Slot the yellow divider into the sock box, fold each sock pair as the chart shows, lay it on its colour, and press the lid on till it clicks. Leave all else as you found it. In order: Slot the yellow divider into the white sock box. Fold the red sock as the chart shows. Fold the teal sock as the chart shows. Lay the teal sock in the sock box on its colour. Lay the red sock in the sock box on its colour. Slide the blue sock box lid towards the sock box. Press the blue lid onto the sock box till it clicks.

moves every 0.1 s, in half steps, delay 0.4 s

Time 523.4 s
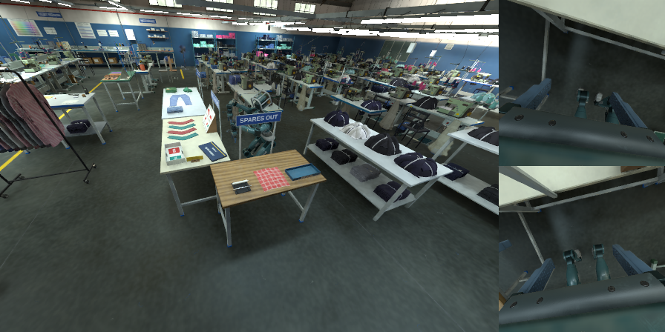C539 R445746777500600500462500592110e453703852 L464773710501600501462500593110e532728682

hold
B497498501
B490493503
B480486506
B469479508
B461473511
B455469513
B451466514
B449464514
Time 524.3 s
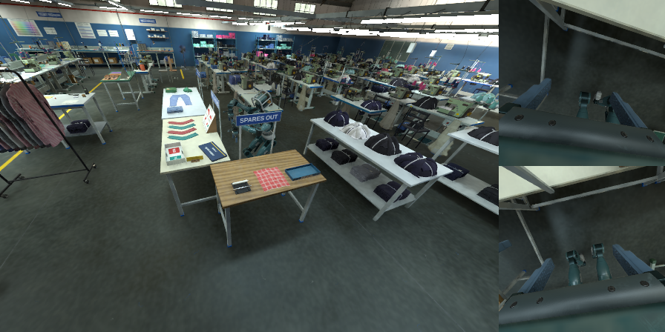C539 R451746783500600500460500592110e458703858 L470774716501600501461500592110e539728689

B450465514
B453467514
B459471512
B466476510
B474482507
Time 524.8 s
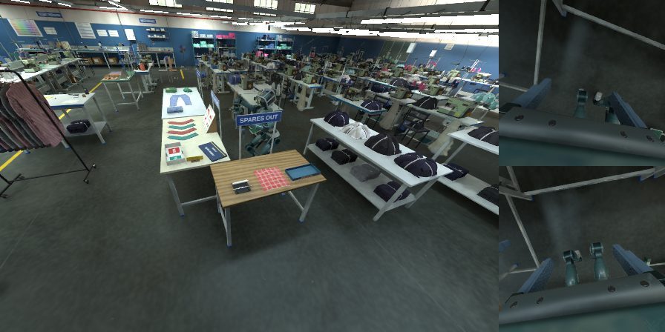C539 R469746805500600500456500590110e472703879 L491773739500600501456500590110e562728715

B484489505
hold
B498501504
B498504510
B495506518
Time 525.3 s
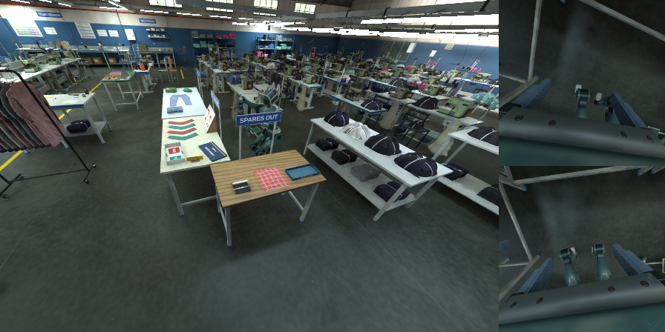C539 R480746819500600500453500588110e480703894 L505773754500600500453500588110e576728732

B492509525
B490511532
B488513539
B486514546
B484517552
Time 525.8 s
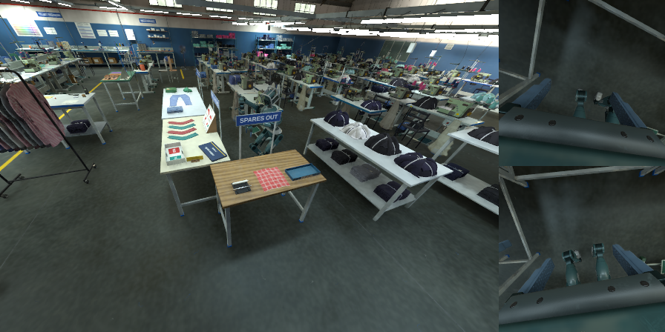C539 R485746813500600500449500586110e482703888 L513773749501600501449500586110e585728731

B483519557
B481520562
B479521568
B478523573
B477524575
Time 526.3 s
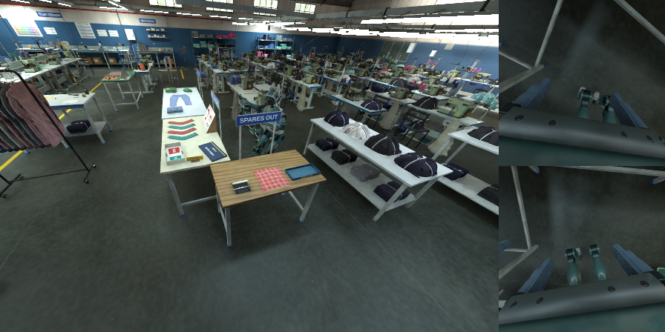C539 R506746793500600500435500576110e489703866 L544773735500600501435500576110e618728729

B476525578
B475526581
B474527584
B474527585
B473527587
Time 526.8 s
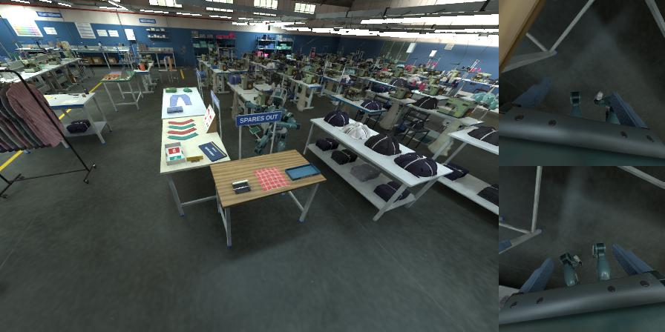C539 R543746770500600500417500555110e508703836 L595773724500600501417500556110e669728739

B473528587
B473528587
B473527586
B474526584
B475526581
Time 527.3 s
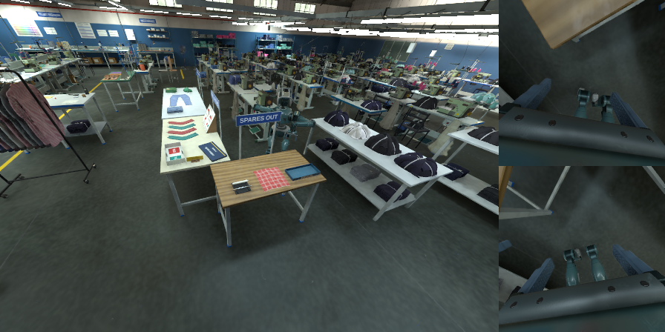C539 R593746756500600500404500527110e539703808 L657773729500600501404500528110e722728766

B476525579
B477524575
B478523571
B480522567
B481520562
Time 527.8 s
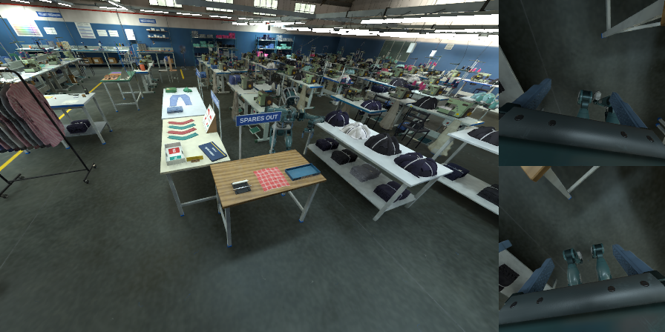C539 R639746758500600500400500499110e569703794 L708773750499600501400499500110e757728798

B483518557
B485516551
B487515546
B488513539
B490511531
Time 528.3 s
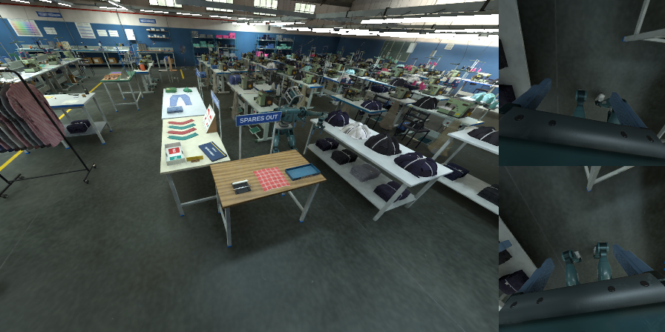C539 R681746772499600500404499473110e608703788 L750773782499600500404499473110e786728847

B493508524
B495506518
B497504511
hold
hold
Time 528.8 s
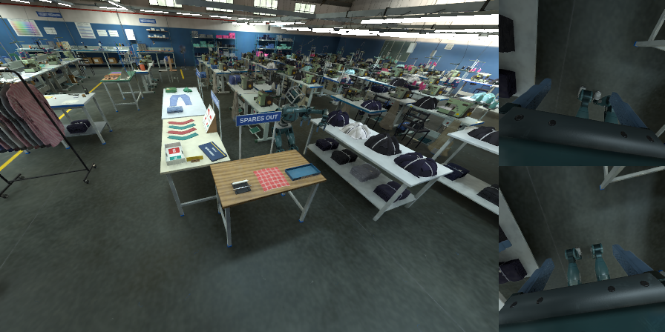C539 R701746783500600500408499460110e626703789 L767773802499600500408499461110e794728872

hold
hold
hold
R500498500 L500498500
R500490500e500490500 L500490500e500490500
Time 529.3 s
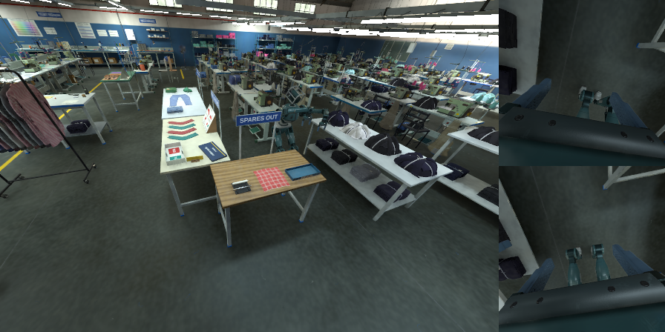C539 R703746784500600500409500458110e628703789 L769773805499600501409500459110e795728875

R500476500e500476500 L500476500e500476500
R500462500e500462500 L500462500e500462500
R500452500e501454502 L500452500e500456500
R500446500e501452502 L500444500e499452498
R500450500e501454502 L500450500e500454500
R500458500e500458500 L500458500e500458500
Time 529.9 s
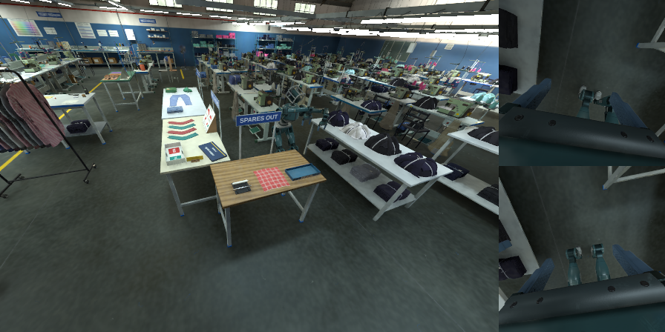C539 R703742785500600500409500458110e628699789 L770770805499600501409500459110e795724875

R500458500e500458500 L500460500e500458500
R500458500e500458500 L500458500e500456500
R500458500e500458500 L498458501e500458500
R500460500e500458500 L500460500e500458500
R500460500e500458500 L500460500e500460500
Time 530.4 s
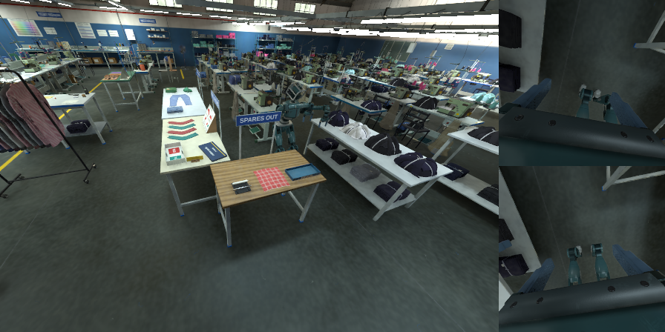C539 R703729785500600500409500458110e629687790 L770757805499600500409500459110e795712875

R500462500e499460498 L500462500e500460500
R500470500e498462496 L500470500e501462502
R500484500 L500486500
hold
hold
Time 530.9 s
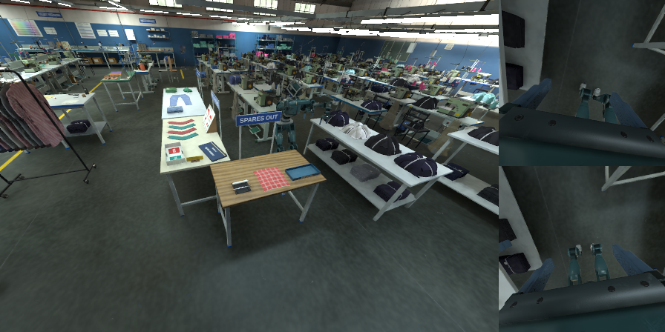C539 R703718785500600500409500458110e629676790 L769746805499600501409500459110e795700875

hold
hold
R479510493487504496500 L493490504487496493500
R456520484473508491500 L484484508475492486500
R436528479461510486500 L475474513464490478500
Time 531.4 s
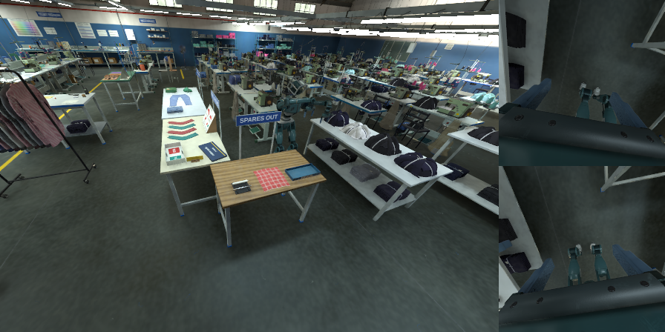C539 R703715784500600500409500458110e629673789 L769743805499600501409500459110e795698875

R427532474453512483500 L471470514458488474500
R420536471451514482500 L471470514455488473500
R419534472449514483500e403508516 L472468516453486474500
R419532473452514484500e413512519 L471466517453486474500
R426528477454512485500 L472468516458488474500
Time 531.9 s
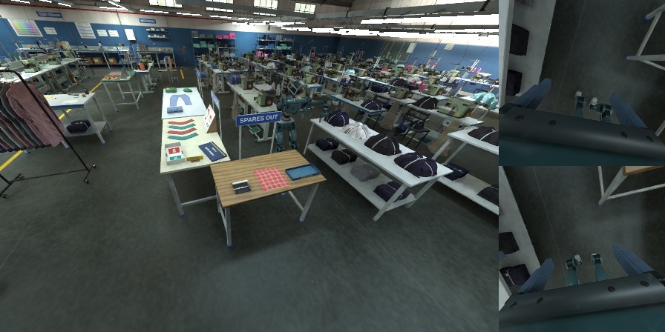C539 R693720781506597478407498464110e611673790 L766739807512598481411502454110e798696882

R441522481462510488500 L478476513467490479500
R460516487473506491500 L484482508475492486500e495486489
R479508493487504496500 L493490504
L499496503
L501500502500500500500
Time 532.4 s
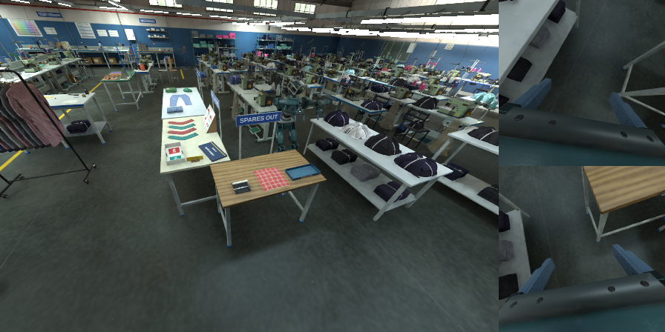C539 R673728774515577438403499476110e590678794 L759731812537577448418501443110e798694885

R500500500 L500500500
hold
hold
hold
B504500500
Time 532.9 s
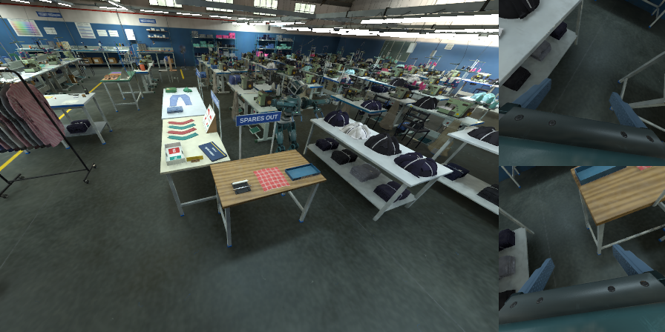C539 R669730772515571431402500478110e587680794 L757729813542571443420500441110e798692885

B510501500
B518502501
B525503502
B532504502
B539505502
B546505502
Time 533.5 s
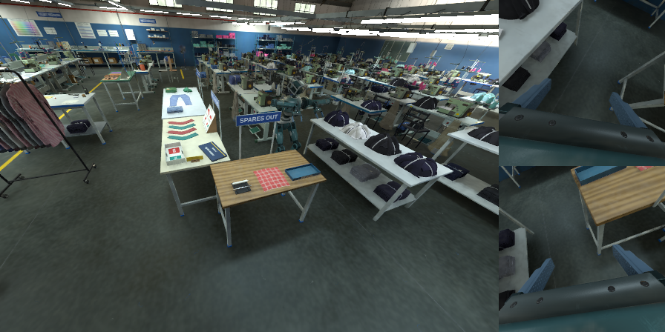C539 R670730770515571431402500478110e589680791 L758729810542571443420500441110e800692881

B551506503
B556507503
B561507504
B565508504
B568508504
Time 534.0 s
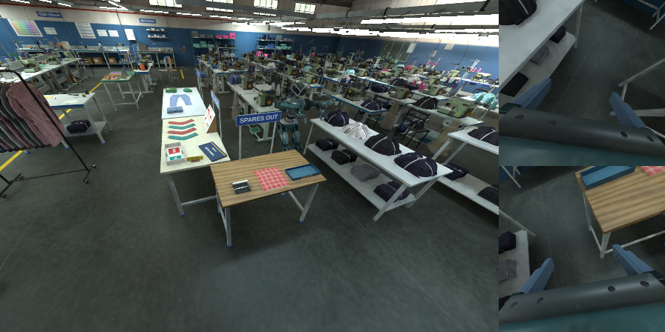C539 R681730753516571431403500478110e601680772 L770729794542571443420500440110e811692864

B570508504
B572508504
B573509504
B573509504
B573509504
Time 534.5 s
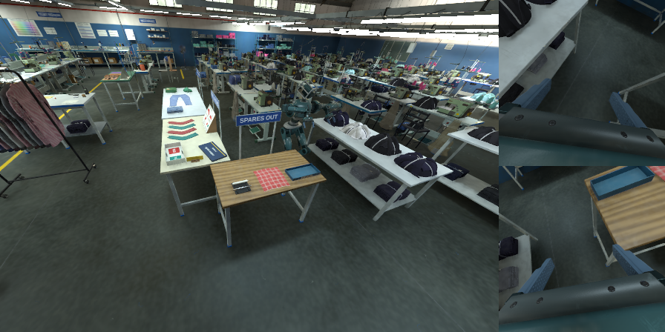C539 R701730724517571431403500476110e621680741 L789729766543571444421500439110e829692836

B572509504
B569508504
B567508504
B564508504
B559507504
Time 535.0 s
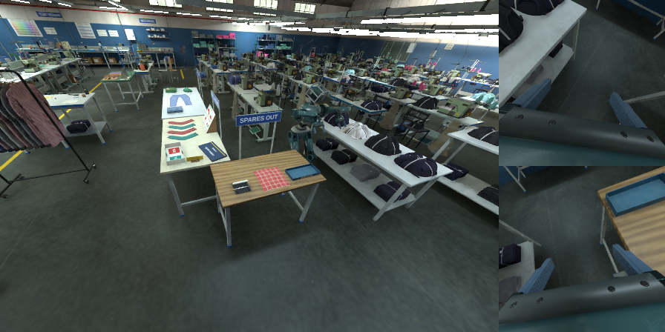C539 R724730691518571432403500475110e644680707 L811729735544571445422500438110e851692805

B554506503
B550506503
B543505502
B537505502
B530504502
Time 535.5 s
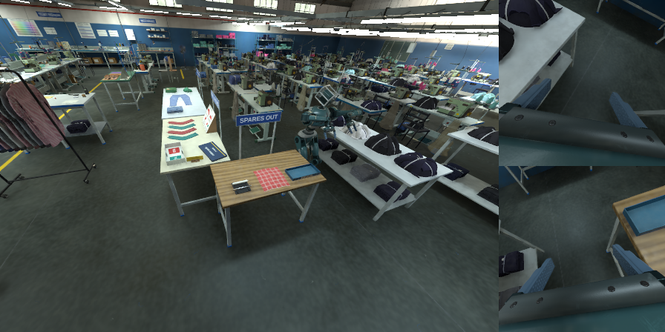C539 R745730663519571432404500473110e664680678 L831730708545571445423500437110e869692779

B524503502
B516501501
B508501500
B504500499
B505500498
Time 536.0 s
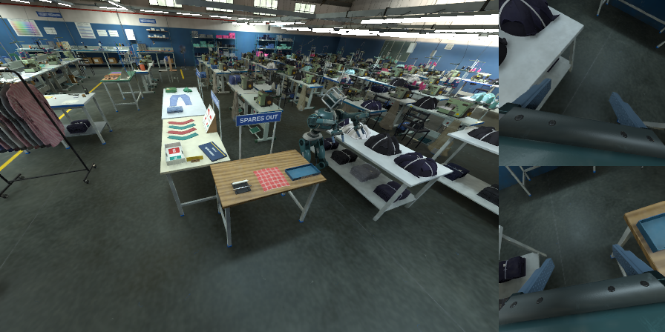C539 R757730647519571432404500473110e674680664 L843729692545571446423500436110e879692767

B512501496
B520502494
B527502491
B533501489
B539502487
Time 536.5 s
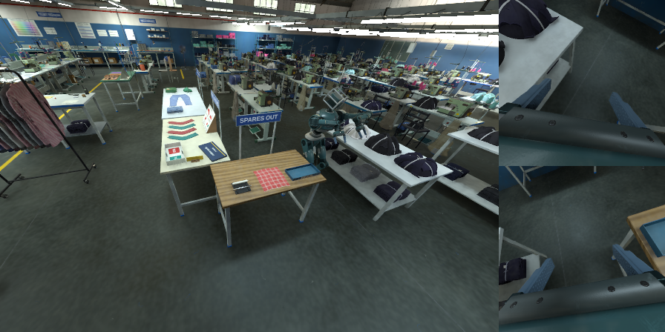C539 R759729643519571432404500473110e677680659 L845729688545571445423500436110e882692761

B544502485
B549503483
B554503482
B559503481
B563502479
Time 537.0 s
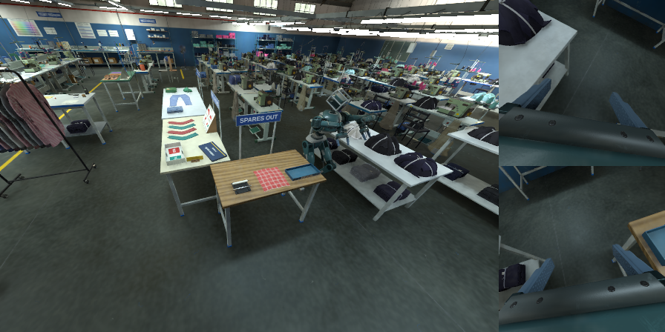C539 R763730628517571431403500477110e682680646 L851729670543571444421500439110e891692739

B566502477
B569503476
B571503476
B573503476
B574503475
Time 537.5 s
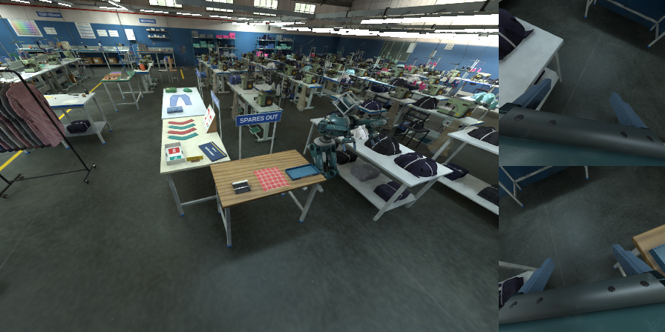C539 R769730601512571430401500484110e689680624 L859729636539571441416500445110e904692701

B575503475
B574503475
B573503475
B572503475
B570503476
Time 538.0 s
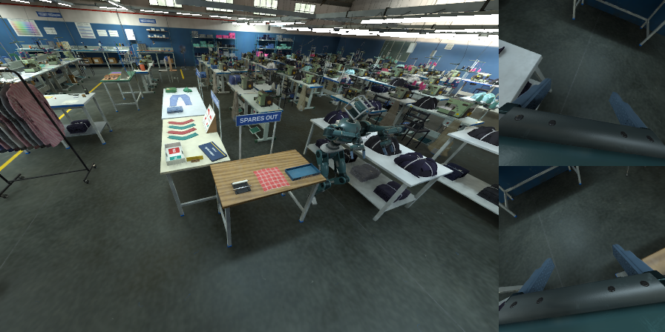C539 R772730566505571430400500493110e695680596 L866729593533571438412500453110e917692653

B568503477
B565503479
B561503480
B557503481
B552502482
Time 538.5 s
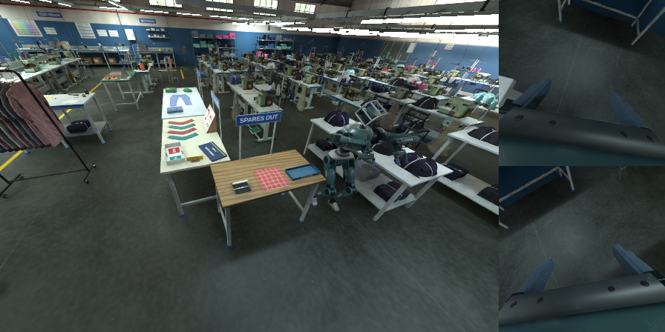C539 R773730531499571429400500502110e699680569 L868729549527571435408500461110e925692606

B547502484
B542502485
B536502488
B530502490
B524502492
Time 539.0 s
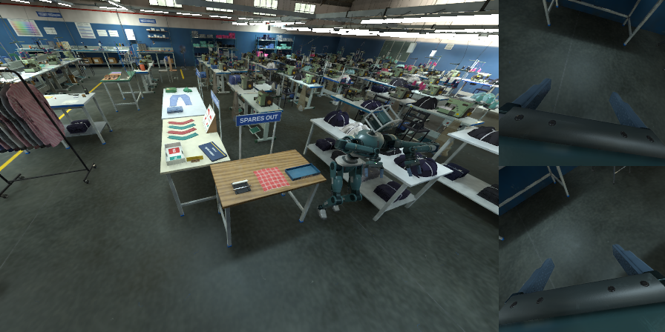C539 R771730503494571430400500509110e700680547 L868729515523571433405500468110e928692568

B517501494
B510500496
B505500498
B504500497
B509500493
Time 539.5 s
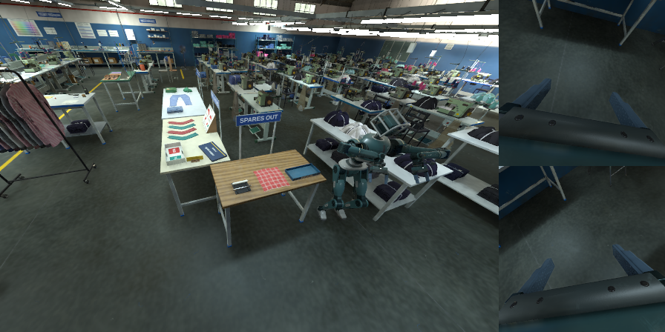C539 R770730489491571430401500513110e700680537 L867730497520571432404500471110e929692551

B516499486
B523499480
B529499475
B535498471
B540497466
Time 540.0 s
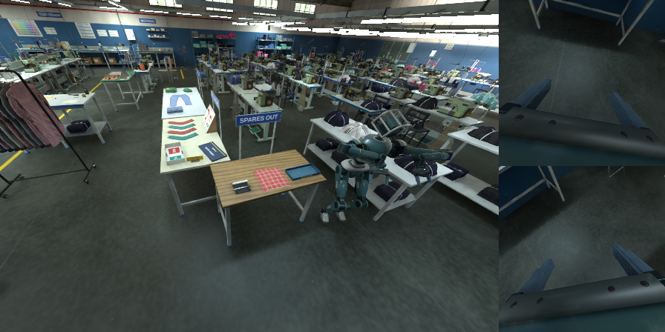C539 R768729486490571430401500515110e699680534 L865729491519571432404500473110e928692542

B545497461
B550496456
B555496452
B559495449
B563495446
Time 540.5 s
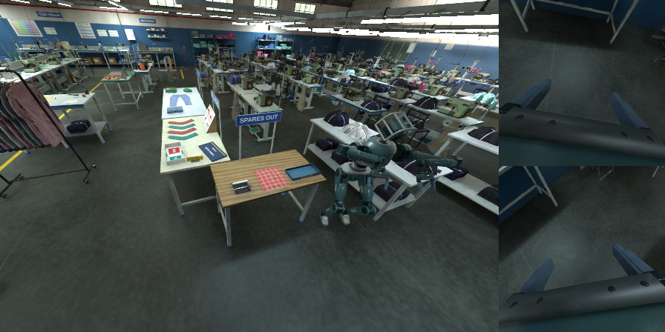C539 R756730473482571432403500525110e692680528 L853729468511571430401500484110e920692510

B566494443
B569494440
B571493438
B573493437
B575493435
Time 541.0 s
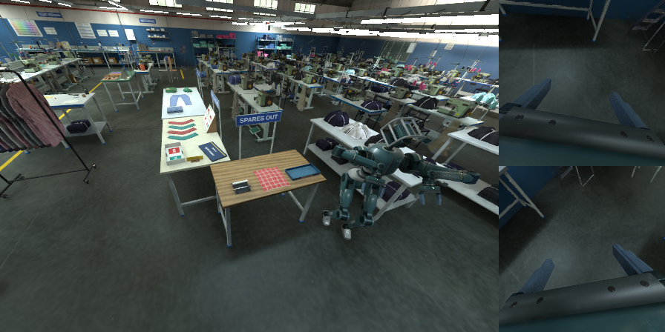C539 R731730454470571436410500543110e678680520 L826729431498571429400500502110e899692458

B575493435
B575493435
B575493435
B573493436
B572493437
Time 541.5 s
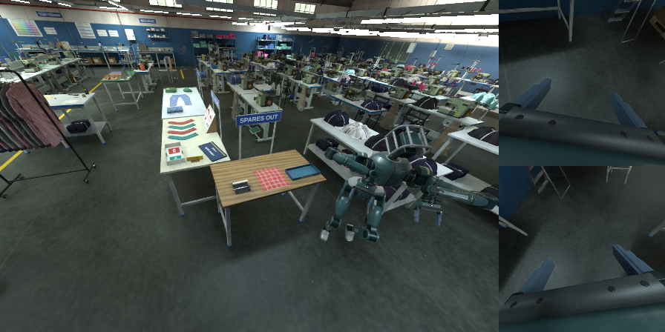C539 R697730437456571445422500562110e660680514 L784730394482571432403500525110e860692402

B569494440
B568494441
B565495444
B561495448
B556496451
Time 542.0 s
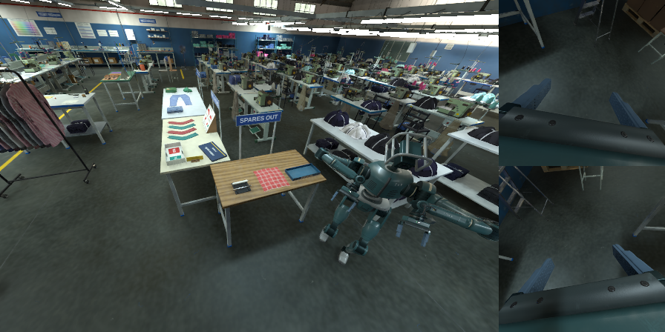C539 R659730429444571456439500579110e641680513 L733730367466571438412500547110e810692357

B552496454
B547497459
B541497464
B536497469
B530498474
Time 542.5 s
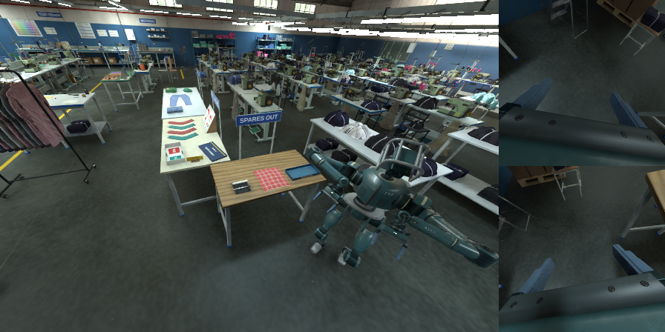C539 R626730430437571468455500589110e626680515 L687729353455571446423500564110e762692330

B524499479
B518500484
B512500490
B506500495
B504500498
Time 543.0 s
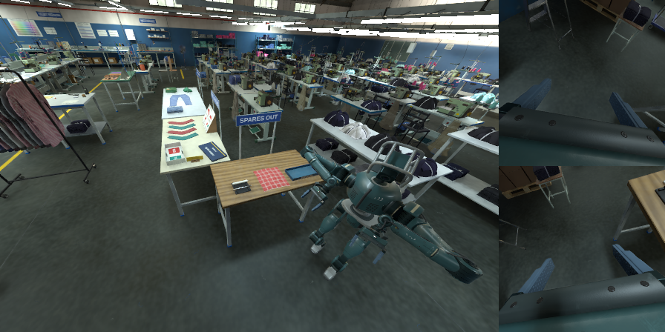C539 R608730433434571475466500594110e619680517 L659729350449571451430500572110e736692320

B507500497
B514500495
B522501492
B529501490
B535501488
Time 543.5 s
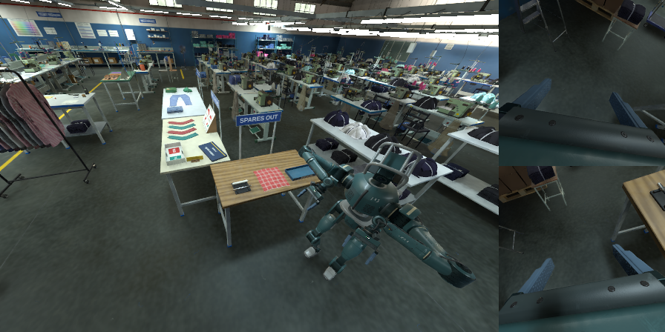C539 R602730434433571478469500595110e615680517 L651729350447571453433500574110e726692316

B540501486
B545501483
B550502481
B555502479
B560502478
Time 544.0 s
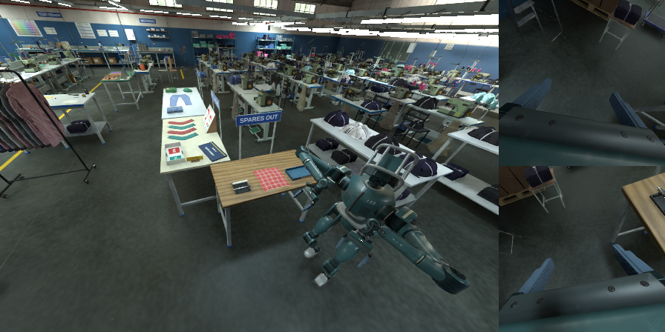C539 R590730431432571480472500596110e605680513 L636729345446571455436500577110e707692308

B563501477
B567501475
B570501474
B572502474
B574502473
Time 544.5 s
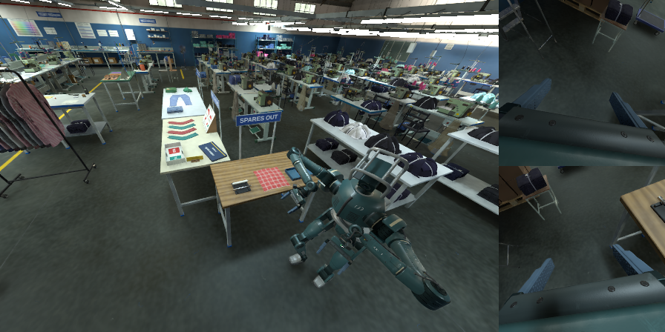C539 R565730426431571485479500598110e585680507 L604729337442571459442500581110e671692294

B575501473
B574501473
B575501472
B573501472
B572502473
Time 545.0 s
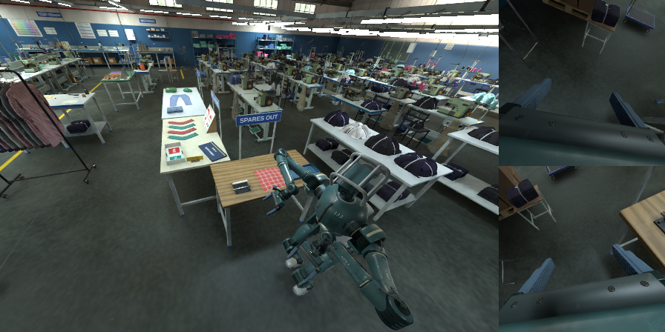C539 R534730422430571491488500599110e564680502 L565729330439571464449500586110e633692283

B571502474
B568502476
B565501476
B561501477
B557501479
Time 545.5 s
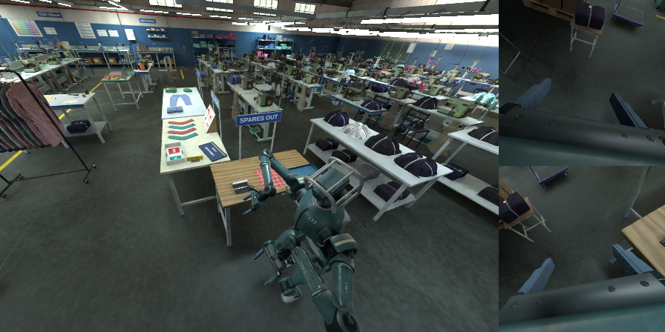C539 R495730422429571499499500600110e530680498 L516729327436571471459500591110e573692272

B553502481
B548502483
B542501484
B536501486
B530501489
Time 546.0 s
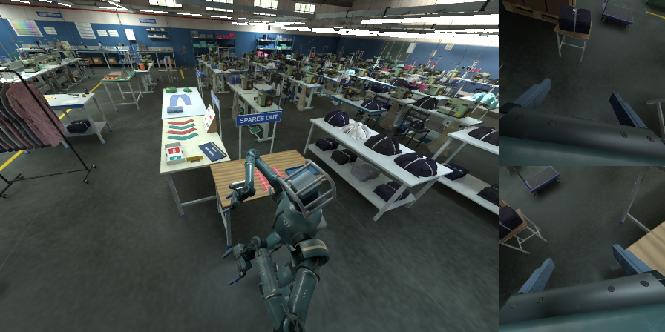C539 R465730425430571505508500600110e508680497 L478729329433571476466500594110e532692269

B524501491
B518500494
B511500496
hold
hold
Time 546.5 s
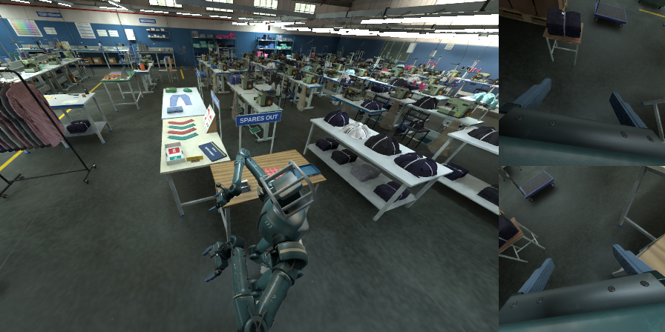C539 R447730428430571509513500599110e495680498 L455730331432571480471500596110e508692269

hold
hold
hold
hold
hold
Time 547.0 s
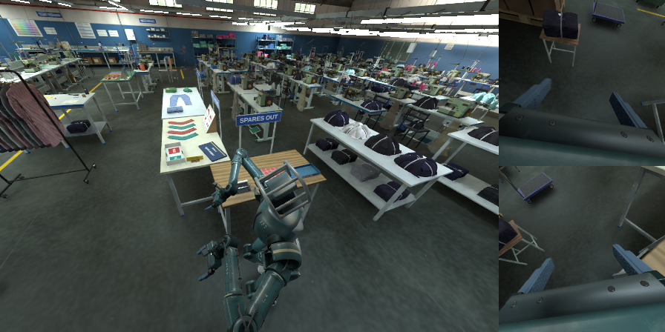C539 R444730429430571509514500599110e493680498 L451729332432571481472500596110e504692269

B501500500
B504500498
B510501497
B516501495
B521502493
B526502491
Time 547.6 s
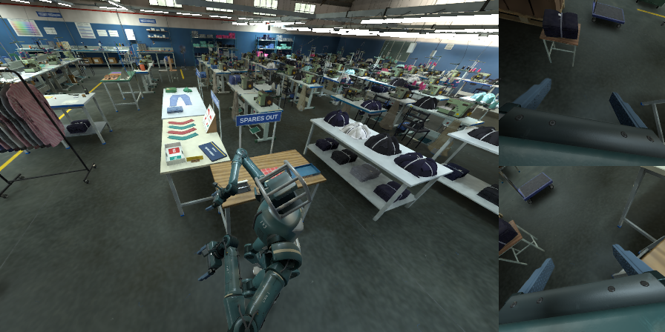C539 R444730429430571510514500599110e492680498 L450729332432571481472500596110e504692269

B531503490
B535503488
B540503486
B545503485
B549503484
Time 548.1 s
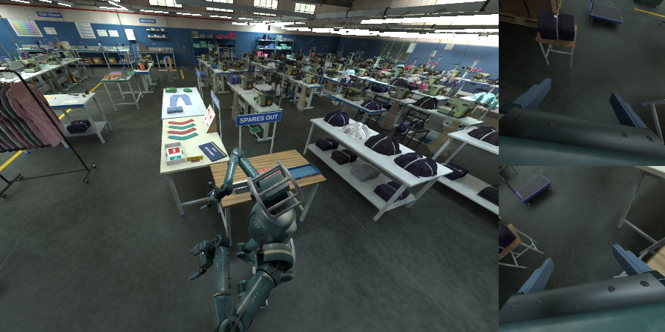C539 R433730430430571511516500599110e483680498 L437729333431571483475500597110e489692269

B552503483
B556504481
B560504480
B563504479
B566504478
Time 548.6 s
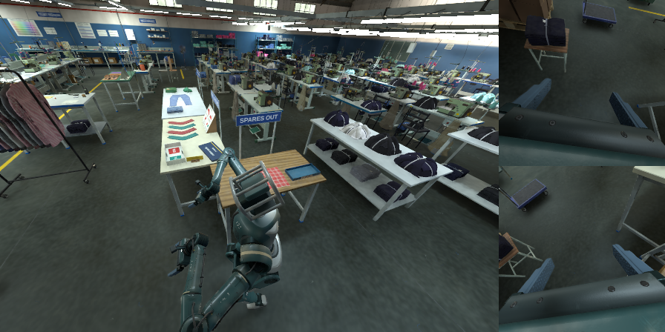C539 R411730434431571515522500598110e466680499 L410729337431571486481500598110e458692270

B568505477
B571505476
B572505475
B575504475
B576505475
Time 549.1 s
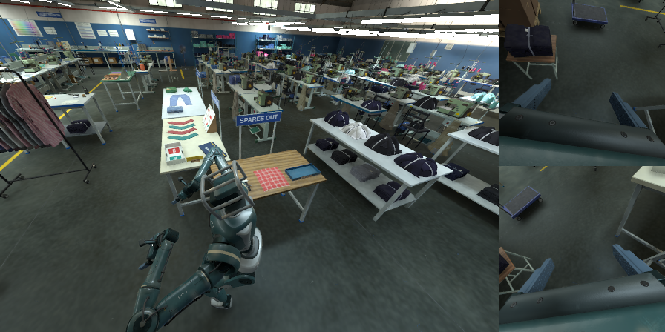C539 R382730441432571521530500595110e441680502 L373729345430571492488500599110e415692274

B576505475
B576505474
B577504474
B576504474
B576505474
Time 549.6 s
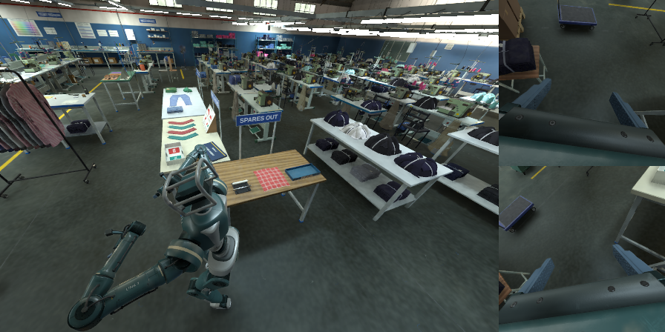C539 R351730451434571526537500593110e418680506 L334729356429571498497500600110e376692281

B573505475
B573505476
B570505477
B569505477
B567504477
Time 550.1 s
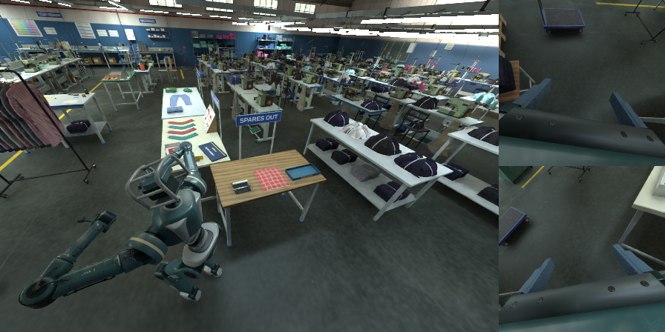C539 R315730468438571533547500588110e384680516 L288729374430571505507500600110e316692297

B563504479
B561504480
B557504481
B553503482
B549503483
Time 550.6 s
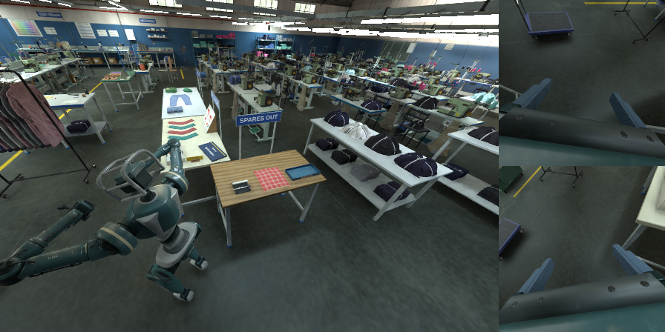C539 R286730484441571538554500584110e360680526 L252729393430571511516500599110e273692314

B545503485
B540503487
B535503488
B531503489
B526502491
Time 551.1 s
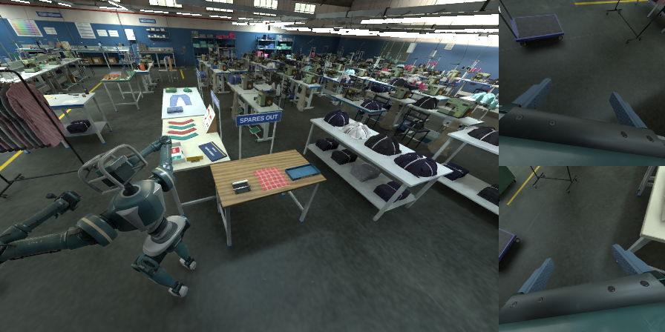C539 R266730498443571542560500580110e342680535 L225729410431571516522500598110e242692329

B521502493
B515501495
B510501497
hold
B503501498
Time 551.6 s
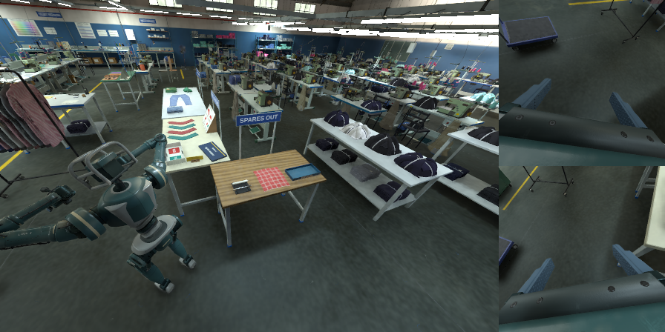C539 R254730506445571544563500578110e332680540 L210730419432571518526500597110e224692338

B506501495
B512503491
B519504487
B525505482
B531506478
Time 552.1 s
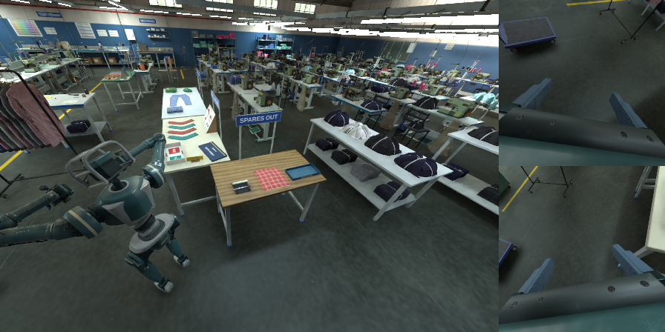C539 R252729508445571545563500577110e330680542 L208729422432571519527500596110e220692340

B536508474
B541509471
B545510467
B550510464
B555511461
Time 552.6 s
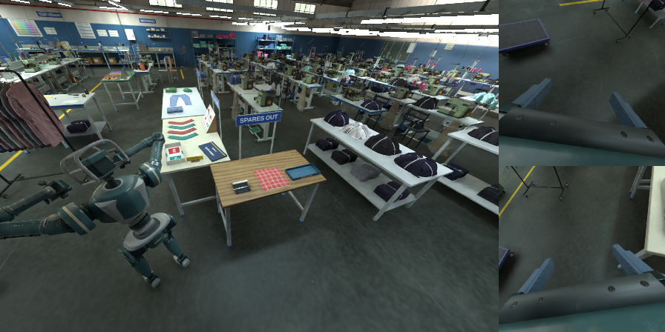C539 R245730517448571548569500573110e325680545 L195729434433571524533500594110e201692352

B559511458
B562512455
B565512453
B568513451
B570513449
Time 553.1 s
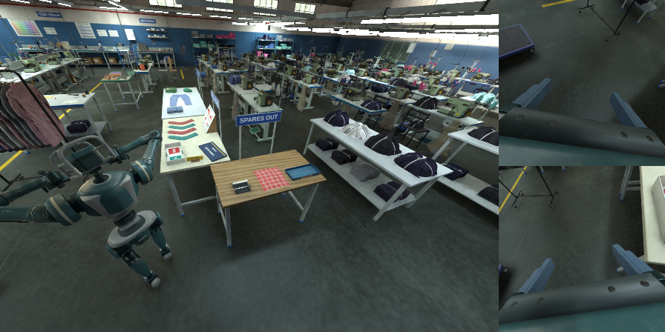C539 R234730536456571555578500563110e316680553 L172729461437571533546500589110e168692378

B572513448
B573513447
B574514447
B575514446
B575514446
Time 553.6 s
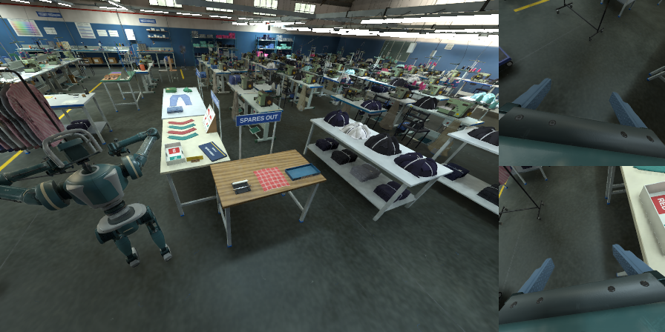C539 R223730560465571562587500549110e309680562 L150729496443571542560500580110e136692411

B574514446
B572514448
B571513449
B568512451
B566512452
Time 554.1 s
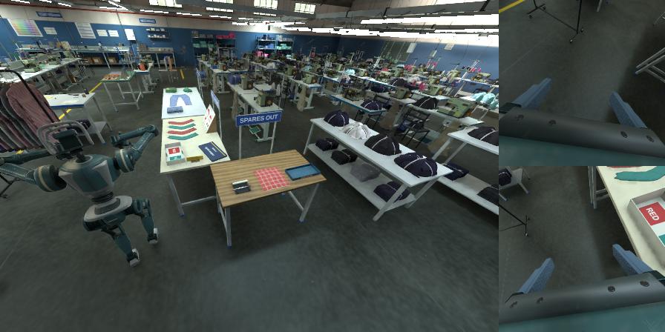C539 R216730595479571568596500529110e299680579 L131729548454571554576500565110e096692473

B563512454
B560512457
B555511461
B551510463
B546510466
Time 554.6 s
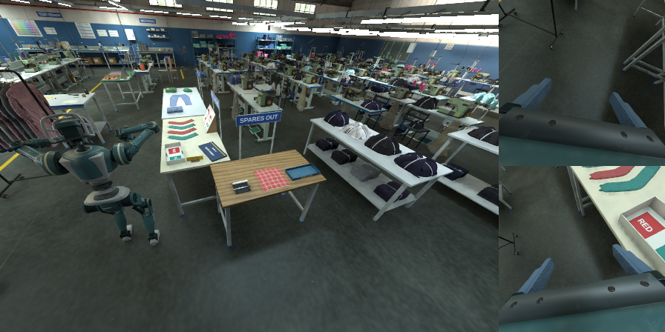C539 R216730624492571570599500511110e295680594 L124729593464571561586500551110e076692526

B541509470
B536508474
B531506478
B525505482
B519504486
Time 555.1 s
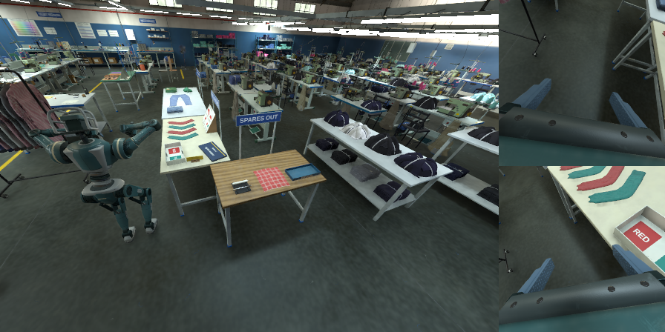C539 R219730645501571571600500498110e293680605 L123730627473571565592500539110e067692566

B513503490
B507502495
B503502497
B504503494
B509505486
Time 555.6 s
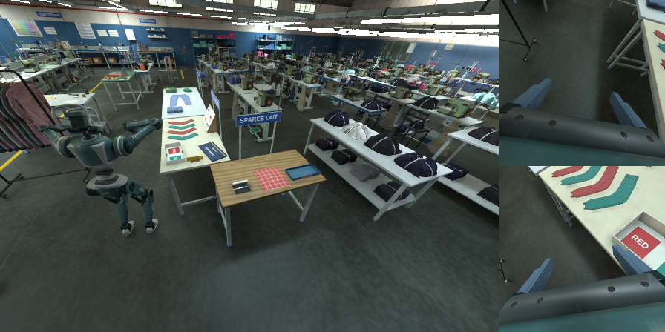C539 R222730655506571570600500492110e293680610 L125730643477571567594500533110e065692586

B516508478
B522511470
B527514463
B531517456
B535519449
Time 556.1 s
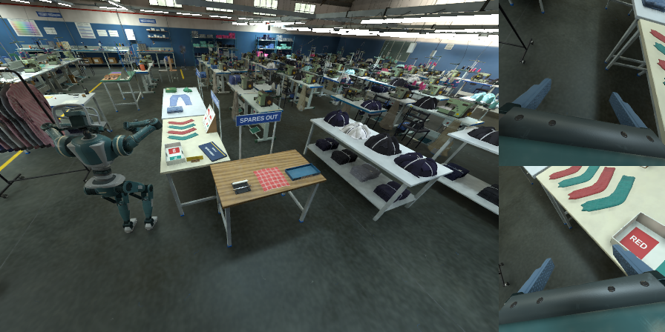C539 R224730657508571570599500488110e293680609 L127729649480571568596500529110e065692594

B540521442
B544522437
B549524431
B552526427
B554527424
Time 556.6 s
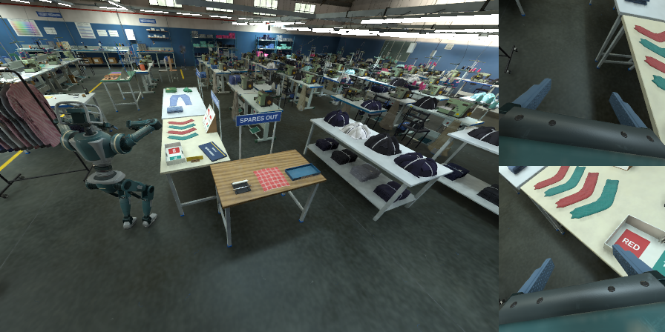C539 R232730665520571568596500471110e293680607 L135729673491571570599500513110e065692630

B556527421
B558528418
B559529416
B560529415
B561529414
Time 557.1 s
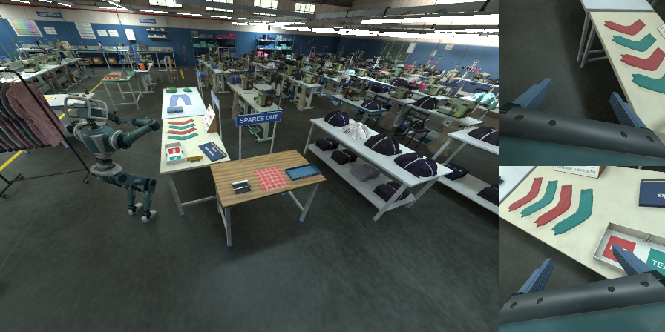C539 R249730676538571560585500447110e292680602 L158729709511571570599500485110e079692687

B561529414
B559529416
B558528418
B556527421
B554526424
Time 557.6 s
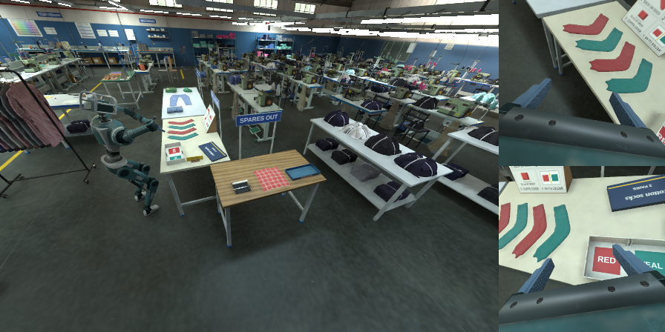C539 R271730681554571545564500423110e289680598 L195729741532571563590500455110e113692744

B551525428
B547524433
B543522438
B539520443
B535518450
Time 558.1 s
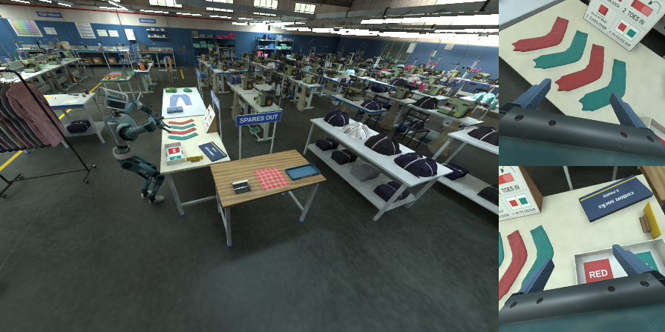C539 R292730679565571528539500408110e286680595 L237730759548571551573500432110e159692785

B530516457
B525514464
B519511472
B514508479
B509505487
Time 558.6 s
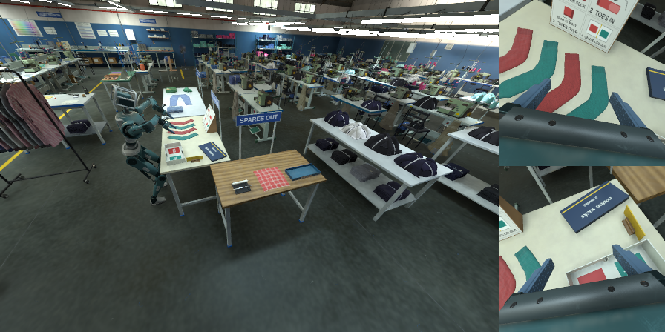C539 R306730675569571514520500402110e283680593 L268730764558571541558500418110e197692805

hold
hold
hold
hold
hold
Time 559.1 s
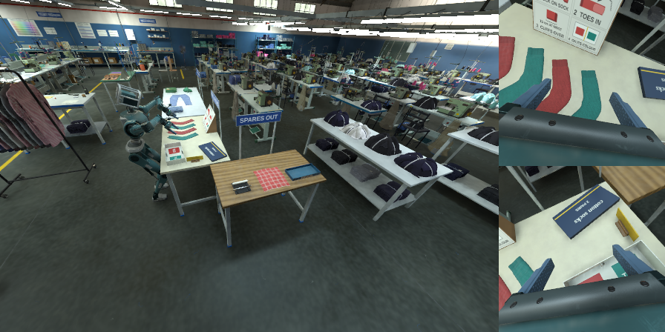C539 R311730672570571509513500401110e282680593 L279730764560571537552500415110e210692811

R512510487503518505460
R524518472507540510460
R537528461509558513460
R541534457511570517460
R541536452513576518460
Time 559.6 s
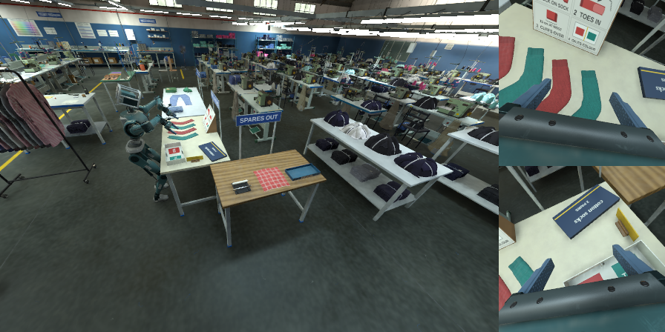C539 R311730672569572507509501400109e282680593 L278729764560571537552500415110e210692810

R541536452514576515460e513514513
R541536452516574514467e511514512
R540534455517574512500
R541536457518576509500
R542536459520574508500
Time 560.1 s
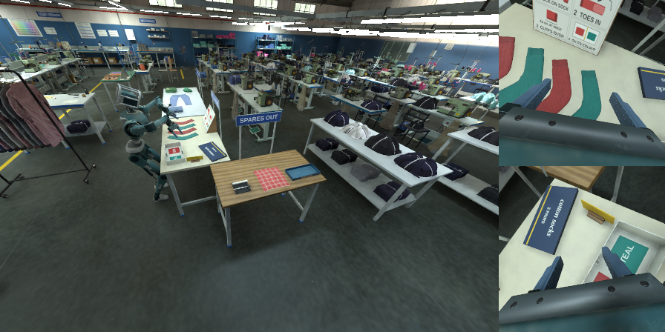C539 R322739660553581477449509415064e287683598 L278729764560571537552500415110e210692810

R542534459521574505500
R541534461521576503500
R542534463521576501500
R542536463522574500500
R545534464523574497500e502520495
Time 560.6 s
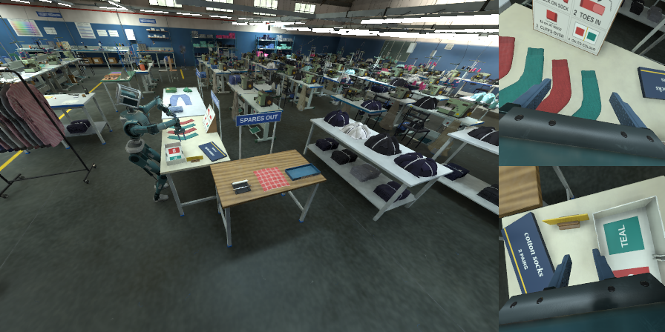C539 R331747650527590465408513463040e289688599 L278729764560571537552500415110e210692810

R545534464522574495500e503518496
R544532467520572495500
R544534467521574494500
R546534468521574492500
R550538466521572492500
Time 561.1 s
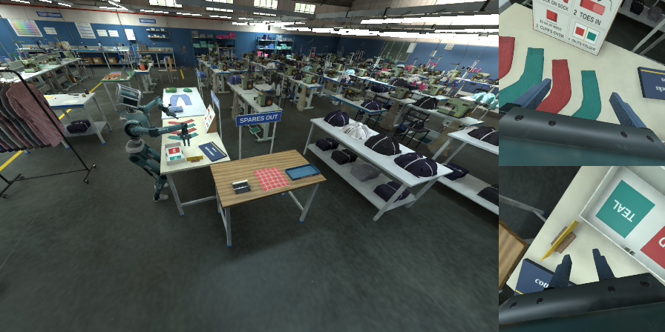C539 R344757639503597475409513539040e290696598 L278729764560571537552500415110e210692810

R554548464519566493500
R553558462517556494500
R540556469512538496500
R528544479505518497500
R513524491
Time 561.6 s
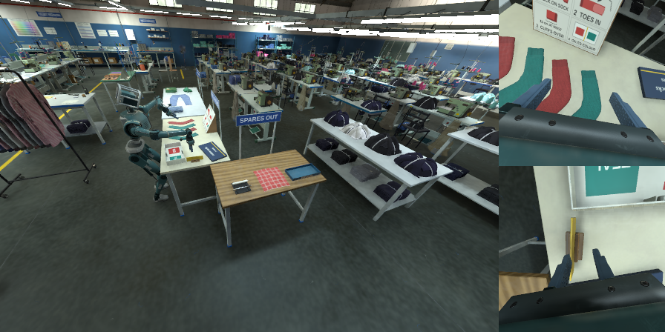C539 R355766631498600493449505586040e291701597 L278729764560571537552500415110e210692810

hold
R500500500
hold
R500502500500500500484
R496516504
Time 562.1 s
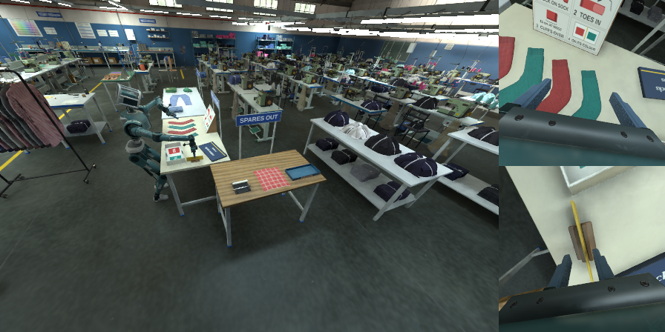C539 R363777625500600500471500596040e293709600 L278729764560571537552500415110e210692810

R493532508
R495540507500498500500
R497538504
R500534500
R500528500
R500518500
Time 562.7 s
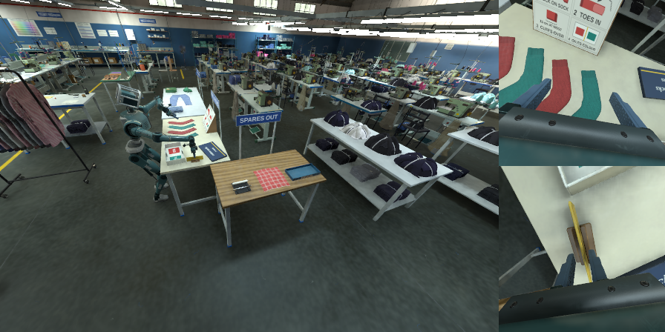C539 R362781626500600500470500595024e293711601 L278729764560571537552500415110e210692810

R500506500
hold
R500500500500500500476
hold
hold
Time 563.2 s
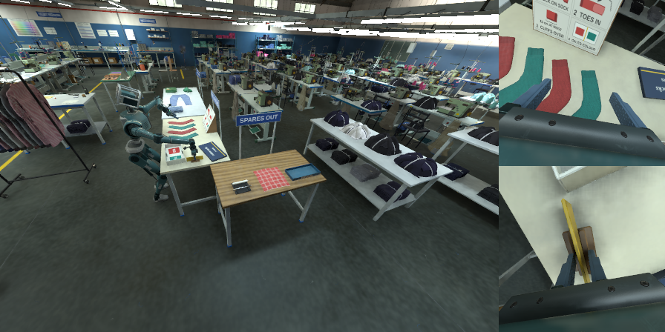C539 R362788627500600500470500595024e293714602 L278729764560571537552500415110e210692810

hold
hold
hold
R500496500
R500474500
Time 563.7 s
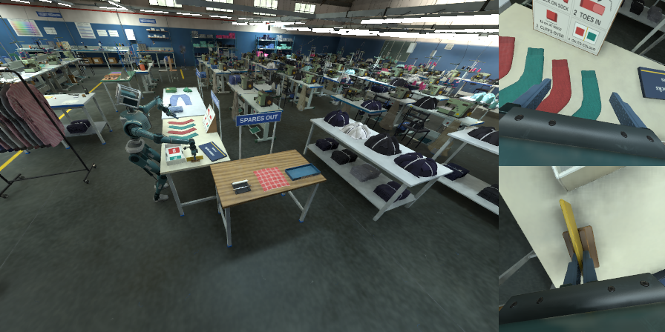C539 R362788627500600500470500595004e293714602 L278729764560571537552500415110e210692810

R500448500
R500426500
R500420500
R501428502
R500448500e500472500
R500472500
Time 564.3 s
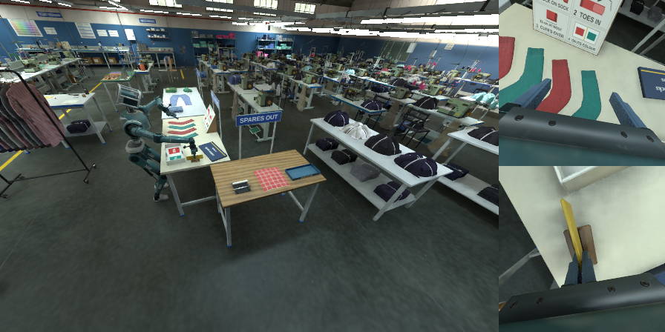C539 R362781627500600500470500595004e292710600 L278729764560571537552500415110e210692810

R500490500
hold
hold
R485482505
R466466513
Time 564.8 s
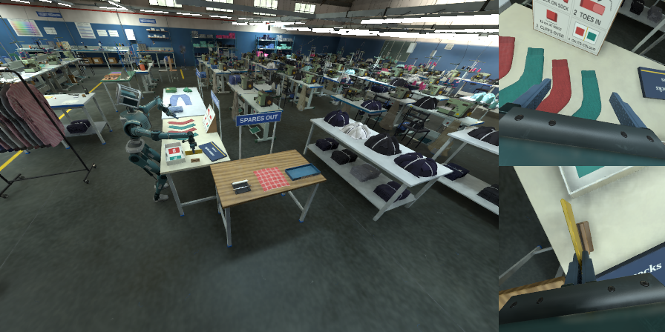C539 R362767627500600500470500595004e292704599 L278729764560571537552500415110e210692810

R441460521499498503500
R420470529499496503500
R409484533499494503500
R404498533500494504500
R404504533501494506500
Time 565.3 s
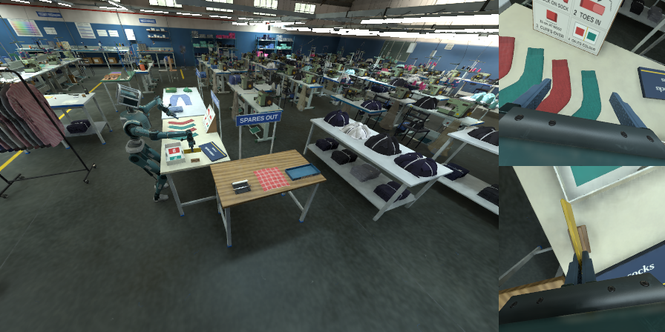C539 R357762628500600500469500595004e290702596 L278729764560571537552500415110e210692810

R405506534498494505500
R404508535498494505500
R405510534500494504500e484498481
R404512533500494504500e486496485
R406516532500496504500
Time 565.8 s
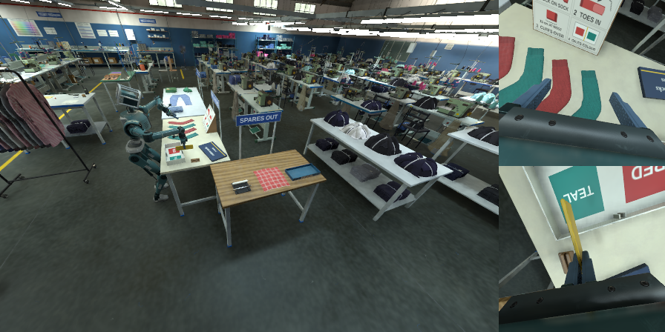C539 R331760638497600499464500593004e281700582 L278729764560571537552500415110e210692810

R411526532500496504500
R420532529500496504500
R441532521
R463528512
R483518506
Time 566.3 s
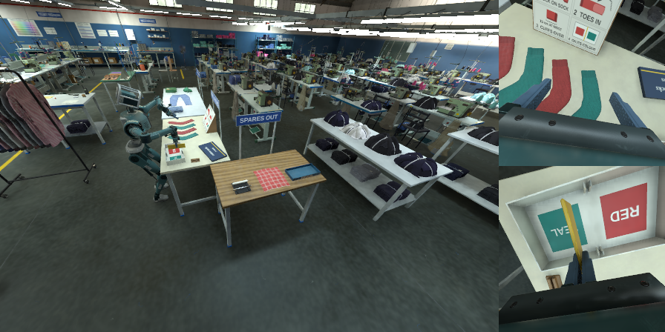C539 R306764646494600498460500591004e278701579 L278729764560571537552500415110e210692810

hold
hold
hold
R497506504499498498500
R494514505
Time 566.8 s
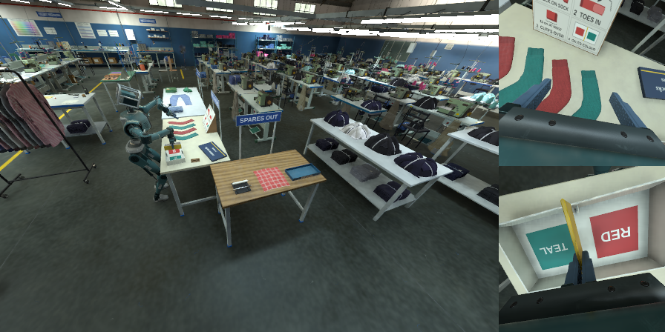C539 R297770649493600497459500591004e278702579 L278729764560571537552500415110e210692810

R492520506
R494520505
R496518502
R500516500499498498500
R503514501
R501514502501500497500
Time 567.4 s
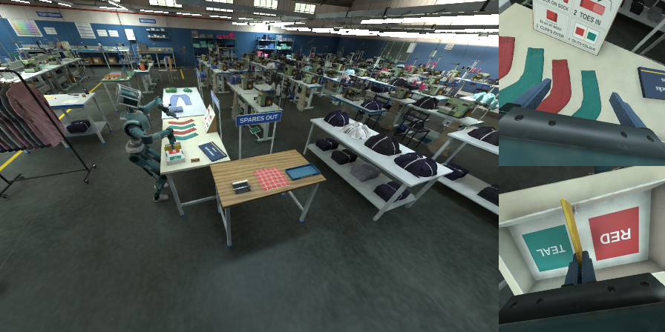C539 R296774651494600497458500591004e280703581 L278729764560571537552500415110e210692810

R500512500502502495500
R500516500503500492500
R499524498506500490500
R499532498
R498544496504502491500
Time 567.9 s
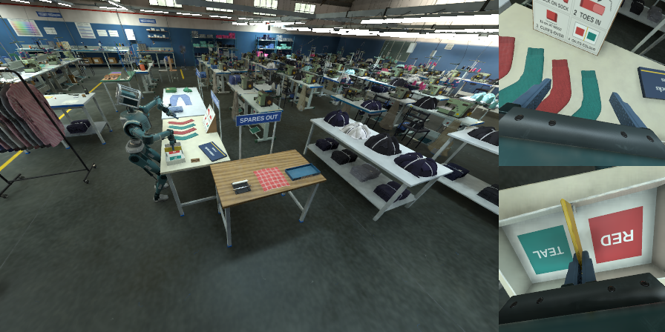C539 R296777651494600496457501590004e280704581 L278729764560571537552500415110e210692810

R496558496
R496572496e503518501
R506504499500500500500
hold
hold
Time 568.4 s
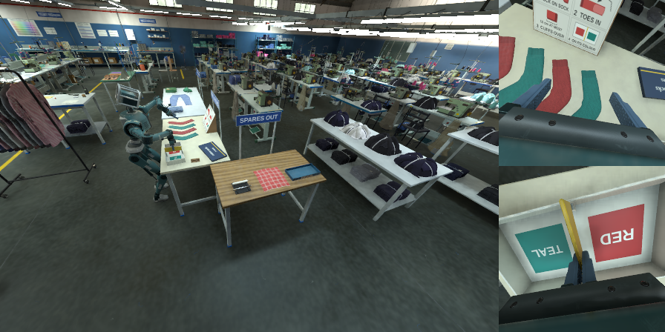C539 R296777651500600498457502590004e280705580 L277729764561570537552499415110e210692810

hold
hold
hold
hold
R499500498
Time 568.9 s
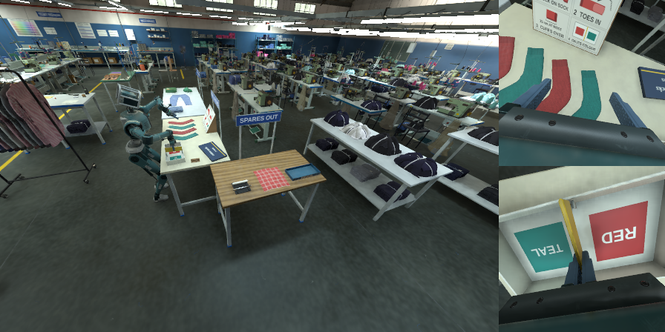C539 R297778651500600498457502590004e280705581 L278729764560571537552500415110e210692810

R501502497501500497500
R501506497503500496500
R499506498503500496500
R499506498503500496500
R499506498502500495500
R499508498
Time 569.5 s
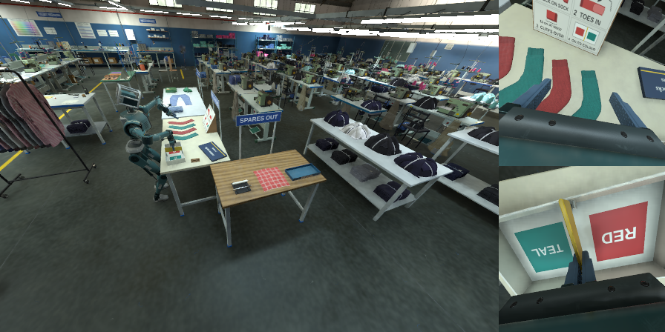C539 R297778651501600499457502590004e279705580 L278729764560571537552500415110e210692810

R497510499501500497500
R498512501501500497500
R500512500
R500512500
R500514500
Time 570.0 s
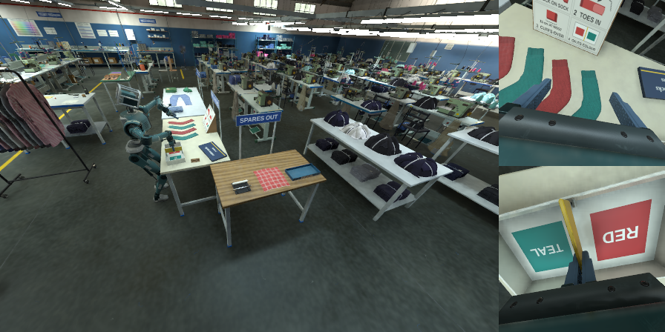C539 R297780651505600500457502590004e278706579 L278729764560571537552500415110e210692810

R500514500
R500512500
R500512500
R500512500
R499514498
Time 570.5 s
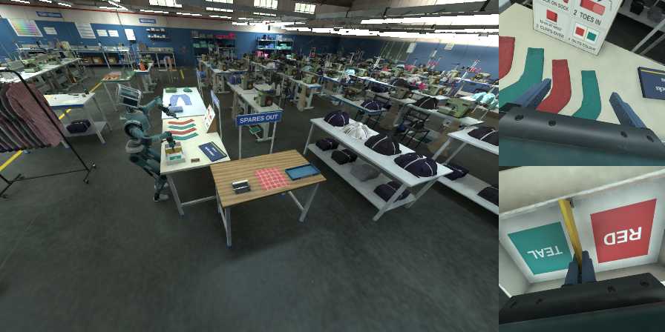C539 R297783651506600501457502590004e279707579 L278729764560571537552500415110e210692810

R499514498
R500512500
R500512500
R500512500
R500514500
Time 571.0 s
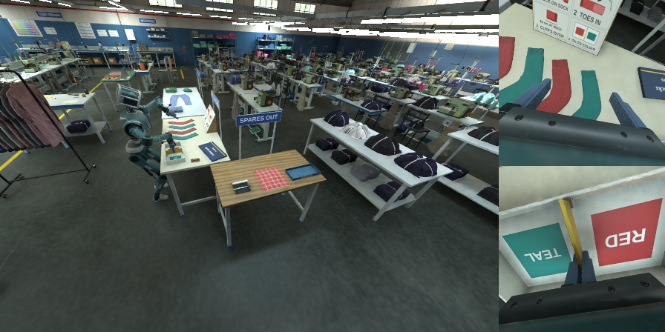C539 R297786650506600501457502590004e279708579 L278729764560571537552500415110e210692810

R500514500
R500512500
R500508500
R500498500
hold
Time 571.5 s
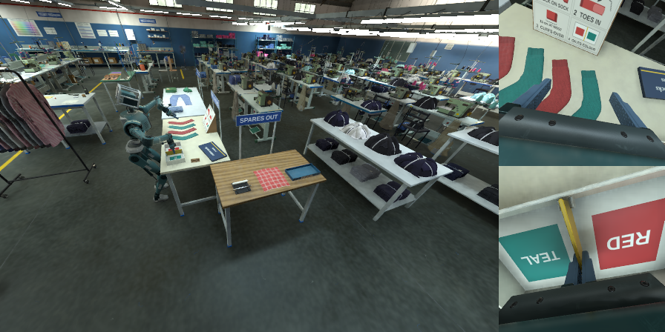C539 R297789650506600501457502590004e279709580 L278729764560571537552500415110e210692810

hold
R500500500
hold
hold
R500500500500500500519
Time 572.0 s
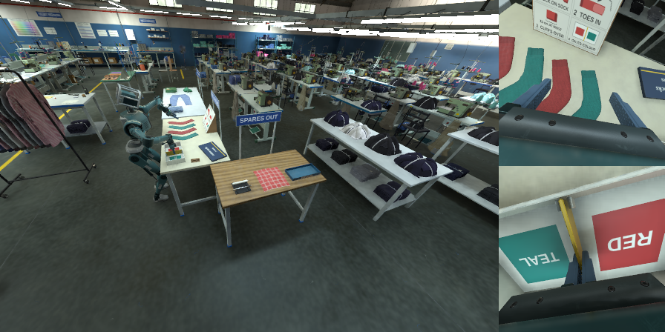C539 R297790650506600501457502590004e279709580 L278729764560571537552500415110e210692810

hold
hold
hold
R499488498
R499466498
R497444499
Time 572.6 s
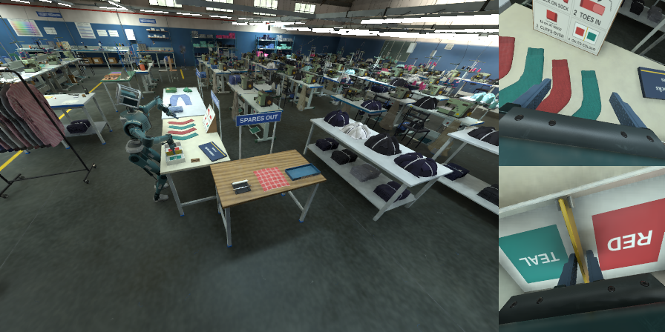C539 R297790650506600501457502590023e279709580 L278729764560571537552500415110e210692810

R500430500
R501430502
R503442501
R503462501
R503482501
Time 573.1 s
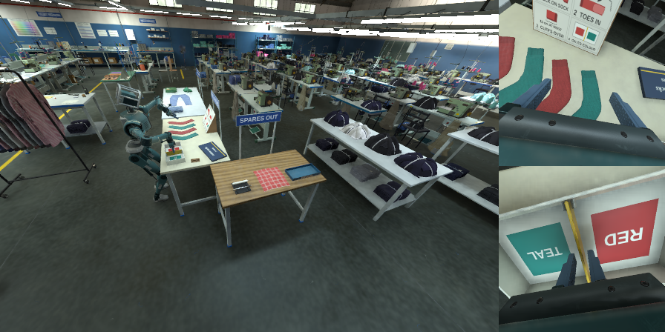C539 R297779650506600501457502590023e277706577 L278729764560571537552500415110e210692810

hold
hold
hold
hold
B500502500
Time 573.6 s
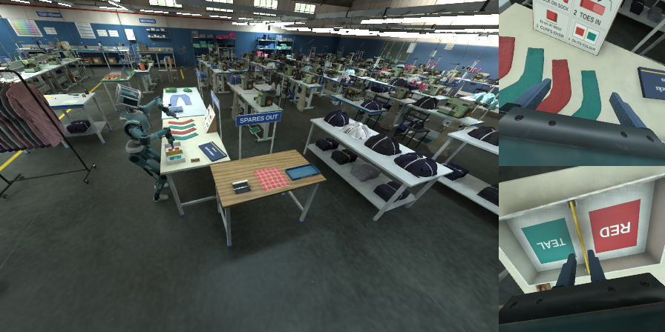C539 R297770651506600501457502590023e276704577 L278729764560571537552500415110e210692810

B500506501
B501509501
B501512502
B501514502
B501517503
R498500501 B501520503
B501523503
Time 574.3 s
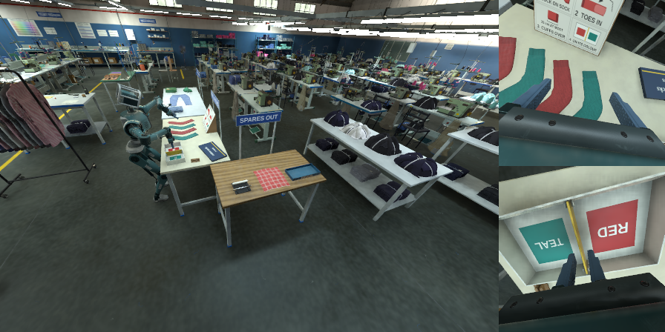C539 R297770653506600501457502590023e276704580 L277729767560571537552500415110e209692814

B502526503
B502528504
B502530505
B502532505
B502533505
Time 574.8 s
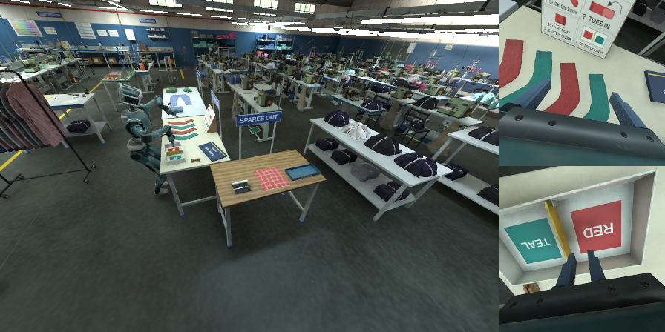C539 R294770664506600501456502590023e274704592 L273729778560571538553500415110e204692824

B502535505
B502536505
B502538505
B502539506
B502540506
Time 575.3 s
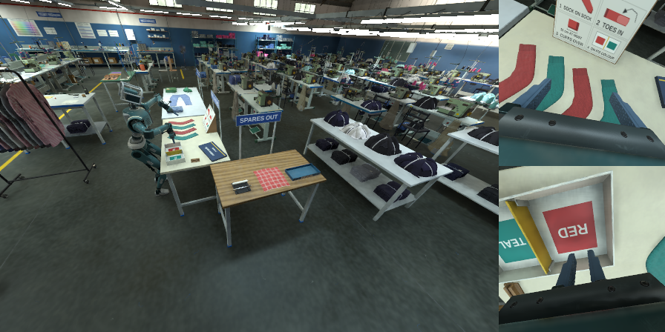C539 R289770682506600501454502589023e271704610 L267729795559571539555500416110e197692841

B503540506
B503541506
B502541506
B502541506
B502540506
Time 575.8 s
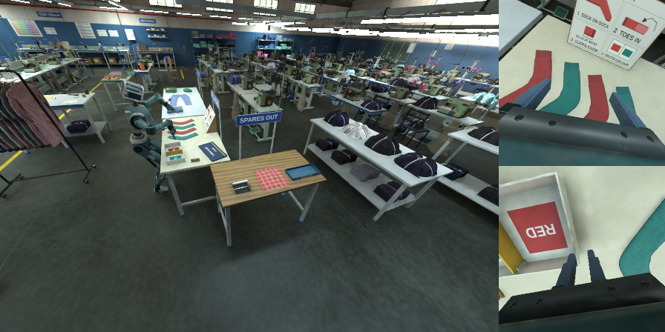C539 R283770704506600501452502588023e266704632 L259729816558571540557500418110e187692861

B503539506
B503539506
B502538505
B502536505
B502535505
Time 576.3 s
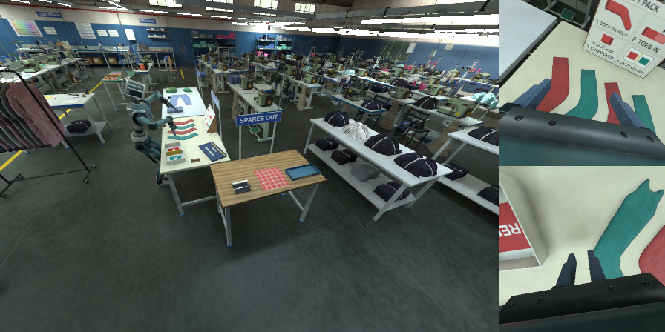C539 R277770727506600502450502587023e261704654 L250729839558571541558500419110e177692882

B502533505
B502531505
B502529504
B502527504
B501524503
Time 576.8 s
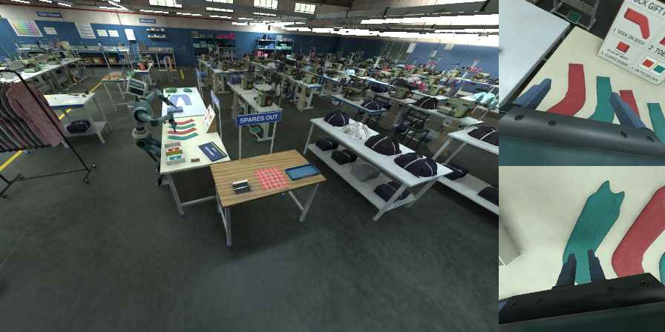C539 R270770747506600502449502586023e256704674 L241729858557571542560500420110e168692900

B501522503
B501519503
B501516503
B501513502
B501511501
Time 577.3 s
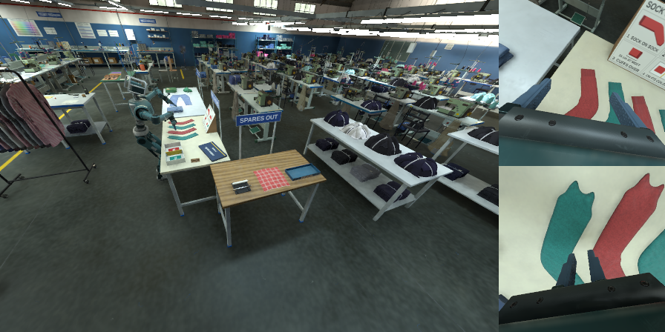C539 R265770762506600502448502585023e252704688 L234730873556571543561500421110e161692913

B501508501
B500505501
hold
hold
hold
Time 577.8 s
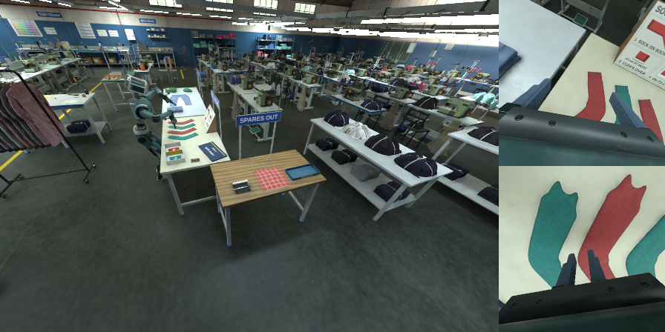C539 R263770770506600502447502585023e251704695 L231729881556571543562500421110e158692919

hold
hold
R486502521500494500513 L512514501501510506460
R472506546500486500500 L526528503500520513460
R458510568498480501500 L538544508501528520460
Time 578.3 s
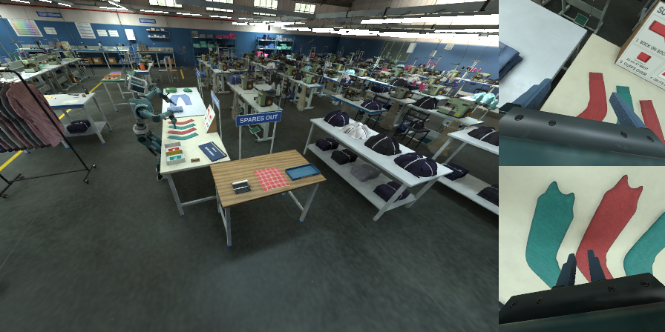C539 R262770771506600502447502585023e250704695 L230729881556571544562500421110e157692920

R448510580498476501500 L545552509500534522460
R445510586499474503500e547494602 L549558509499540525460
R444512589499472503500e542494609 L551560508500542527461
R446512588499474503500e533498613 L551560508501542529500
R443510587501474502500 L550560506501542529500
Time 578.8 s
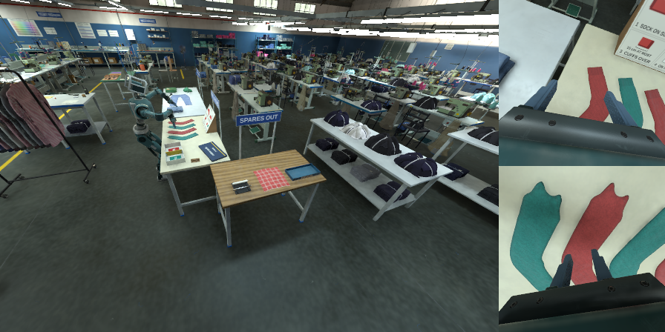C539 R254772784505600502436502577036e259704709 L238738882553578533545507411079e158696920

R443512587501474502500 L551560508500542527500
R446512588498472501500 L549558509500542527500
R446512588498472501500 L547558510500542527500
R444510589501474502500 L547558510502542526500
R445510586501474502500 L547558508502542526500
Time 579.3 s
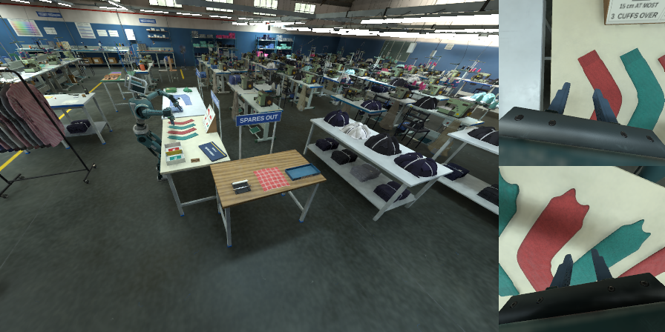C539 R239775807503600502419502559036e267704738 L251753884541590515506513401040e166701918

R445512586499474503500e475512602 L547558508500542527500e567518460
R446512588499474503500e465508600 L547560512500540527500
R446512588501474502500 L547558514503536523500
R445516586500474500500 L544560511502532521500
R446522583500476500500 L542558512500528518500
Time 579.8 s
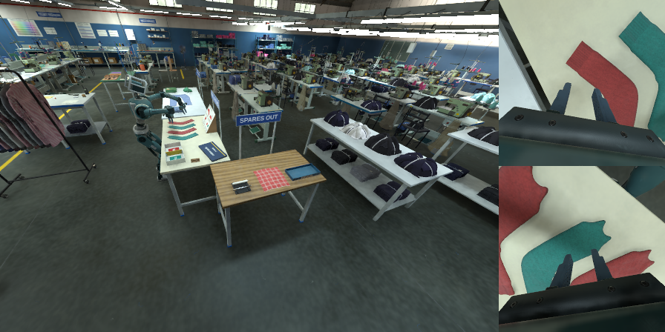C539 R224778830502600500407501537036e263707768 L264769886521598502466510407040e182706910

R450534579501478502500 L539558511501524515500
R457542571501482502500 L532552511503516510500
R470542551 L524540508503508505500
R481536530500496500500 L515528508501504502500
R493522513 L508516503
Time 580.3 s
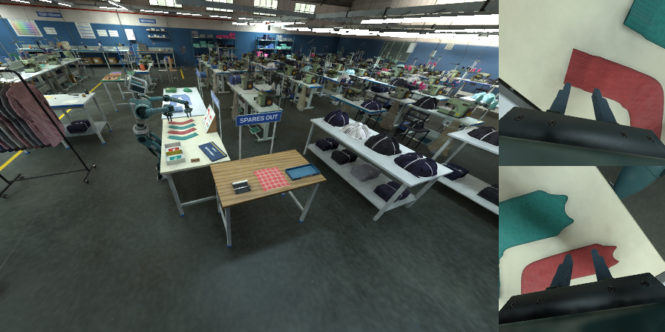C539 R210784853500600500401500515036e251712791 L276784889502600499440501420040e201716893

R498510505
hold
hold
hold
hold
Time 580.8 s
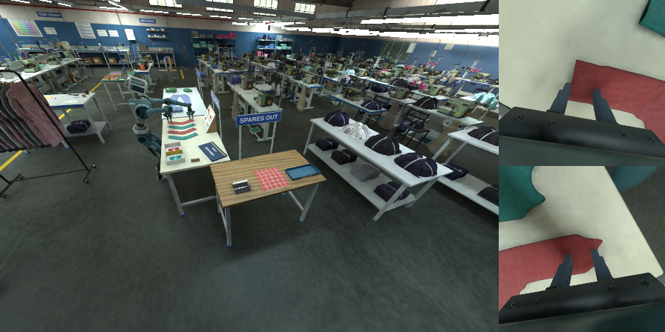C539 R205791861500600499401500510036e244718798 L280791890500600500436500423040e206721883

L500502500
R502508504 L501506493
R504516507 L500514487
R503516505 L501516484
R501510502 L500514487500502500500
R500510500 L500514491
R500514500 L499516498
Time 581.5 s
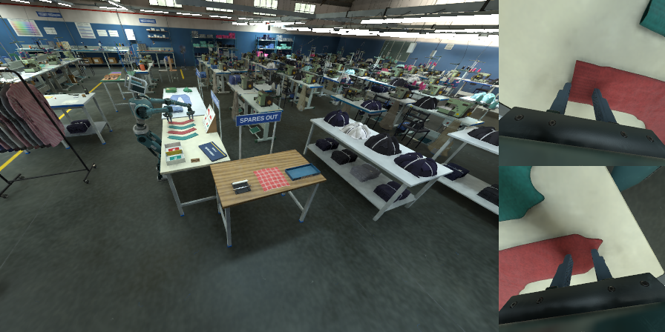C539 R205792861500600500401500510036e243719799 L280792889500600500437500423040e206722882

hold
R500510500500502500490 L499512498501500502490
R504508500500502500490 L495510494500500500490
R511506499499500503490 L493510490498500501490
R514506497499498503490 L491508491498500501490
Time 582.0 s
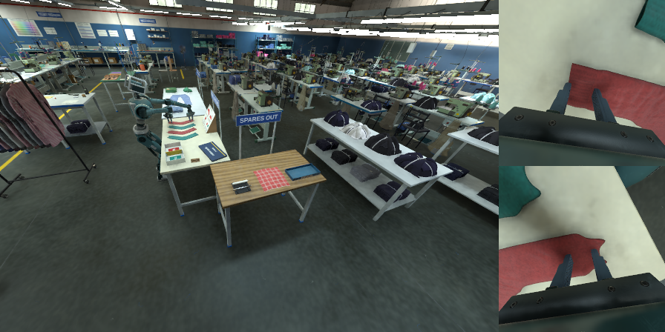C539 R205794862501600500401501511036e243719799 L280794887501600500436501423040e207723881

R515506499500500500490 L490508489501500502490
R513506498500500500492 L488508490500500500490
R514506497500500500493 L490508489498500501491
R510506497 L493508495498500501495
R506506499500500500495 L496508497501500502495
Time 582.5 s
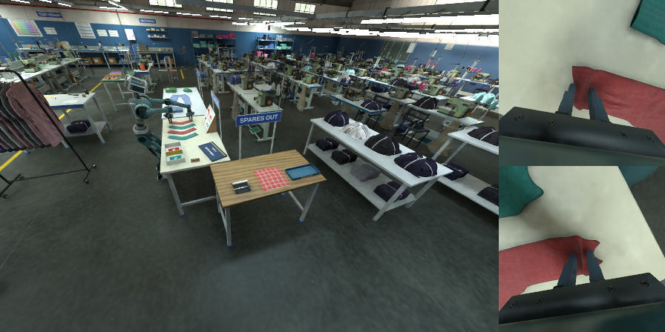C539 R207794862500600500401500511014e244719798 L278794885500600500436500423019e205722885

hold
hold
hold
R502486499 L498488501
R502462499 L498464501
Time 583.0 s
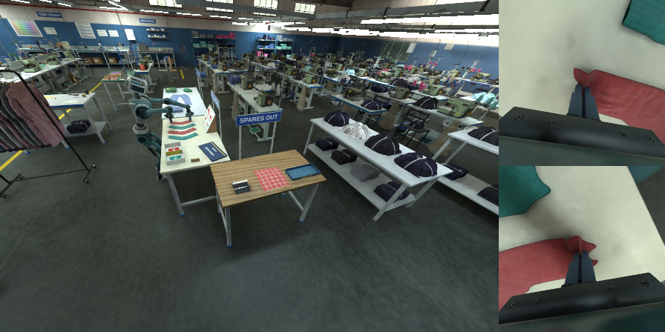C539 R209794861500600501401500511003e245719797 L277794884501600500436501423004e204722887

R501436502 L498436501
R500420500 L500420500
R500418500 L500418500
R503424501 L501424502e499458507
R500440500 L500440500e500462504
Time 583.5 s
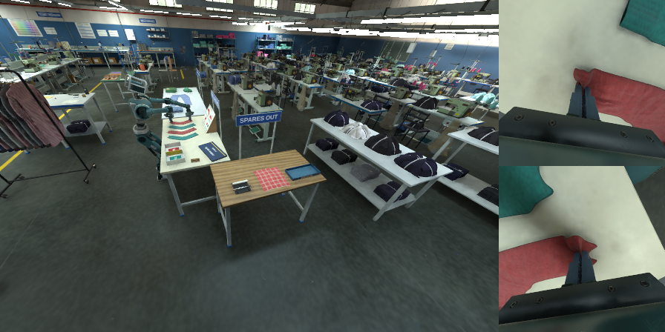C539 R209789861500600500401500511003e246715796 L277789884500600500436500423004e203718889

R500460500 L500460500
R500480500 L500480500
hold
L500500500
hold
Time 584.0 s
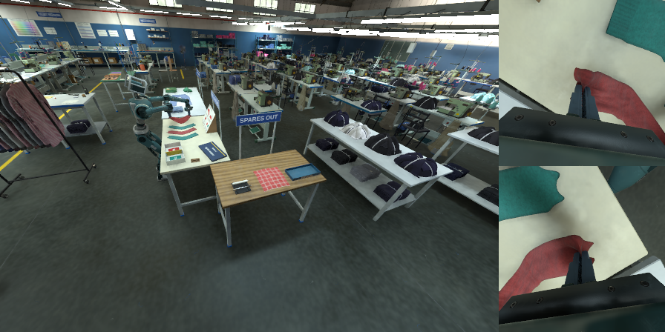C539 R209770861500600500401500511003e247706795 L277770884500600501436500423004e202709891

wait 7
B501498494
B503492480
B506485462
L502500495500500500500 B508478447
L503500496 B509475439
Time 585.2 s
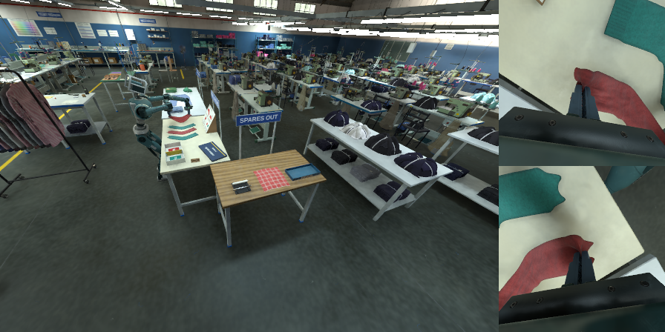C539 R209769861500600500401500511003e247706795 L277769884500600500436500423004e203709891

B509475439
B508479446
B506484459
B504492478
hold
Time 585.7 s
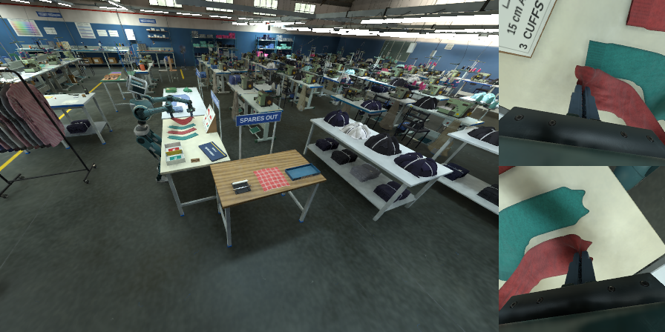C539 R228769843500600500404500527003e255706769 L298769854500600500424500435004e229709872

hold
hold
R502500499500502500500
R502500499
hold
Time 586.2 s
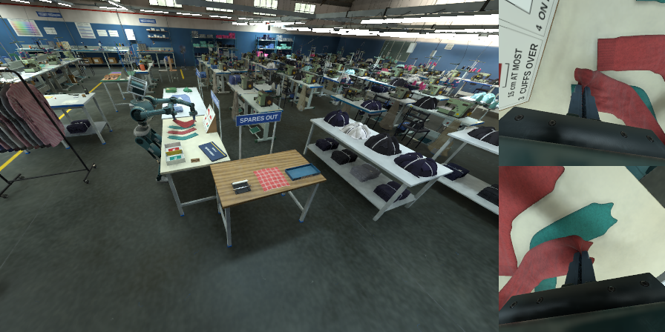C539 R238769831500600500407500537003e256706758 L309769835500600500418500443004e238709862

hold
hold
hold
R501500475500496500500 L501500484500496500500
R503500447500492500500 L500500464500492500500
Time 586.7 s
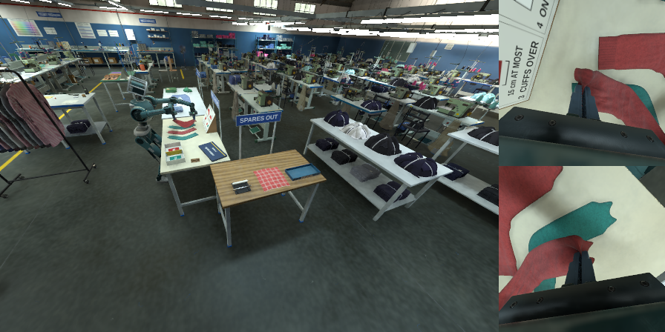C539 R237769832500600500407500537003e256706758 L308769836500600500418500443004e238709863

R506500419500490500500 L500500446500490500500
R505500403500488500500 L500500437500486500500
R505500399498486501500 L501500435500484500500
R506500396498486501500 L500500433500486500500
R506500396498486501500 L500500433500486500500
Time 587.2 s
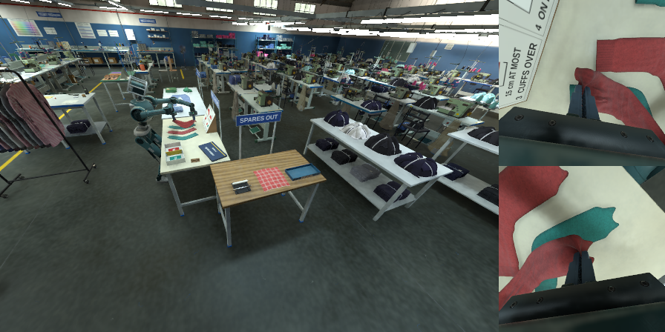C539 R238769825500600501406500533003e260705749 L308769831500600500420500440004e240709859

R505500394498484501500 L502500432500484500500
R504500397498484501500 L502500432500484500500e509498446
R503506404500486500500 L500506437499486498500e509498451
R497526432500488500500 L498526461499488498500
R489548465498492501500 L495548489500492500500
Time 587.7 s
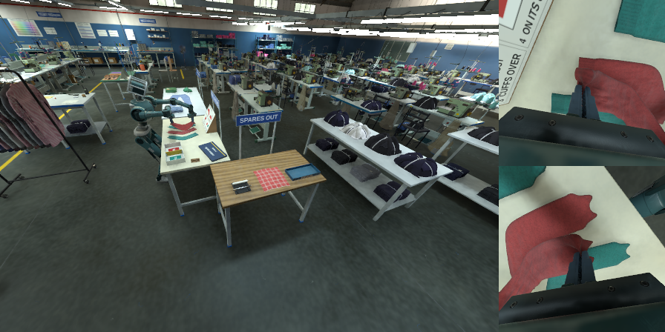C539 R240769797500600500402500521003e265704723 L308769813500600500429500429004e242710847

R487558496 L496558513
R485556514 L495556525
R483552524 L494552528
R485548523 L493548526
R491544518 L494544519
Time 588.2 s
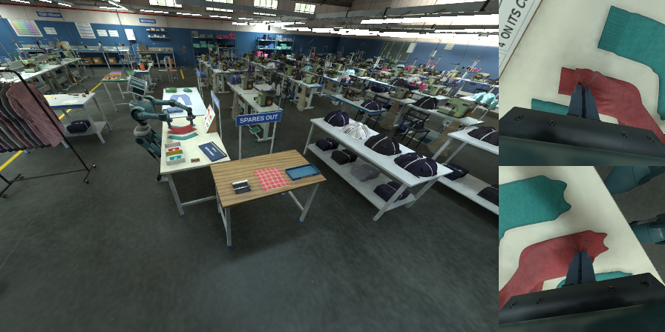C539 R239775780500600500401500510003e264708710 L308775803500600501437500422004e243714841

R496540513 L494540514
R501536511e500516513 L492536506
R504530507500498500513 L492530502500500500514
R498516505 L498518505
R490506503500500500525 L505506511500500500522
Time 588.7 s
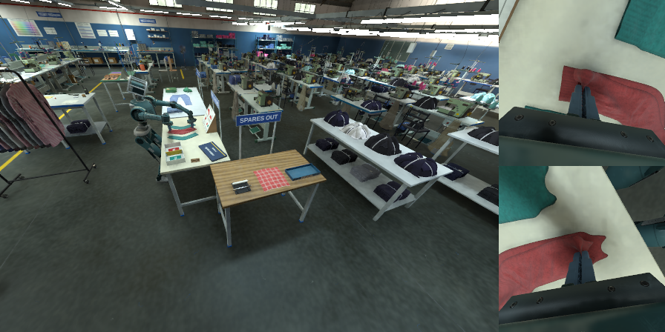C539 R236788785500600500401500510003e264716717 L306788809500600500437500422004e242720846

R487500502 L511500512
R487500500500500500518 L510502511500500500519
R487500500 L510502511
R487500500 L508500512
L506500508
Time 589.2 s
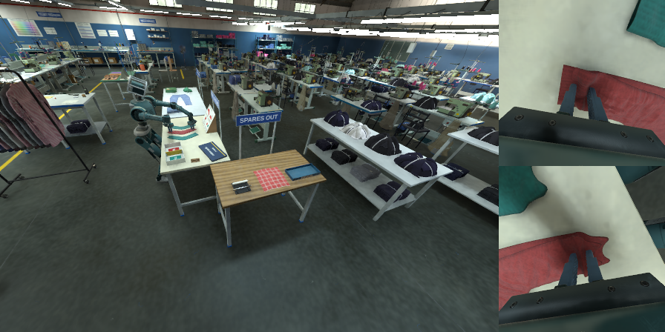C539 R235794786500600500400500510026e264718720 L306793811500600500437500422030e241722846

hold
hold
hold
R497478504 L501480502
R496454511500500500495 L499458507500500500495e503470519
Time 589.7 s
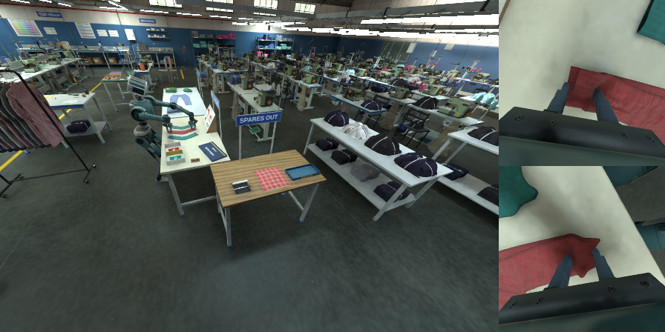C539 R232793786500600500400500510040e264719721 L308793814500600500437500422045e241723845

R490446538502500499496 L490448530
R481454565500502500500 L479452556500502500500
R476470586500504500500 L473466576
R475486593500506500500 L472484581498504501500
R473500594500506500500 L471500584500506500500
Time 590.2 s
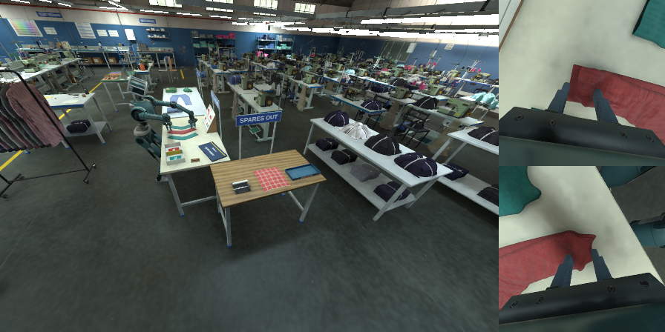C539 R231787788500600500400500510035e264716721 L308788815500600500437500423041e242720847

R473510592500506500500 L470510582500506500500e468494570
R474524587 L472524577501506502500
R479532578500504500500 L477532565
R485536555 L482536545
R490532534 L489530528500502500500
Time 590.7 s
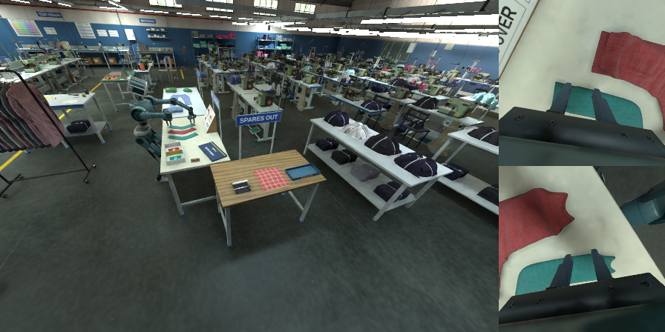C539 R224783813500600499401500514036e260716748 L300783837500600500434500425040e234714872

R496520515 L495518512
L499506503500500500500
R500502500
L500500500
hold
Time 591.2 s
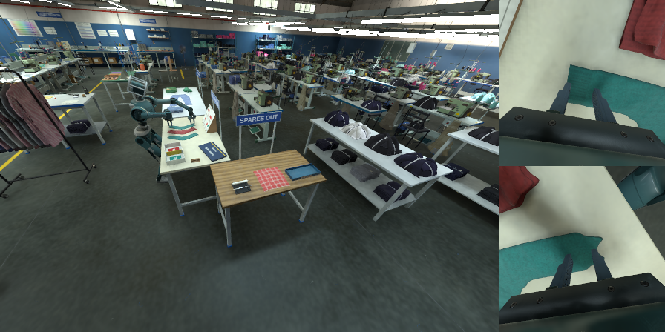C539 R220790827500600499401500516036e254721760 L296790848500600500432500427040e230717879

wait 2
R500506500 L498506501
R500518500 L496518502
R500524500 L495526503
R500520500 L498524501
R501514502 L500516500
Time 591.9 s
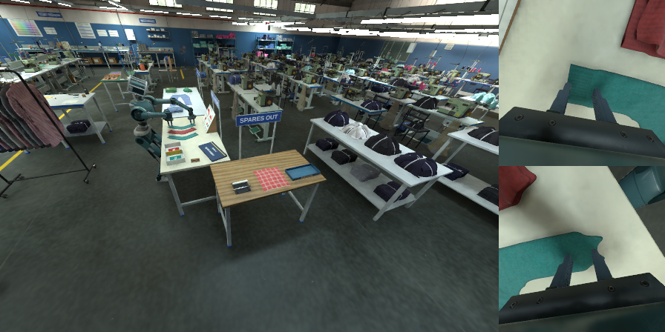C539 R220791827500600500401500516036e254722760 L296791848500600500432500427040e229718879

R500512500 L498514501
R504510500501500502490 L496512497500500500490
R508508498501500502490 L493510495500500500490
R513506498501500502490 L490508489501502502490
R513506498498500501490 L491508491501500502490
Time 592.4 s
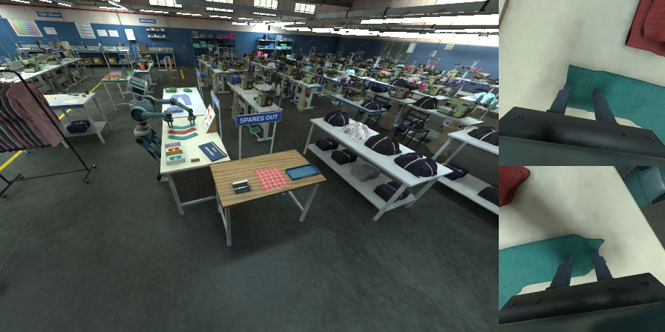C539 R220794827501600500401501516036e254723761 L295794848500600500432500427040e229720879

R516506496498502501490 L490508489500500500490
R514504497500500500492 L488508490500500500490
R513504498500500500493 L489508492499500503491
L494508496499500503495
R504504498500500500495 L497508499500500500495
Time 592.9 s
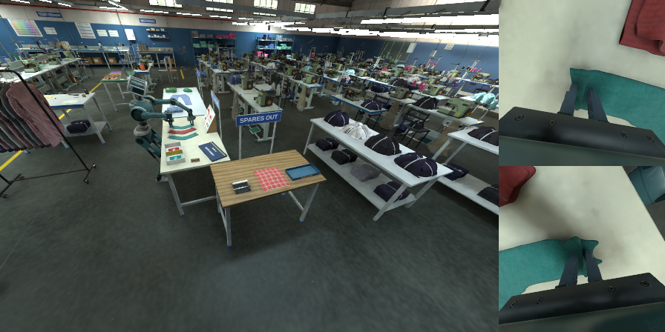C539 R222794826500600500401500516014e254723759 L293794846501600500432501427019e229719880

R504504498500500500500
hold
hold
R502484499 L497486499499500503490
R502460499 L497464499
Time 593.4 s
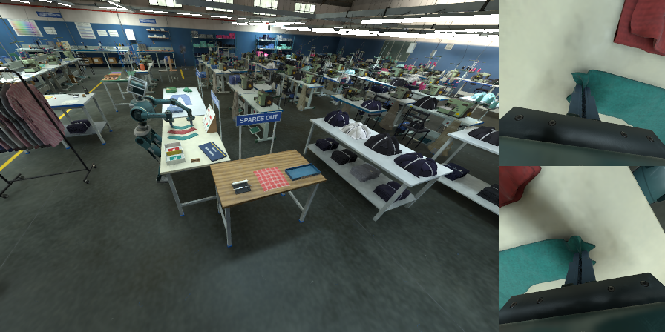C539 R224794826500600500401500516003e255723759 L292794845501600500432501427003e228719880

R503436501 L502436499500500500500
R500422500 L500422500
R500418500 L500418500
R500424500 L500424500e500460504
R502440499 L500440500
R502460499 L500460500
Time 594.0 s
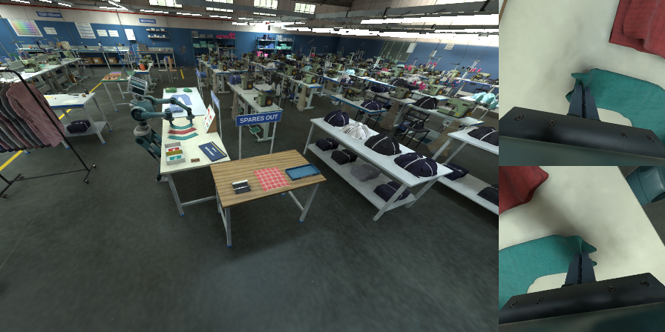C539 R224784826500600500401500516003e256717758 L292785845500600500432500427003e228714882

R500480500 L500480500
hold
hold
hold
hold
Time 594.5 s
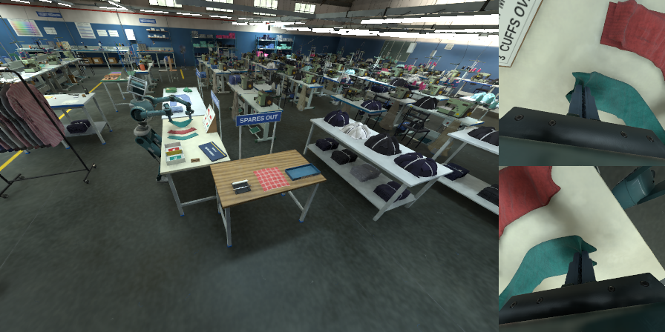C539 R224769826500600500401500516003e257709757 L292769845500600500432500427003e227708883

hold
hold
hold
hold
hold
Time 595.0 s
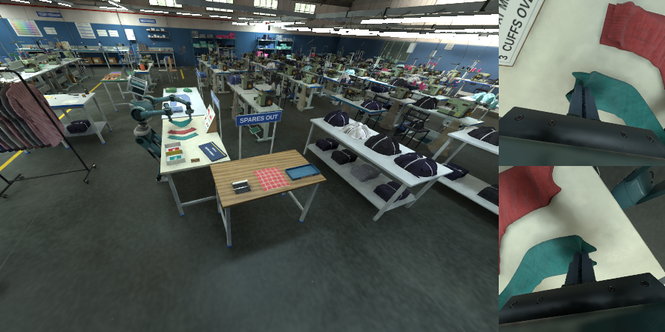C539 R224768826500600500401500516003e257709757 L292769845500600500432500427003e227707883

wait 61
B500498500
B501494498
B501488496
B502481495
B503476494
B504471493
B504468491
B504466491
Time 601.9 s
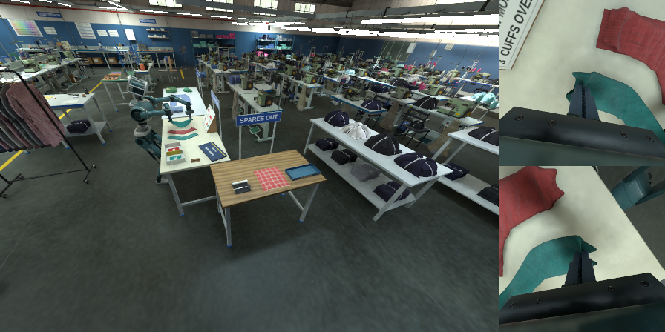C539 R226768821500600500402500517003e258709752 L294769840500600500431500427003e229708878

B504464490
B504463490
B504464490
B503466491
B503468492
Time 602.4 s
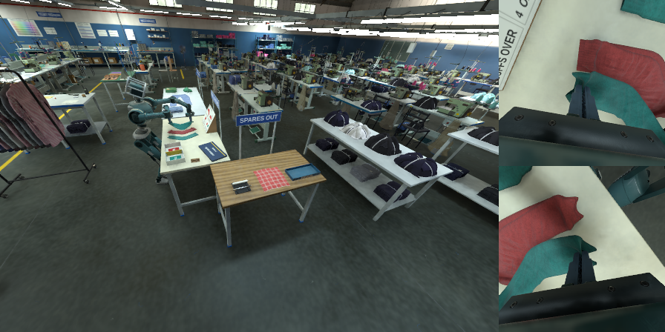C539 R232768803500600500402500520003e262709733 L301769819500600500429500430003e238708859

B503472493
B503477493
B502482495
B502488497
B501494498
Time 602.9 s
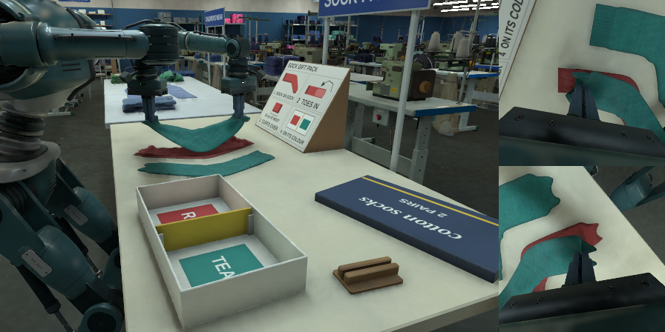C520 R424564526500600500403500523003e452505455 L493564540500600500427500432003e431503582

hold
hold
hold
hold
hold
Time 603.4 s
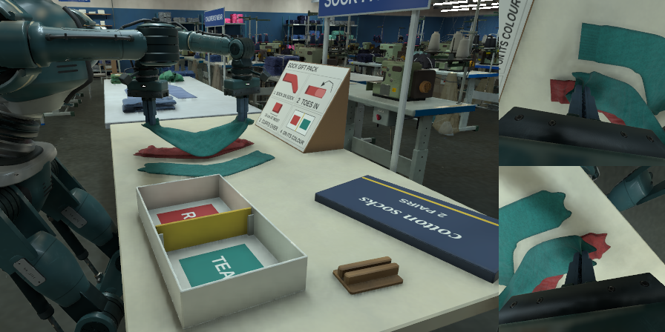C520 R426564519500600500403500524003e453505448 L495565533500600500426500433003e433503576

hold
hold
R512500474500498500500 L510500479500498500500
R522500446500496500500 L522500455500496500500
R535500418500494500500 L533500432500494500500
R539500404500492500500 L537500423502494499500
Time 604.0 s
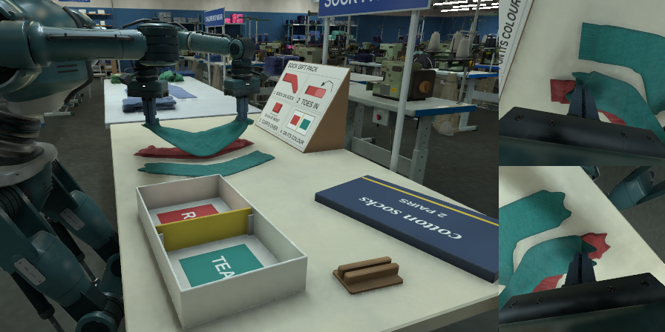C520 R426564520500600500403500524003e453505448 L495565533500600500426500433003e433503576

R541502399500492500500 L540500419500492500500
R540504402498492501500 L538504420500492500500
R533520419498494501500 L533520436499494498500
R522540442498494501500 L526538458501494497500
R505554479 L514552493e504522473
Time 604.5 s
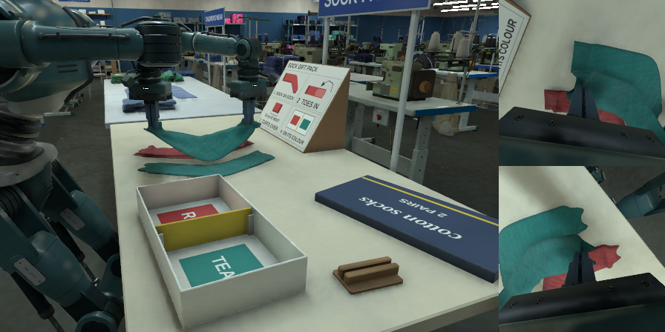C520 R433564502500600501402500519003e458505426 L502564518500600500429500429003e442505559

R491558509 L502558517e499522503
R484556526 L497556530
R484552526 L495554530
R490546521 L494548523
R495544516 L493544517
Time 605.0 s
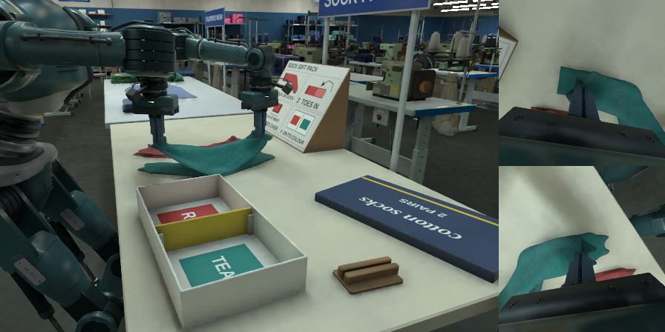C520 R439573487500600500401500515003e457510415 L508573508500600501433500426003e444510547

R500540513 L493538508
R504532509500500500513 L493532504500500500515
R500518504 L498520505
R490506503502500499520 L504508509500500500521
R487500502 L508502512
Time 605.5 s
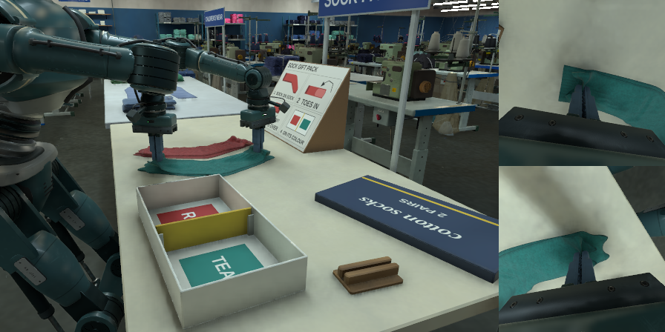C520 R436586492500600500401500515003e457517421 L507586514500600500433500426003e443516551

R487502502500500500515 L511502513500500500518
R486502503 L511502513
R487500502 L510502511
R491500500
L504502503
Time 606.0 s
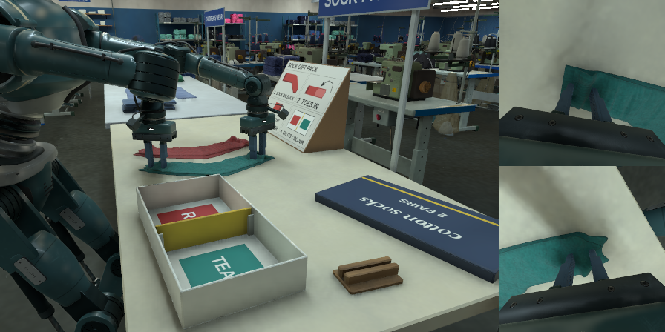C520 R435589494500600500401500515033e456519422 L507589516500600500433500426036e443518550

hold
hold
hold
hold
R500486500 L498474505
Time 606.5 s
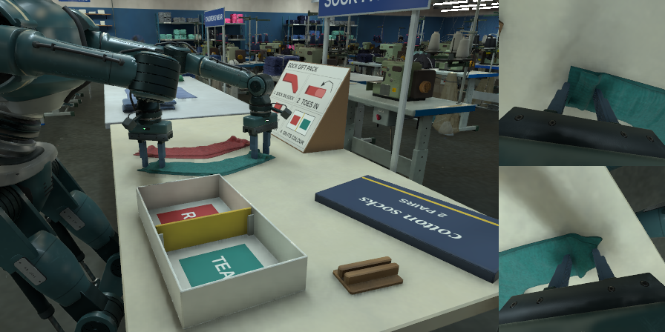C520 R432589494500600500401500515040e456519423 L509589517500600500433500426045e443518549

R503470501 L494448514
R515458499500498500500 L481432538500500500500e490454561
R530456496500496500510 L464434563
R547464492500492500500 L457440580
R560474490500488500500 L454446586
R567484491500484500500 L453452589
R569492490500482500500e500492487 L451452590e445472581
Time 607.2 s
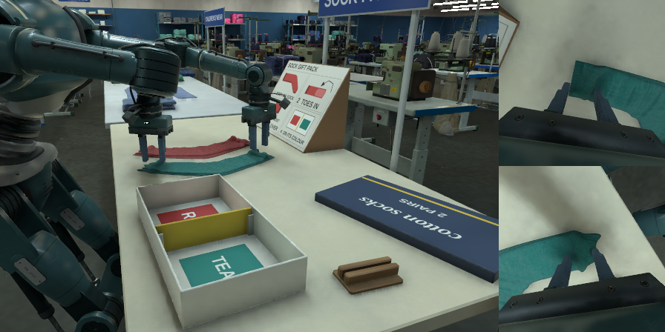C520 R434583494500600500401500514040e457515421 L506579523500600500433500426045e440510562

R569500490500482500500e501492484 L451456590e442470576
R569506490500480500500 L451456590
R569514490500482500500 L449456590
R564522490500484500500 L450460592
R552526492499488498500 L451474590
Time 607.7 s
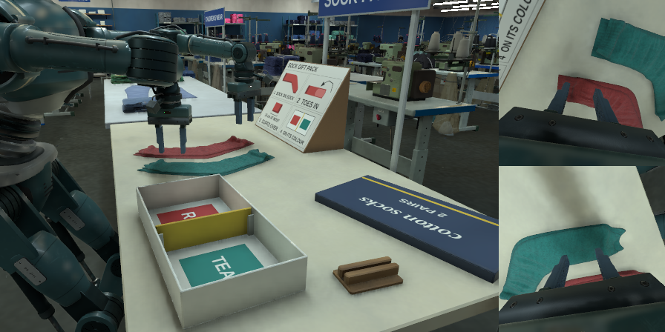C520 R451578491500600500400500501050e458511416 L494565546500600500433500426045e427503585

R541530493499492498500 L452490587
R528526497 L463508568
R517520498 L477520543
R509512500 L489516519
L496508506
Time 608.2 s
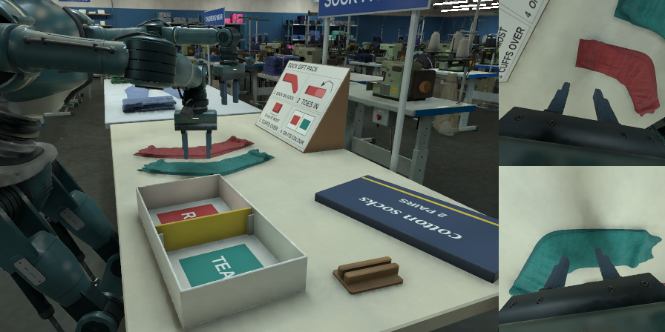C520 R467582489500600500401500487050e457513415 L481556570500600500433500426045e409501600

hold
hold
L500500500
hold
hold
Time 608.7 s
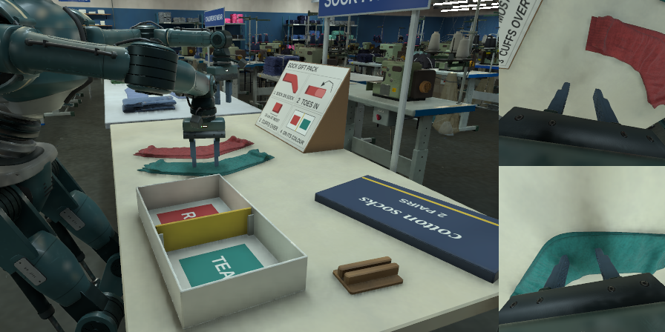C520 R470586488500600500401500486050e457515415 L476559578500600500433500426045e405502602

R500506500500498500500
R501518502500496500500
R500526504
R499522503
R498512501
hold
R503508501501498502490
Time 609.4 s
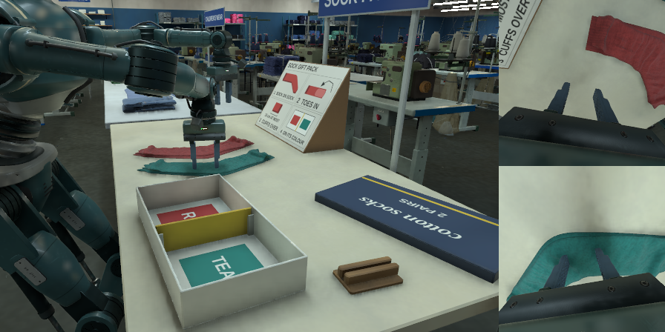C520 R470589489500600500401500484050e457516416 L476559578500600500433500426045e405502602

R507506501501498502490
R510506502500500500490
R512506501500500500490
R513506503500500500490
R514506502500500500490
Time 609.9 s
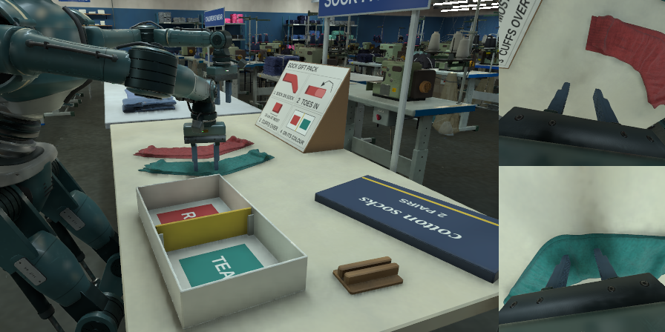C520 R471589489500600500401500484040e457517416 L476559578500600500433500426045e405502602

R513506500500500500490
R513506500500500500490
R510506502500502500492
R504506500498500501495
R502506499
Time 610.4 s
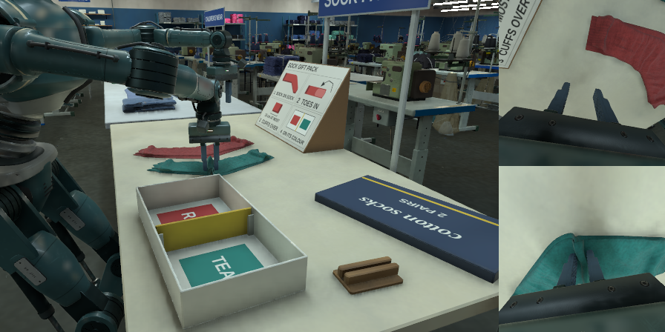C520 R474589490500600500401500484016e457517418 L476559578500600500433500426045e405502602

R502506499500500500500
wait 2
R502506499500500500490
R502504499
R509484504
R521458512
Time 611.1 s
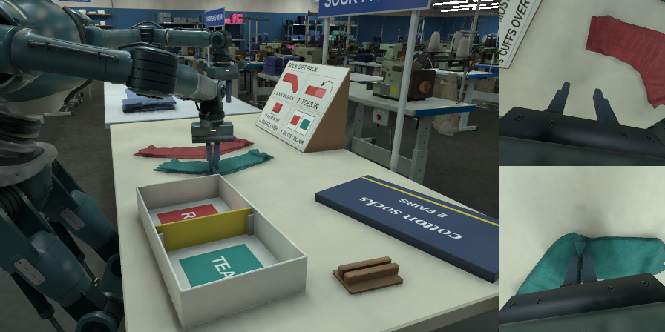C520 R476589490500600500401500484006e457517418 L476559578500600500433500426045e405502602

R534428519
R541410524
R545400527
R545400527
R547398526
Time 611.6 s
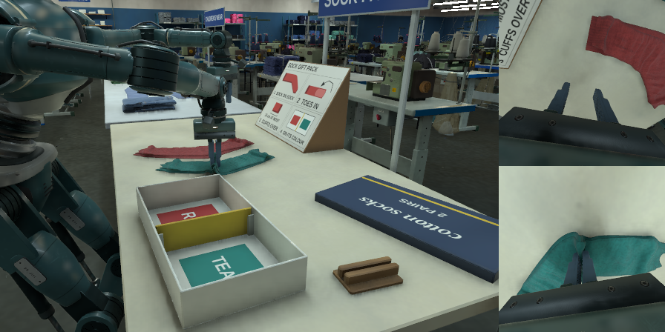C520 R479584491500600500401500484005e457513420 L477559578500600500433500426045e405502602

R545398527
R544400525
R538406521
R506452504
R469508482
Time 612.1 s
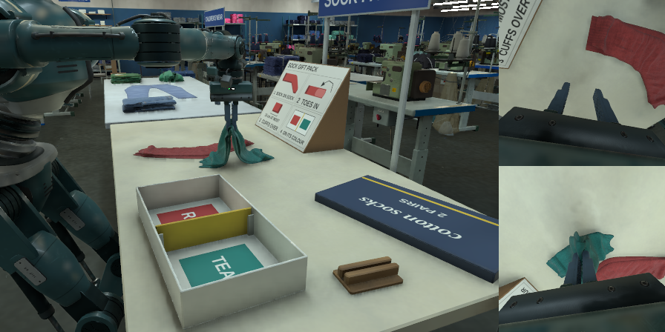C520 R490557498500600500401500484005e457500431 L476559578500600500433500426045e405502602

R447546466
R444552465
R444554468
R442560469
R443560466
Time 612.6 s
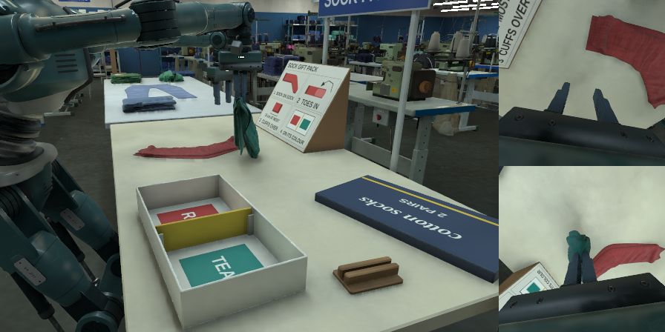C520 R491546499501600500401501484005e457496429 L476559578500600500433500426045e405502602

R443562466
R444562468
R444562468
R443560466
R443560466
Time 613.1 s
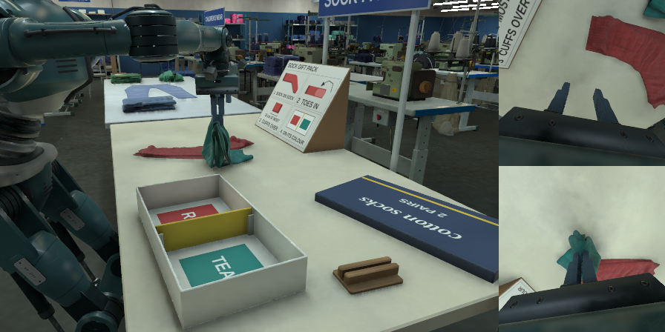C520 R476561490500600500401500484005e458503415 L476559578500600500433500426045e405502602

R444560468
R445560470
R453552472
R460542478
R478524487
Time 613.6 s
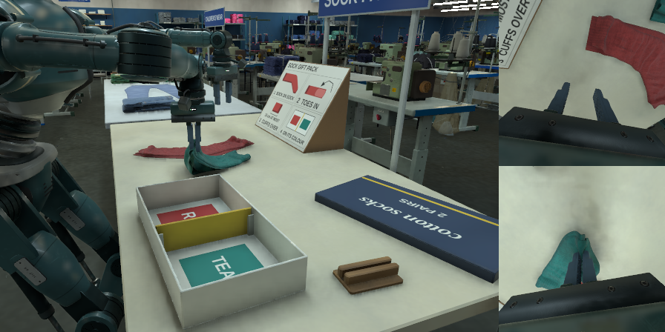C520 R461577481500600500401500484005e456511405 L476559578500600500433500426045e405502602

R491510496
hold
hold
R500496500500500500535
R500494500
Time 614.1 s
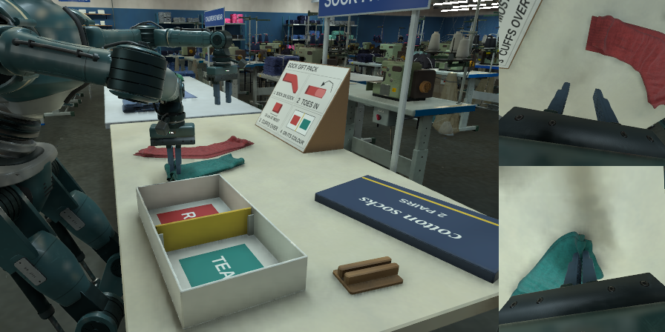C520 R452588476500600500401500484005e455516402 L476559578500600500433500426045e405502602

R500490500
R503486501
R506468504e504474503
R517452507500496500532e504466504
R542456521500474500500
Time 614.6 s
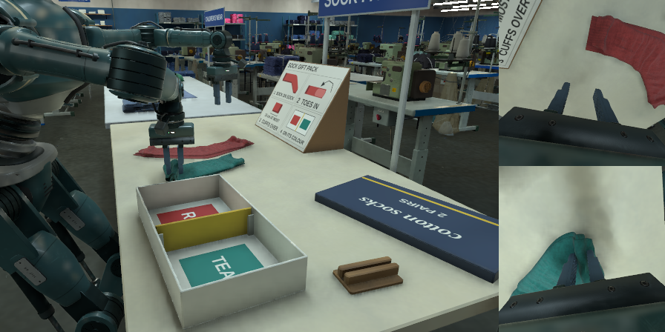C520 R451587476500600500401500484029e455515401 L476559578500600500433500426045e405502602

R566472534500450500500
R578496539500436500500
R575514538500434500500
R560524530500452500500
R544524521500474500500
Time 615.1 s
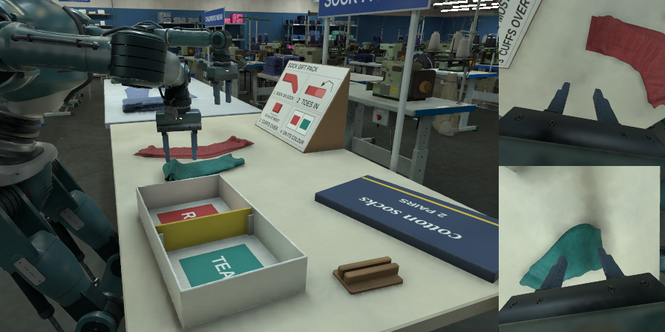C520 R460577480500600500406500466067e456509405 L476559578500600500433500426045e405502602

R523516511
R509506504
hold
hold
hold
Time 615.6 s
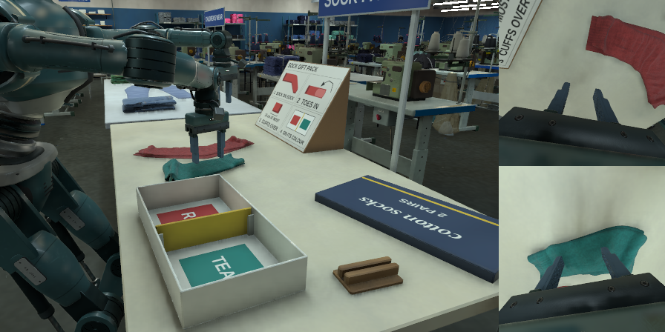C520 R474582487499600500423499436070e457512414 L477559578500600500433500426045e405502602

R496508502
R492522506500502500500
R487530509500504500500
R489528510500506500500
R492528506
R496532502
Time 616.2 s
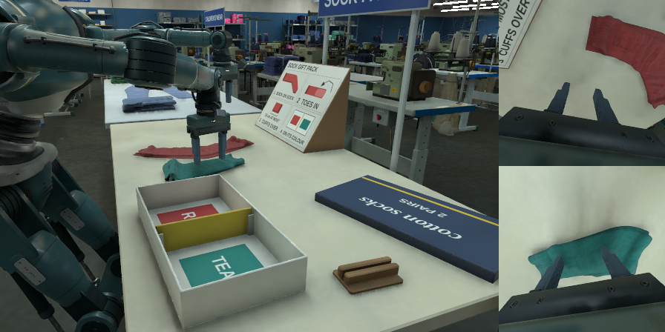C520 R473583487500600500423500436070e457512414 L476559578500600500433500426045e405502602

R498526501
R497518499
R497512499502500499490
R498510501502500499490
R498508501501500497490
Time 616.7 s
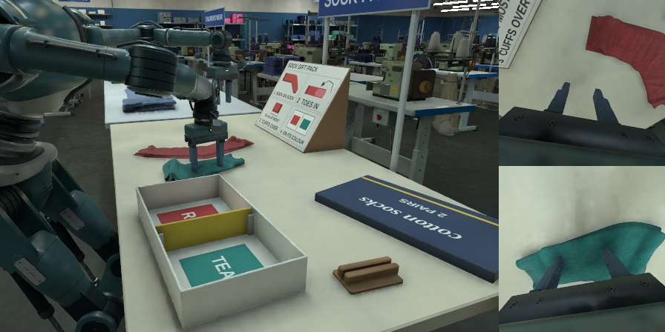C520 R472589489499600500421499438070e457516417 L476558578500600500433500426045e405502602

R500506500501502497490
R502506499502500499490
R502506499502500499490
R502506499501500497490
R502506499501500497490
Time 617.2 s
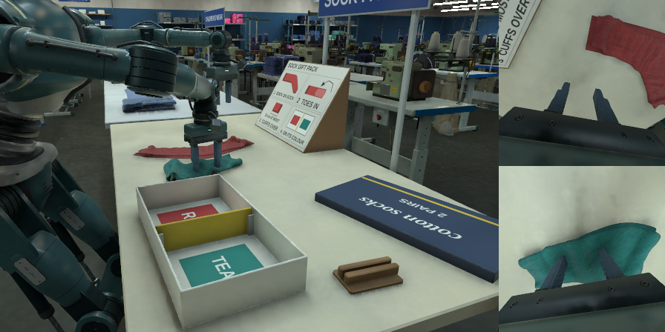C520 R471589489499600499421499439051e457516417 L476559578500600500433500426045e405502602

R502506499502500499490
R502506499500500500490
R502506499500500500490
R502506499499500498490
R500508500499500498490
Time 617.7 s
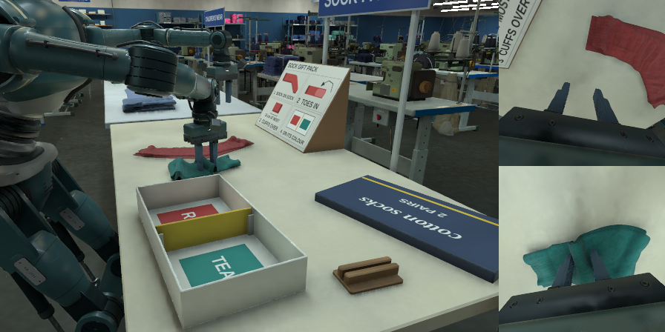C520 R471589489500600500421500438029e457516416 L476559578500600500433500426045e405502602

R500508500500500500493
R502506499500500500494
R502506499500500500495
R500506500500500500495
hold
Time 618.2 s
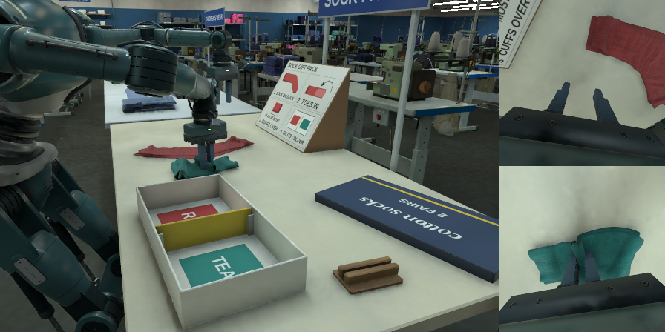C520 R471588489500600500421500438010e457516417 L476559578500600500433500426045e405502602

hold
R502480499
R502450499
R502418499
R500400500
R500390500
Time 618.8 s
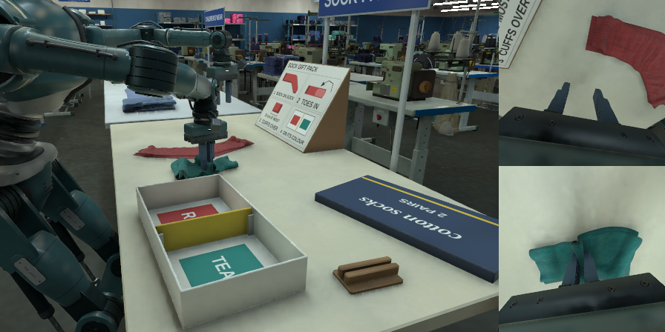C520 R471587489499600500421499438009e457515417 L476559578500600500433500426045e405502602

R500390500
R500392500
R500400500
R500422500
R501442502
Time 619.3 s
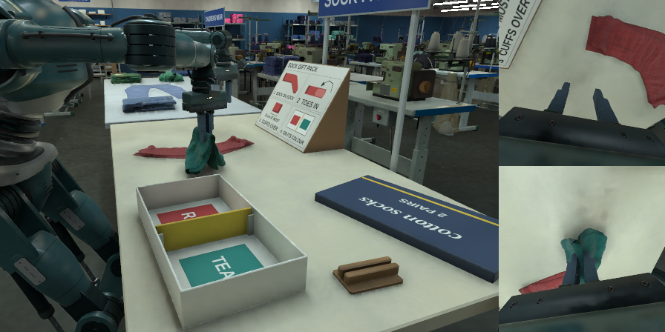C520 R471565489500600500421500438009e458505414 L476559578500600500433500426045e405502602

R500472500
hold
R502500499
hold
R500500500501500497500
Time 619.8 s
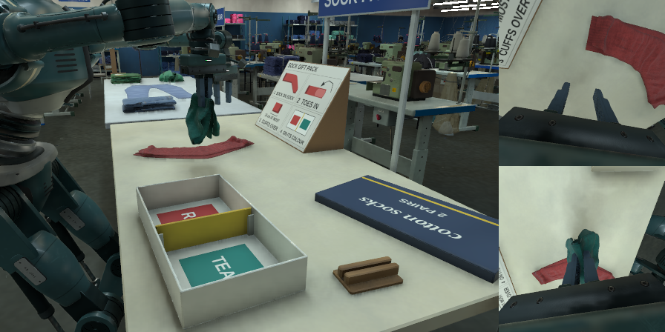C520 R471543489499600500421499438009e457493414 L476559578500600500433500426045e405502602

hold
hold
hold
hold
hold
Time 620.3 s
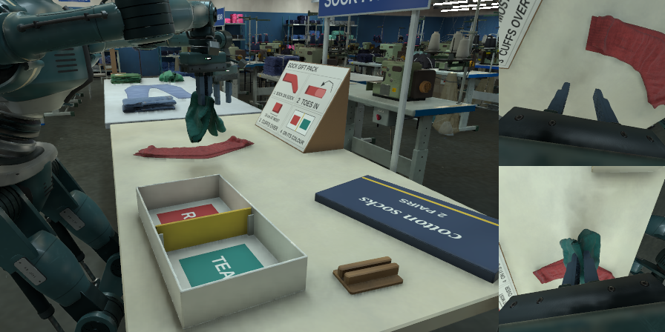C520 R471543489500600500421500438009e457493414 L476559578500600500433500426045e405502602

hold
hold
hold
hold
hold
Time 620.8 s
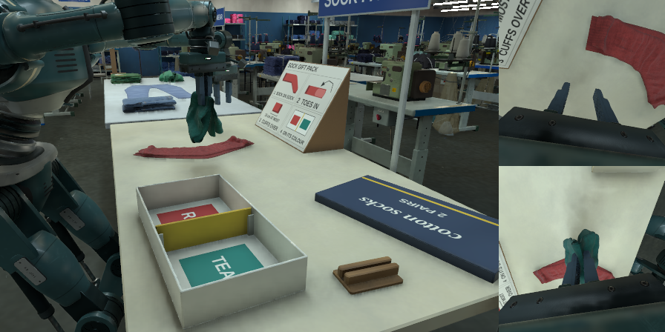C520 R471543489500600500421500438009e457493414 L476559578500600500433500426045e405502602

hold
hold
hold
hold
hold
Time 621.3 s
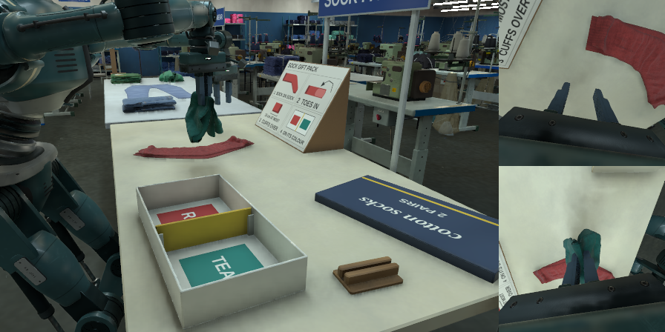C520 R471543489500600500421500438009e457493414 L476559578500600500433500426045e405502602

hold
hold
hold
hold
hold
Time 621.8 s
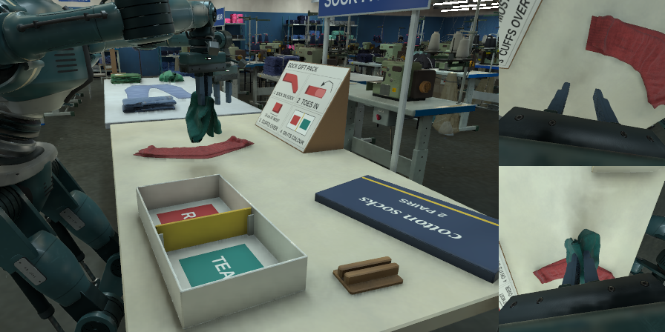C520 R471543489500600500421500438009e457493414 L476559578500600500433500426045e405502602

R508500476500502500500
R518502446500504500500
R528502414502506499500
R532504394500506500500
R535502382500508500500
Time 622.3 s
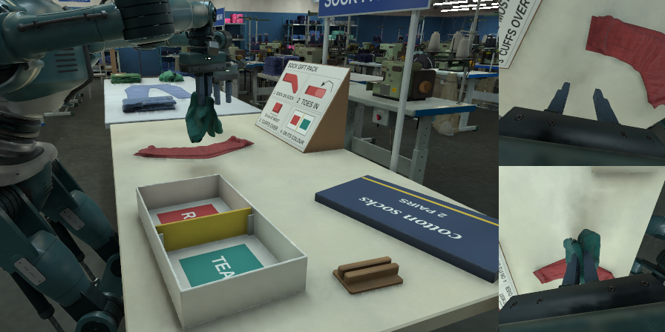C520 R472543487500600500421500439009e457493413 L476559578500600500433500426045e405502602

R536504377500508500500
R538504376500508500500
R538504376498508501500e458500420
R537502378500508500500
R539502377499508498500
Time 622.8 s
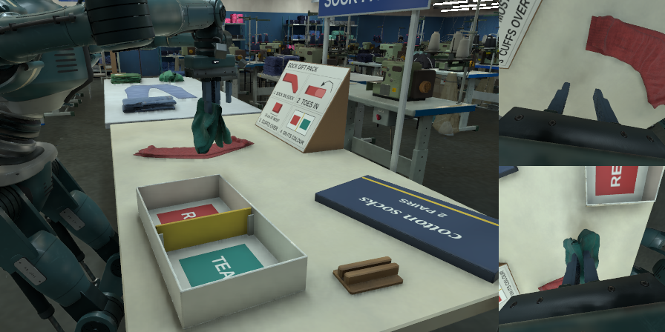C520 R480544460500600501418501443009e451496389 L476559578500600500433500426045e405502602

R539502377499508498500
R538502376500508500500
R538502376500508500500
R538504376498508501500
R537506378497508499500
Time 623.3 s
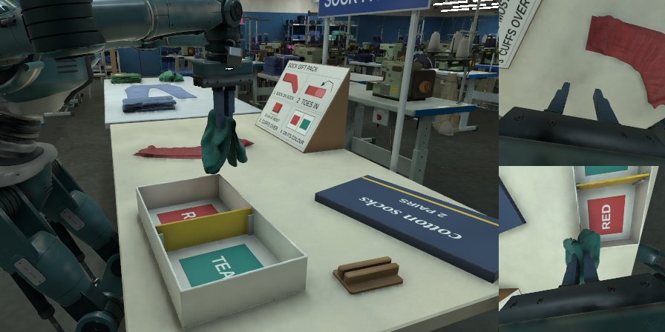C520 R490545427500600500414500449009e439497371 L476559578500600500433500426045e405502602

R538506380499508498500
R535506386499508498500e490498489
R532510399499508498500e496494496
R525512425
R515514450
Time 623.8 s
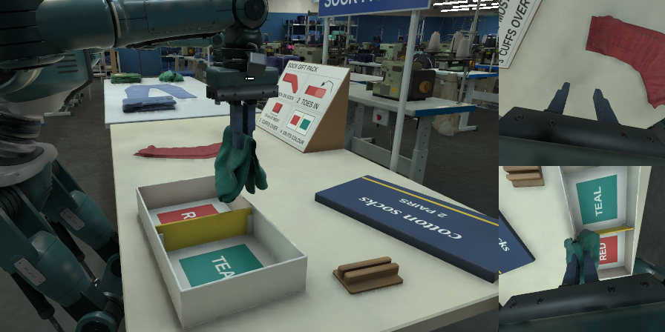C520 R500546394500600501411500454009e432500362 L476559578500600500433500426045e405502602

R508508476
R504502491500502500500
hold
hold
hold
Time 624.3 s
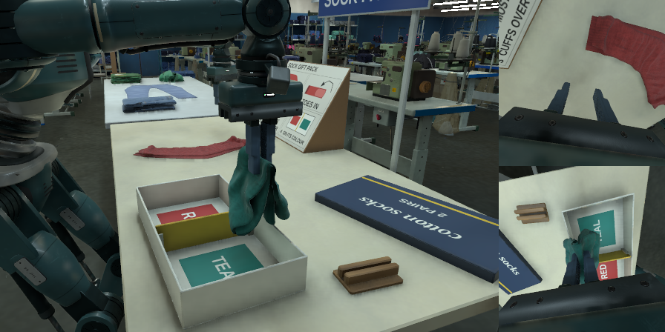C520 R506549376500600500410500457009e431500362 L476559578500600500433500426045e405502602

hold
hold
hold
hold
hold
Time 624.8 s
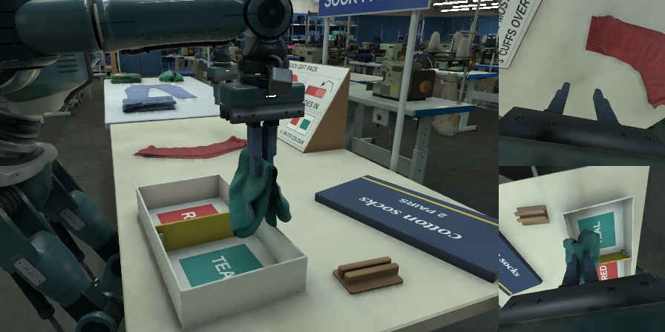C520 R506549376500600500410500457009e432499362 L476559578500600500433500426045e405502602

R500500500500502500500
hold
hold
hold
R498524501
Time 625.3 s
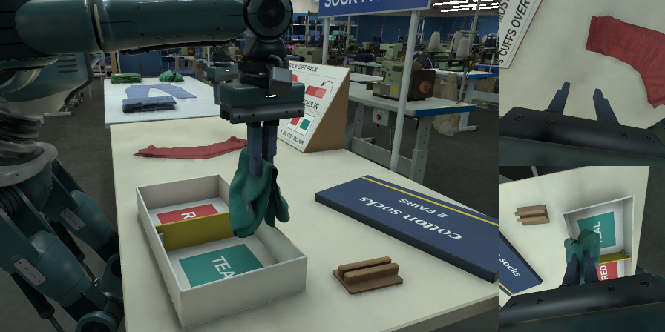C520 R506549376500600500410500457009e432499362 L476559578500600500433500426045e405502602

R496548502
R492562497
R487564493
R477560489
R469554487
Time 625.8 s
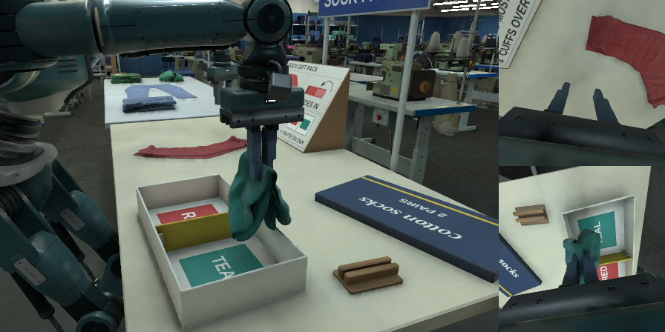C520 R506553376500600500410500457009e431501362 L476559578500600500433500426045e405502602

R465548484
R465546484
R465544484
R468542485
R468540485
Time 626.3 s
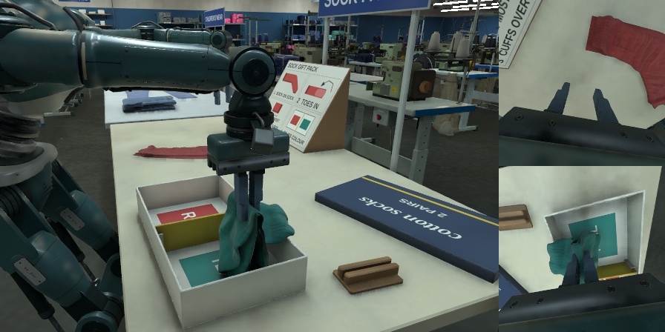C520 R499569373500600500410500457009e426506357 L476559578500600500433500426045e405502602

R469540487
R471538488
R477530489
R487518491
hold
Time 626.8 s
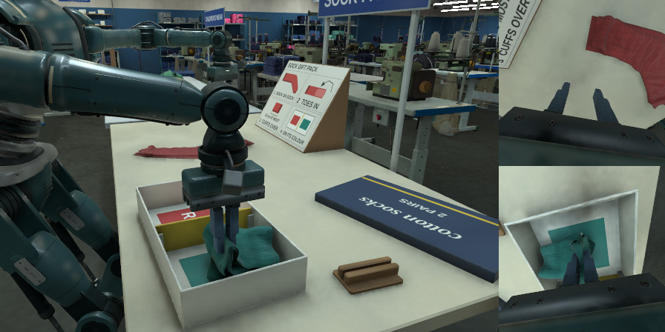C520 R491580369500600500410500457009e418509353 L476559578500600500433500426045e405502602

hold
hold
hold
hold
hold
R500500500498500501540
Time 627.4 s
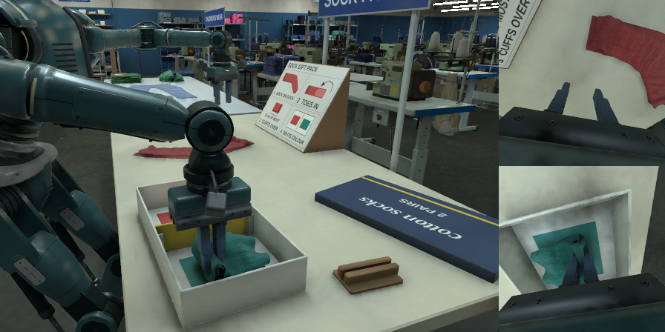C520 R488584368500600501410500457009e416510351 L476559578500600500433500426045e405502602

R500498500498500501540
R500496500500502500540
R500494500
R500492500500500500500
R500486500
R500470500
R501452502
R503432510
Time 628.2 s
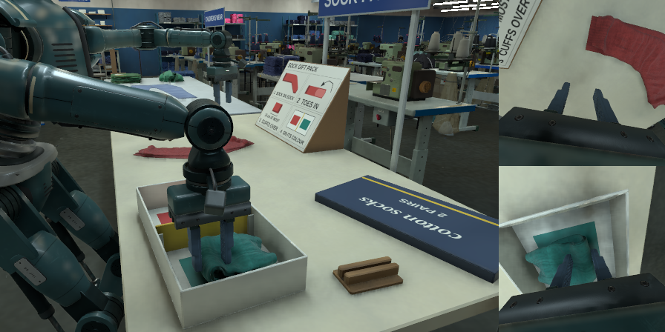C520 R487583368500600500409500458045e415509351 L476559578500600500433500426045e405502602

R503420519
R502416526
R501424529
R502444530
R501466529
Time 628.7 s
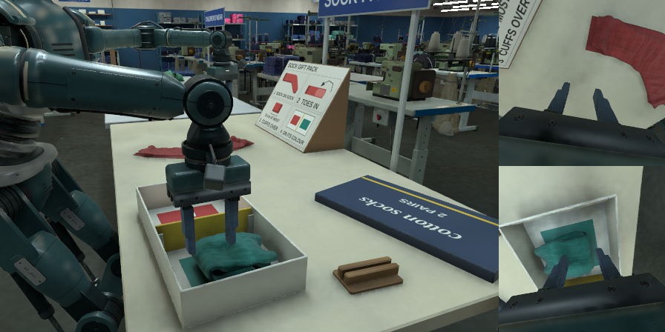C520 R488571369500600500410500457052e414506351 L476559578500600500433500426045e405502602

R502484517e504490504
hold
R500500500
hold
hold
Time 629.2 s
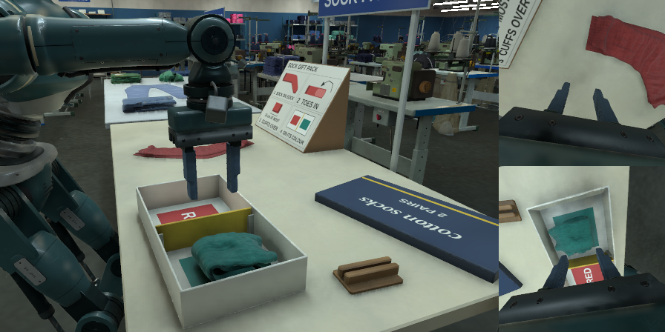C520 R488556376500600500410500457052e416503351 L476559578500600500433500426045e405502602

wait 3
B500497502
B499492504
B499488506
B499484508
B499481510
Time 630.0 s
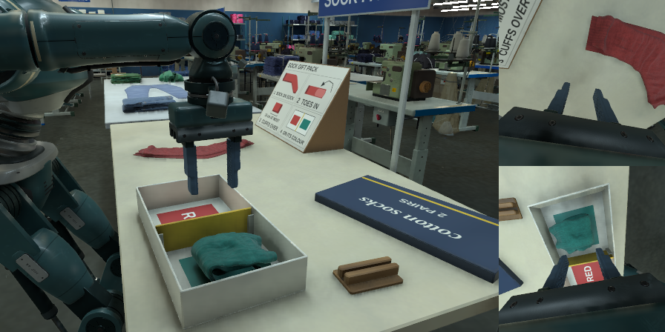C520 R488555376500600500410500457052e416503351 L476559578500600500433500426045e405502602

B499477512
B499474513
B499472515
B498470516
B498467518
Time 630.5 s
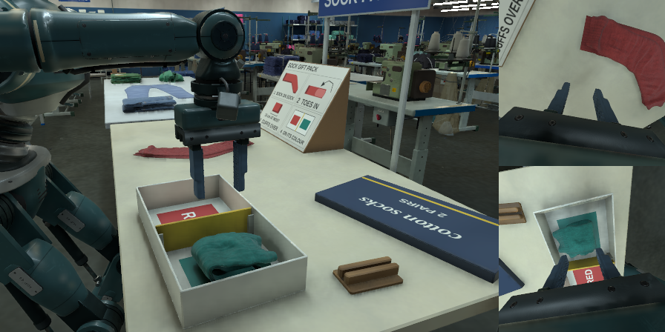C520 R492555372500600500411500454052e421503344 L473559573500600500436500424045e401502594

B498465518
B499463519
B499461520
B498461521
B498460521
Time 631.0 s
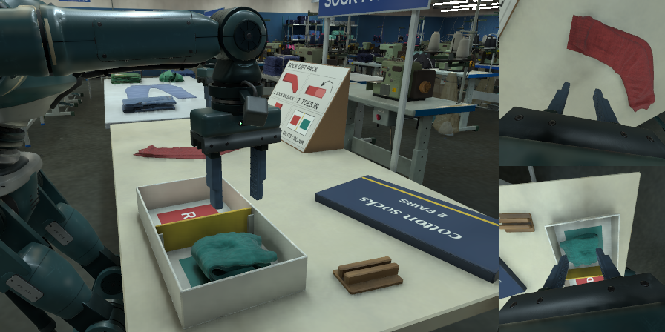C520 R499555363500600500414500449052e430503332 L468559563500600500440500420045e395502580

B498460521
B498461520
B498461520
B499462520
B499463519
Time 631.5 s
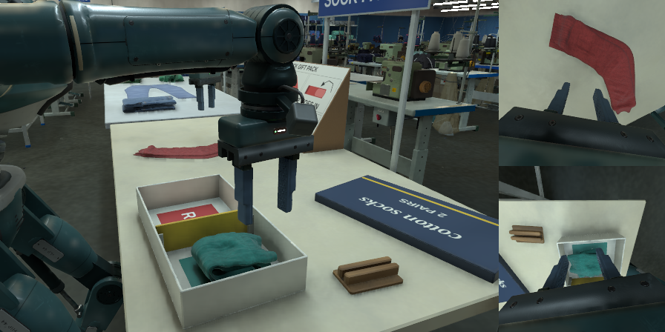C520 R509555353500600500418500443052e442503316 L463559550500600500447500415045e389502562

B498466518
B498468517
B498470516
B499473514
B499476512
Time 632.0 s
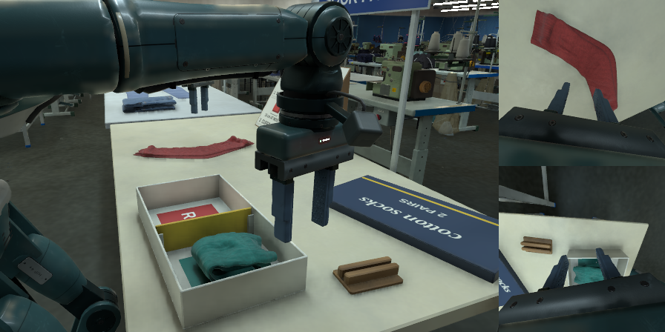C520 R518556345500600500422500438052e453503305 L460559538500600500452500412045e385502547

B499479511
B499483509
B499487507
B499490505
B500494503
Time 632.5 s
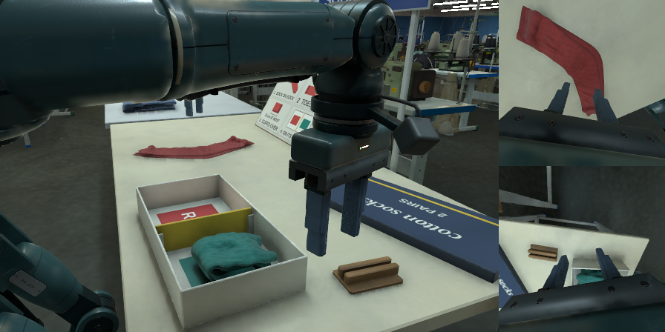C520 R526556338500600500426500433052e465503294 L457559528500600500457500410045e382502531

hold
hold
hold
hold
hold
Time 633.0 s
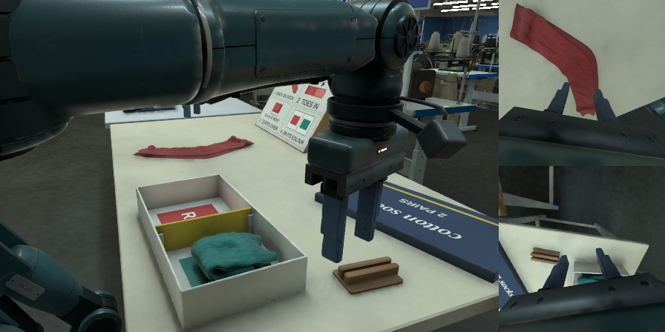C520 R529556337500600500427500432052e468503291 L457559525500600500459500409045e382502527

hold
L500502500500502500505
L499512498500518500500
L496524497500536500500
L495536498500554500500
L494546496500566500500
L495552494501570502500
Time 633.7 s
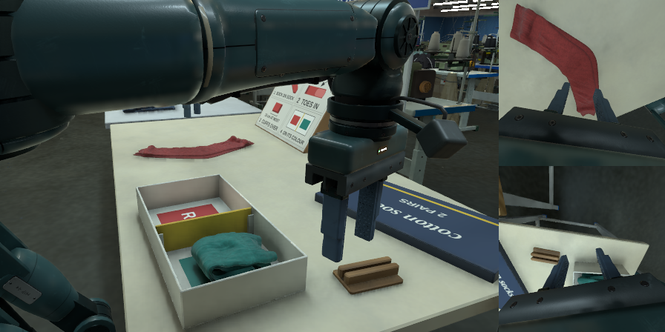C520 R529556337500600500427500432052e468503291 L457559525500600500457500410045e382502527

L495556494501572502500
L495564494500570500500e502518499
L493572495500560500500e502518499
L493564495500542500500e504518498
L496546496500520500500e504516498
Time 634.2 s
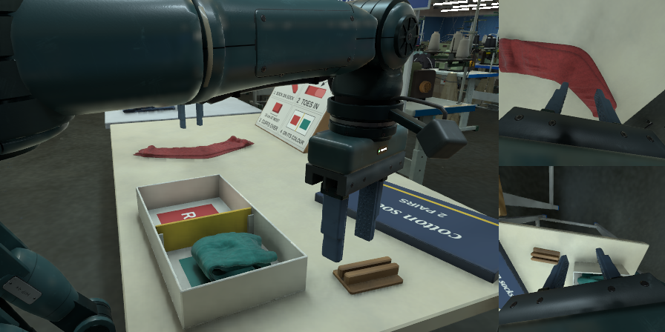C520 R529556337500600500427500432052e468503291 L455570524500600500417500445050e381507527

L499524498e502506499
hold
L500500500502500499500
L500500500
L500500500500500500500
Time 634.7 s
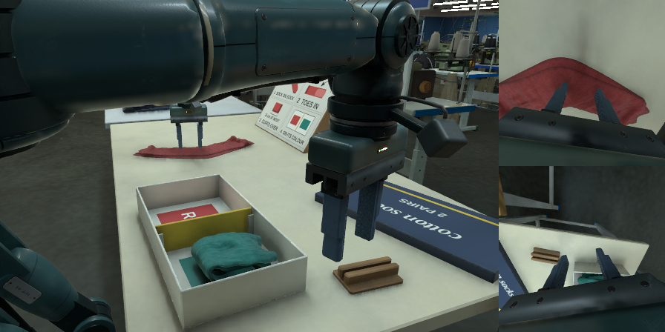C520 R529555337500600500427500432052e468503291 L454586523500600500402500481050e382511526

hold
L500500500
hold
L501502502
L503512505
L506524508500498500500
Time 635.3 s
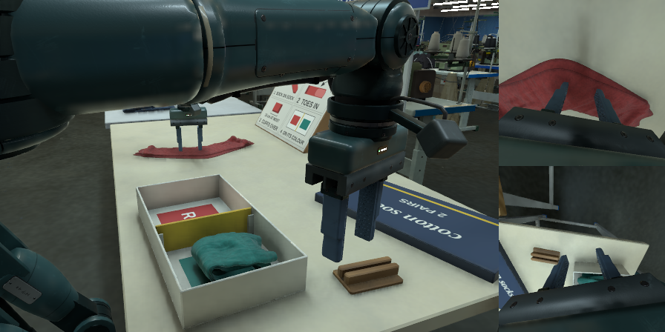C520 R529556337500600500427500432052e468503291 L454586523500600500402500481050e382511526

L505524506
L503520501
L500514500
L500512500500500500490
L504510503500500500490
L508508503500500500490
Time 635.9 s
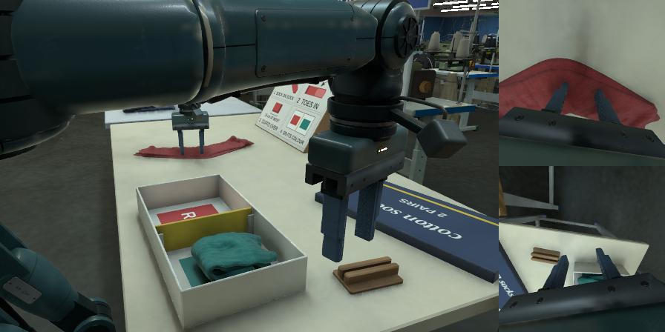C520 R529555337500600500427500432052e468503291 L455590524500600500402500480050e383512526

L511508504498500501490
L513508503500500500490
L510506502501500502490
L511506504500500500490
L511508504500500500490
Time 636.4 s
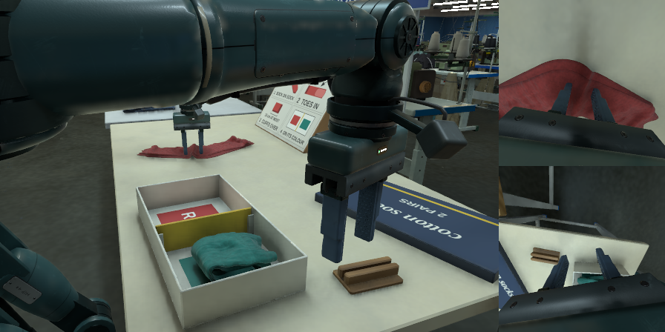C520 R529556337500600500427500432052e468503291 L457590524500600500402500480033e384512526

L513506503500500500491
L507506501500500500495
hold
hold
L511482508
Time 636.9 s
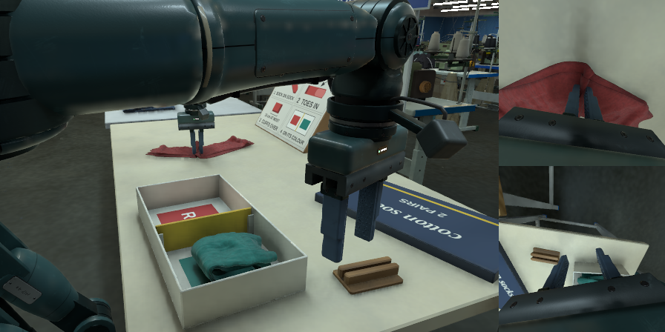C520 R529555337500600500427500432052e468503291 L460589525500600500402500480008e388513525

L523452515
L536422522
L539406525
L542400526
Re501500502 L543400528e546458484
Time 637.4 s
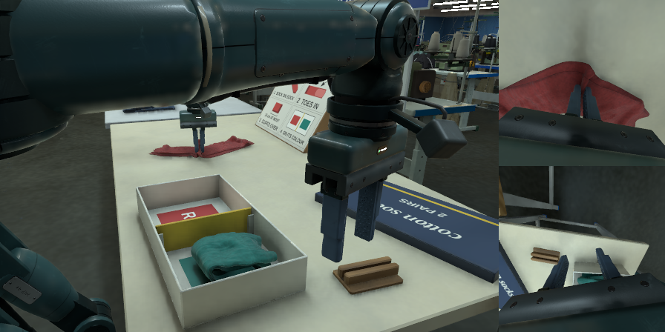C520 R529556337500600500427500432052e468503291 L463585527500600500402500480006e390512524

L543400528
L542400526501500502500
L539400525
L533410521500500500500
L500464500
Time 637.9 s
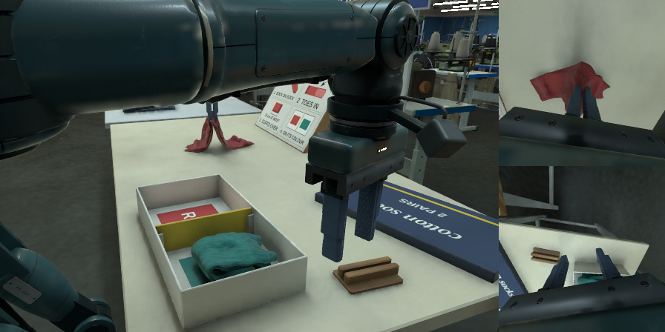C520 R529556337500600500427500432052e468503291 L474559534500600500402501480006e399502521

L465518479
L445550470e429516540
L444552465
L445556463
L446560464
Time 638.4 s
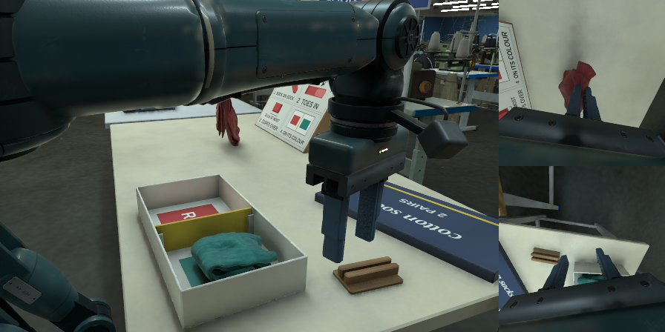C520 R529556337500600500427500432052e468503291 L477545535500600500402500480006e404497518

L446560464
L446560464
L446560464
L444562465
L444562465
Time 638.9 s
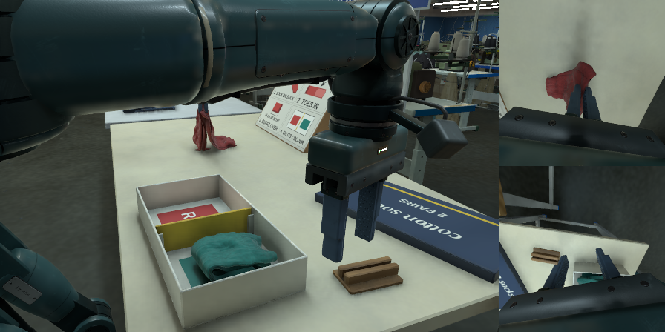C520 R529556337500600500427500432052e468503291 L462560526500600500402500480006e387503526

L446562464e460512505
L447560466e463510503
L447558466e465508502
L456550471e471510501
L466538477
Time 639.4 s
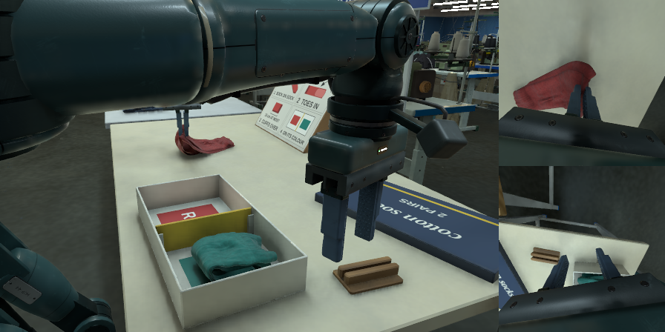C520 R529555337500600500427500432052e468503291 L447577517500600500402500479006e374508528

L480522488
hold
hold
hold
hold
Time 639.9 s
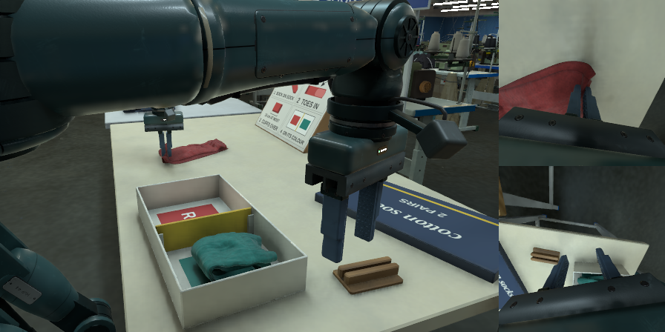C520 R529556337500600500427500432052e468503291 L437588510500600500402500479006e368510528

L500498500500502500534
L500496500
L500492500
L501486502
L506466504
L516450510500494500533
L540454527500472500500
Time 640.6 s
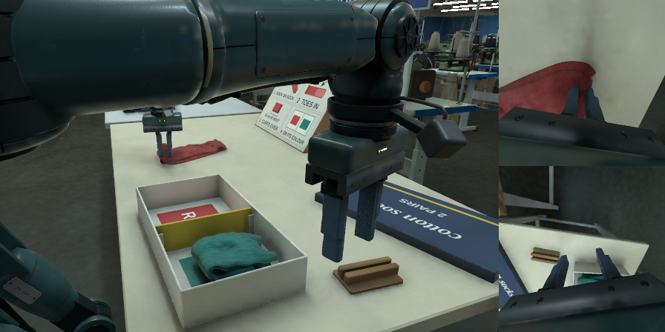C520 R529556337500600500427500432052e468503291 L437587510500600500402500480023e367510528

L567472545500450500500
L579498550500438500500
L575514547500436500500
L560524539502452499500e557510489
L543524528501474497500e545506491
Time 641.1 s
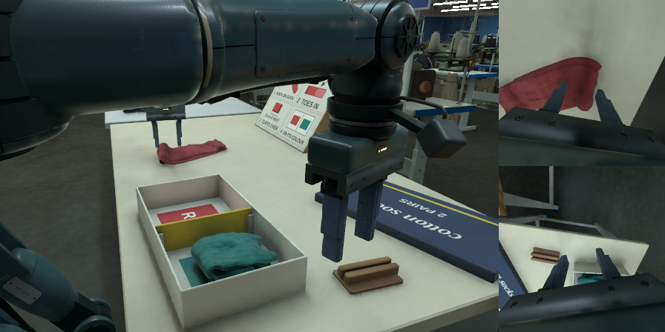C520 R529555337500600500427500432052e468503291 L443578514500600500406500467063e373508528

L522516513
L507506505500498500500
hold
hold
hold
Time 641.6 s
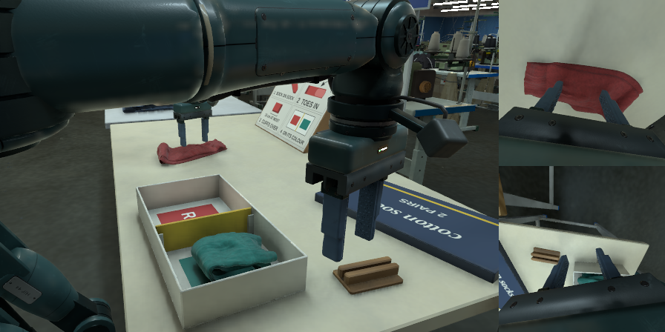C520 R529556337500600500427500432052e468503291 L459582524500600500426500432070e386510526

L497508499502502499500
L493522499502504499500
L491530500500506500500
L493530499498506501500
L495530498500504500500
L497530499
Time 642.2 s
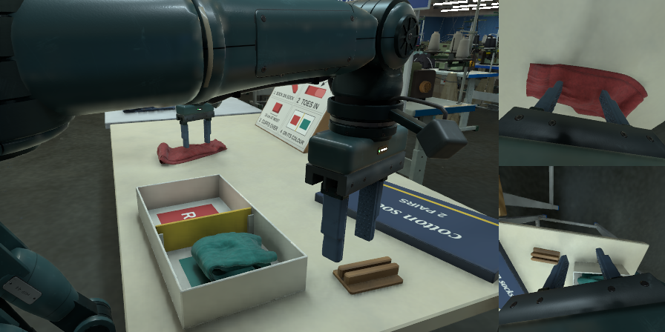C520 R529556337500600500427500432052e468503291 L459583524500600500426500433070e386511526

L497528499
L497524499
L497516499500500500490
L497512499500500500490
L497510499501500497490
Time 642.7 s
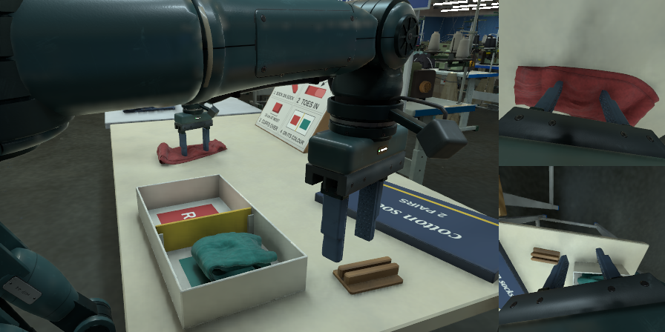C520 R529555336500600500427500432052e468503291 L458589524500600500424500436069e386513525

L501508502503500496490
L501508502501500497490
L501508502502500499490
L500508504502500499490
L499508503502500499490
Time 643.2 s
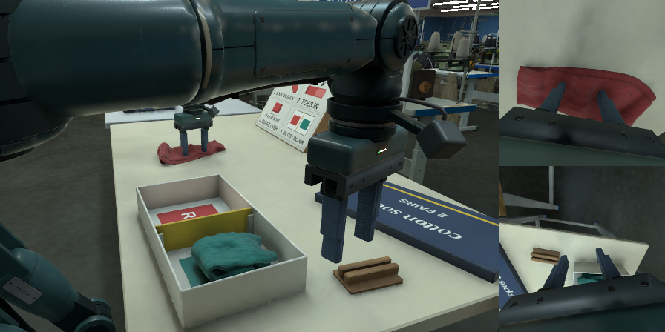C520 R529556336500600500427500432052e468503291 L457589524499600499423499436060e386513525

L499508503501498497490
L499508503501498497490
L501508502500500500490
L501508502500500500490
L501508502500500500490
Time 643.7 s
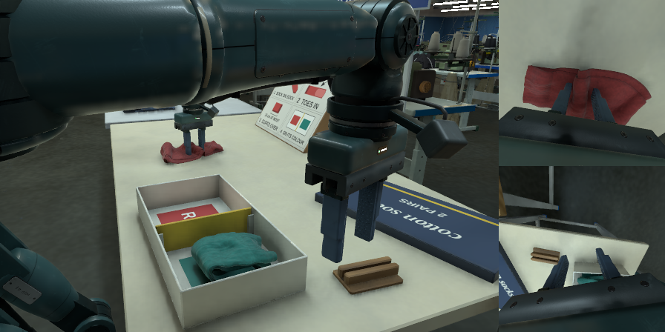C520 R529556337500600500427500432052e468503291 L457589524499600500423499436033e386513525

L499508503502500499491
L499508503500500500494
L499506503500500500495
L498508501500500500495
L498508501500500500495
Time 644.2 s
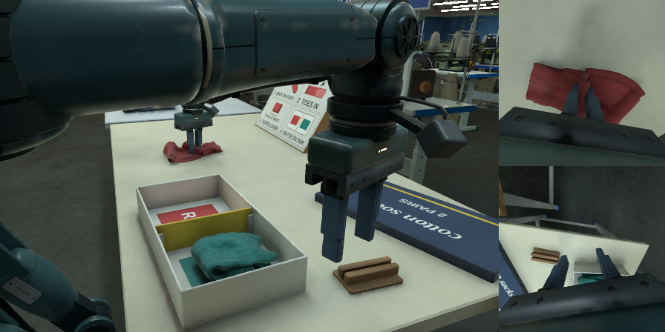C520 R529556337500600500427500432052e468503291 L458589524500600500423500436011e386513525

hold
hold
L500502500
hold
hold
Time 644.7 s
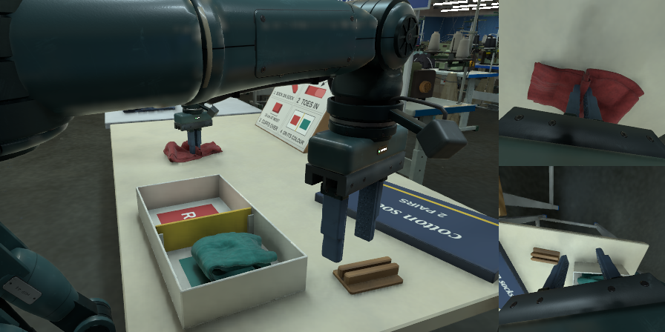C520 R529556337500600500427500432052e468503291 L458589524500600500423500436009e385513525

hold
L500500500
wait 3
L500500500
hold
hold
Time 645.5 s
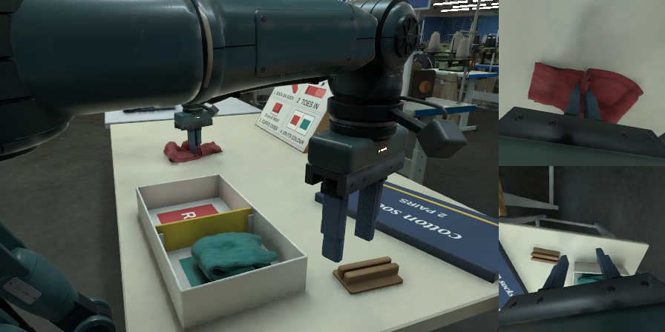C520 R529555337500600500427500432052e468503291 L458588524500600500423500436009e385513525

hold
L500502500500500500540
L500502500500500500540
L500502500500500500540
L500502500500500500540
L500500500500500500538
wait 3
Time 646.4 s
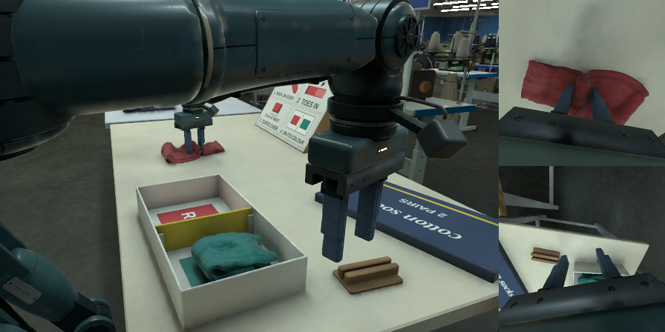C520 R529556337500600500427500432052e468503291 L458588524500600500423500436041e385513525

hold
L500502500
hold
hold
hold
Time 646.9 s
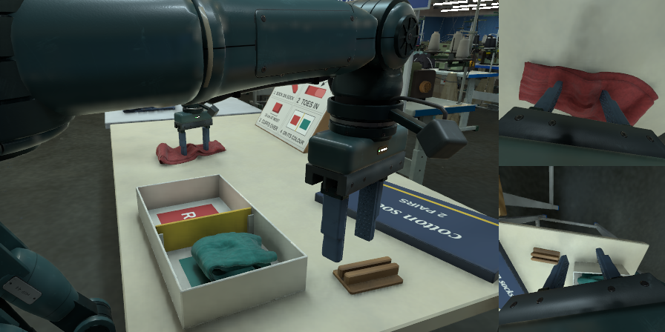C520 R529556337500600500427500432052e468503291 L458588524500600500423500436070e385513525

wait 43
L500500500
L497488499
L492476497
L482478491
L475492486
L479498490
L491500496
hold
hold
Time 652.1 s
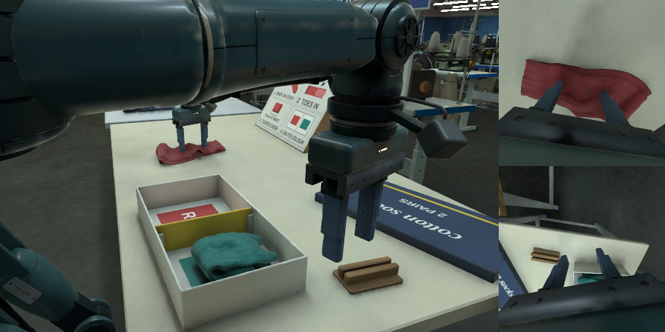C520 R529556337500600500427500432052e468503291 L455585522500600500423500436070e381511526

L500508500
L500522500
L500532500
L500532500
L500526500
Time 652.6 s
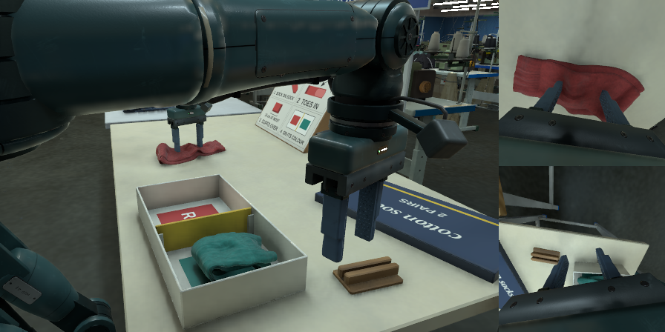C520 R529556337500600500427500432052e468503291 L453585521500600500423500436070e380511527

L500522500500500500497
L500516500500500500490
L501512502502500499490
L499510503503500496490
L499510503501500497490
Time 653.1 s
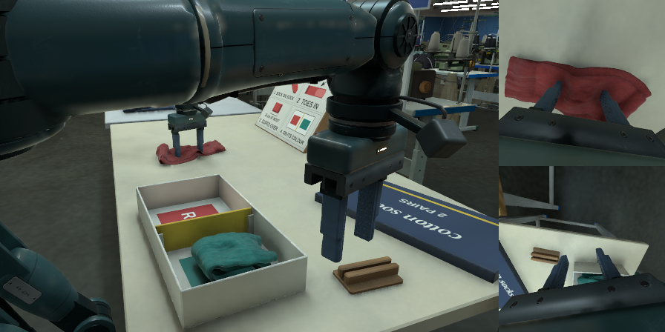C520 R529555336500600500427500432052e468503291 L453589521499600499423499436068e382513526

L499508503502500499490
L499508503502500499490
L499510503502500499490
L498510501502500499490
L498508501502500499490
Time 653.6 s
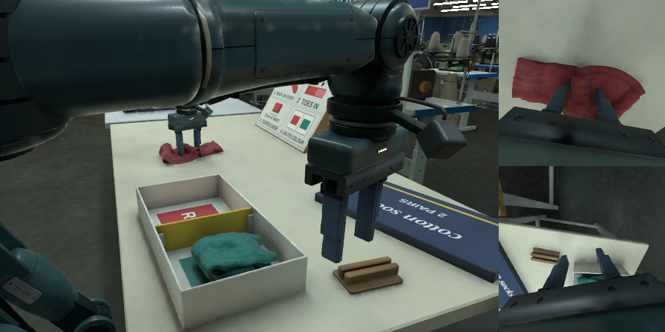C520 R529556337500600500427500432052e468503291 L453589521499600499423499436041e382513526

L498508501500500500490
L499510503500500500490
L499510503500500500490
L498510501500500500493
L498510501500500500494
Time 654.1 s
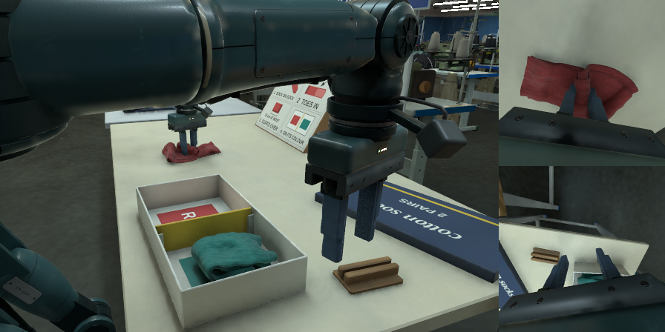C520 R529556337500600500427500432052e468503291 L453589521500600500423500436019e381513526

L498510501500500500495
L498510501500500500495
L498510501500500500495
hold
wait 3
L497482499
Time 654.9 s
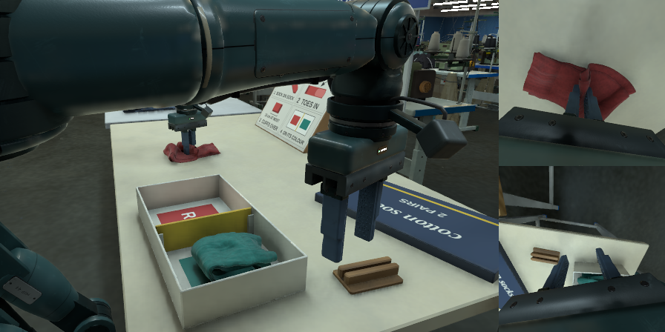C520 R529556337500600500427500432052e468503291 L453589521500600500423500436010e381513526

L497452499
L500418500
L500398500
L501390502
L500394500
L502394499e502462499
L500400500e502464499
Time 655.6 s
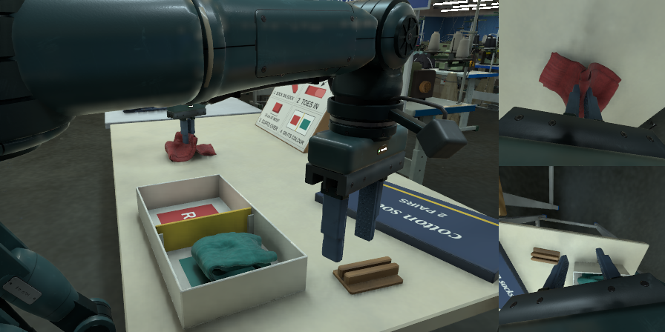C520 R529555337500600500427500432052e468503291 L453573521500600500423500436010e379508527

L500422500e504472498
L500444500
L502470499
hold
hold
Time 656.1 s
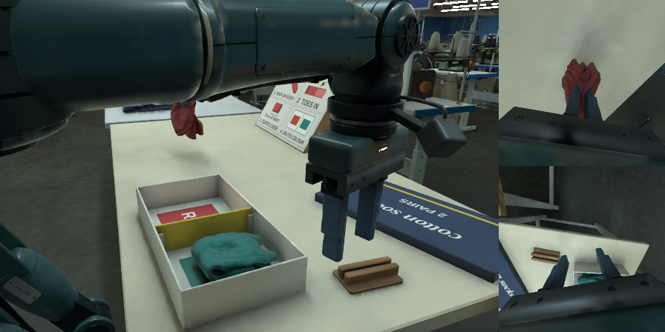C520 R529556337500600500427500432052e468503291 L453548521500600500423500436010e378500527

hold
hold
hold
hold
hold
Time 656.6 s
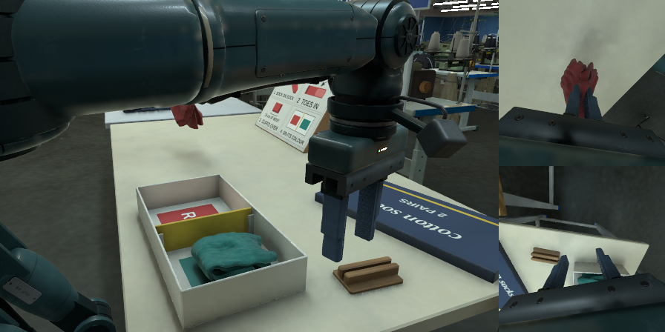C520 R529555337500600500427500432052e468503291 L453544521500600500423500436010e379499527

hold
hold
hold
hold
hold
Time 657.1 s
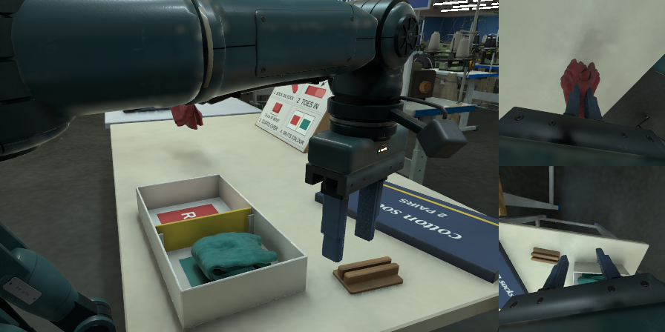C520 R529556337500600500427500432052e468503291 L453544521500600500423500436010e379499527

hold
hold
hold
L504480482
L512462462
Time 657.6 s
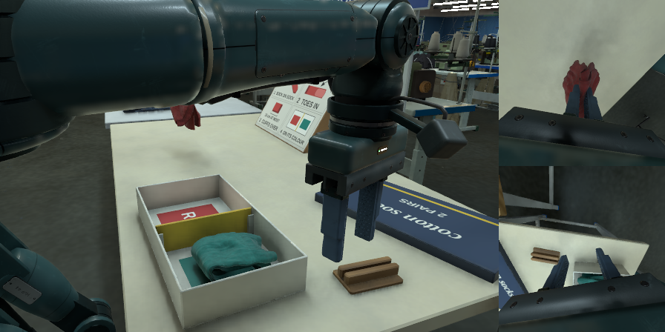C520 R529556337500600500427500432052e468503291 L453544521500600500423500436010e379499527

L520458434500502500500
L526468413500506500500
L529484402500508500500
L532498399499508498500e552484483
L532504399499508498500e559490479
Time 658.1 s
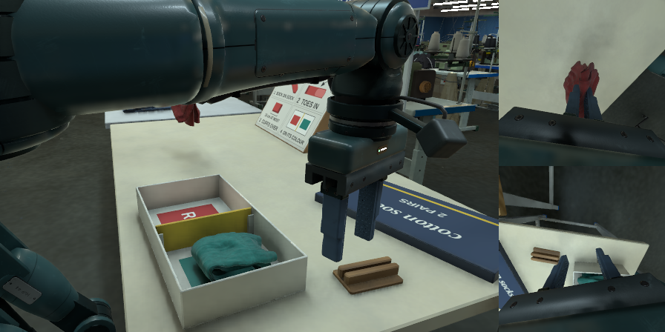C520 R529555337500600500427500432052e468503291 L455538514500600500423500436010e383497526

L531504397500508500500e562492476
L531506397498508501500e564496472
L531506397498508501500e564494468
L531504397499508498500e567490460
L529506398499510498500
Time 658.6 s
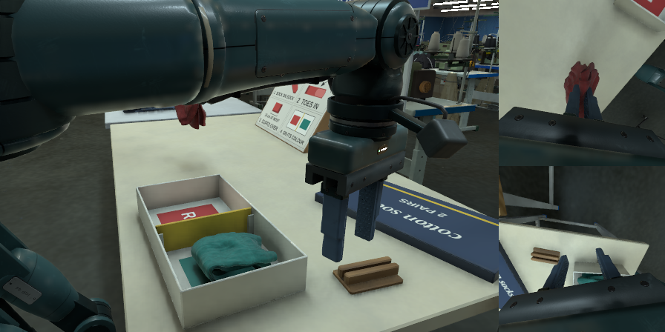C520 R529555337500600500427500432052e468503291 L463536488500600501419500442010e397494521

L531506397499510498500
L531504397500508500500
L531506397500508500500
L531506397500510500500e561492434
L530506400499510498500
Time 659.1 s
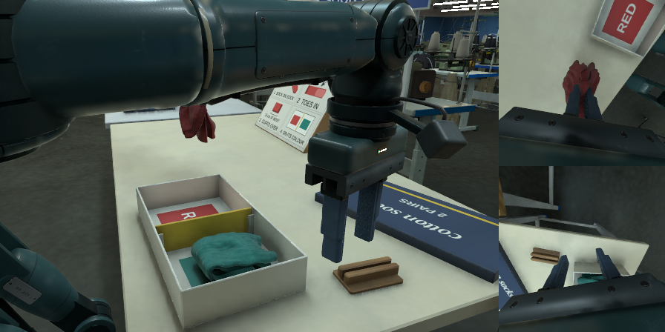C520 R529556337500600500427500432052e468503291 L470538463500600500415500447010e411492513

L530506400499508498500
L530510400499508498500
L528514408500508500500
L520514429
L514514453
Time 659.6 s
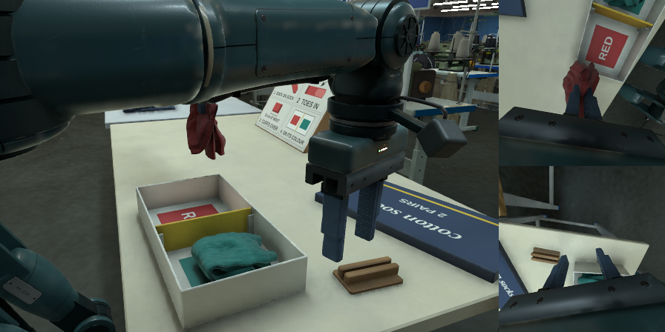C520 R529556337500600500427500432052e468503291 L479540433500600500411500454010e432492491

L508508476499502498500
hold
hold
L500500500
hold
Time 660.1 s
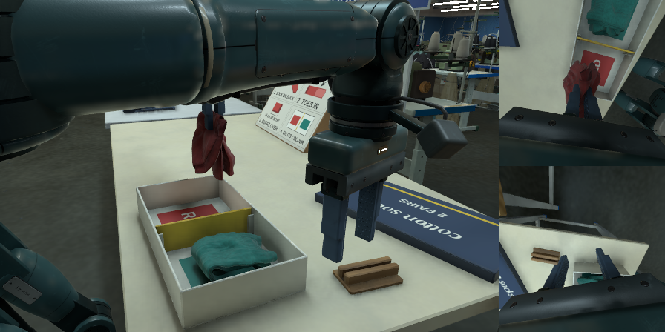C520 R529556337500600500427500432052e468503291 L483543417500600501410500457010e439493477

L500500500500502500500
L500500500
hold
hold
hold
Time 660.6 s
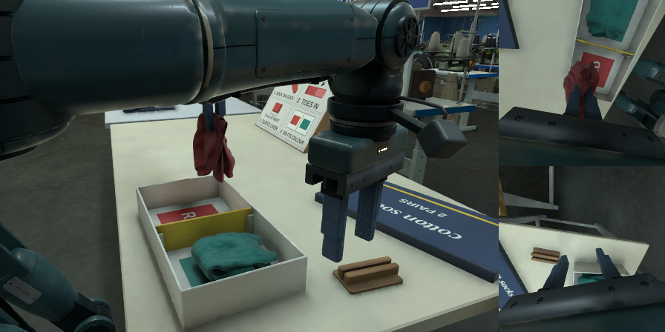C520 R529556337500600500427500432052e468503291 L484543417500600500410500457010e439494477

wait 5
L498526496e499506503
L495552494e504518498
L493568490500502500500
L490570489
L482570487
L478564487
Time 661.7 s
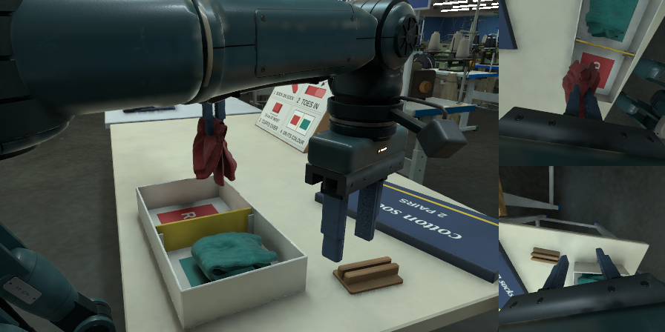C520 R529556337500600500427500432052e468503291 L483548416500600500410500457010e439495477

L473558487
L470556486
L468552485500502500500e501520497
L468550485
L470546484
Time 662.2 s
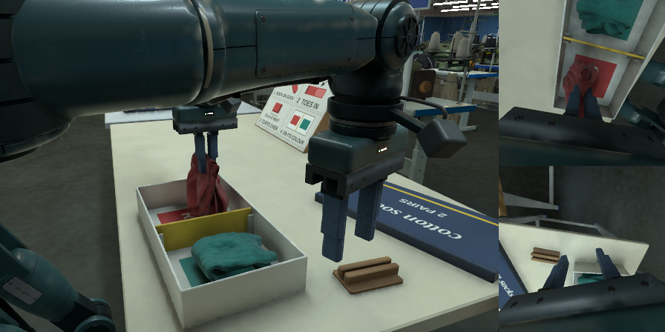C520 R529556337500600500427500432052e468503291 L478566413500600500409500458010e440505477

L470546486
L473540487
L477534489
L485520492
hold
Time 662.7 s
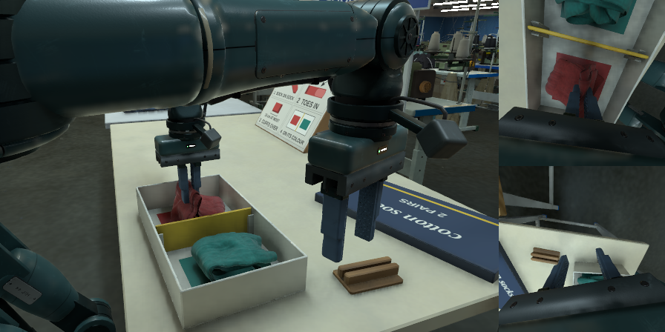C520 R529556337500600500427500432052e468503291 L470579409500600500409500458010e440511476

L500502500
hold
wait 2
R506502513504508500528 L500500500500500500540
R515506526509518500500 L500498500500500500540
R522508540511526499500 L500494500500502500538
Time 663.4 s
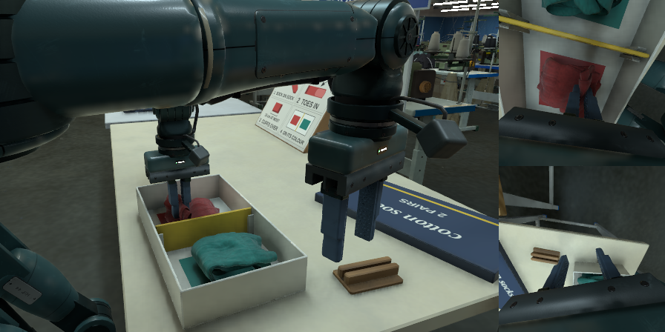C520 R529556337500600500427500432052e468503291 L467584407500600500409500458010e440514476

R527510549513532498500 L500492500
R530510556517536498500 L500490500
R534510559519540497500 L500486500
R535510561519540497500 L500468500
R536510563519540497500 L503450505499498498488
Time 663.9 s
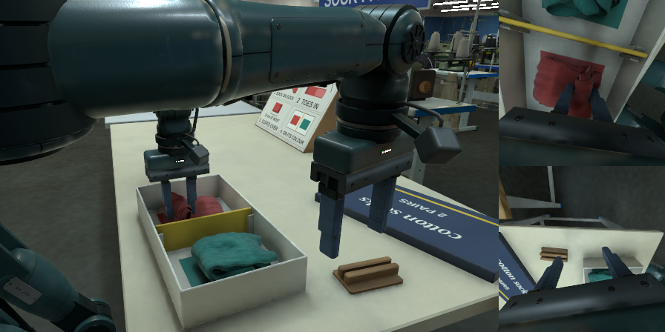C520 R533557344501600507416505446080e471504295 L467583407500600500409500458042e440513476

R535510561519540497500 L516442528498490496500
R536510558518540500500 L530446555498482496500e485462541
R537510560518540500500 L540462576498470492500
R538510562519540497500 L548482586496458487500
R537512560518540496500 L551494593495448485500
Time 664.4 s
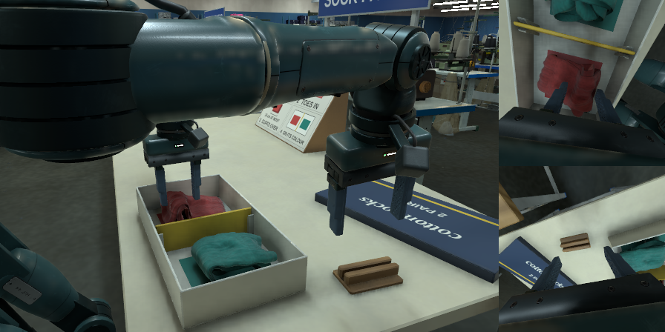C520 R542560360508597522403513481080e477506302 L468573410501600500410501456043e439508479

R536510558519540497500 L551498593495446485500
R536510558519540497500 L552500595495444485500
R538510557519540497500 L552500595496444484500
R539508559517540498500e514504538 L550498596496446484500e472496539
R538510557517540498500e516502541 L550498596496446484500
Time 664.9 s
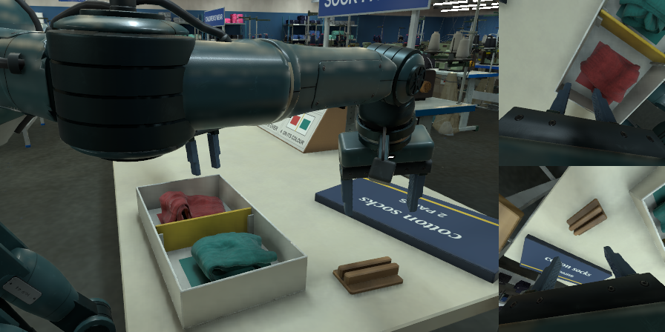C520 R552563376520592533403514520080e482509310 L480568432512599498434507425040e431505494

R535512556517538498500 L550498596495446485500
R536518554517536498500 L550500596495446485500
R536522554517534498500 L550498596496446482500
R532528551514532497500 L549498594496446482500
R530534546513528498500 L548502597496446484500e494504505
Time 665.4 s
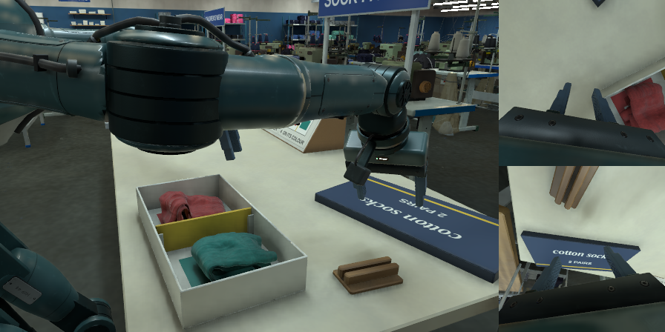C520 R562565392534586538417509555080e486511321 L494567457526597504481509402040e424505503

R527540540511522499500 L548508595496450487500e498504501
R521540532506514499500e505522549 L545516589496456488500
R514538524504510498500 L540524580496462488500e511520490
R510526515 L530526559500476491500
R506528508500502500500 L517532538500488496500
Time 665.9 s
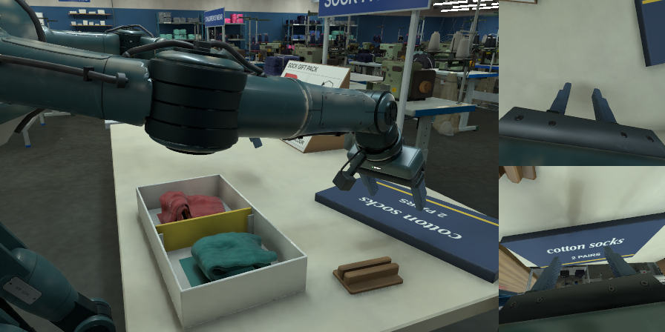C520 R570573405545581538435501576080e489517335 L508568482535593515530504405040e421507506

L510518515
R501504502 L502508504
hold
L500500500
hold
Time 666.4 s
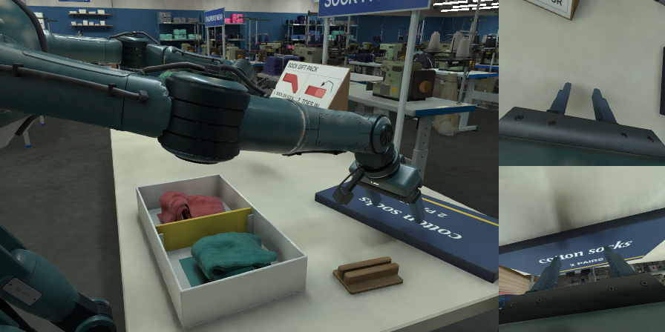C520 R573580409548580537439500579080e489521342 L515574496537591520549500413040e423512504

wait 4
R499500498
hold
hold
hold
R504508498
R508520494500502500500
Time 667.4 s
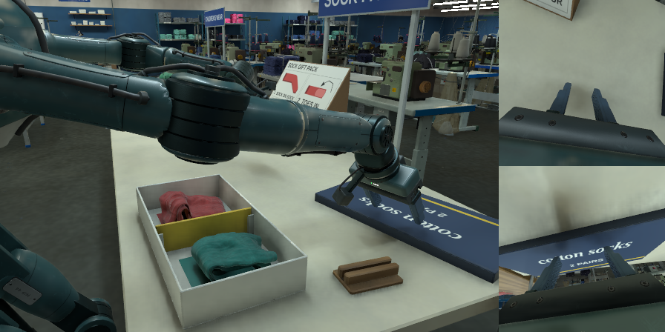C520 R573580408548580537439500579080e489521342 L515574496537591520549500413040e423512504

R508526494
R505520497
R503514501
R500512500
R491512509
R476510523499502503500
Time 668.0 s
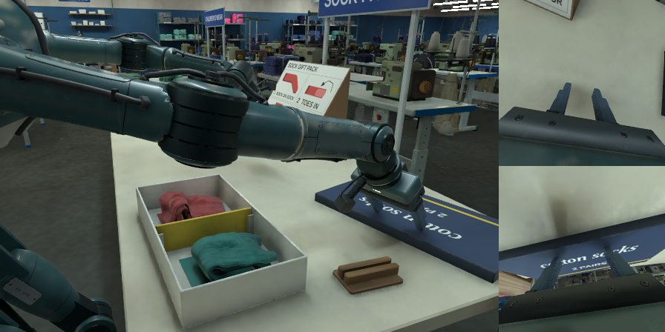C520 R574584407548580536439500580080e489523343 L515574496537591520549500413040e423512504

R462512539499504503500
R456512547
R454514546499504503500
R453514544499504503500
R449516541499504503500
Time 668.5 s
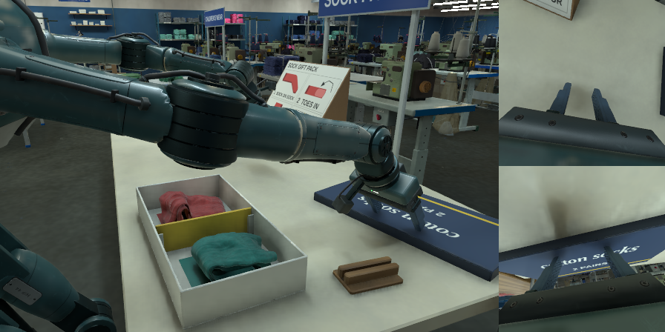C520 R572584410549579536440500580080e489522343 L515574496537591520549500413040e423512504

R446518540499504503500
R445520537499504503500
R444522535499504503500
R444524530497504504500
R440526528498504505500
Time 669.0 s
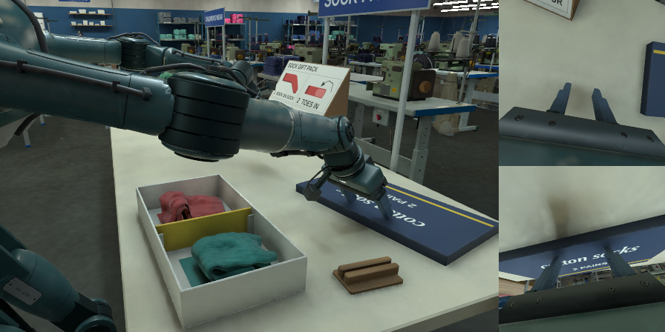C520 R561584421551579534444500583080e489521344 L515574496537591520549500413040e423512504

R440530523498506505500
R438532520498506505500
R439536517498504505500
R442538514496504506500
R455540509
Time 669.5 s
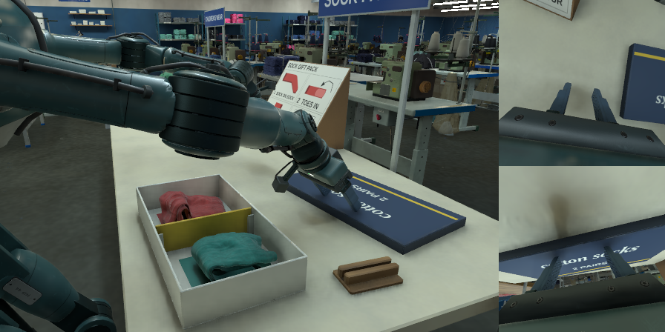C520 R548584429553578532448500585080e489521345 L515574496537591520549500413040e423512504

R472540503497502508500
hold
R486540498496500509500
hold
hold
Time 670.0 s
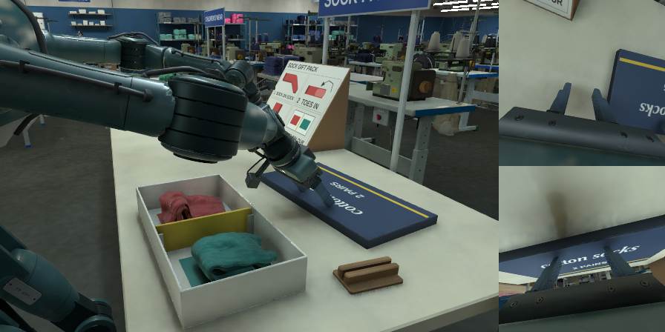C520 R537584433555577531451500587080e489522345 L514574496537591520549500413040e423512504

R477534494496504509500 L504504500
R465530488496506509500 L505506497
R461526484497508508500 L505508497
R462522483497508508500 L505508497500502500500
R473510487 L504508496
R484494490 L504510496
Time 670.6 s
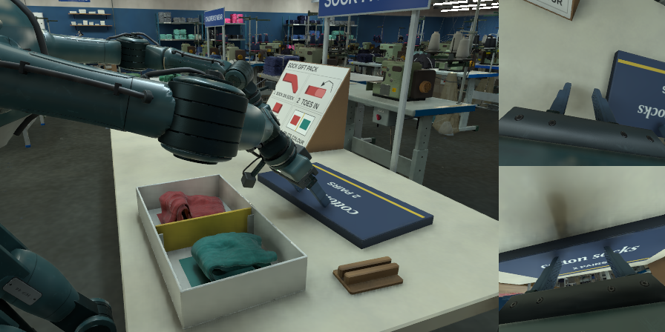C520 R535584433556578529453500588080e489522345 L515574495537591520549500413040e423512503

R499472489 L504510496
R512446487499500503460 L504508496500502500500
R527430473e506456477 L505508493
R540430460497500504500 L505510493500502500500
R554446444496500506500 L505510493
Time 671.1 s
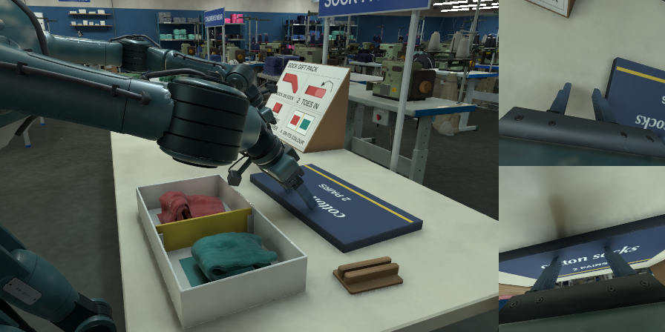C520 R529583430554580526456500590080e489522343 L516576495537591520548500412040e424513503

R563468435496500509500 L504510496500502500500
R570486429495500512500 L504510494
R571498427495500512500 L504508494500502500500
R572504426495500512500 L504508494
R572508426494500510500 L504508496
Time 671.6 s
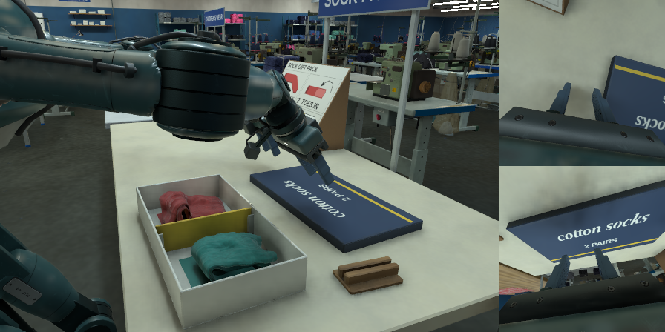C520 R541567418551583524456500590040e489512333 L517579493538591519546500411040e425515501

R569520427496500509500 L503506496
R566534431496500509500 L504506498500502500500
R559552439495500507500 L504504498
R548562453 L503504496
R531558469498500501500 L501504497
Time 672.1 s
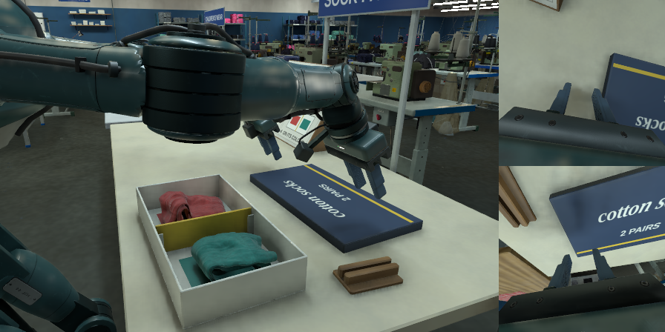C520 R560568399542589521456500590040e489512329 L518581491538591519545500411040e426516499

R518544482
R508524494
L502502499
R500502500500500500500
hold
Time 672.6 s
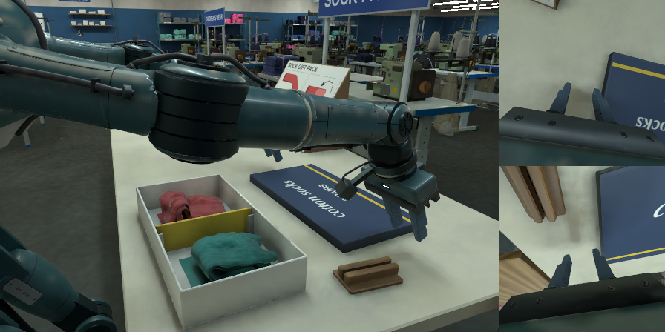C520 R571582388538591519456500590040e489519335 L519582491538591519545500410040e427516499

hold
hold
R491512504 L500514491
R480532514 L504540476
R476538519500498500500 L506548468
R484522517 L506528477
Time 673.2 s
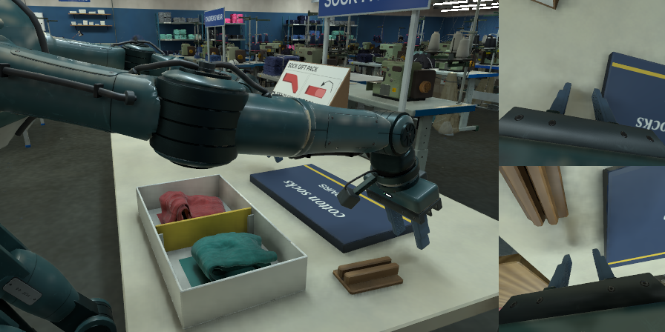C520 R571583388538591519456500590040e489519335 L519582491538591519545500410040e427517499

R491504513 L506506486
R492500515 L506500486
R493500517 L508500485
R492500520 L507500483
L506500481
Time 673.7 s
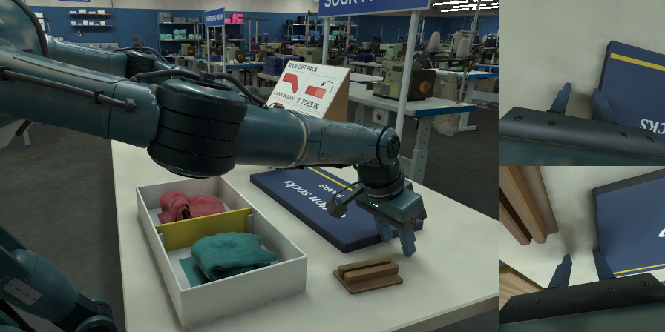C520 R567589390538591519456500590040e488522335 L520589486538591519545500411040e429521494

R492500520 L506500481
R491500522 L508500480
hold
L507500479
hold
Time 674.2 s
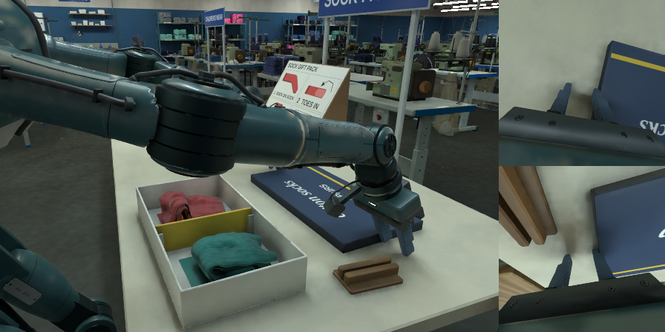C520 R567588391539590517456501590039e488521335 L520589486537591520546501411039e430521494

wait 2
R488476520 L504476476
R485450519 L501450475
R484428517 L500426473
R480422514 L496420470
R474420511 L492420466
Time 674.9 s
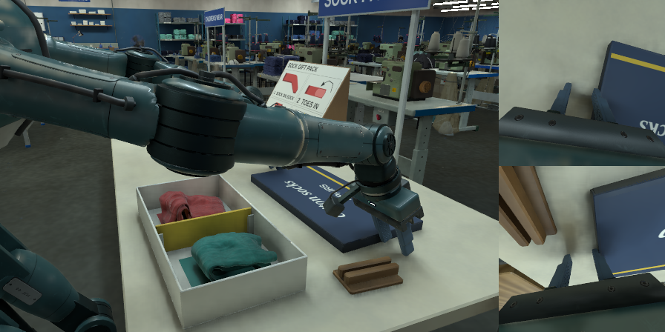C520 R567588391539591517457502590039e488521334 L520589486537591521546502411039e430520494

R464422505 L482422460e491456518
R449432492 L468430449e487454522
R435446481e480474434 L455444437e483464524
R424462473504498503500 L444460428
R417470468 L436470422
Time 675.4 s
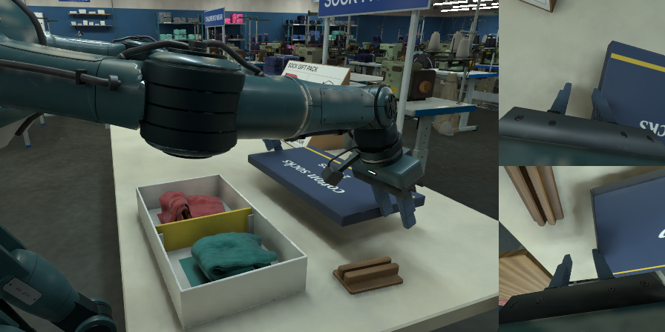C520 R564570388539591516457502590039e488512325 L517571483537591521546502411039e427510499

R411484466 L433484420495506498500
R411484466 L433482420
R410484467 L433482420
R410484467506496504500 L433482420e496486504
R410486467 L433482420494506496500e503486496
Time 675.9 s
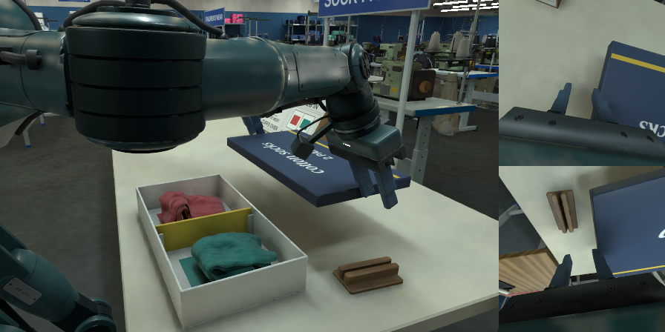C520 R548560376539591515458503591038e479508305 L502561472536591522546503411039e422505505

R410486467 L433482420e504488496
R410486467505496502500 L430484419e512492487
R410486467 L430482419e516490483
R411486469 L433482420
R414488472 L439484423492506497500
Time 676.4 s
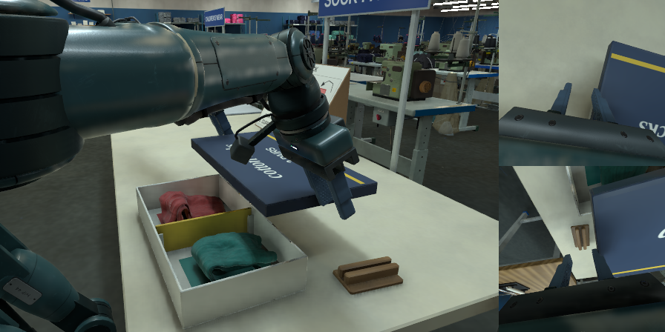C520 R528557361540591515459503591038e463506287 L483557457537591521545503411038e420502507

R428490482 L451486433
R445492497506494504500 L466488445
R465496511 L487492460
hold
L506496477
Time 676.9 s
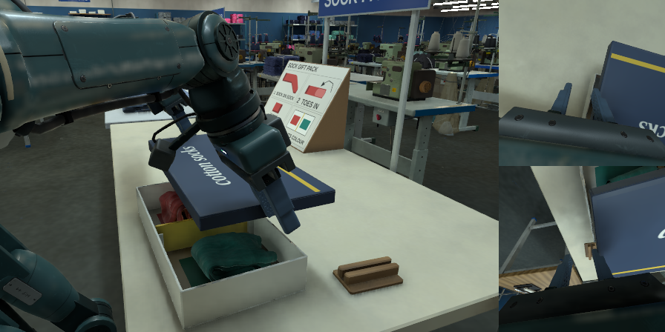C520 R508554346540590514460503592038e443505274 L464554443537590522544503410038e424500503

R487500527
hold
hold
R487500527
hold
R488502529506494504500 L507498479
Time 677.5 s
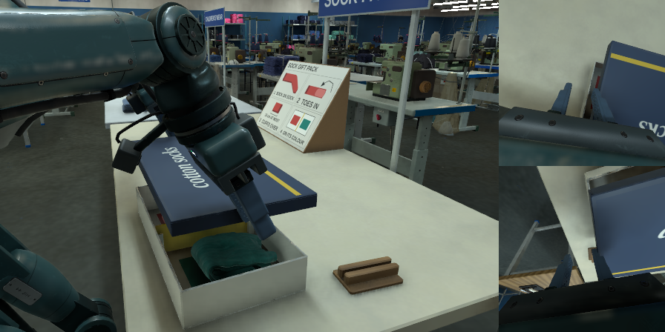C520 R504553343540591514460504592038e439505273 L460554440536591522544504410038e425500502

R488514533505494506500 L507514483490504498500
R491528540502492508500 L508532489487504500500
R491536545500492509500 L508546494486502503500
R492540547500492509500 L508550494486502503500e489528514
R492544542500492509500 L506552490485502501500
R490546538502492508500 L506550486487504500500
R488542533 L507542483
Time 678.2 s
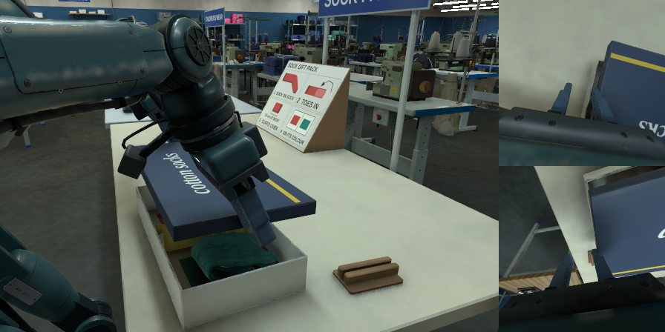C520 R505557345537592511460505591038e444505275 L460560442534592519545502411038e423504504

R487536527 L509532478
R489522519 L512516471
R493510513 L515504463
R496502511 L516496461
R495502512 L516494461
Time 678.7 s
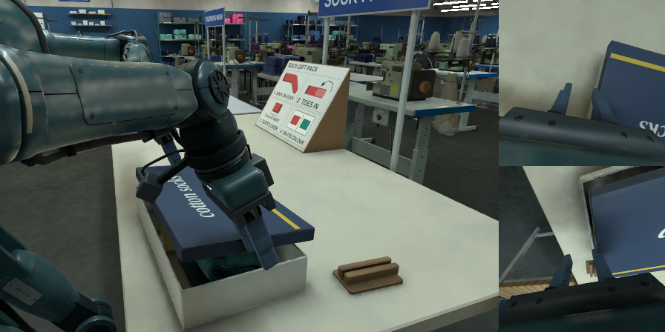C520 R506568348534594508459508591038e450507278 L459573444530594516545500411038e421511506

R490508516509494504500 L514492466494504496500
R488514520512494505500 L512492467
R482518522514494506500 L509492469496504497500
R478516522 L504492469496504497500
R473512522512494505500 L499492467
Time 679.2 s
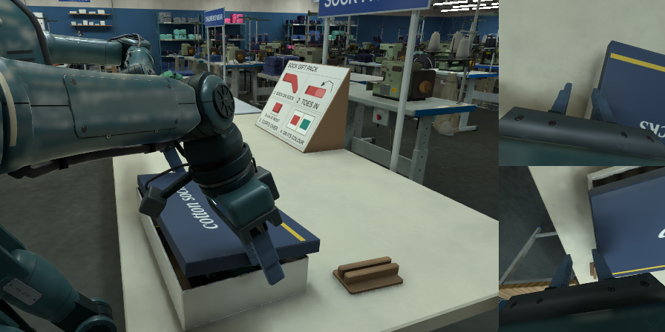C520 R507570344534594508459507591038e448507276 L461575441530594517545501411038e423512503

R471506523 L494492465
R471506523510494502500 L496496466495504494500
R473506527511494499500 L500498469496504491500
R479508529513494498500 L503502470495506489500
R481510530513494498500 L505504470494506487500
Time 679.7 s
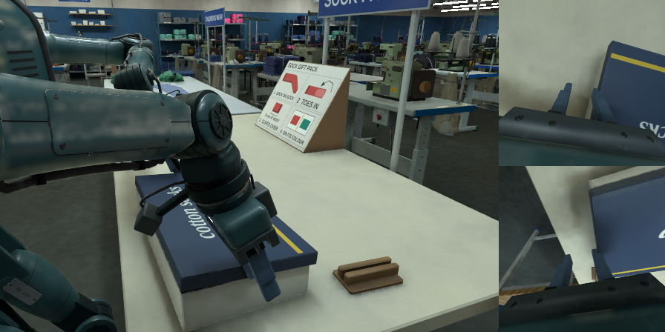C520 R505573342533594511459504591038e445506275 L459574439529594519545504411038e425512501

R482512531512492496500 L506506472494506487500
R480510532512492496500 L507506474495504489500
R483506533 L509502473494504492500e508502489
Le507496492
hold
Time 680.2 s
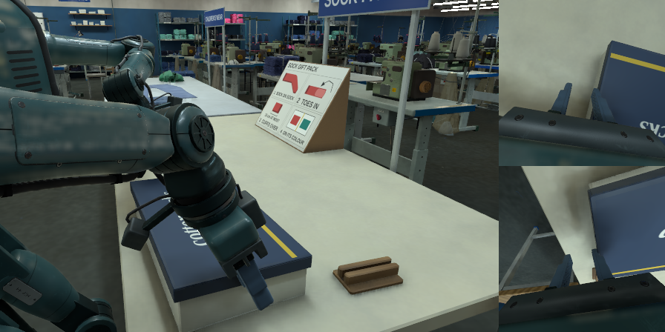C520 R504576341538591513459504591037e441505273 L457576438534591522545505411038e426514499

R483500533
hold
hold
R486504534 L510500475
R486508534 L510504475
R485512532 L510506475
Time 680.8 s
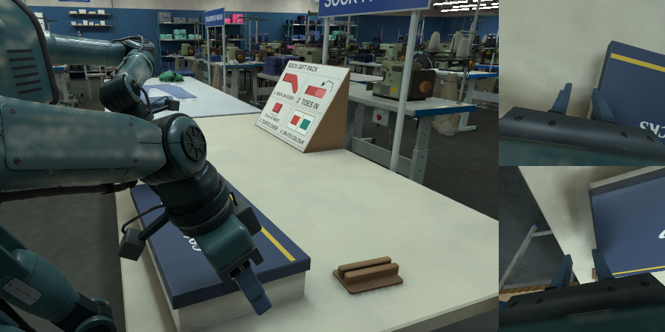C520 R504577341540591514459504591037e441505273 L457577438535591523545505411038e427513499

R485514532 L509510473
L509510473
hold
L510508475494506496500
hold
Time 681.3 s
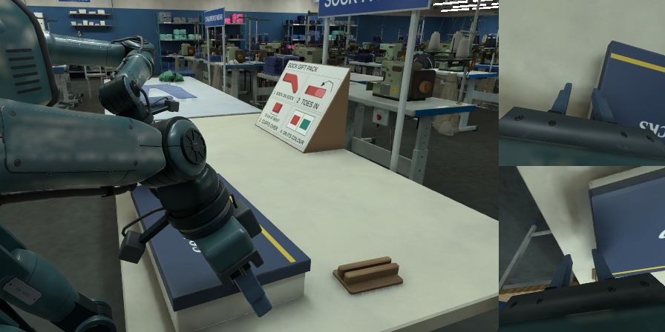C520 R504578341540590514459504591037e441505273 L457578438536591522546504411038e427514499

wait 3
R486510530 L507508479
R494504514 L499502494
R501492497 L492490511
R504460491e475498490 L488456517
R510422484e468500489 L491418518e482446522
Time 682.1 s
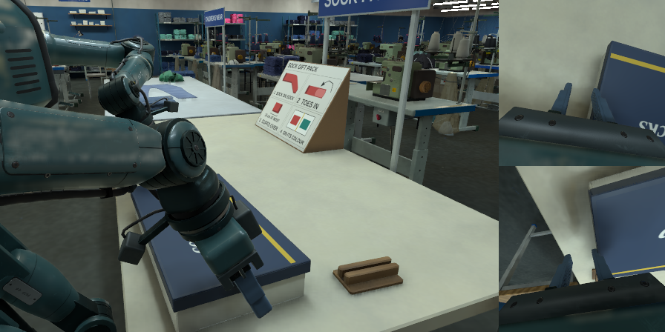C520 R504578341540590515459503591037e441505273 L457578438537590522545503411038e426514499

R506406486 L494404514e487438518
R505406488e481498494 L496404511e485440514
R504424494 L496424509
R504444494 L496444506
R503470496 L499470503
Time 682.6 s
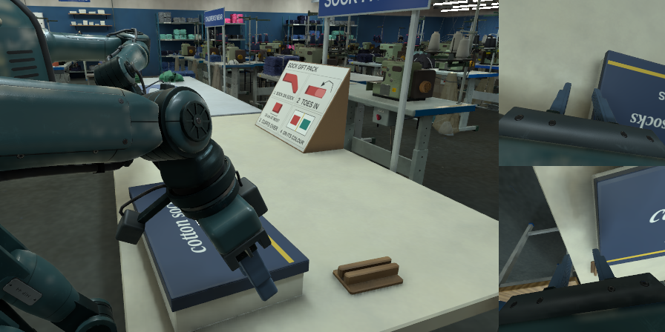C520 R505564338538590519456500590040e435504271 L455564442538590519543500410040e422506505

hold
L500500500
hold
hold
hold
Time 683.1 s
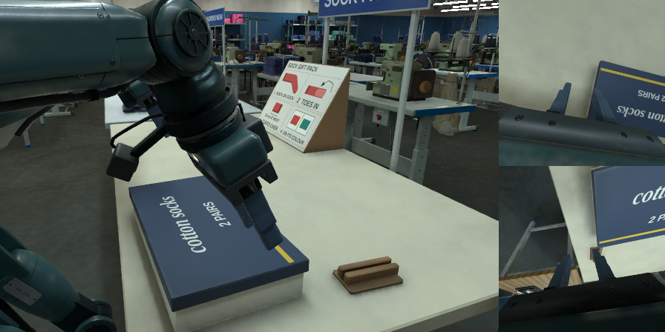C520 R505552337538591519456500590040e433505271 L454551443538591519543501410040e420498506

hold
R500500500
hold
hold
hold
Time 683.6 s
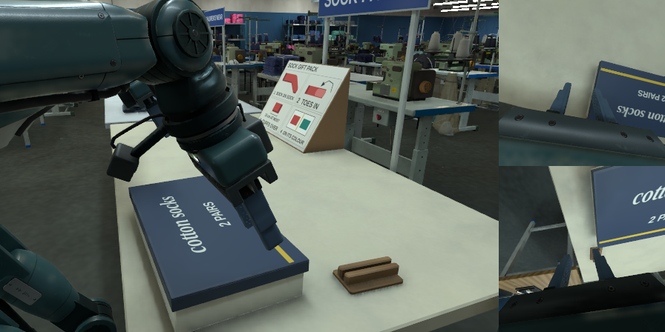C520 R505552337538591519456500590040e433504271 L454551443538591519543501410040e420498506

hold
hold
hold
hold
hold
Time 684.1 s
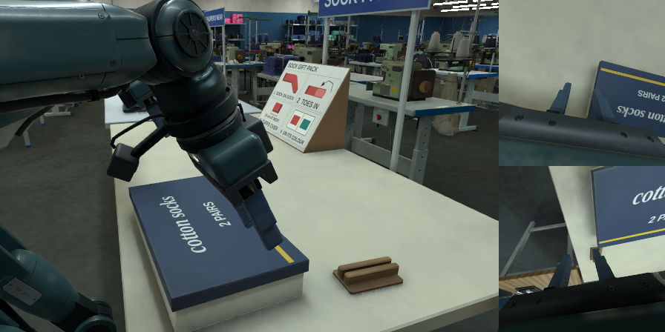C520 R505552337538591519456500590040e433504271 L454551443538591519543501410040e420498506

done
